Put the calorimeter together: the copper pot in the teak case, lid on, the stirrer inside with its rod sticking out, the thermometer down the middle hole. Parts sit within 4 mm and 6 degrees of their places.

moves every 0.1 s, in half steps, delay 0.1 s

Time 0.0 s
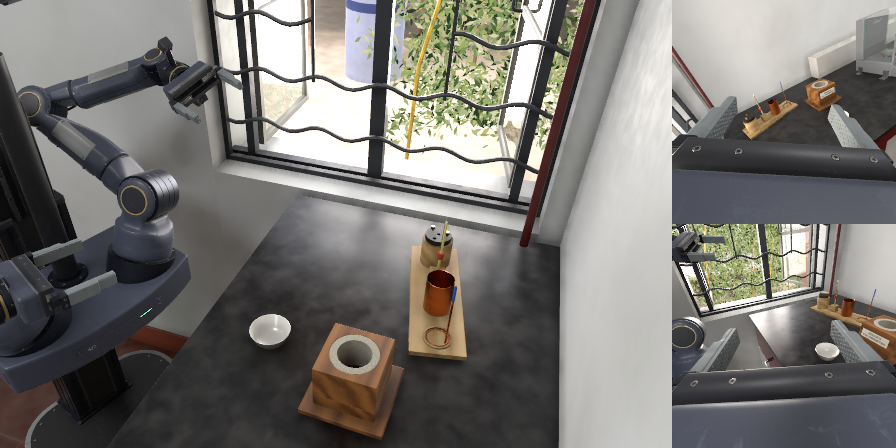C536 R405635415571507571571497429110e311591415 L438612518570507429432537436110e323631552

hold
B504502494
B513506480
B523511462
B532515449
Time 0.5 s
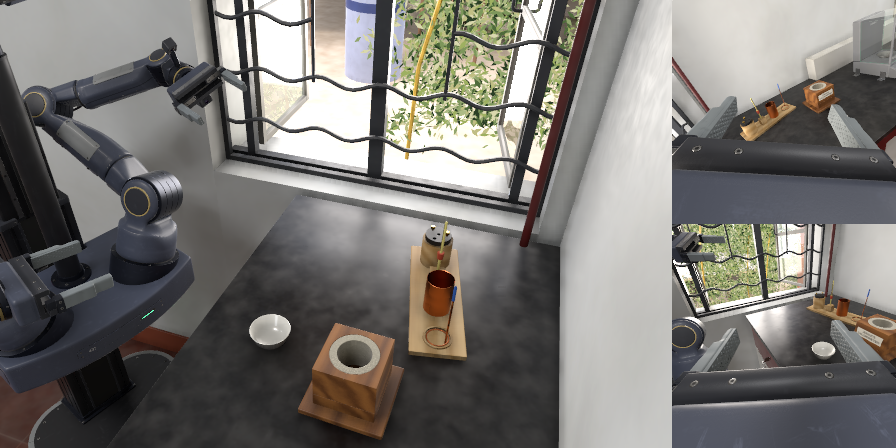C536 R405634412573507568568497427110e311591415 L442612514568507427430537439110e327631552

B535517444
B532515450
B524512460
B513506479
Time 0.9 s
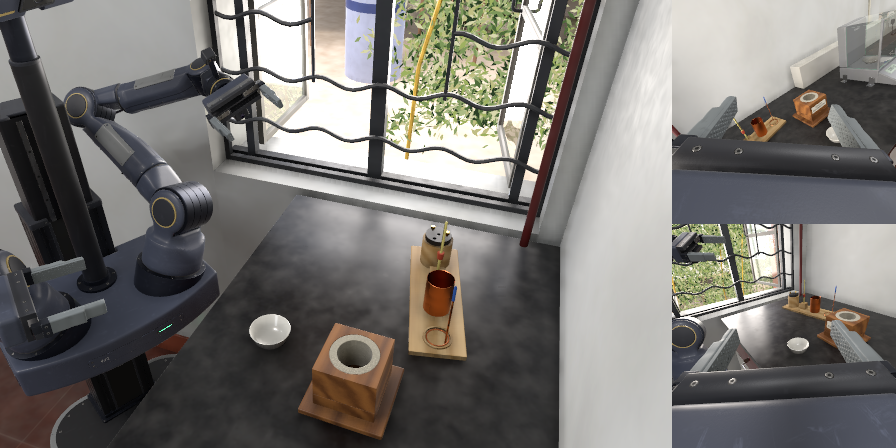C536 R409635399583507556556497417110e316591418 L462612495555507417421537450110e352631551

hold
hold
hold
hold
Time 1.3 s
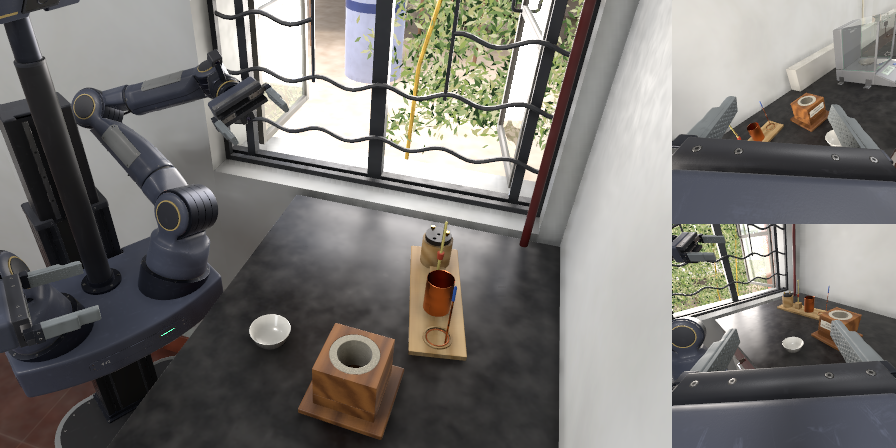C536 R408635398584507554554497416110e316591418 L463612492554507416420537452110e358631549

L525516488500494504464
L550532475499486512500
L570546465499480516500
L582554462500478518500
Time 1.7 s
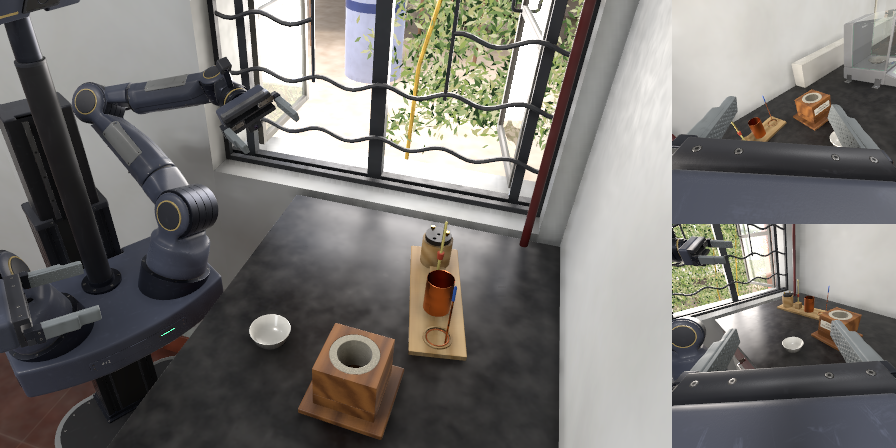C536 R409635398584507554554497416110e317591418 L470617489559510420422532447110e360627549

L587558459500476518500
L587560459500474518500
L585558460500474518500
L585558460500474518500
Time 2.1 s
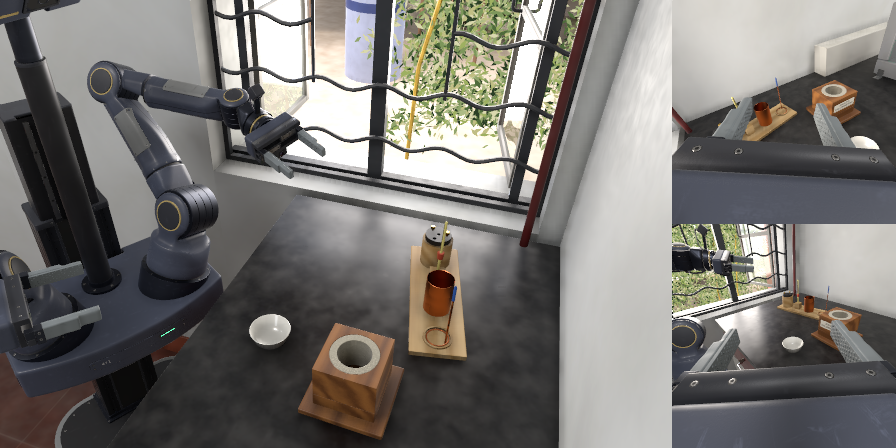C536 R409635398584507554554497416110e317591418 L489629480570518431429522433074e372614547

L587560459500474518500
L585558460498474519500
L583558461500474518500
L583558461501476520500e642466472
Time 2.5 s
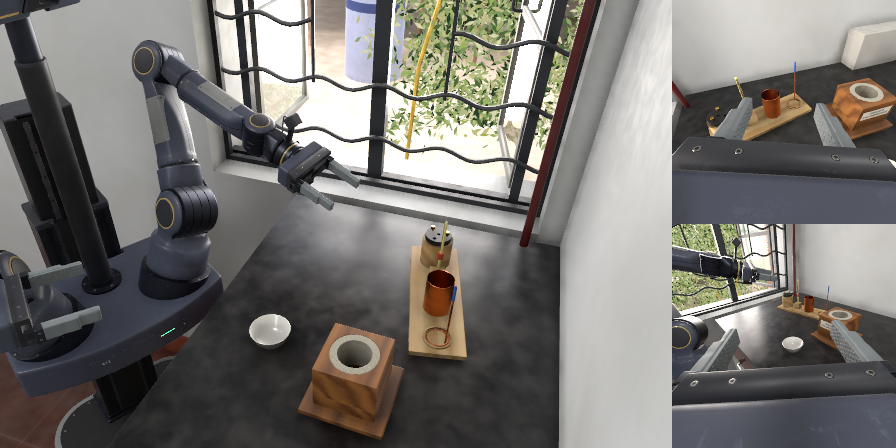C536 R409635398584507554554497416110e316591418 L507642471578529445440512421074e399603550

L582556459500476518500e623460437
L582556459500474518500
L582556459500474518500
L579554461499476516500
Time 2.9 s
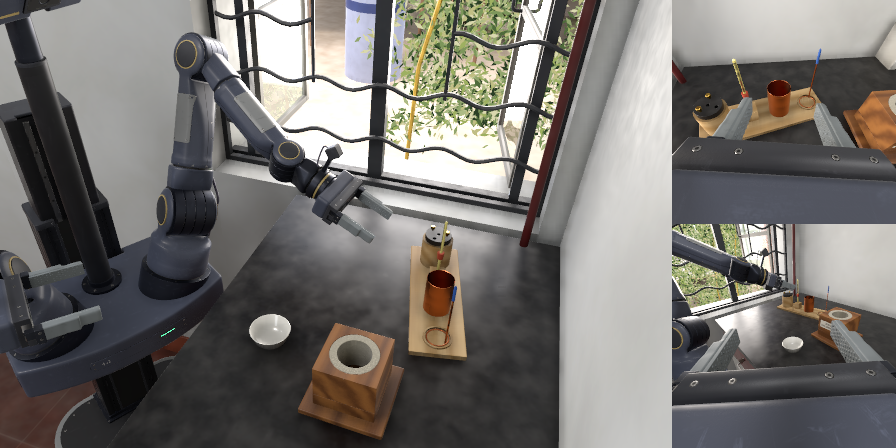C536 R409635398584507554554497416110e316591418 L525655462582540459454505411074e426595538

L566546467498480514500
L547532477499484512500
L524516490
hold
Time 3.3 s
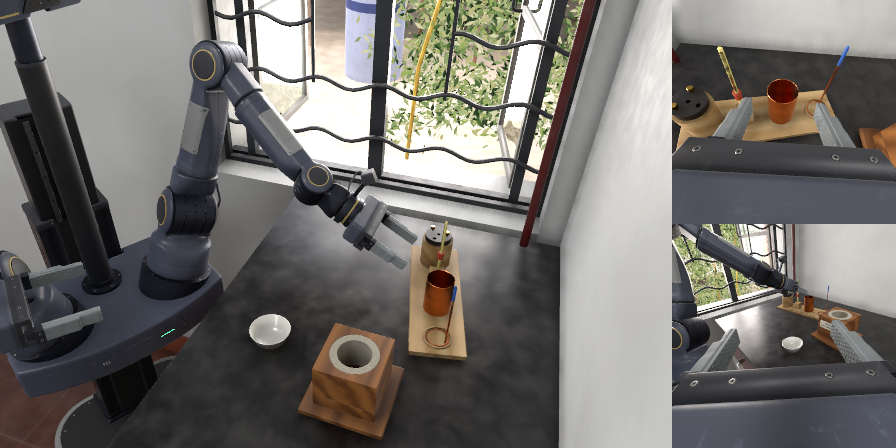C536 R409635397584507554554497416110e316591418 L538664456582549470466500406074e440591517

hold
hold
L500498500
hold
L510504497500500500497
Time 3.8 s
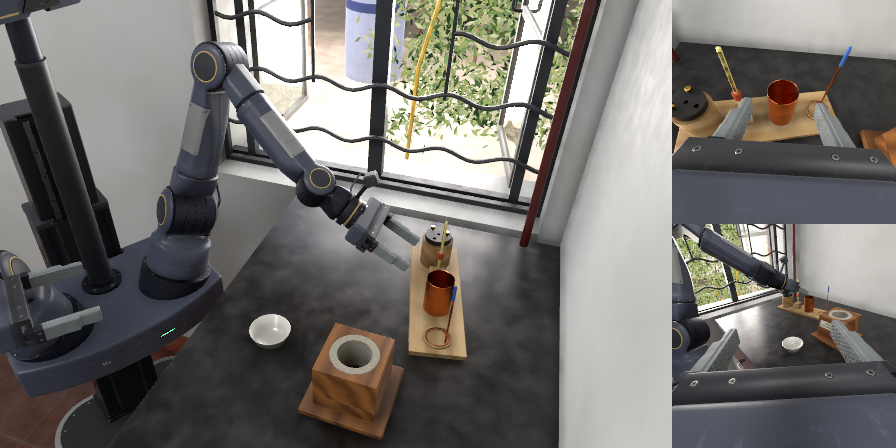C536 R409635398584507554554497416110e316591418 L538664456582548470466500406074e441591515

L527516491500500500497
L544528485
L554536482
L552536483
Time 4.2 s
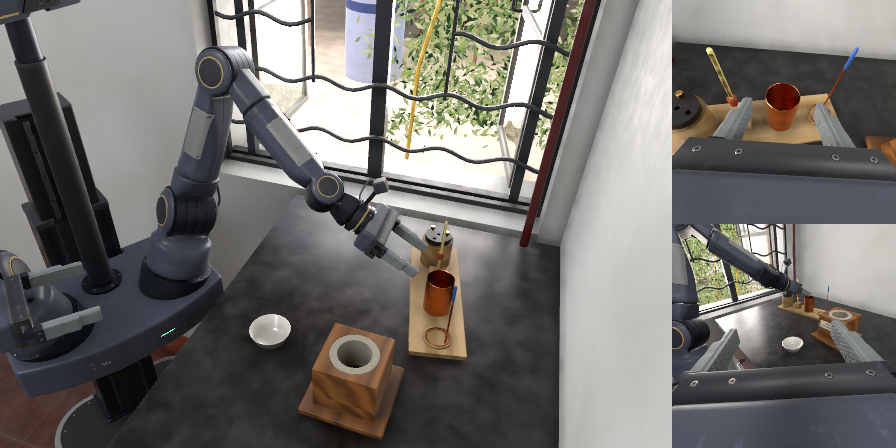C536 R409635398584507554554497416110e316591418 L544668454582549471466500406071e446592508

L539528488
L527520491
L521518494
L516514496
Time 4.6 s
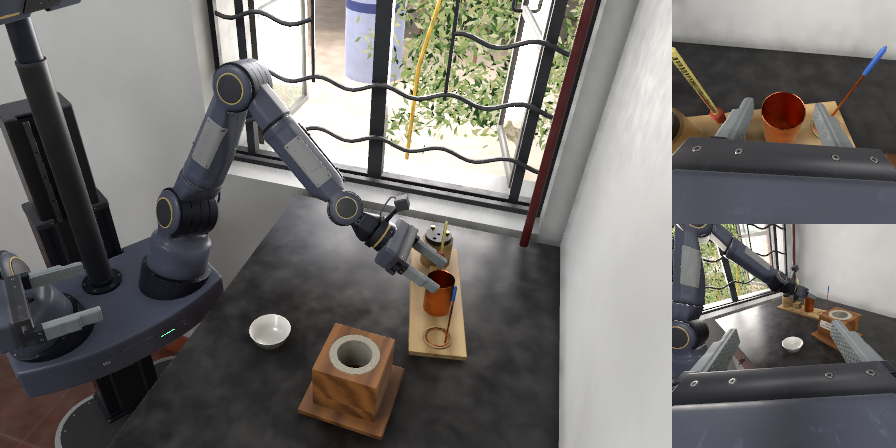C536 R409635398584507554554497416110e316591418 L554675450582549470466500406071e455596501

hold
L500498500
hold
L498498501500498500471
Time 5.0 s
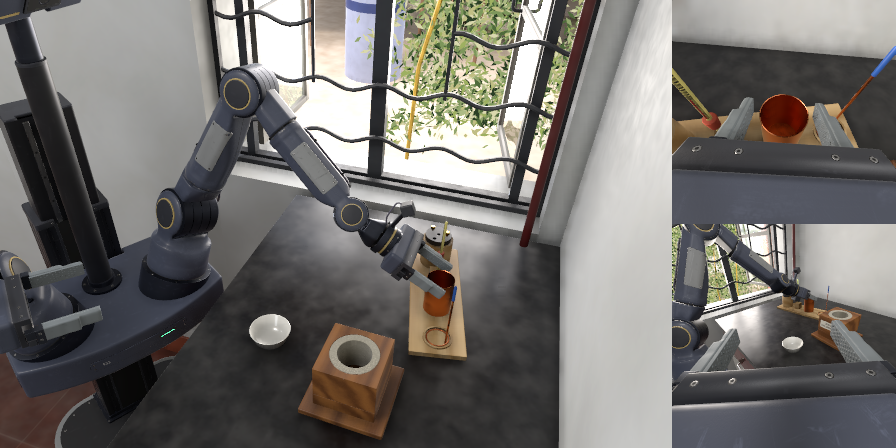C536 R409635398584507554554497416110e316591418 L556677450582549470466500406071e457597500

hold
hold
hold
hold
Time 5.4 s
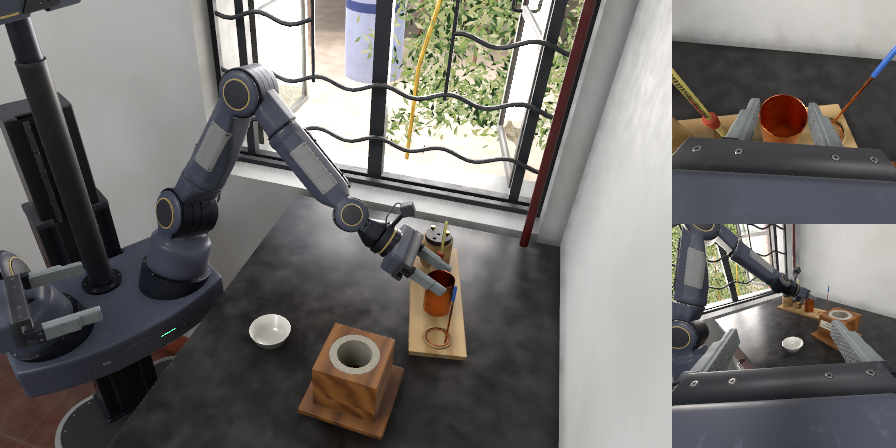C536 R409635398584507554554497416110e316591418 L556677450582549471467500406055e457597499

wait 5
L496496502
hold
hold
hold
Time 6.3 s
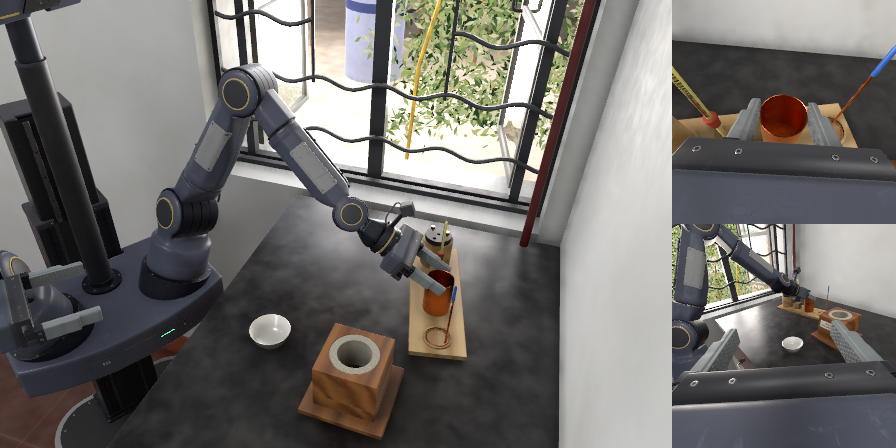C536 R409635398584507554554497416110e316591418 L556677450582549471467500406054e457597499

L498480501
L493460499499504498500
L473442486499510498500
L455438477500518500500
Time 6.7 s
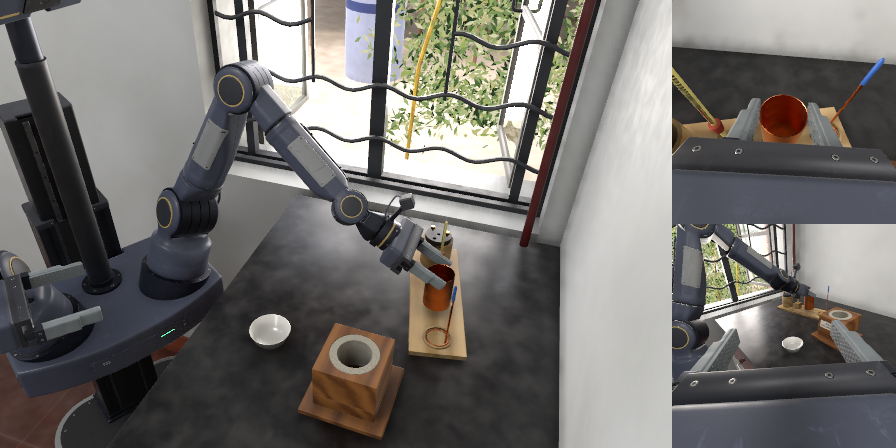C536 R409635398584507554554497416110e316591418 L555671449582548470465500406054e455596500

L450442471500520500500
L454452476498518501500
L454456476498518501500
L460462478500516500500
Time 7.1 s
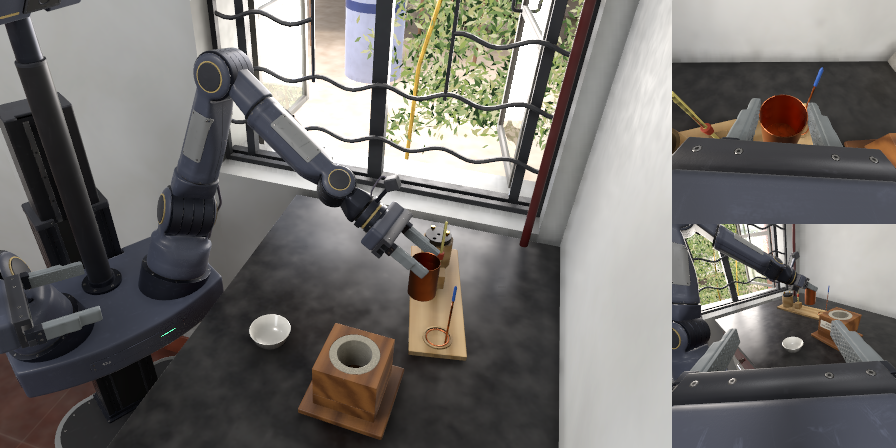C536 R409635398584507554554497416110e316591418 L545660444577549458452500412054e445591505

L463464480502514499500
L467468483500512500500
L470468484499512498500
L468468485499512498500
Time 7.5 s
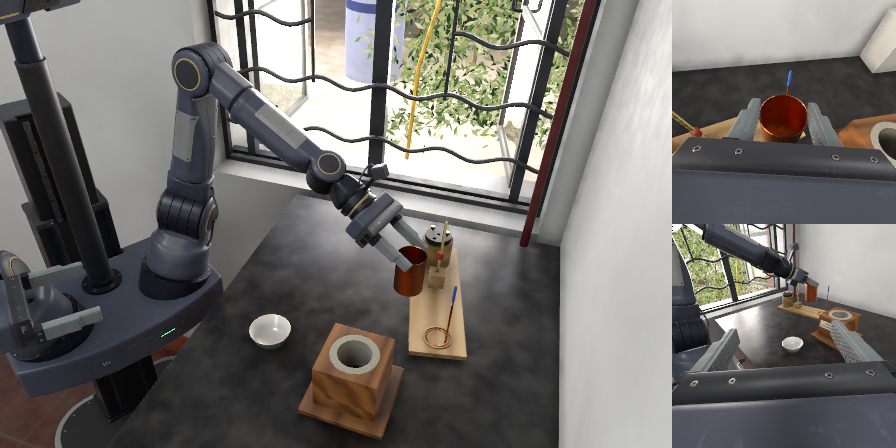C536 R409635397584507554554497416110e317591418 L537653439572549450443500418054e435589503

L465466484500514500500e470494506
L471470486500512500500e476496505
L484484495
hold
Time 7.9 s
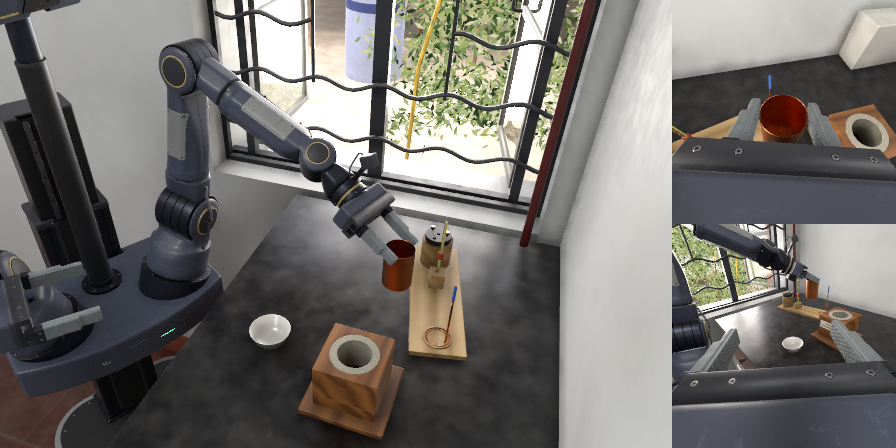C536 R409635398584507554554497416110e316591418 L531647436567549444436500423054e429587504

hold
hold
hold
L486498476
L472500449
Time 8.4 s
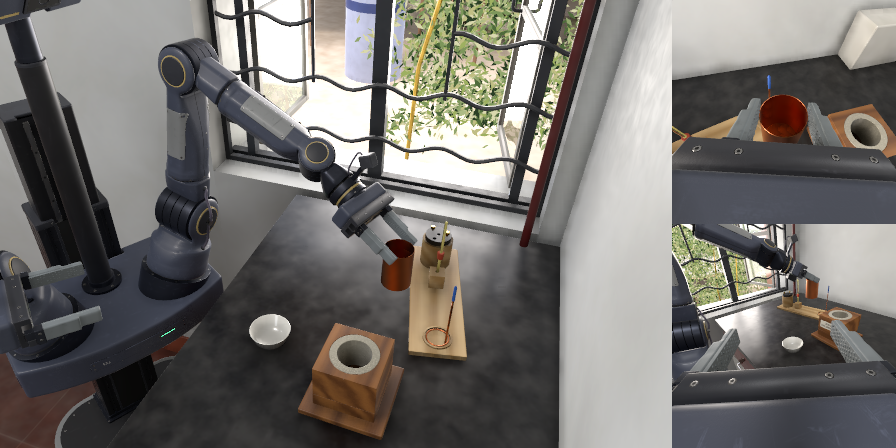C536 R409635398584507554554497416110e316591418 L531647435567548444436500423054e429587504

L461500430
L456500424
L454498420
L453498418
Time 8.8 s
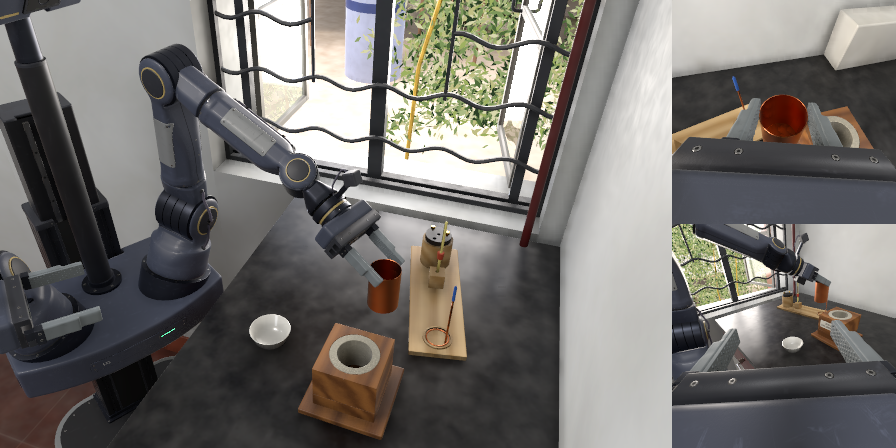C536 R409635397584507554554497416110e316591418 L524648422567549444436500423054e423587492

L456500421
L459502427
R499498503 L467500443
L476502461
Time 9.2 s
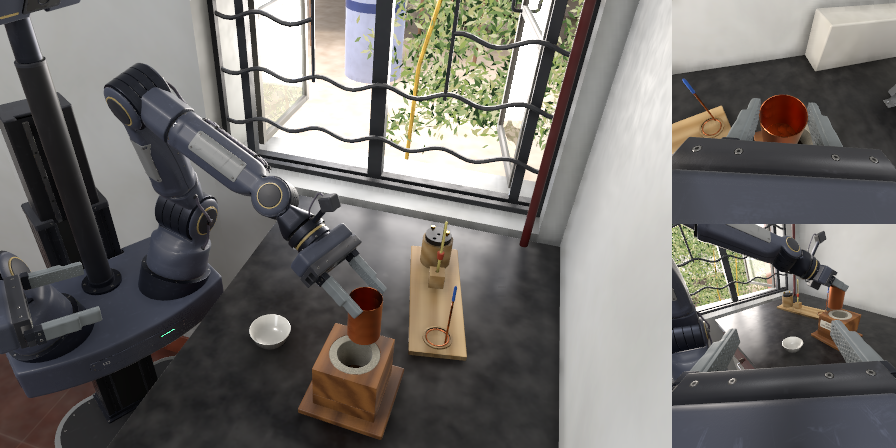C536 R409635397584507554554497416110e316591418 L514648403567549445436500423054e412591475

L486506476
L491514487
L496518496
L499520503
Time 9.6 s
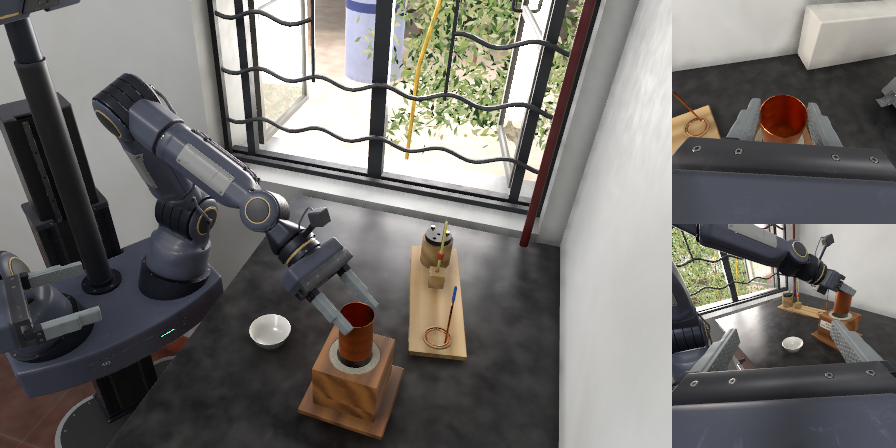C536 R409635397584507554554497416110e316591418 L511651397568548444436500423054e409593469

L500522504
L499524503
L499538503
L500550504
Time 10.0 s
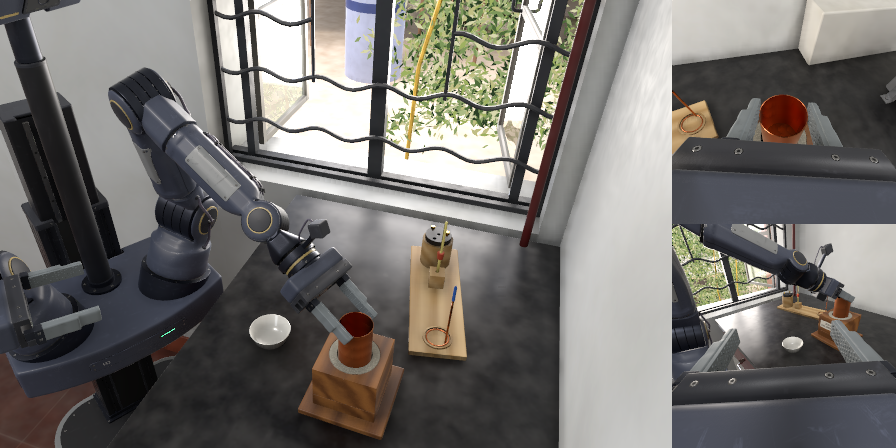C536 R409635397584507554554497416110e316591418 L511656397568548444436500423054e415592472

L500552504
L499546503
L496534502
L498522501
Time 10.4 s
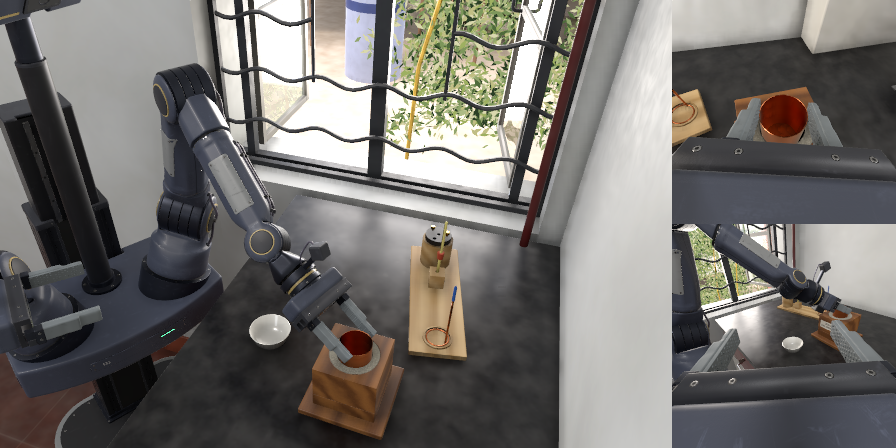C536 R409635398584507554554497416110e316591418 L511668398568548444436500423054e432591479

hold
L498502501
hold
hold
L499498503500500500519
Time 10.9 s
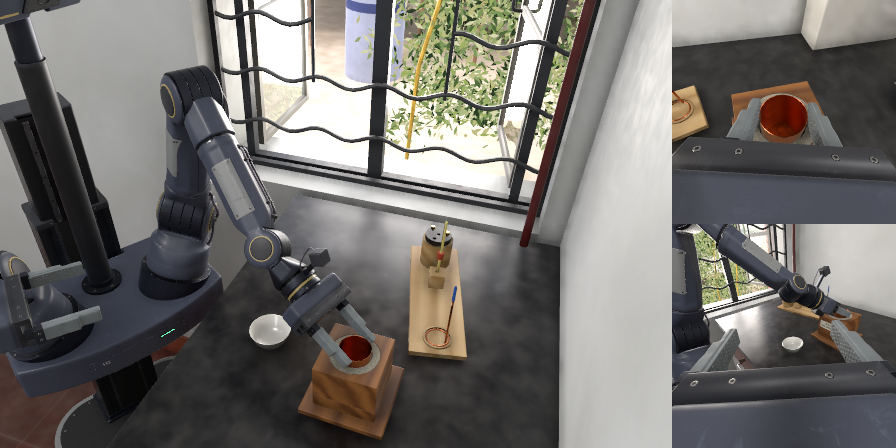C536 R409635398584507554554497416110e316591418 L511669398567548444436500423054e435592479

hold
hold
hold
hold
hold
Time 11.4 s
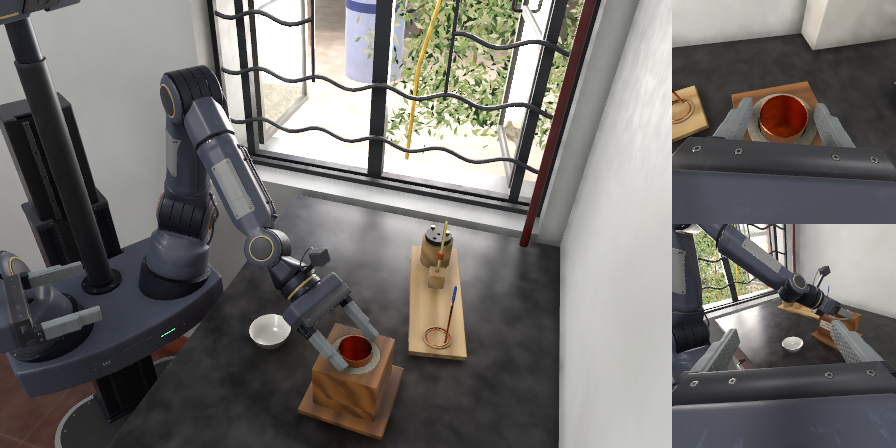C536 R409635398584507554554497416110e316591418 L511669398567549444436500423073e435592479

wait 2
L487480511
L478460520500500500460
L474452524500498500460
L482458522500494500460e425492497
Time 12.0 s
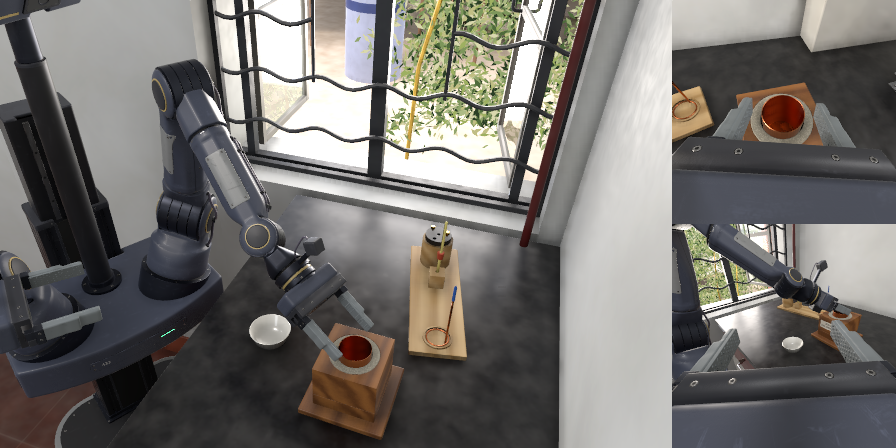C536 R409635398584507554554497416110e316591418 L508664400567549444436500423073e430590482

L497472517500488500500e417504463
L512480514501482497460e429512446
L520486513500480496500e458512456
L527490514499474498500e499506480
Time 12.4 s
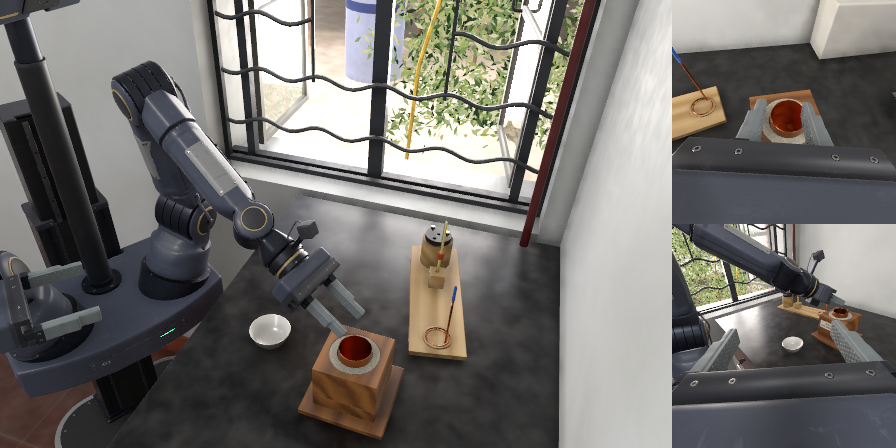C536 R409635397584507554554497416110e316591418 L508658403573548451444501417034e415590477

L533494517500468500500e522504489
L536494518498466501500e527504487
L536494518499466503500e524508481
L537492520499466503500e524510477
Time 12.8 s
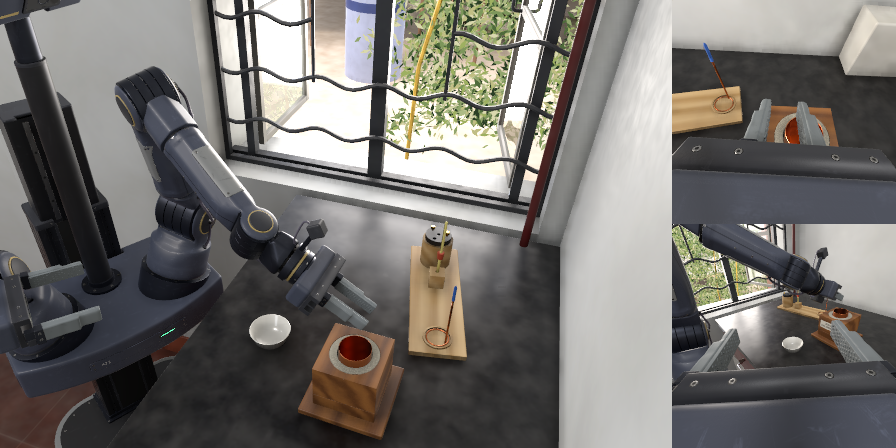C536 R409635397584507554554497416110e316591418 L515657406582548469465500406030e417591473

L537492520499466503500e524512472
L538492519497466504500e524514468
L538494519498466505500e525518465
L537494520500466504500
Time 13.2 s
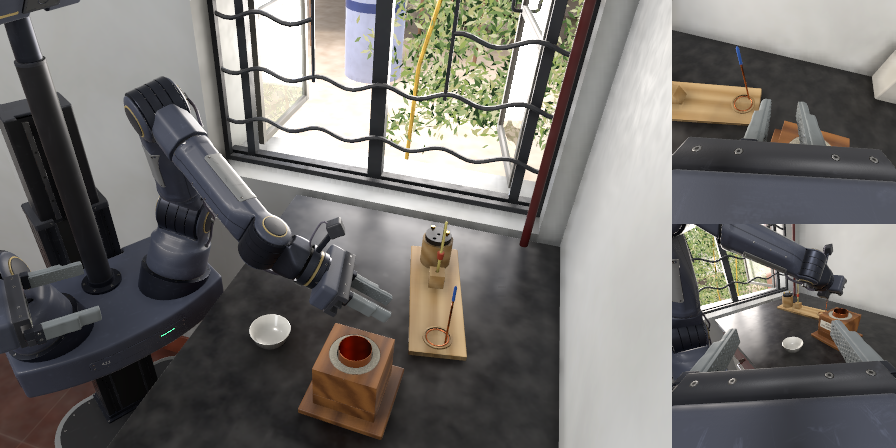C536 R409635397584507554554497416110e316591418 L524656410586550491490499401030e422594468

L537492520500466504500
L537492520498466505500
L537492520498466505500
L534494519500468504500
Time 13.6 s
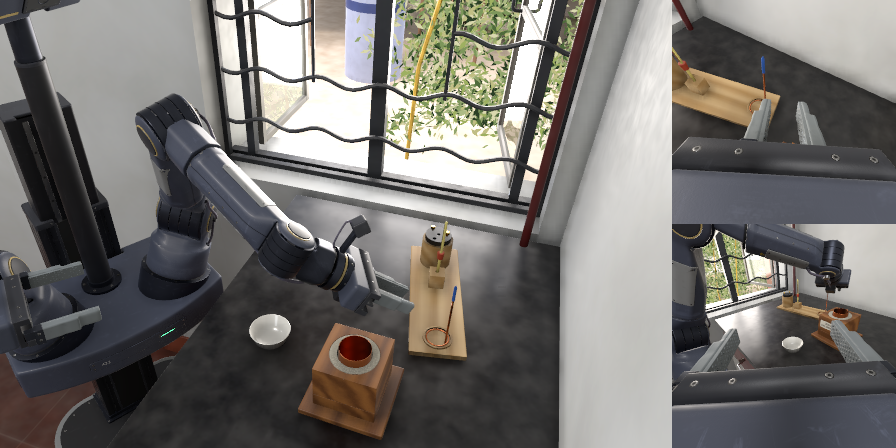C536 R409635397584507554554497416110e316591418 L532655414583554512515498401030e429598460

L537492520499466503500
L534492519499466503500
L531494518500468504500
L525494514501474502500
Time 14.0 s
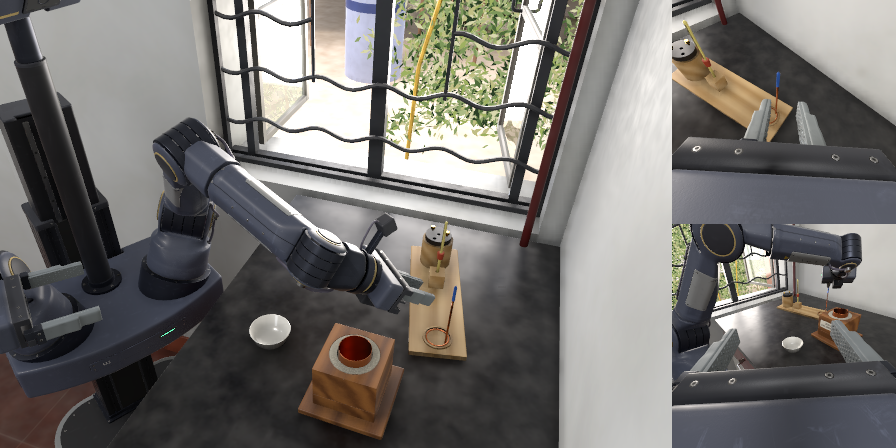C536 R409635397584507554554497416110e316591418 L539653418576556532540499408030e437606452

L519496511501480502500
L508496507
hold
L499498503
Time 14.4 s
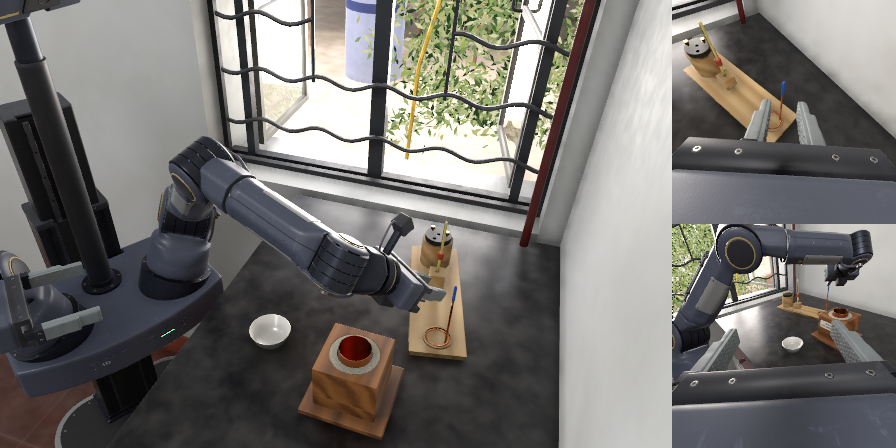C536 R409635397584507554554497416110e316591419 L543653419571557541550500414030e443612448

hold
hold
hold
L515508513500500500493e520502508
L531520522e533506513
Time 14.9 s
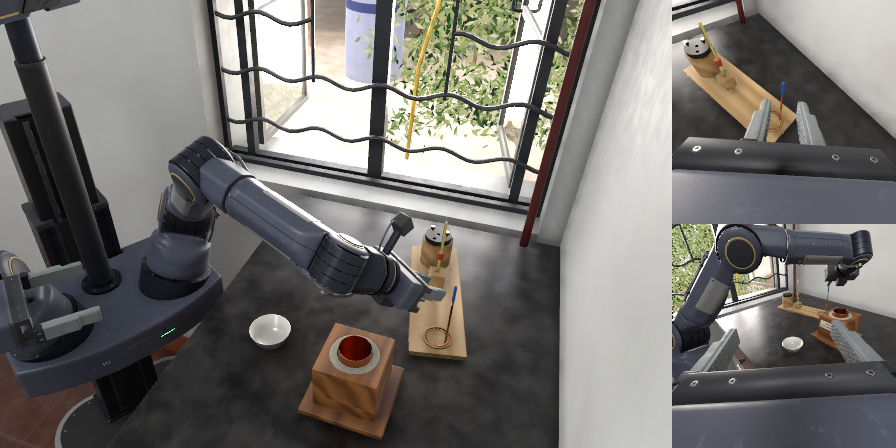C536 R409635397584507554554497416110e316591419 L543653419571557541550500414030e443612448

L544528530e534510510
L542528526
L534526523500500500495
L524522517
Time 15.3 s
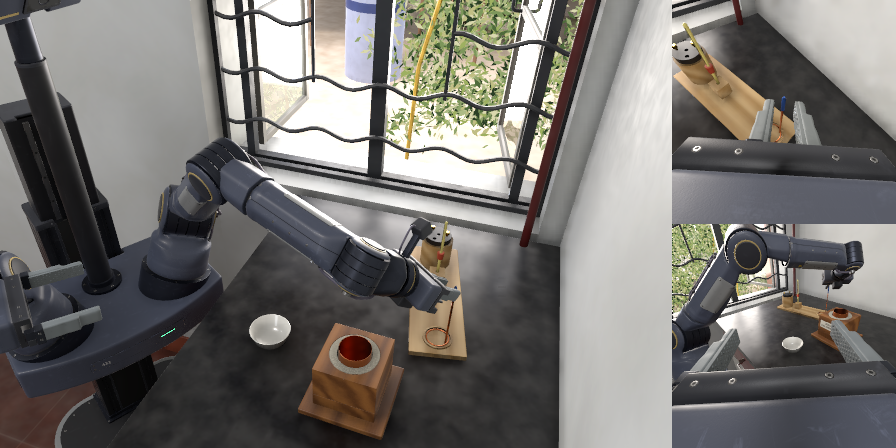C536 R409635398584507554554497416110e316591419 L552659425571557542550500414019e450614450

L518520513
L514518511497500499493
L508508507
L504500504500500500496
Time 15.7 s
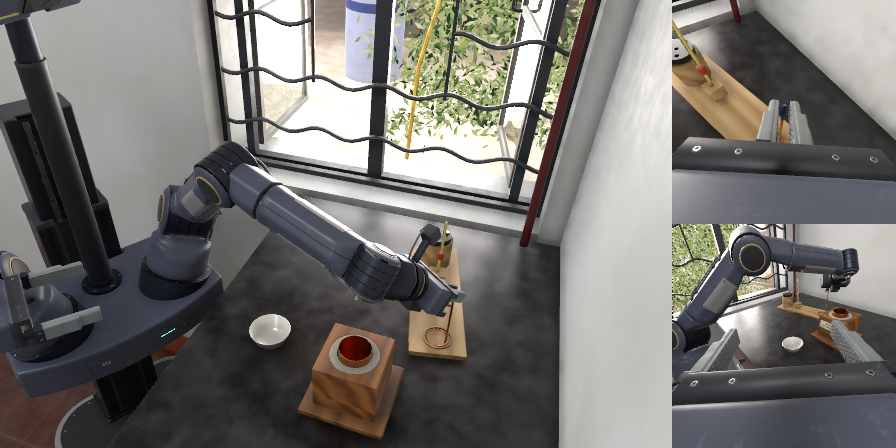C536 R409635398584507554554497416110e316591419 L556663427571557541551500414012e453616450

hold
L498498501500500500497
hold
hold
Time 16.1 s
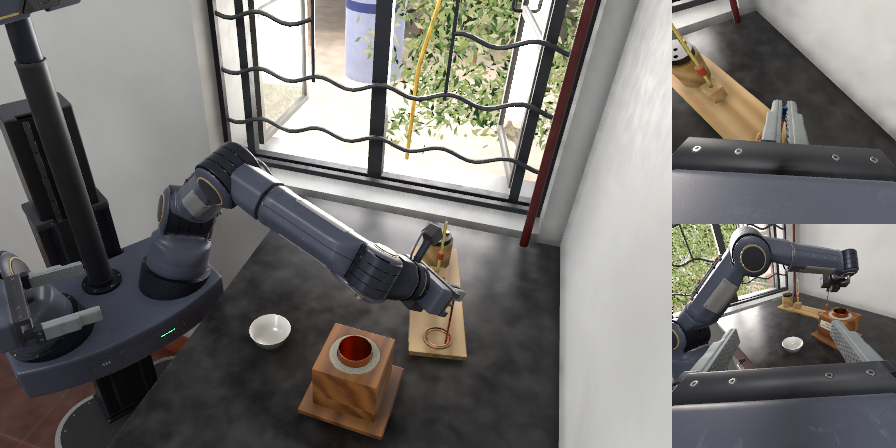C536 R409635398584507554554497416110e316591419 L556663427571557541551500414004e453616450

L497478504500502500500
L496460502500504500500
L490460498499516498500
L485474496496528497500
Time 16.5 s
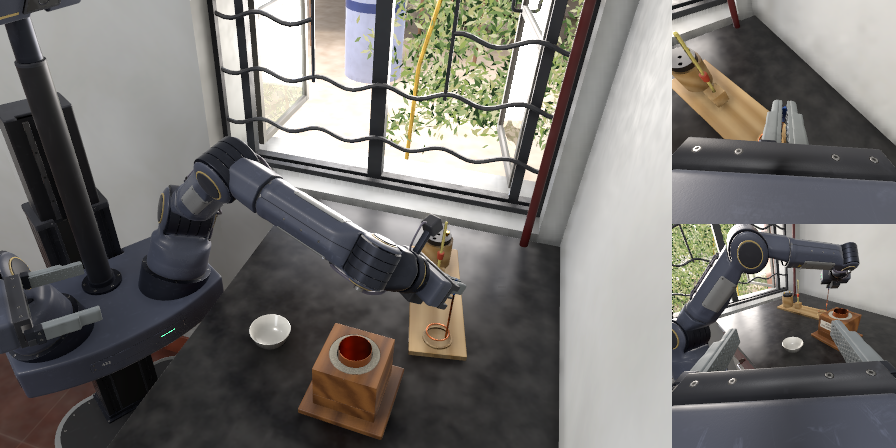C536 R409635398584507554554497416110e316591419 L556658427572557539548500412004e453614452

L480480496496534497500
L480484496496536497500
L479486495496536496500
L479486495495536494500e469460549
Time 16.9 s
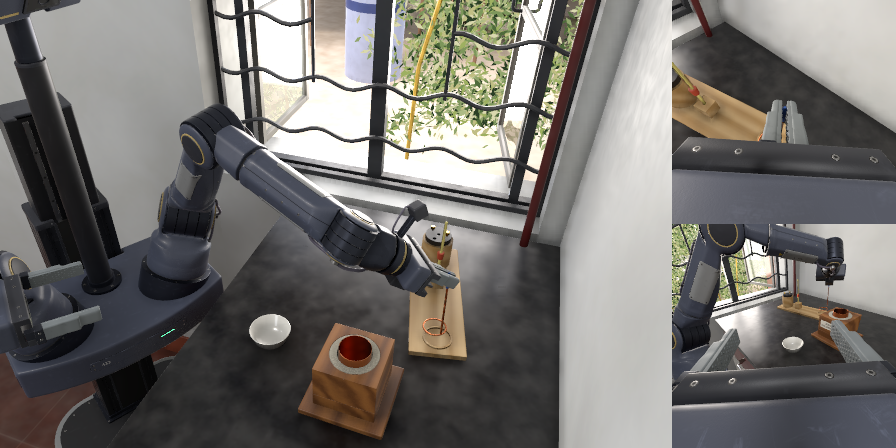C536 R409635398584507554554497416110e316591419 L552654426581556518524497403004e446603462

L479486495495536494500
L479486495495536494500
L478484495494536492500
L477484494494536492500
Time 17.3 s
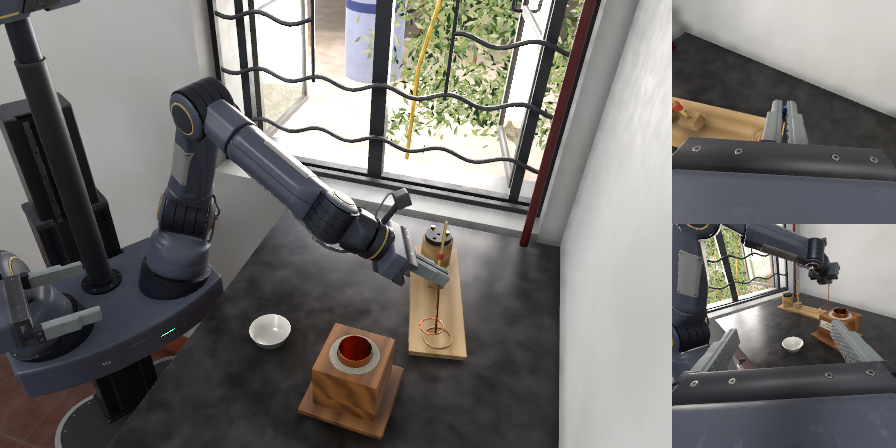C536 R409635398584507554554497416110e316591418 L548652424585552494497492400004e440595473

L477484494496536491500
L477484494496536491500
L477486494496534491500
L475486495497534490500e479490521
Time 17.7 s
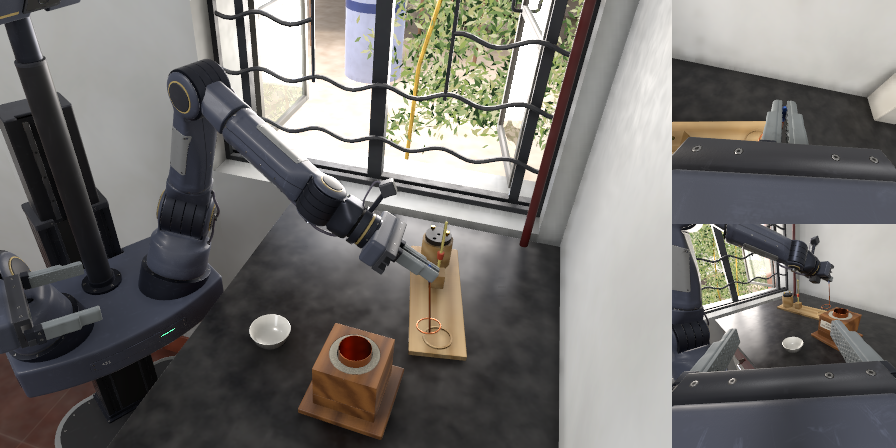C536 R409635398584507554554497416110e316591418 L543648422583546469470490405004e437591484

L475488495500536491500e462494490
L473486495501536493500e450500462
L471482496500536491500e463500476
L470482497500536491500e491494513
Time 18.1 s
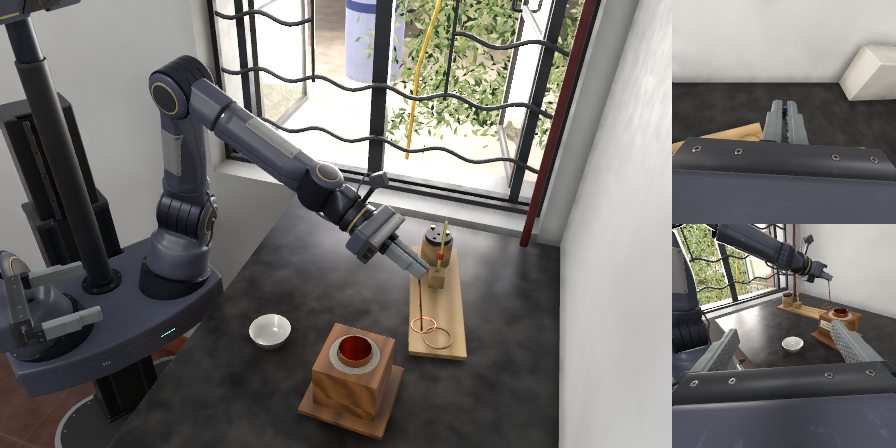C536 R409635397584507554554497416110e316591418 L537646421575541448446493416004e430590483

L472482498501536493500e511492539
L471484496504536494500
L471486496506536495500
L470486497506536495500
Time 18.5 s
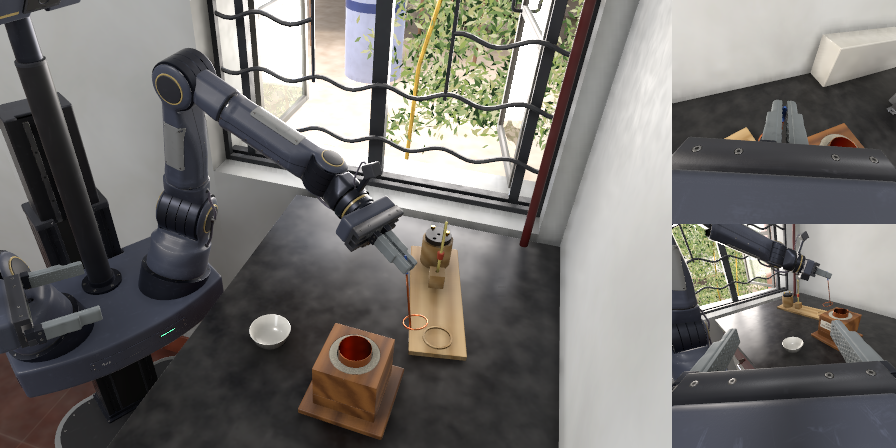C536 R409635398584507554554497416110e316591418 L531643420561538430425498434004e430588489

L468486498507536496500
L466486499507536496500
L467486501508536498500
L467486501508536498500
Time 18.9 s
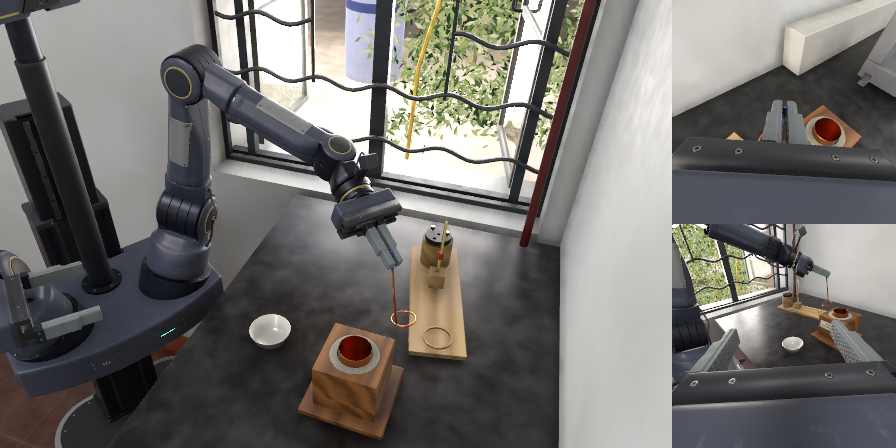C536 R409635398584507554554497416110e316591418 L524640419541541419410503456004e432588495

L467486501511536499500
L467488501509534500500
L467488501510536502500
L465486502510536502500e515506477
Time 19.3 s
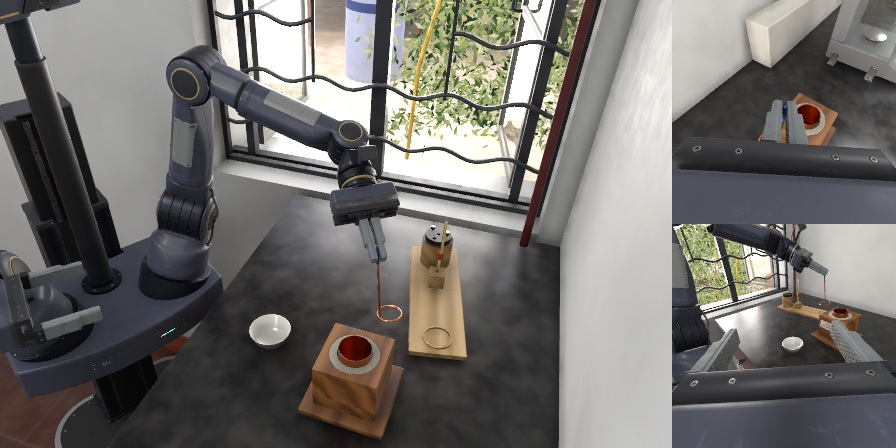C536 R409635398584507554554497416110e316591418 L517638419519547414402506482004e435589495

L465486502508536503500e517508476
L466488503508536503500e521508479
L465488506508536503500e522510478
L466486503505536502500
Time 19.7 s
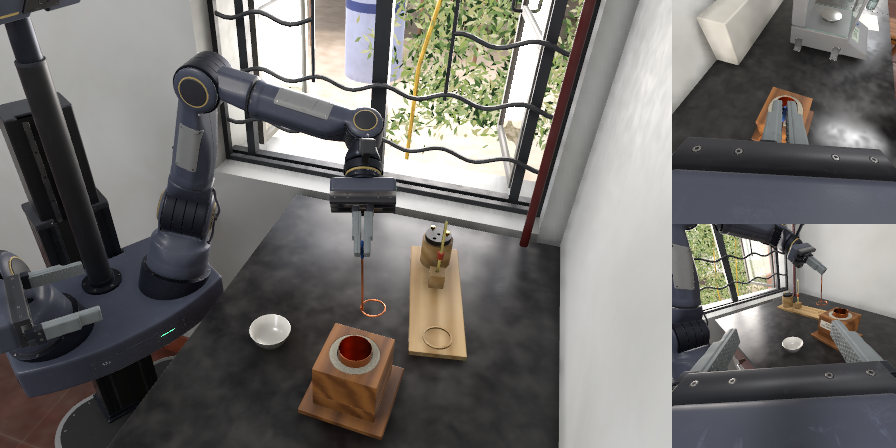C536 R409635398584507554554497416110e316591418 L510635420494553416401504509004e438590491

L466486503505536502500
L467486505506536504500
L465486506504536503500
L467486505503536501500
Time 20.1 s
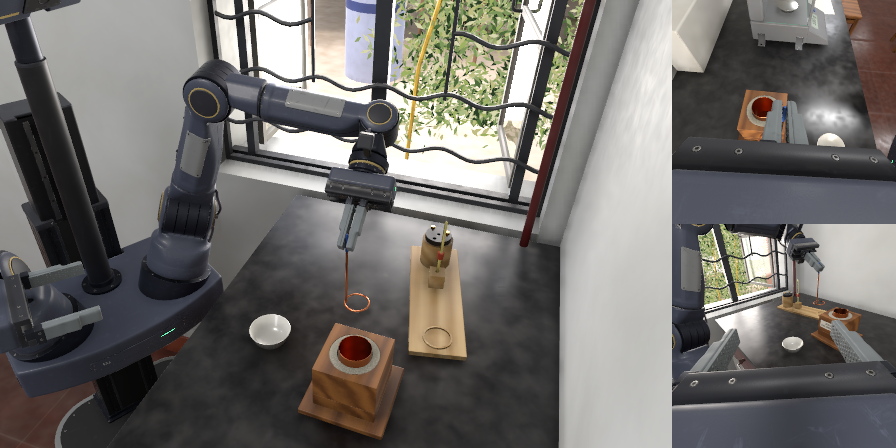C536 R409635398584507554554497416110e316591418 L503632420472557423406501535004e443593486

L471488505501530502500
L480492505501522502500
L488494504501512502500
hold
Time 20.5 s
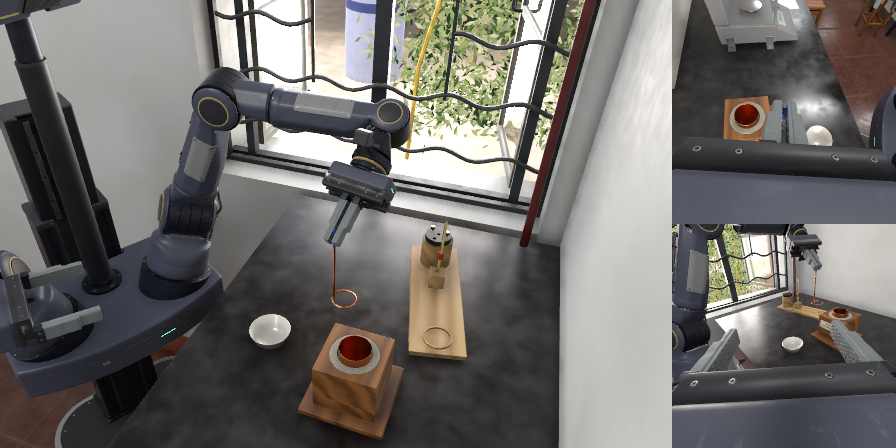C536 R409635398584507554554497416110e316591418 L498630421456557431415500553004e448595483

hold
hold
L505500473
L512502443
L516504425
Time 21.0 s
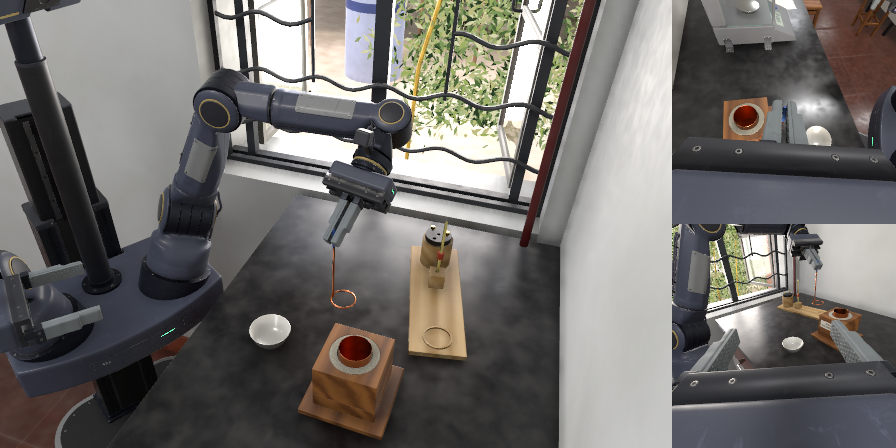C536 R409635398584507554554497416110e316591418 L498630419456557431416499554004e449596481

L517504422499500498500e526534445
L513504436e522530454
L507506452e515524468
L505510473
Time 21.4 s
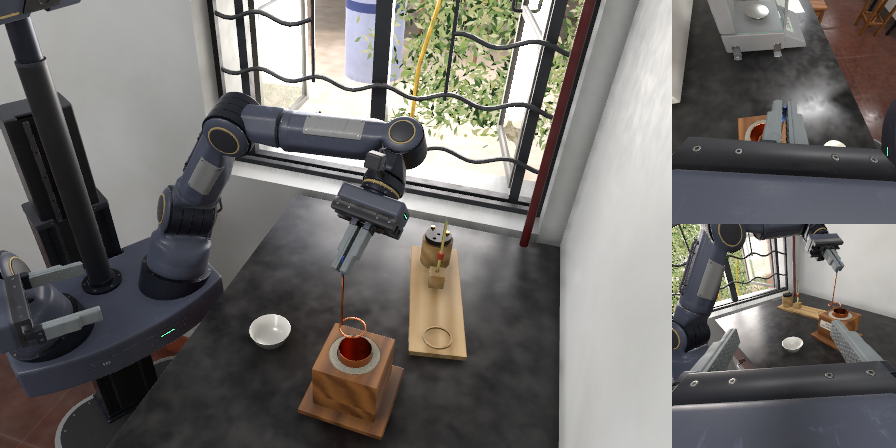C536 R409635397584507554554497416110e316591418 L502631403456558432416500554004e454603470

L501514488
L499518498
L498522501
L499528503
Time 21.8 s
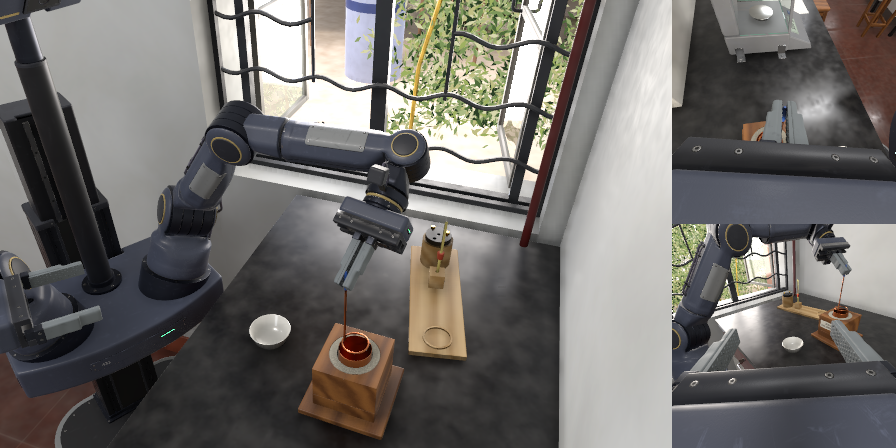C536 R409635398584507554554497416110e316591419 L503635399456557431416500554004e456605468

L499536503
L498548501
L498556501
L499558503
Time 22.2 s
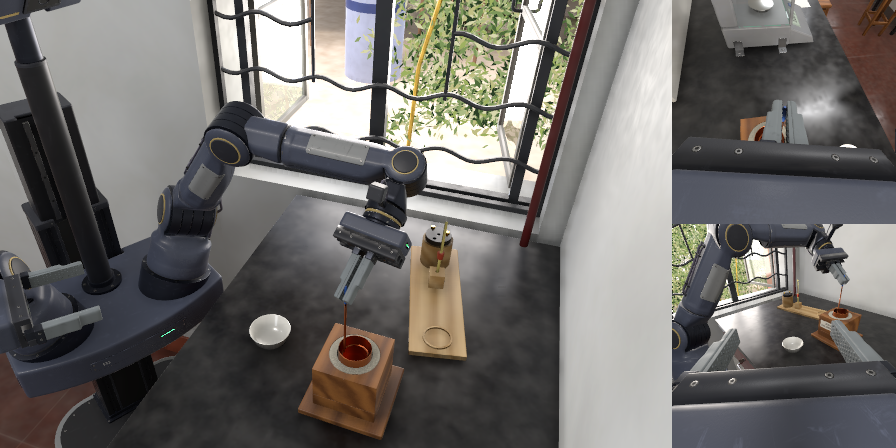C536 R409635398584507554554497416110e316591419 L503641399456557431416500554004e455605467

L499552503e501510484
L499538503
L498524501
hold
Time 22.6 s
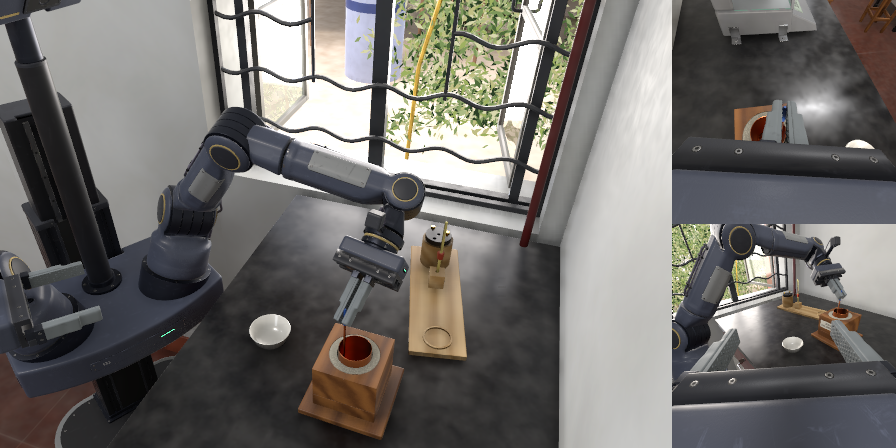C536 R409635398584507554554497416110e316591419 L503654399456557431416500554004e456606465

L499502503
hold
hold
L498498501500500500521
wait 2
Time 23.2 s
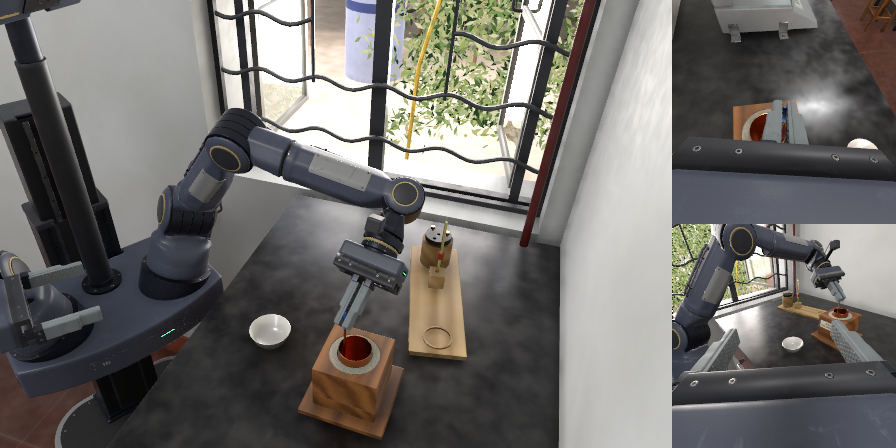C536 R409635398584507554554497416110e316591419 L503656399456558431416500554004e456607464

hold
hold
hold
hold
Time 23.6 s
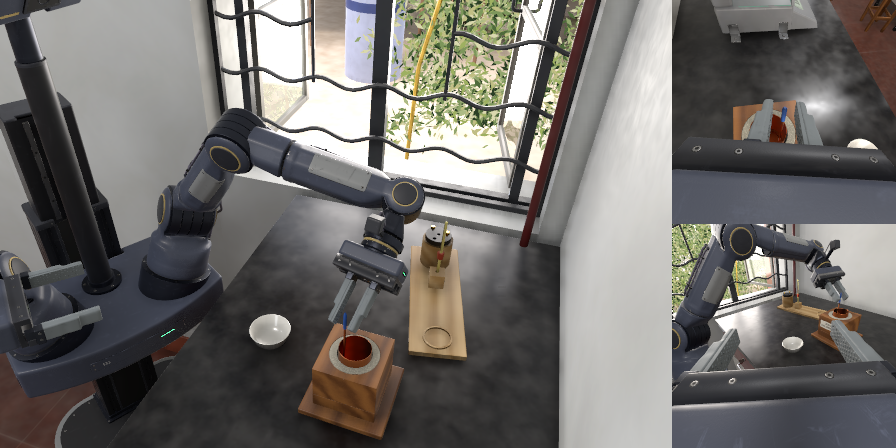C536 R409635398584507554554497416110e316591419 L503656399456558431416500554025e456607464

hold
L508482516
L515466530500498500540
L521466543500490500540
L524478548500484500540
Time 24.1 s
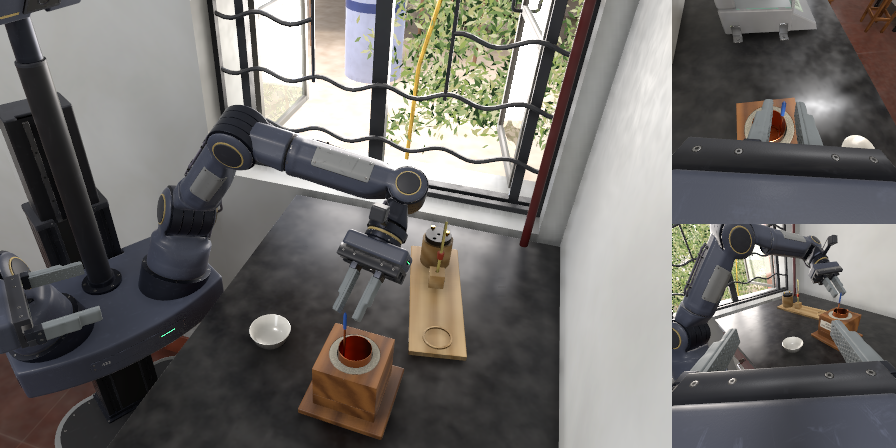C536 R409635398584507554554497416110e316591419 L505651403457558430415500553025e456606466

L528494556500476500540
L529504564500468500540e478474533
L530508565500466500531
L529510564500466500500
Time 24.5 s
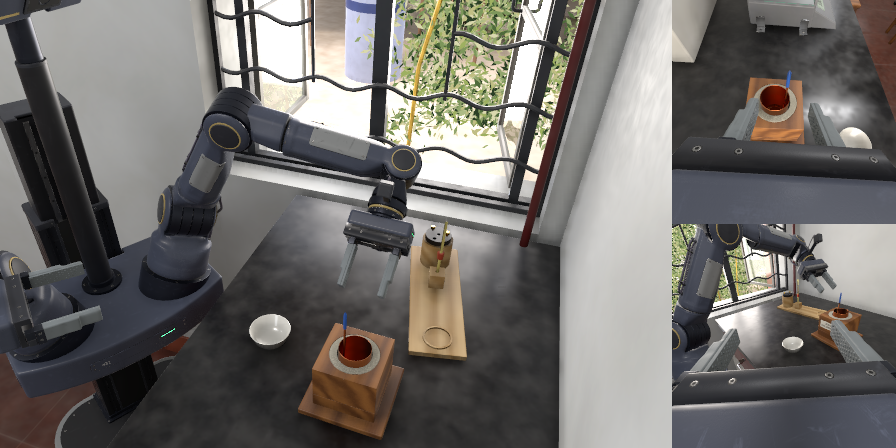C536 R409635398584507554554497416110e316591419 L511651415471557423406500535066e453601474

L531510567500466500500
L530508565500466500500
L531510567502466499500e480482532
L529510568502466499500e480484528
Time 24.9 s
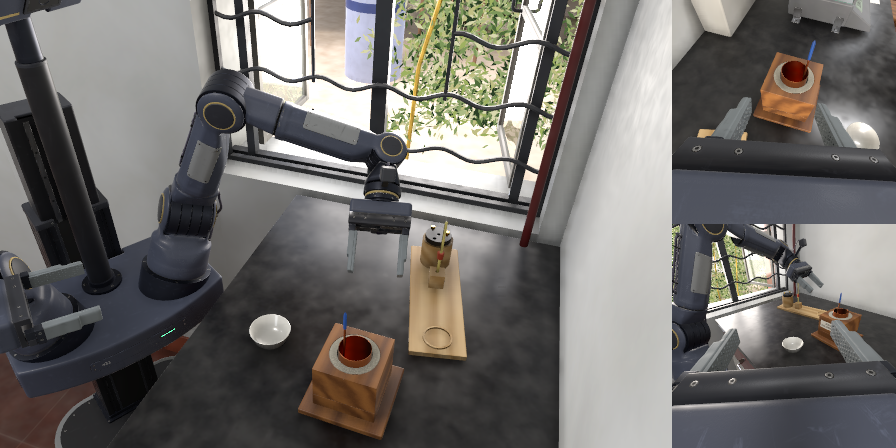C536 R409635398584507554554497416110e316592418 L518653429492557418400500509076e449596482

L529508568500466500500
L531508567500466500500
L531510567500466500500
L529510568502466499500
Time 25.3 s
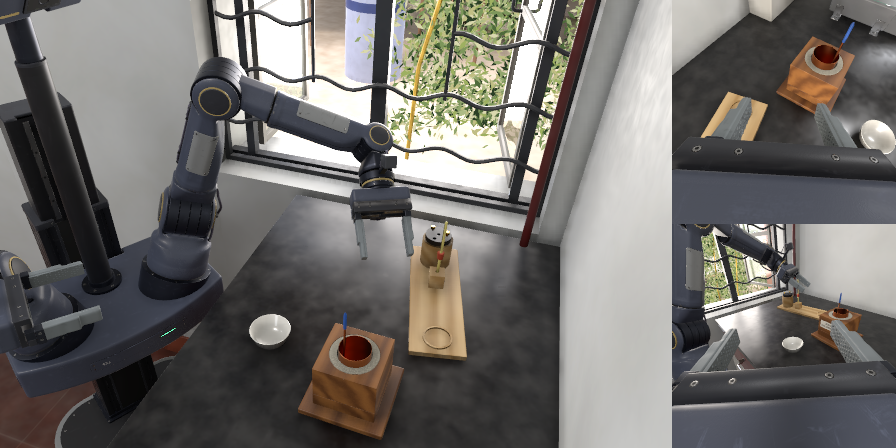C536 R409635398584507554554497416110e316591418 L524655442511557419401500487076e445593489

L530510570502466499500e485492523
L529508568500466500500e488494517
L530508570500466500500e487494515
L527508567500468500500e489496514
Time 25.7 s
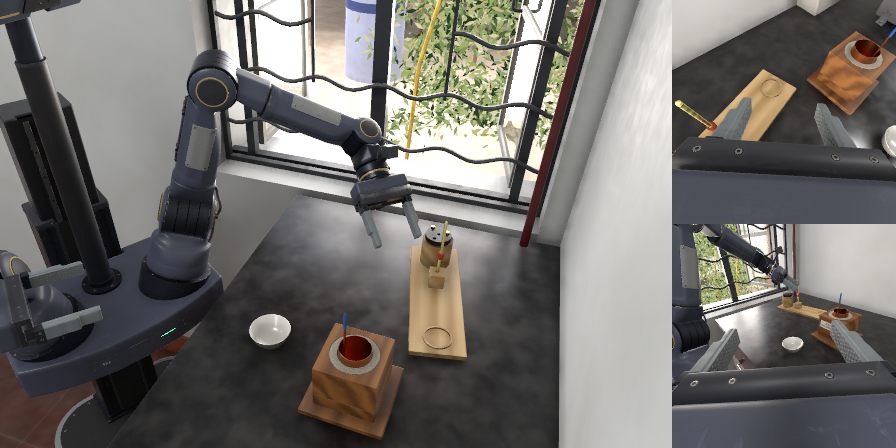C536 R409635398584507554554497416110e316591418 L532658459533557425409499459076e442591495

L523508556500472500500e494498510
L516504541500480500500e496498504
L507502523502490499500
L503500510501496497500
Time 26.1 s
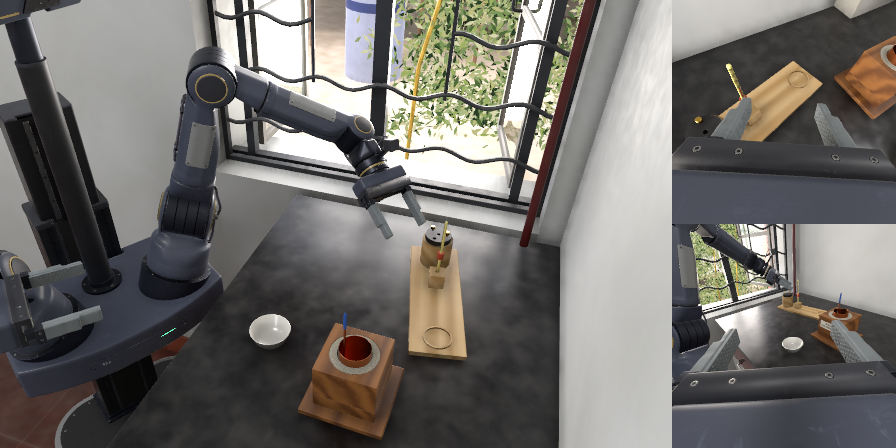C536 R409635398584507554554497416110e316591418 L537659470546558432418499443076e441590497

hold
hold
B500499500
B505492500
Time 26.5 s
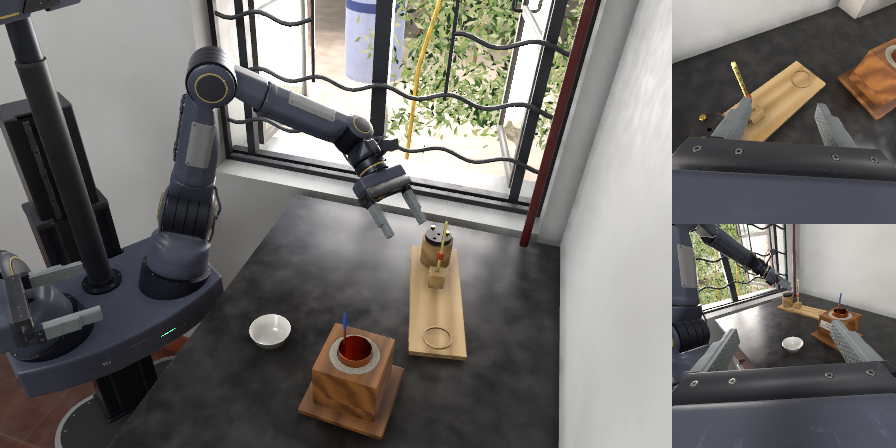C536 R409635398584507554554497416110e316591418 L537659470547557433418500443076e441590497

B512479500
B520466501
B524458501
B525457501
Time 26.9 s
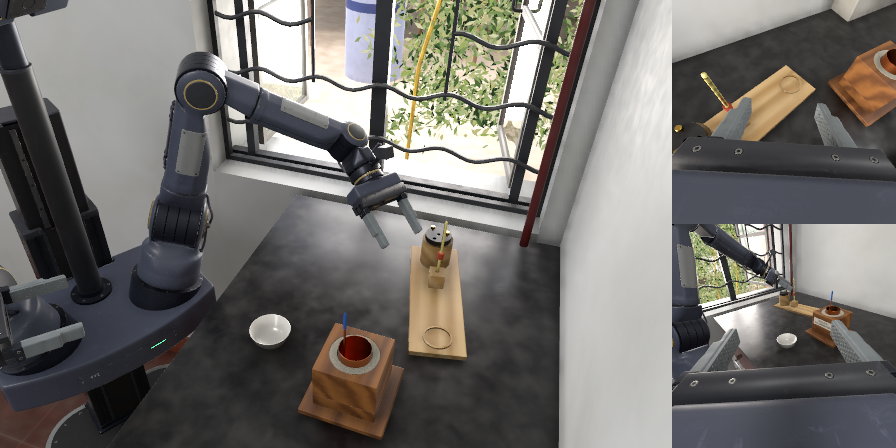C536 R405635386584507554554497416110e313591409 L533659459547557433418500443076e437590489

B523460501
B517471501
B509484501
hold
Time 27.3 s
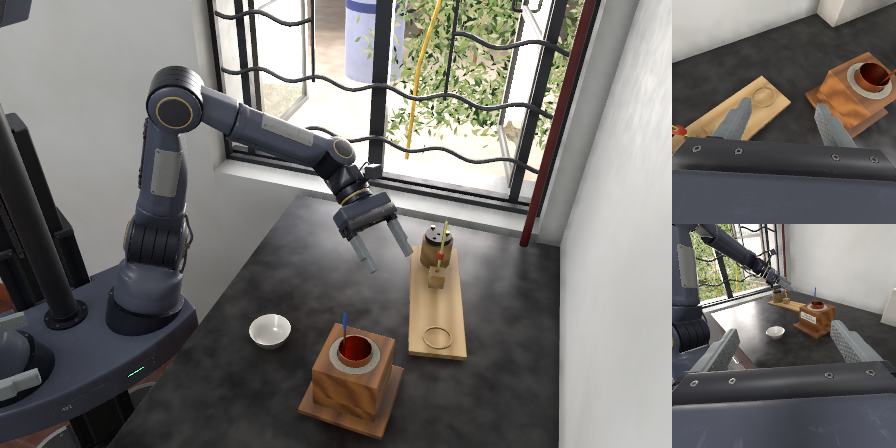C536 R399635369584507554554497416110e307591391 L527659442548557433418501442076e431590471

L503500510498500501500
hold
hold
L496498497
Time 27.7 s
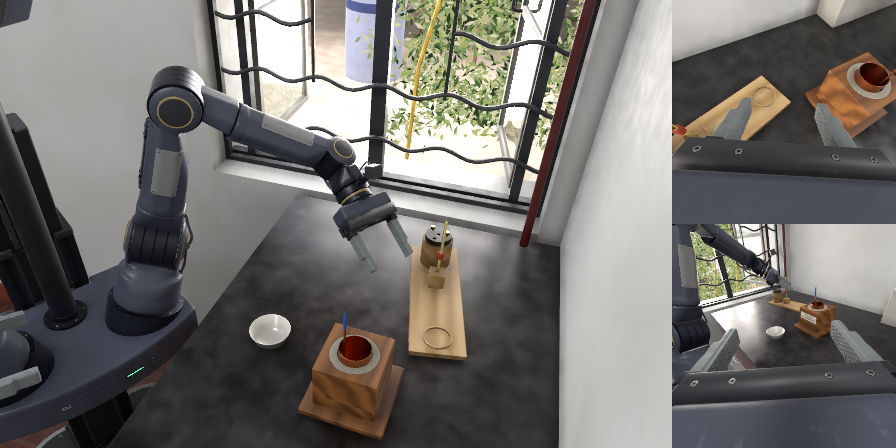C536 R399635370584507554554497416110e307591390 L527659443547557433418500442076e430590470

hold
hold
hold
L505502520500490500500
L516504541500480500500
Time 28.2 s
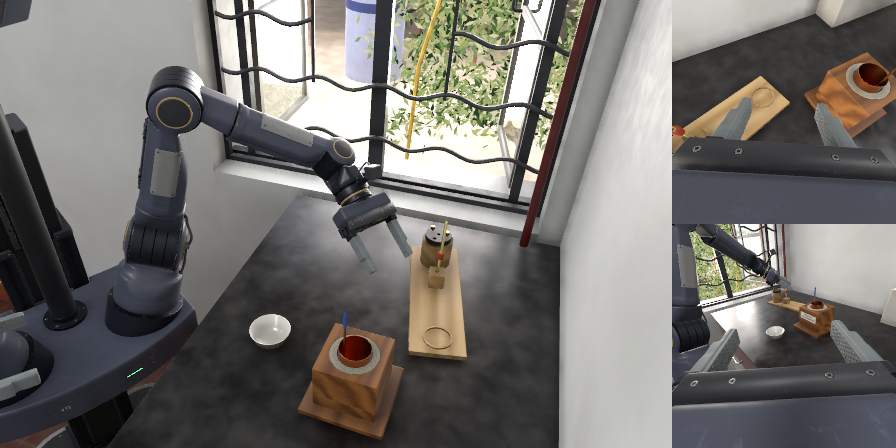C536 R399635370584507554554497416110e307591390 L527659443547557433418500442076e430590470

L522506558500474500500
L524508568500470500500
L527510574500466500500
L528510575500464500500
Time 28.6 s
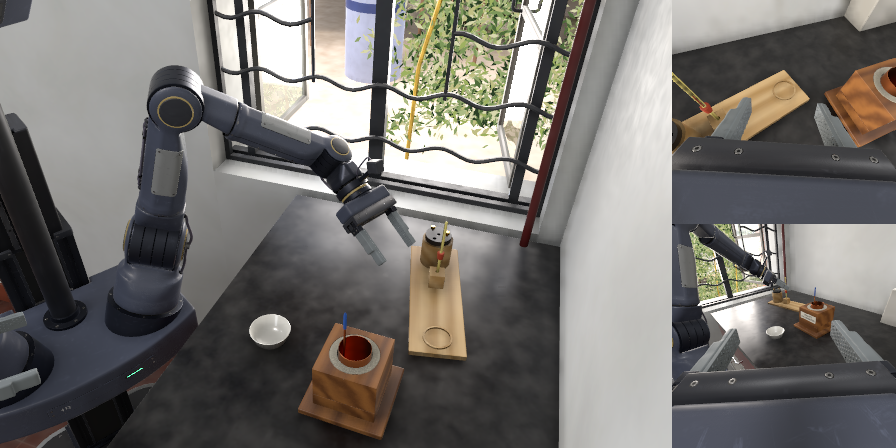C536 R399635370584507554554497416110e307591390 L531661454558557443430500429076e430590471

L527508574500466500500
L527508574500466500500e513504489
L526508572502466499500e515506486
L525510574502464499500e516506488
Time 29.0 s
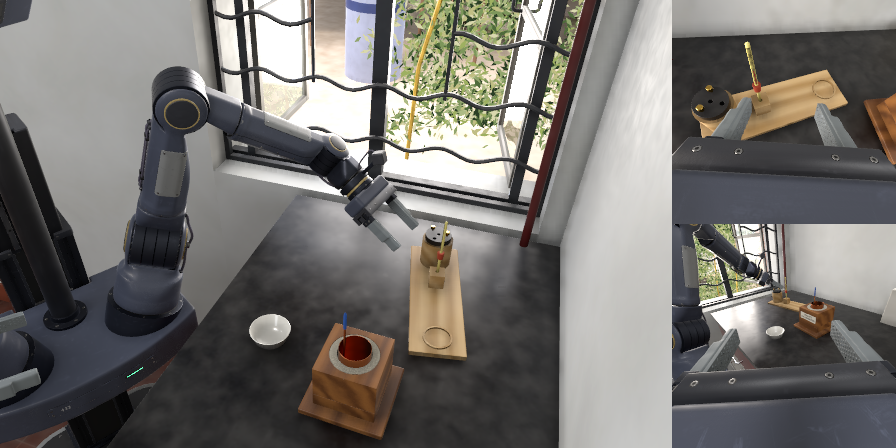C536 R399635370584507554554497416110e307591390 L538663470571557459451500413076e432591470

L525510574500466500500e520508490
L524508571500468500500e523510489
L519506557499474498500e519510489
L513504545499478498500e515508490
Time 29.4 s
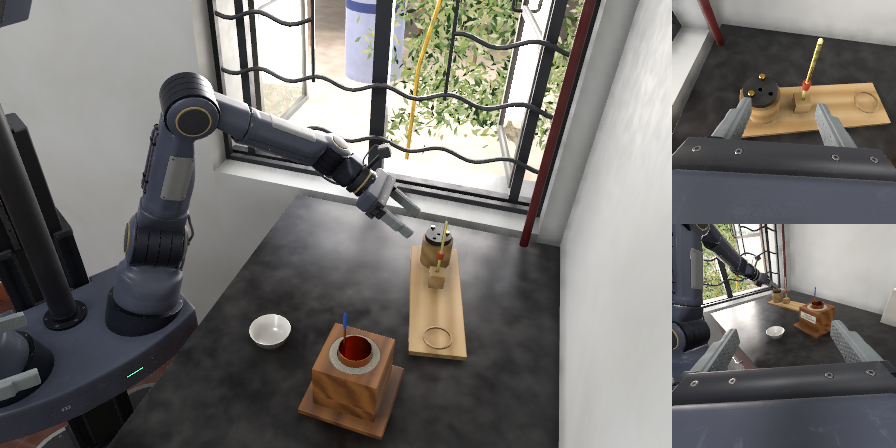C536 R399635370584507554554497416110e307591390 L543666485579558478474500404076e437593468

L504502522
hold
hold
L498498501
L503500501500500500497
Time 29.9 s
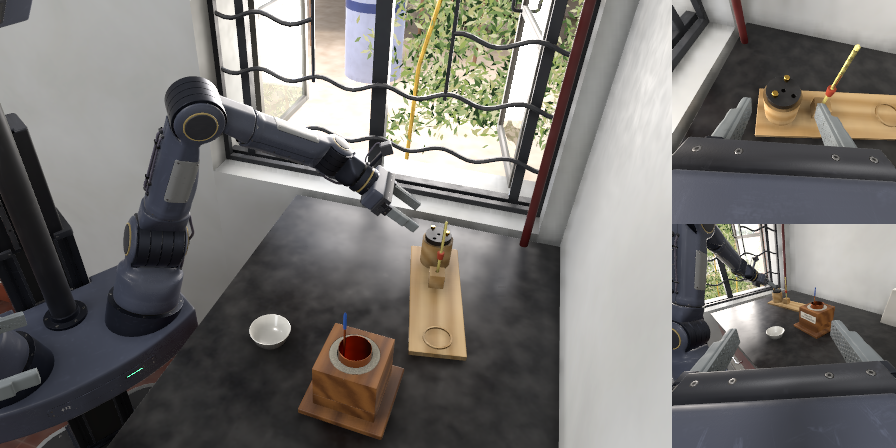C536 R399635370584507554554497416110e307591390 L545666491581557486483500401076e439594467

L517508498
L535516494
L546524493
L547528492
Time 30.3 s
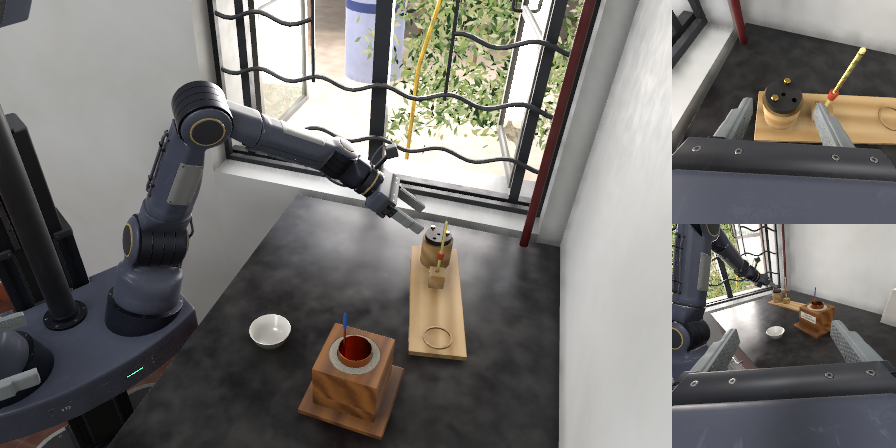C536 R399635370584507554554497416110e307591390 L549668491581557486483500401073e443596465

L538526495
L527522496
L519516497
L516514497
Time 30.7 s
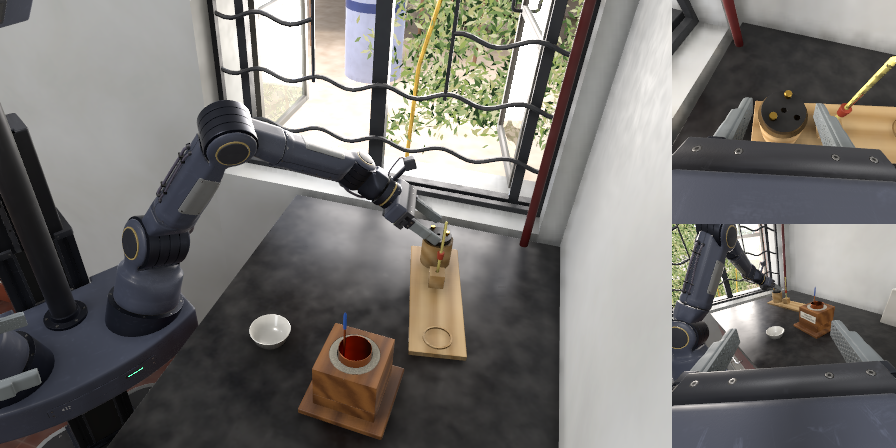C536 R399635370584507554554497416110e307591390 L558674489581557486483500401073e453602461

L510510497
hold
hold
L496498502502500499471
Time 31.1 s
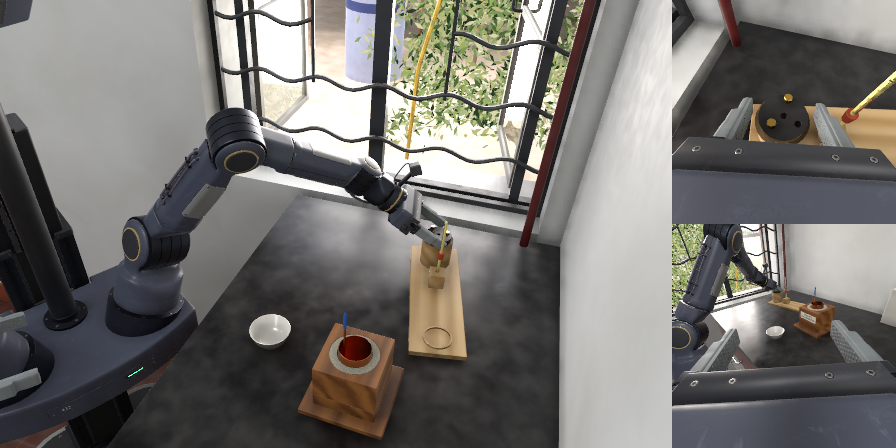C536 R399635370584507554554497416110e307591390 L561677489581557486483500401073e456605460

hold
L498498501
hold
hold
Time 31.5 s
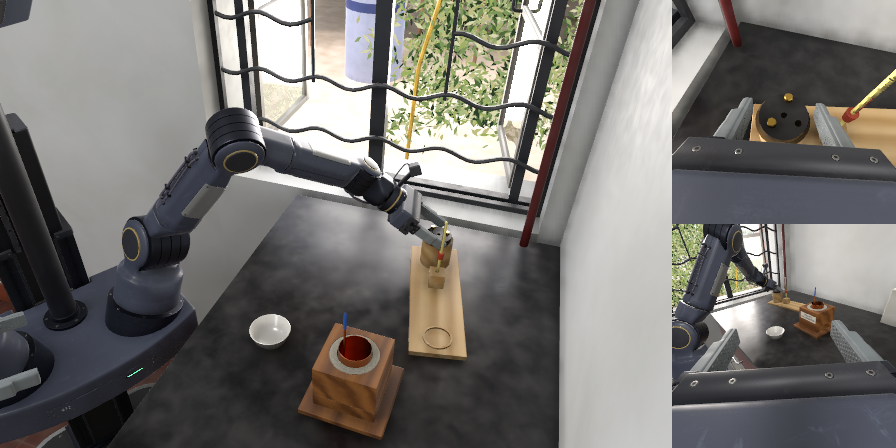C536 R399635370584507554554497416110e307591390 L561677489581557486483500401069e456605460

hold
hold
hold
L498476501
L498452501e481486498
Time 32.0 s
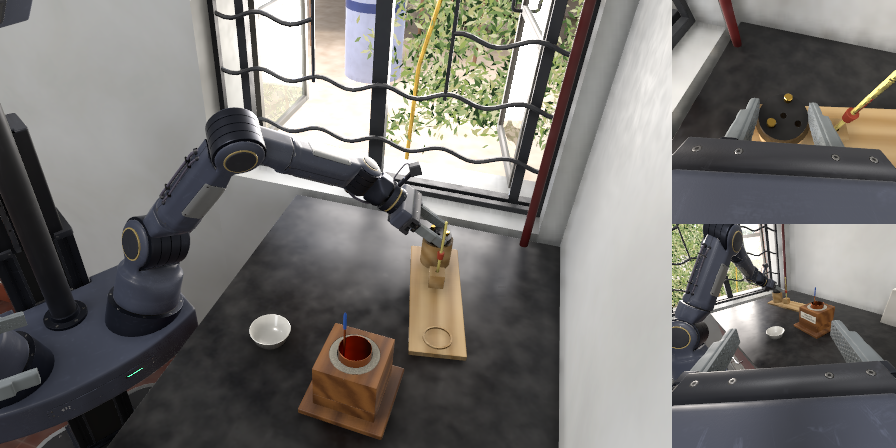C536 R399635370584507554554497416110e307591390 L561677489581557486483501401057e456605460

L497430499e474482497
L495422498e470480499
L488426495500504500500
L479434488500512500500
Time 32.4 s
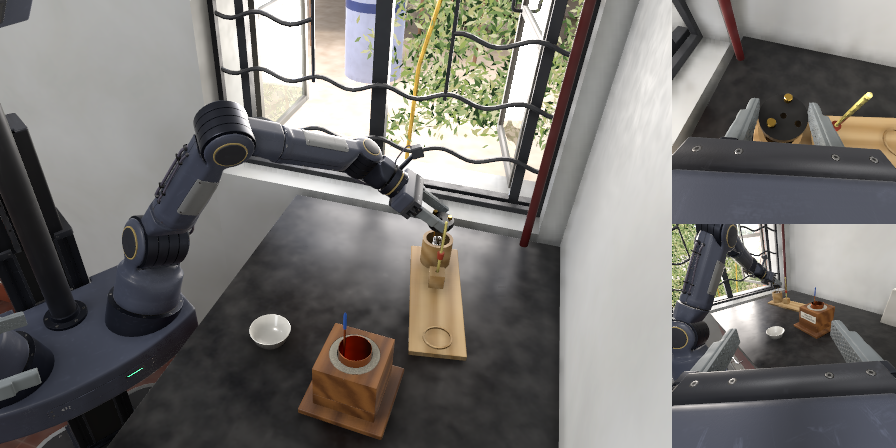C536 R399635370584507554554497416110e307591390 L561664488581557486483501401057e451601460

L463450478500522500500
L449460469500532500500
L445466465498534501500
L446468462498536501500e459480535
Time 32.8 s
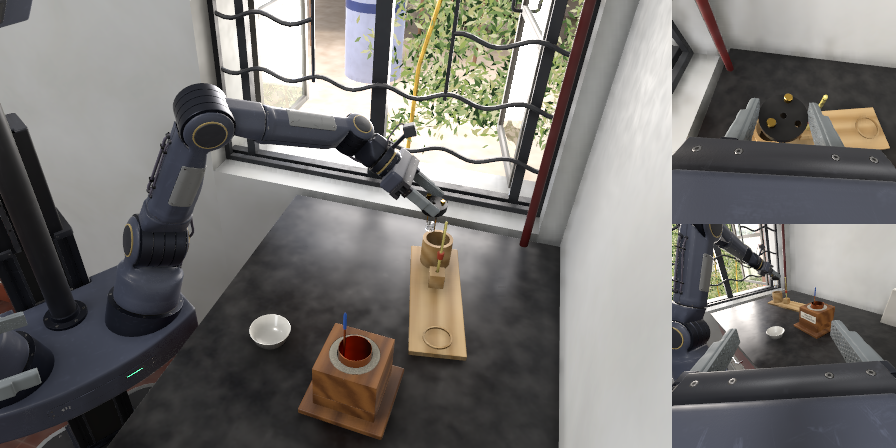C536 R399635370584507554554497416110e307591390 L555654485579557477472501404057e441595465

L449472456500536500500e467486527
L454476451500536500500e472488525
L459480444500536500500e480492519
L464482440500536500500
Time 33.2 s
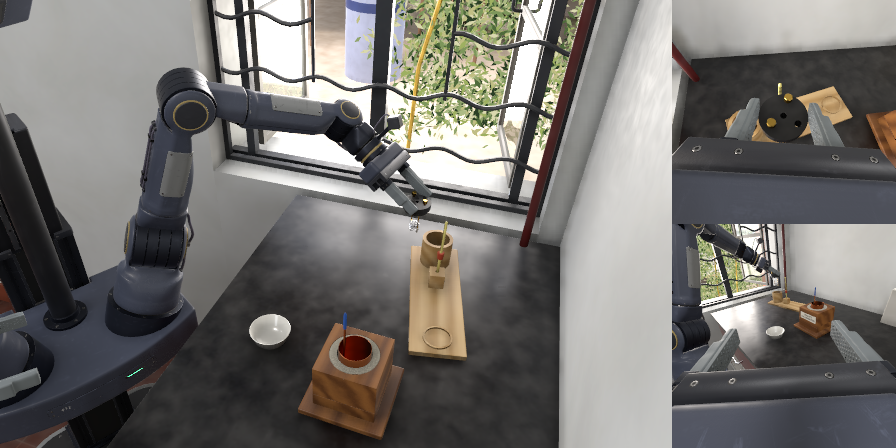C536 R399635370584507554554497416110e307592390 L544647476570558457448500415057e433591472

L469484437500534500500
L471486432497536499500
L473488431497534499500
L474490433500534500500
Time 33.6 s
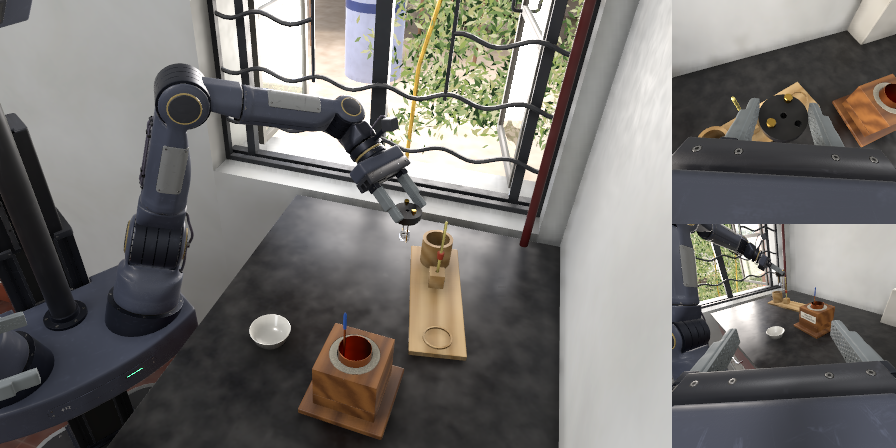C536 R399635370584507554554497416110e307592390 L536644460554557439425500434057e432591475

L474490433500534500500
L475488430500534500500
L476488432500534500500
L474490433500536500500e524510468
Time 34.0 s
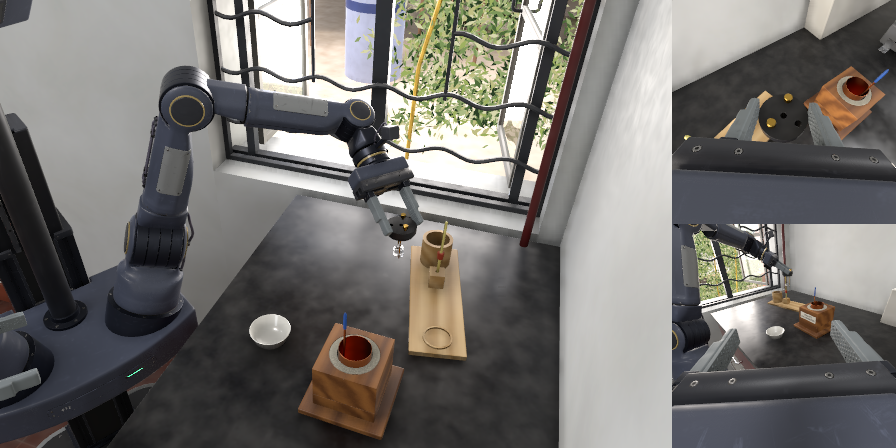C536 R399635370584507554554497416110e307592390 L531642445537557427411500455057e434591473

L472490434498536501500e526512467
L474490437498534501500e524512471
L477490449499528498500e518510478
L483492461499520498500
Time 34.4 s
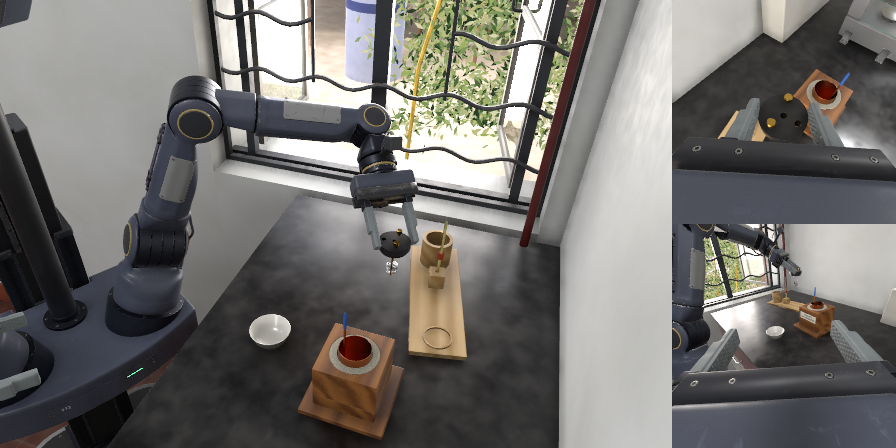C536 R399635370584507554554497416110e307591390 L527640433519558420403500476057e440594467

L490494480
hold
L497498504500500500500
hold
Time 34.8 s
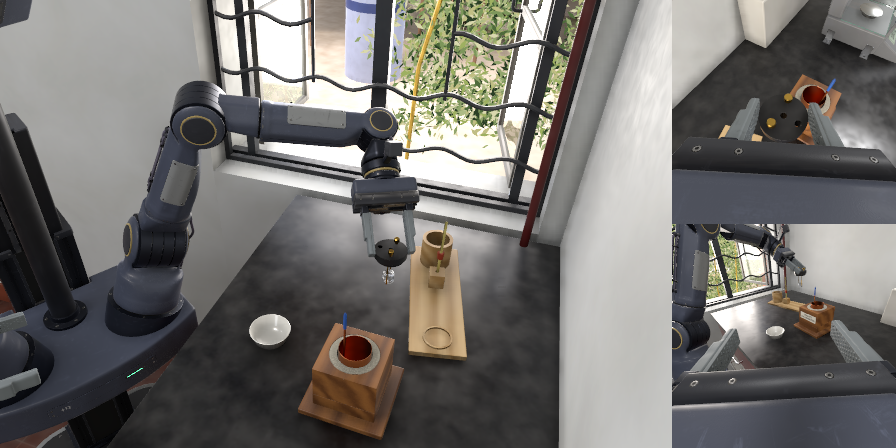C536 R399635370584507554554497416110e307591390 L524639425510557419401500488057e441595465

L496498497
L485498474500502500500
L470500448
L457500425500502500500
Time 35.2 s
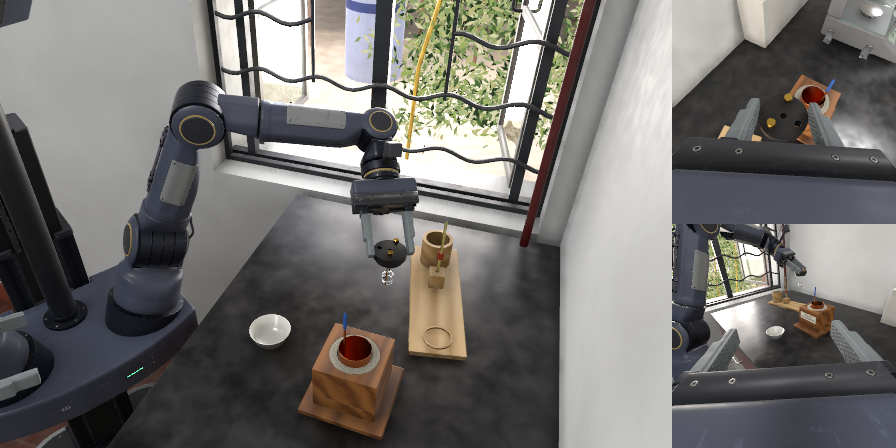C536 R399635370584507554554497416110e307591390 L524640425510557419401500488057e440594465

L452500416500502500500e464488491
L454500420500502500500e469492486
L459502429500502500500e475494485
L467504447
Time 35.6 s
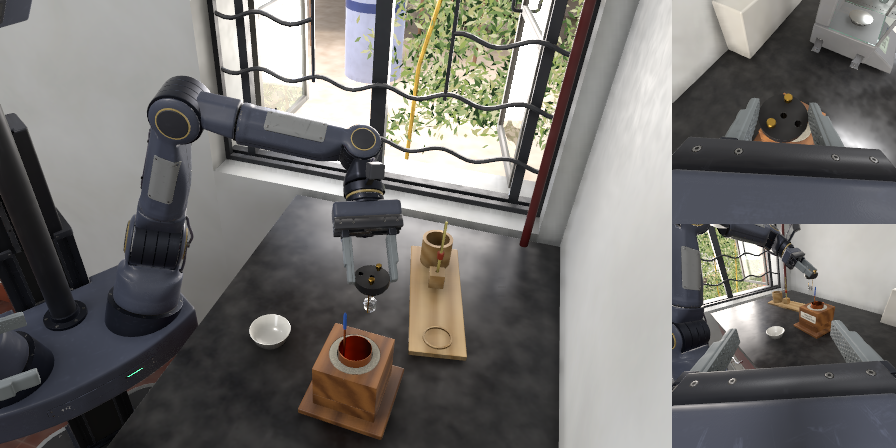C536 R399635370584507554554497416110e307592390 L514640406508558419400500491057e433592463

L477508462
L489512481
L493516490
L497520499
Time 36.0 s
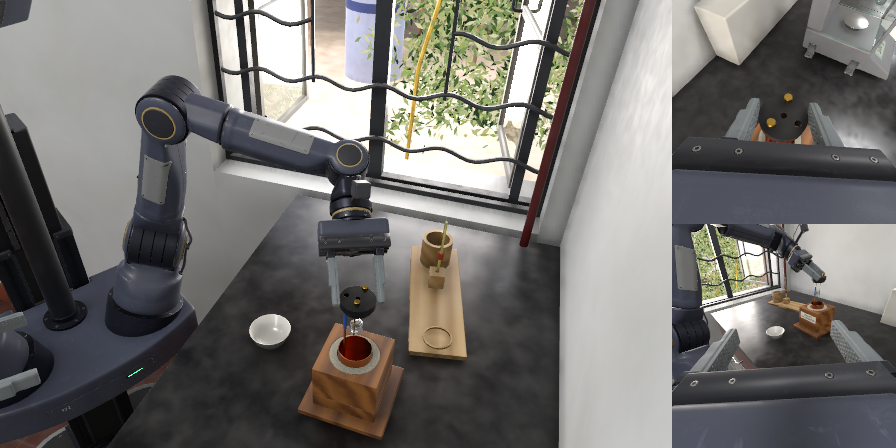C536 R399635370584507554554497416110e307591390 L509642397507558419400500491057e430591461

L498524501
L499532503
L499540503
L496546502
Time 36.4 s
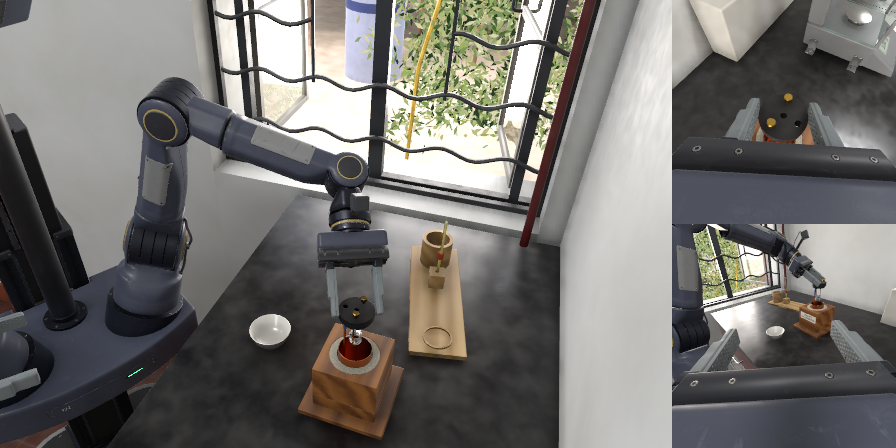C536 R399635370584507554554497416110e307591390 L509648397507557418400500491057e431592460

L498550501
L499550503e515510477
L499544503
L498526501
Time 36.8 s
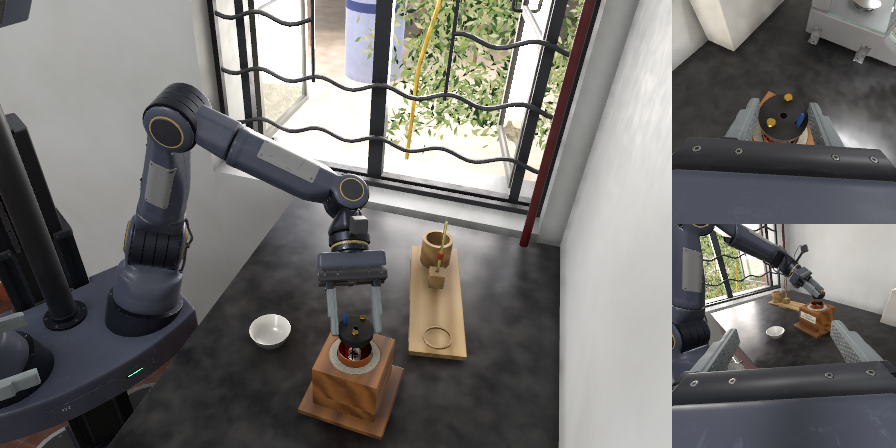C536 R399635370584507554554497416110e307591390 L509659397507557418400500491057e434593457

hold
hold
hold
L498502501
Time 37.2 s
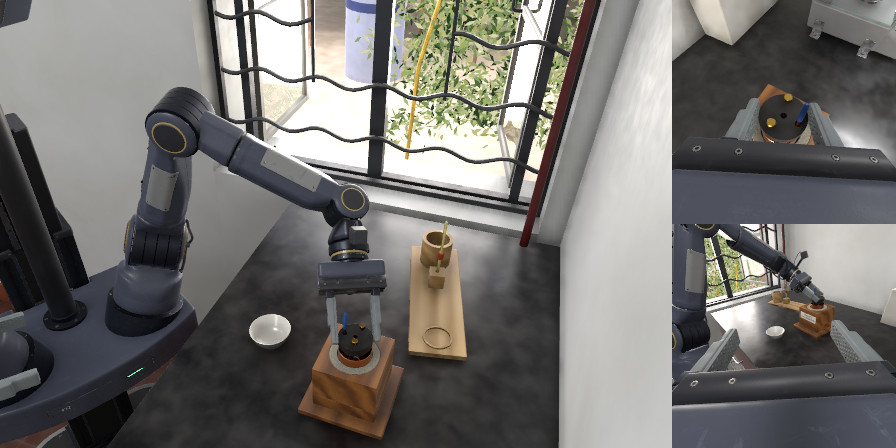C536 R399635370584507554554497416110e307591390 L509662397507557418400500491057e435594456

L498506501
L499510503
L499510503
L499510503
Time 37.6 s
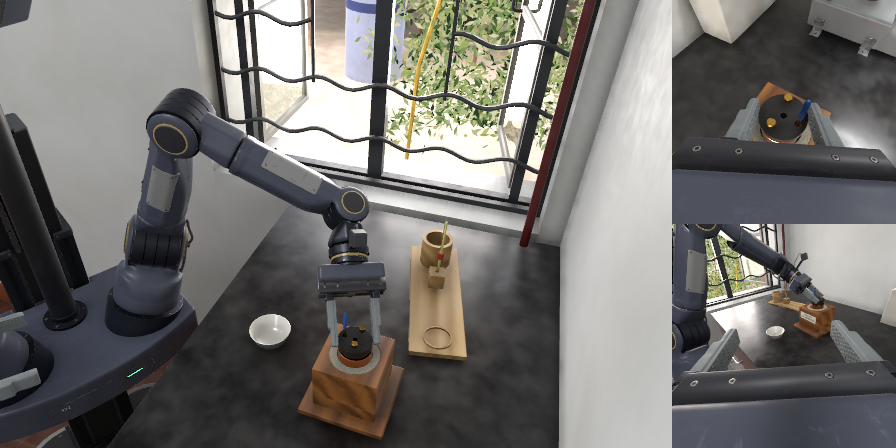C536 R399635370584507554554497416110e307591390 L509664397507558419400500491057e435594455

L498508501
L498504501
hold
hold
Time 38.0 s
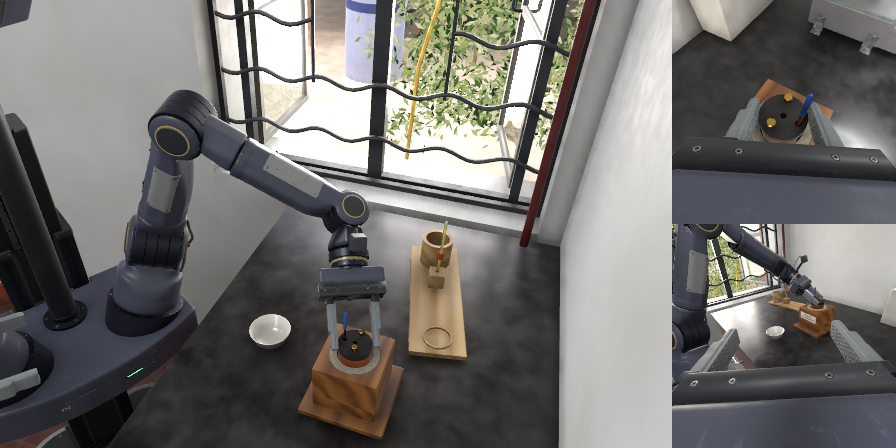C536 R399635370584507554554497416110e307591390 L509666397508557418400500491057e436595455

L498500501500500500519
hold
L498498501
hold
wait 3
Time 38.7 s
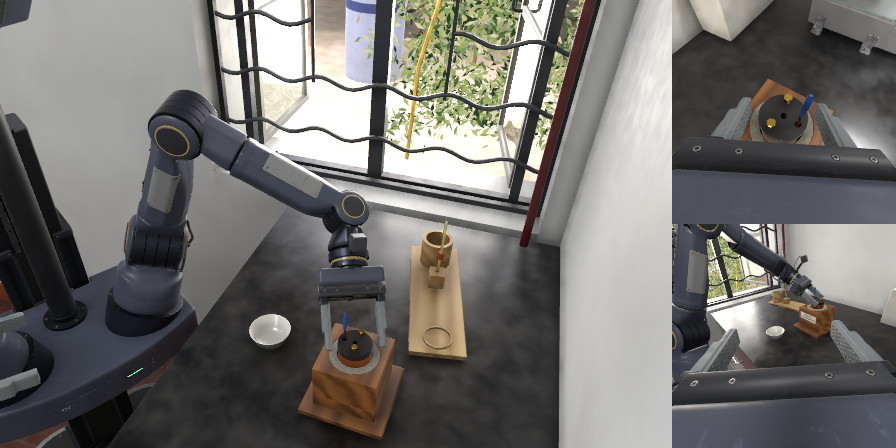C536 R399635370584507554554497416110e307591390 L509666397507557418400500491076e436595455

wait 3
L498480519
L499462538500500500460
L505456555500494500460
L516466565500486500460
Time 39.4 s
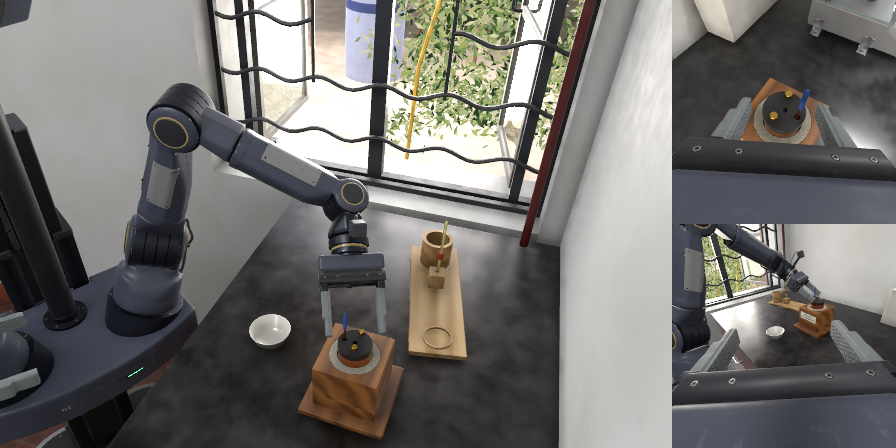C536 R399635370584507554554497416110e307591390 L509662400508557419400500491076e435593458

L532476578500476500500e484488541
L544482590500466500460e484490541
L548486593500464500500e485492538
L549486596500464500500e489496537
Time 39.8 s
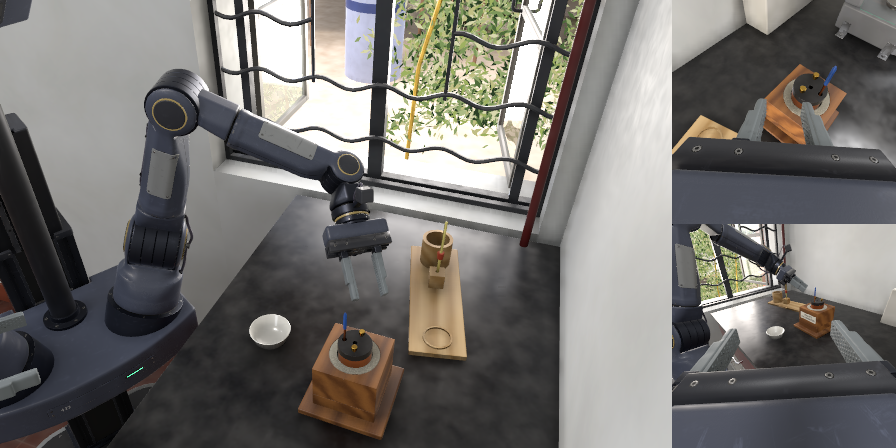C536 R399635370584507554554497416110e307591390 L517656419524557422404500471033e431591468

L549486596500464500500e491496531
L547486597500462500500e492496524
L548486599500462500500e494498514
L547486595500464500500e499500507
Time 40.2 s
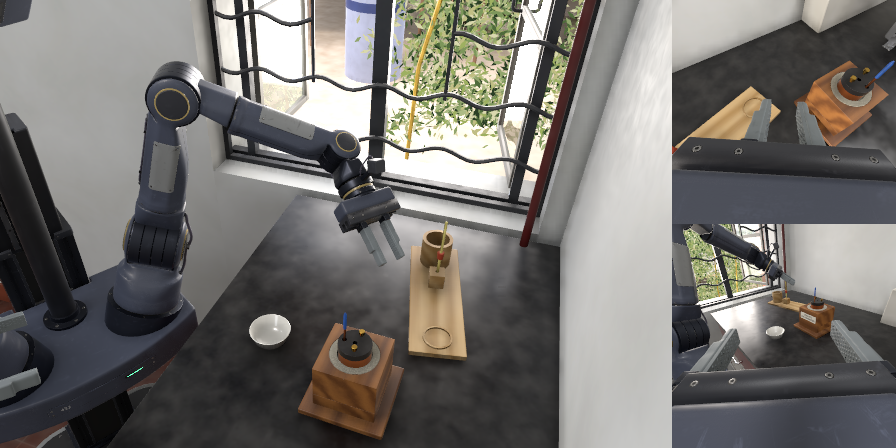C536 R399635370584507554554497416110e307591390 L527653440544557431416500446029e429590475

L547486595500464500500e503502501
L546486598499464498500e507502496
L546486598501464497500e511504495
L545486596502464499500
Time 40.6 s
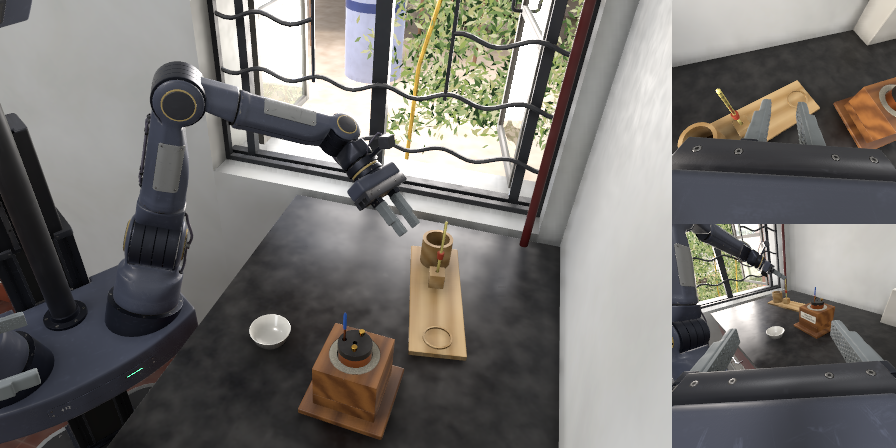C536 R399635370584507554554497416110e307591390 L538651461561557445434500425029e430590476

L537488580500470500500
L527490560500478500500
L513494531500488500500
hold
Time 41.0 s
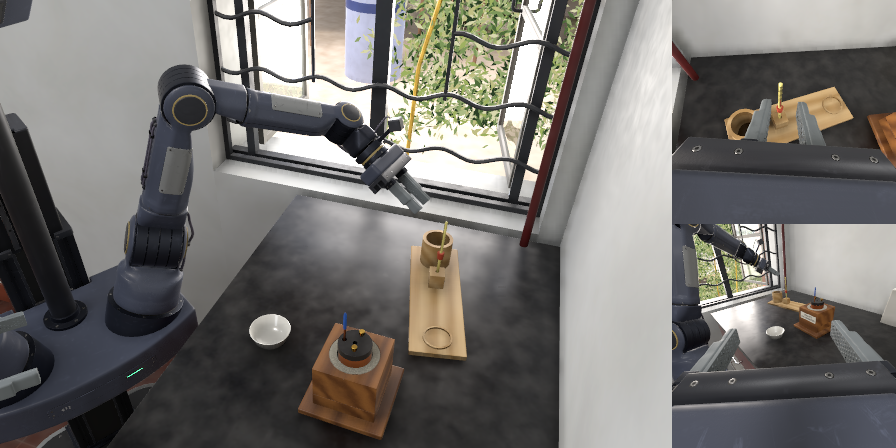C536 R399635370584507554554497416110e307592390 L545648477571558459450500414029e433591475

hold
hold
L513508491500500500493
L531518481498500501500
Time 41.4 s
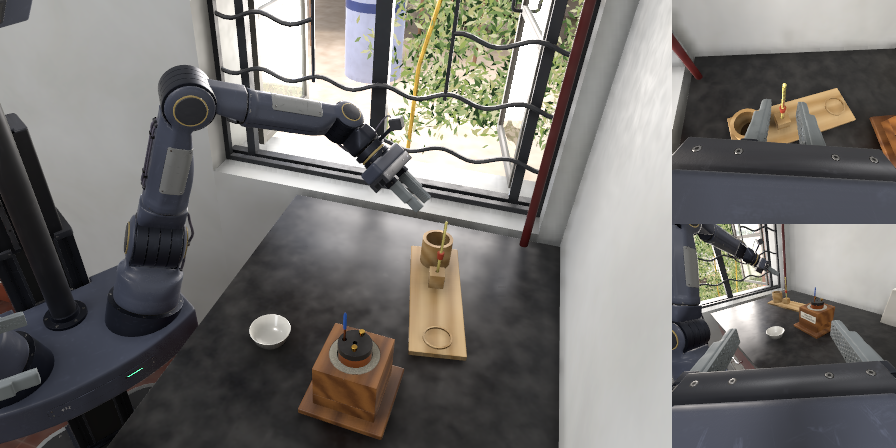C536 R399635370584507554554497416110e307592390 L545649477571557459450500413029e434591474

L542528477497500504500
L541530475
L532528480498498501496
L522520487
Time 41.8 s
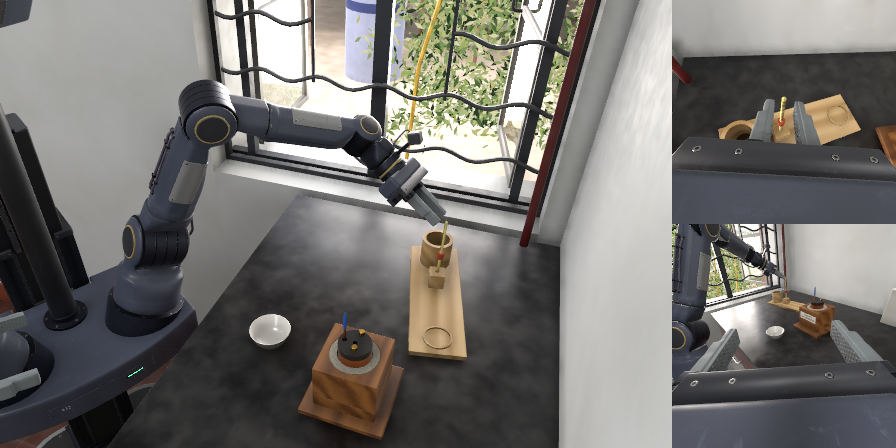C536 R399635370584507554554497416110e307592390 L554655471570558458450497413019e443596468

L517518489
L513518491500500500493
L509508496
L502500499500500500495
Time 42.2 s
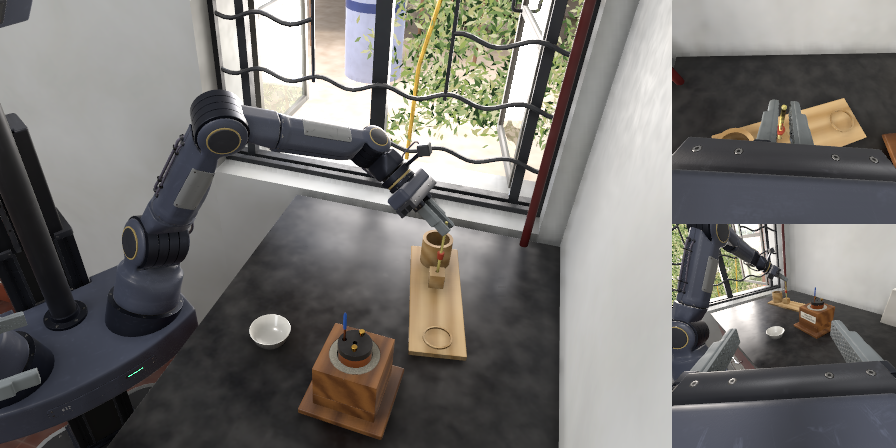C536 R399635370584507554554497416110e307592390 L558659469570558458451497413012e449599465

hold
L496496502499500498497
hold
L498498501500500500500
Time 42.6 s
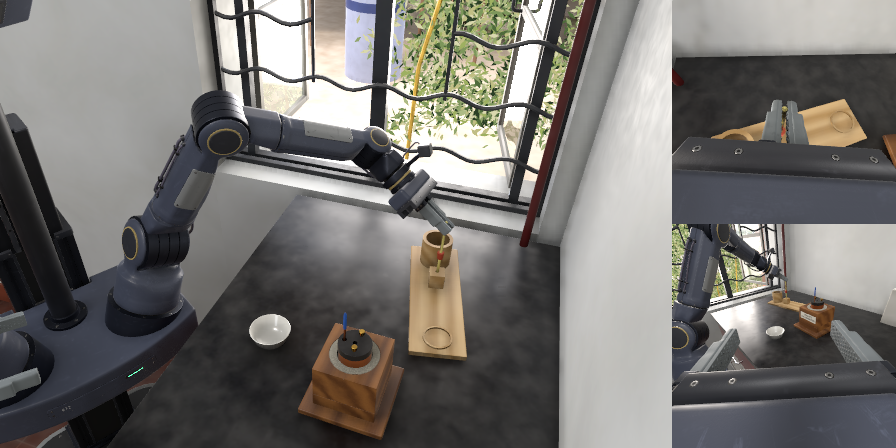C536 R399635370584507554554497416110e307592390 L558659469570558458451497413005e449599465

hold
hold
L498476501
L498452501
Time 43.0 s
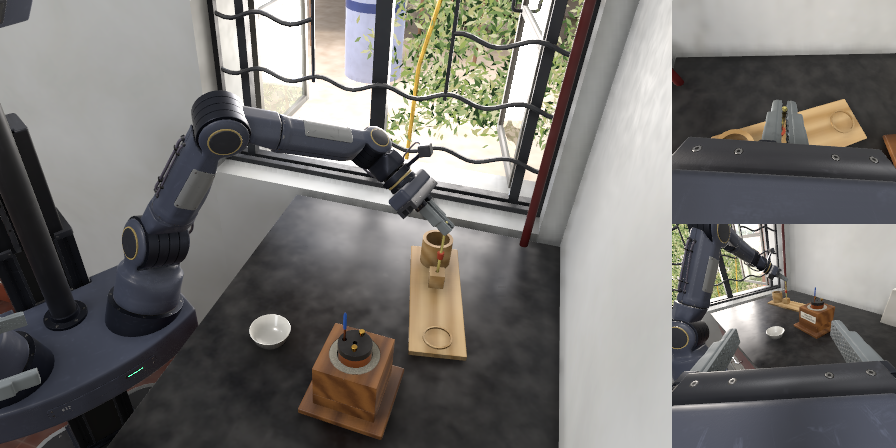C536 R399635370584507554554497416110e307592390 L559659469570558458451497413005e449599465

L495436498500502500500e486492498
L492430488500504500500e482490495
L479440461500512500500e471484501
L463450433499520498500e462480505
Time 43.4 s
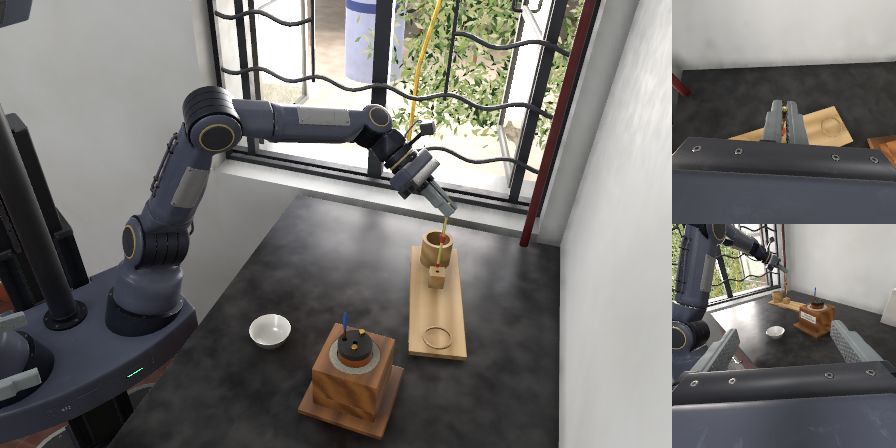C536 R399635370584507554554497416110e307592390 L558645467569558457449497414005e446597465

L452458416501524497500
L450460411501524497500
L450462411500526500500
L452462415500526500500
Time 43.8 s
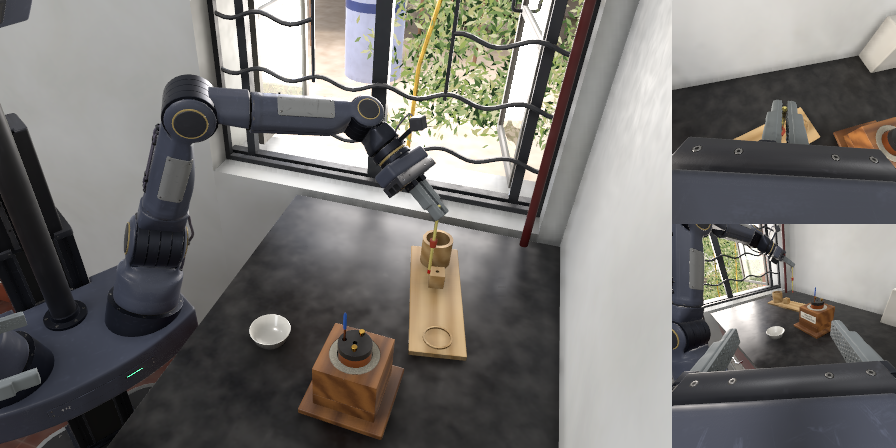C536 R399635370584507554554497416110e307591390 L548637449561557446435498424005e437593467

L450460411501526497500e471490496
L448460412501526497500e473492491
L450462415500526500500
L451464417500524500500
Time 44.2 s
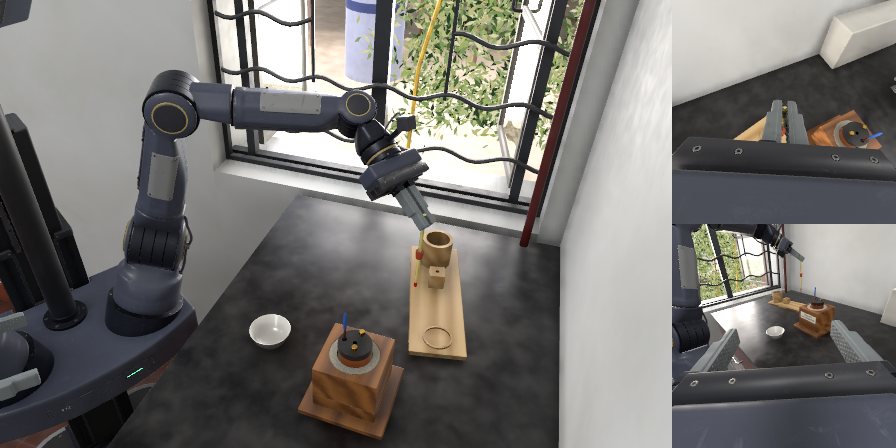C536 R399635370584507554554497416110e307591390 L539630432552557437423500436005e430591466

L458470432500520500500
L468476449499516498500
L483488475
L494494492
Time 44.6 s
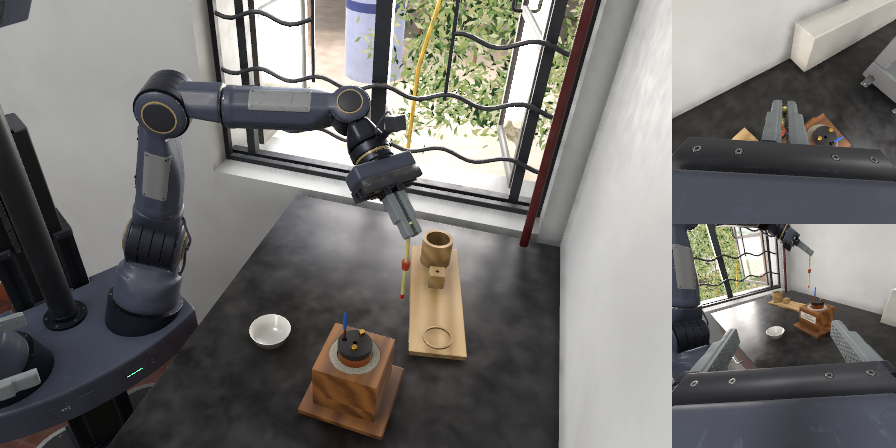C536 R399635370584507554554497416110e307591390 L530623416542557429414500449005e428590465

L498498501
hold
hold
hold
L479498484
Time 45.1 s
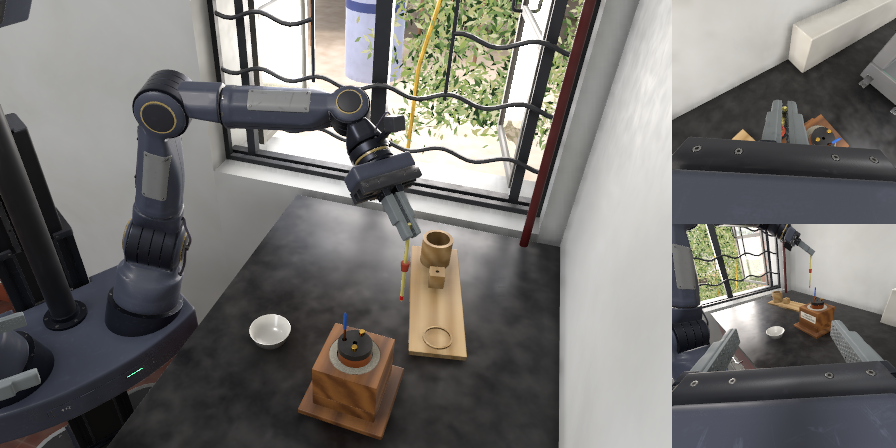C536 R399635370584507554554497416110e307591390 L530623416542557429414500449005e428590465

L456500466e465492497
L440500449
L434502443
L439502448
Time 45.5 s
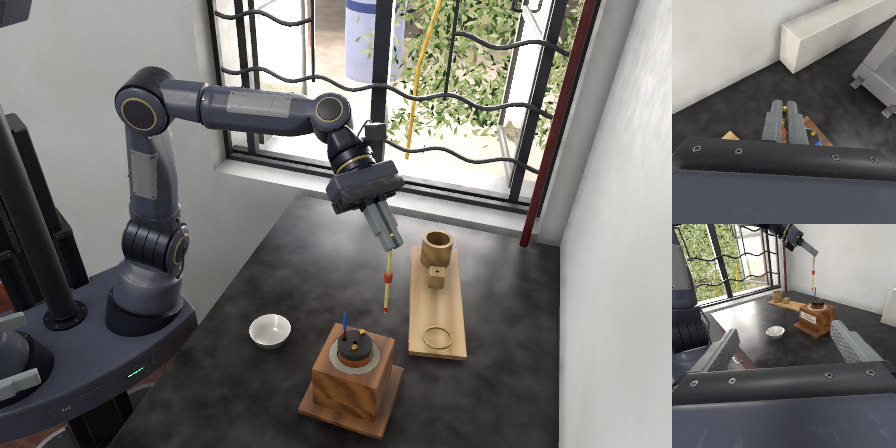C536 R399635370584507554554497416110e307592390 L521623407542557429414500449005e421588464

L450502458
L463506469
L472508478
L483512488
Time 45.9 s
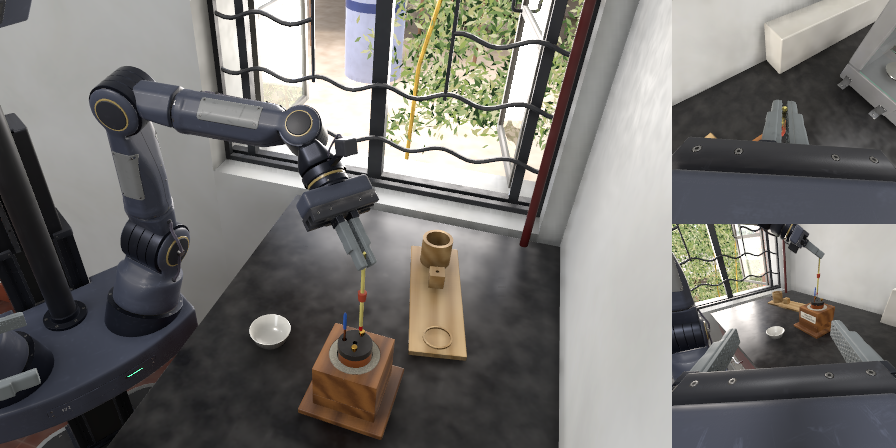C536 R399635370584507554554497416110e307592390 L511625399542557429414500449005e412588462

L491516495
L497520499500502500500
L498520501
L499526503
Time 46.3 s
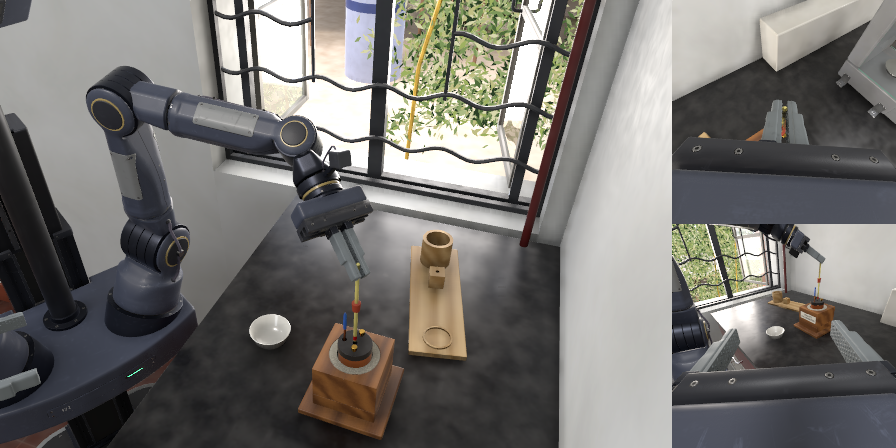C536 R399635370584507554554497416110e307592390 L510628397541557429413500450005e411587462

L499532503
L499542503
L499550503
L499550503
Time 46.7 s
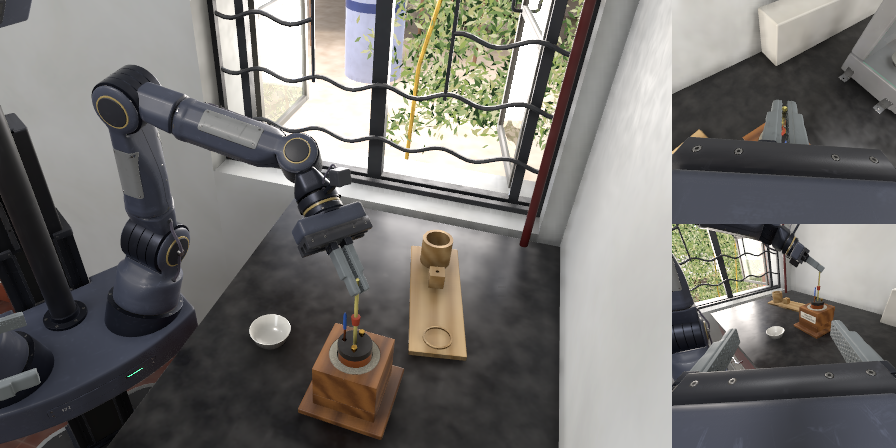C536 R399635370584507554554497416110e307592390 L510637397541557429413500450005e412587463

L497546504
L497534504
L498522501
L498510501
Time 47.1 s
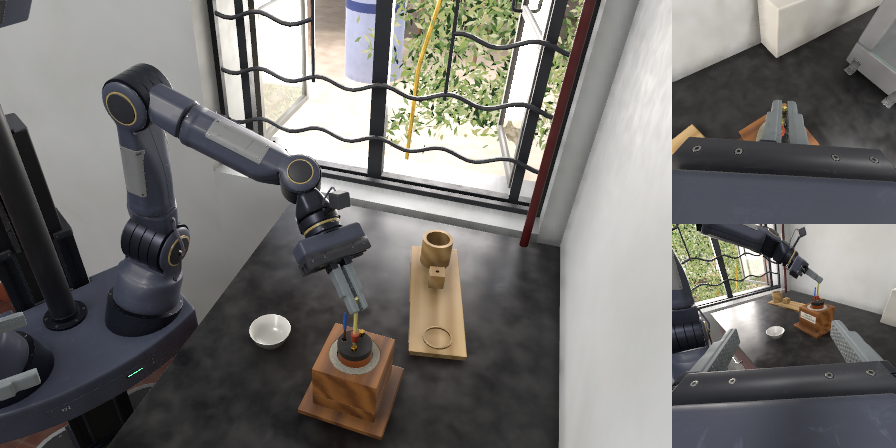C536 R399635370584507554554497416110e307592390 L510646397541557429413500450005e416587466

hold
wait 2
L499498503500500500521
hold
hold
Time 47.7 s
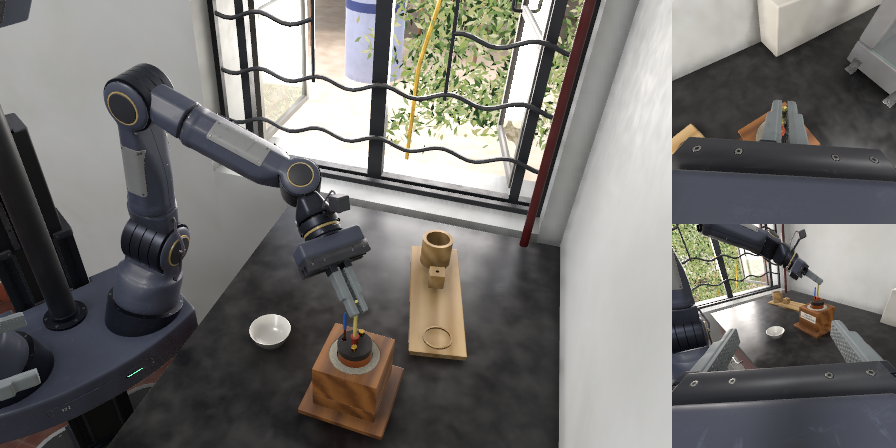C536 R399635370584507554554497416110e307592390 L510647397541557429413500450005e416588466

hold
hold
hold
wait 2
L492482515e482498500
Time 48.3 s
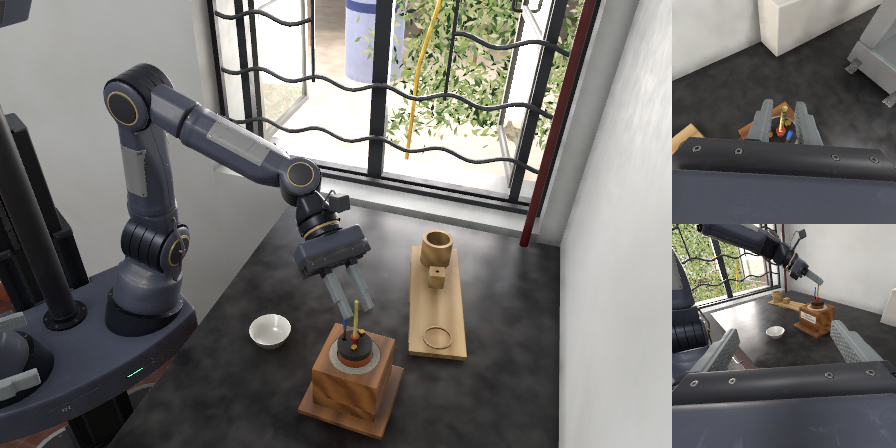C536 R399635370584507554554497416110e307592390 L510647397541557429413500450026e416588466

L483464528500500500534e467494510
L472456543
L467460556
L462464568
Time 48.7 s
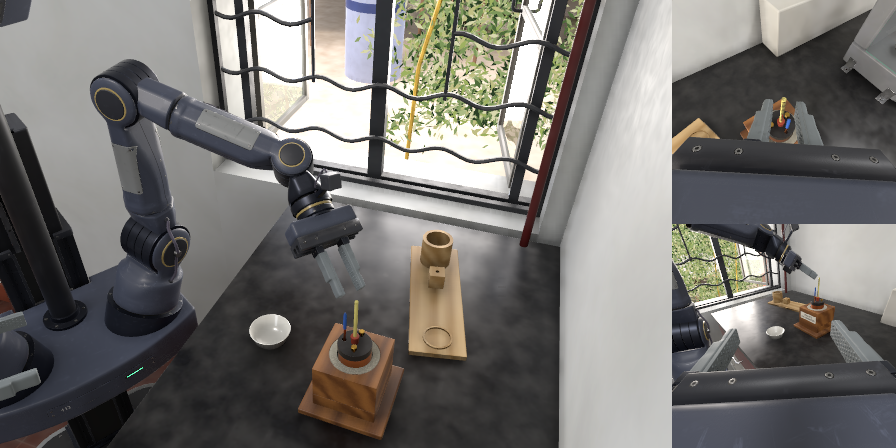C536 R399635370584507554555497416110e307591390 L505640404541557429413500450028e410587468

L458468574
L460474564
L470482548
L486490527
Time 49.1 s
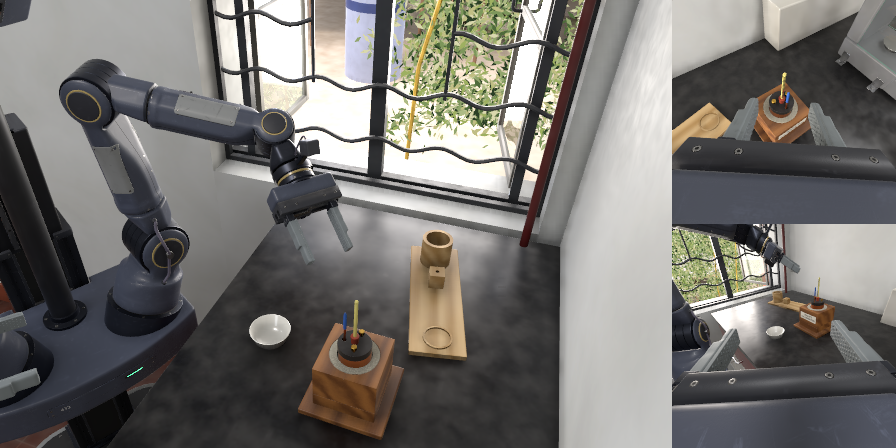C536 R399635370584507554555497416110e307591390 L497633418541557429414500450060e397587468

L495498509
hold
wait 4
L501500502
hold
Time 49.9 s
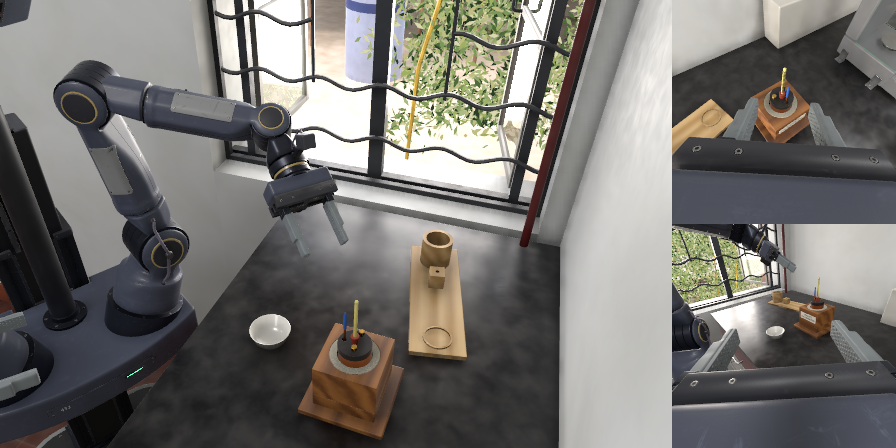C536 R399635370584507554554497416110e307591390 L496633420541557429413500450060e395587467

hold
L499498503
hold
hold
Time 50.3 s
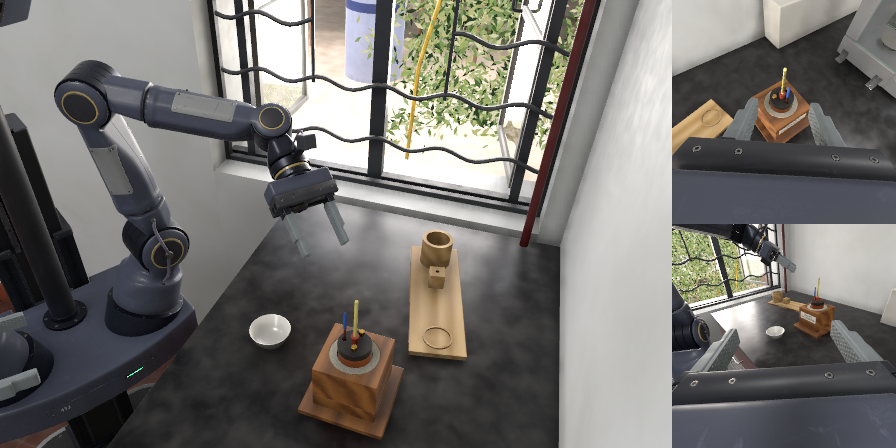C536 R399635370584507554554497416110e307591390 L496633420541557429413500450060e395587467

hold
hold
hold
hold
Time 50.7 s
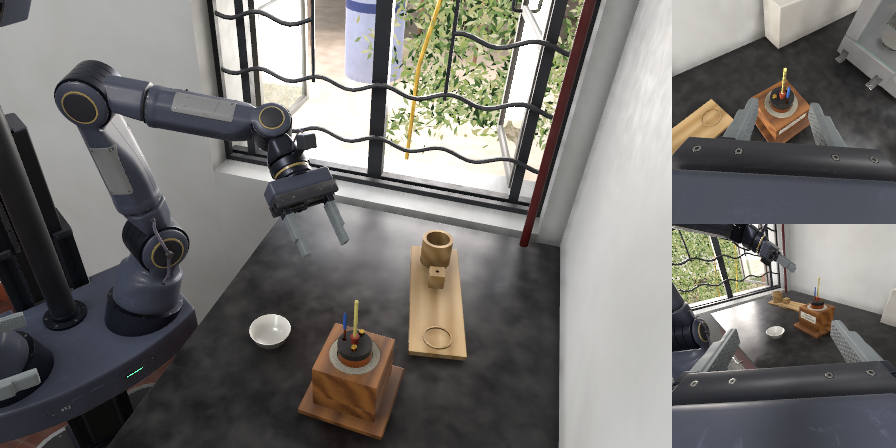C536 R399635370584507554554497416110e307591390 L497633420541557429413500450060e395587467

done
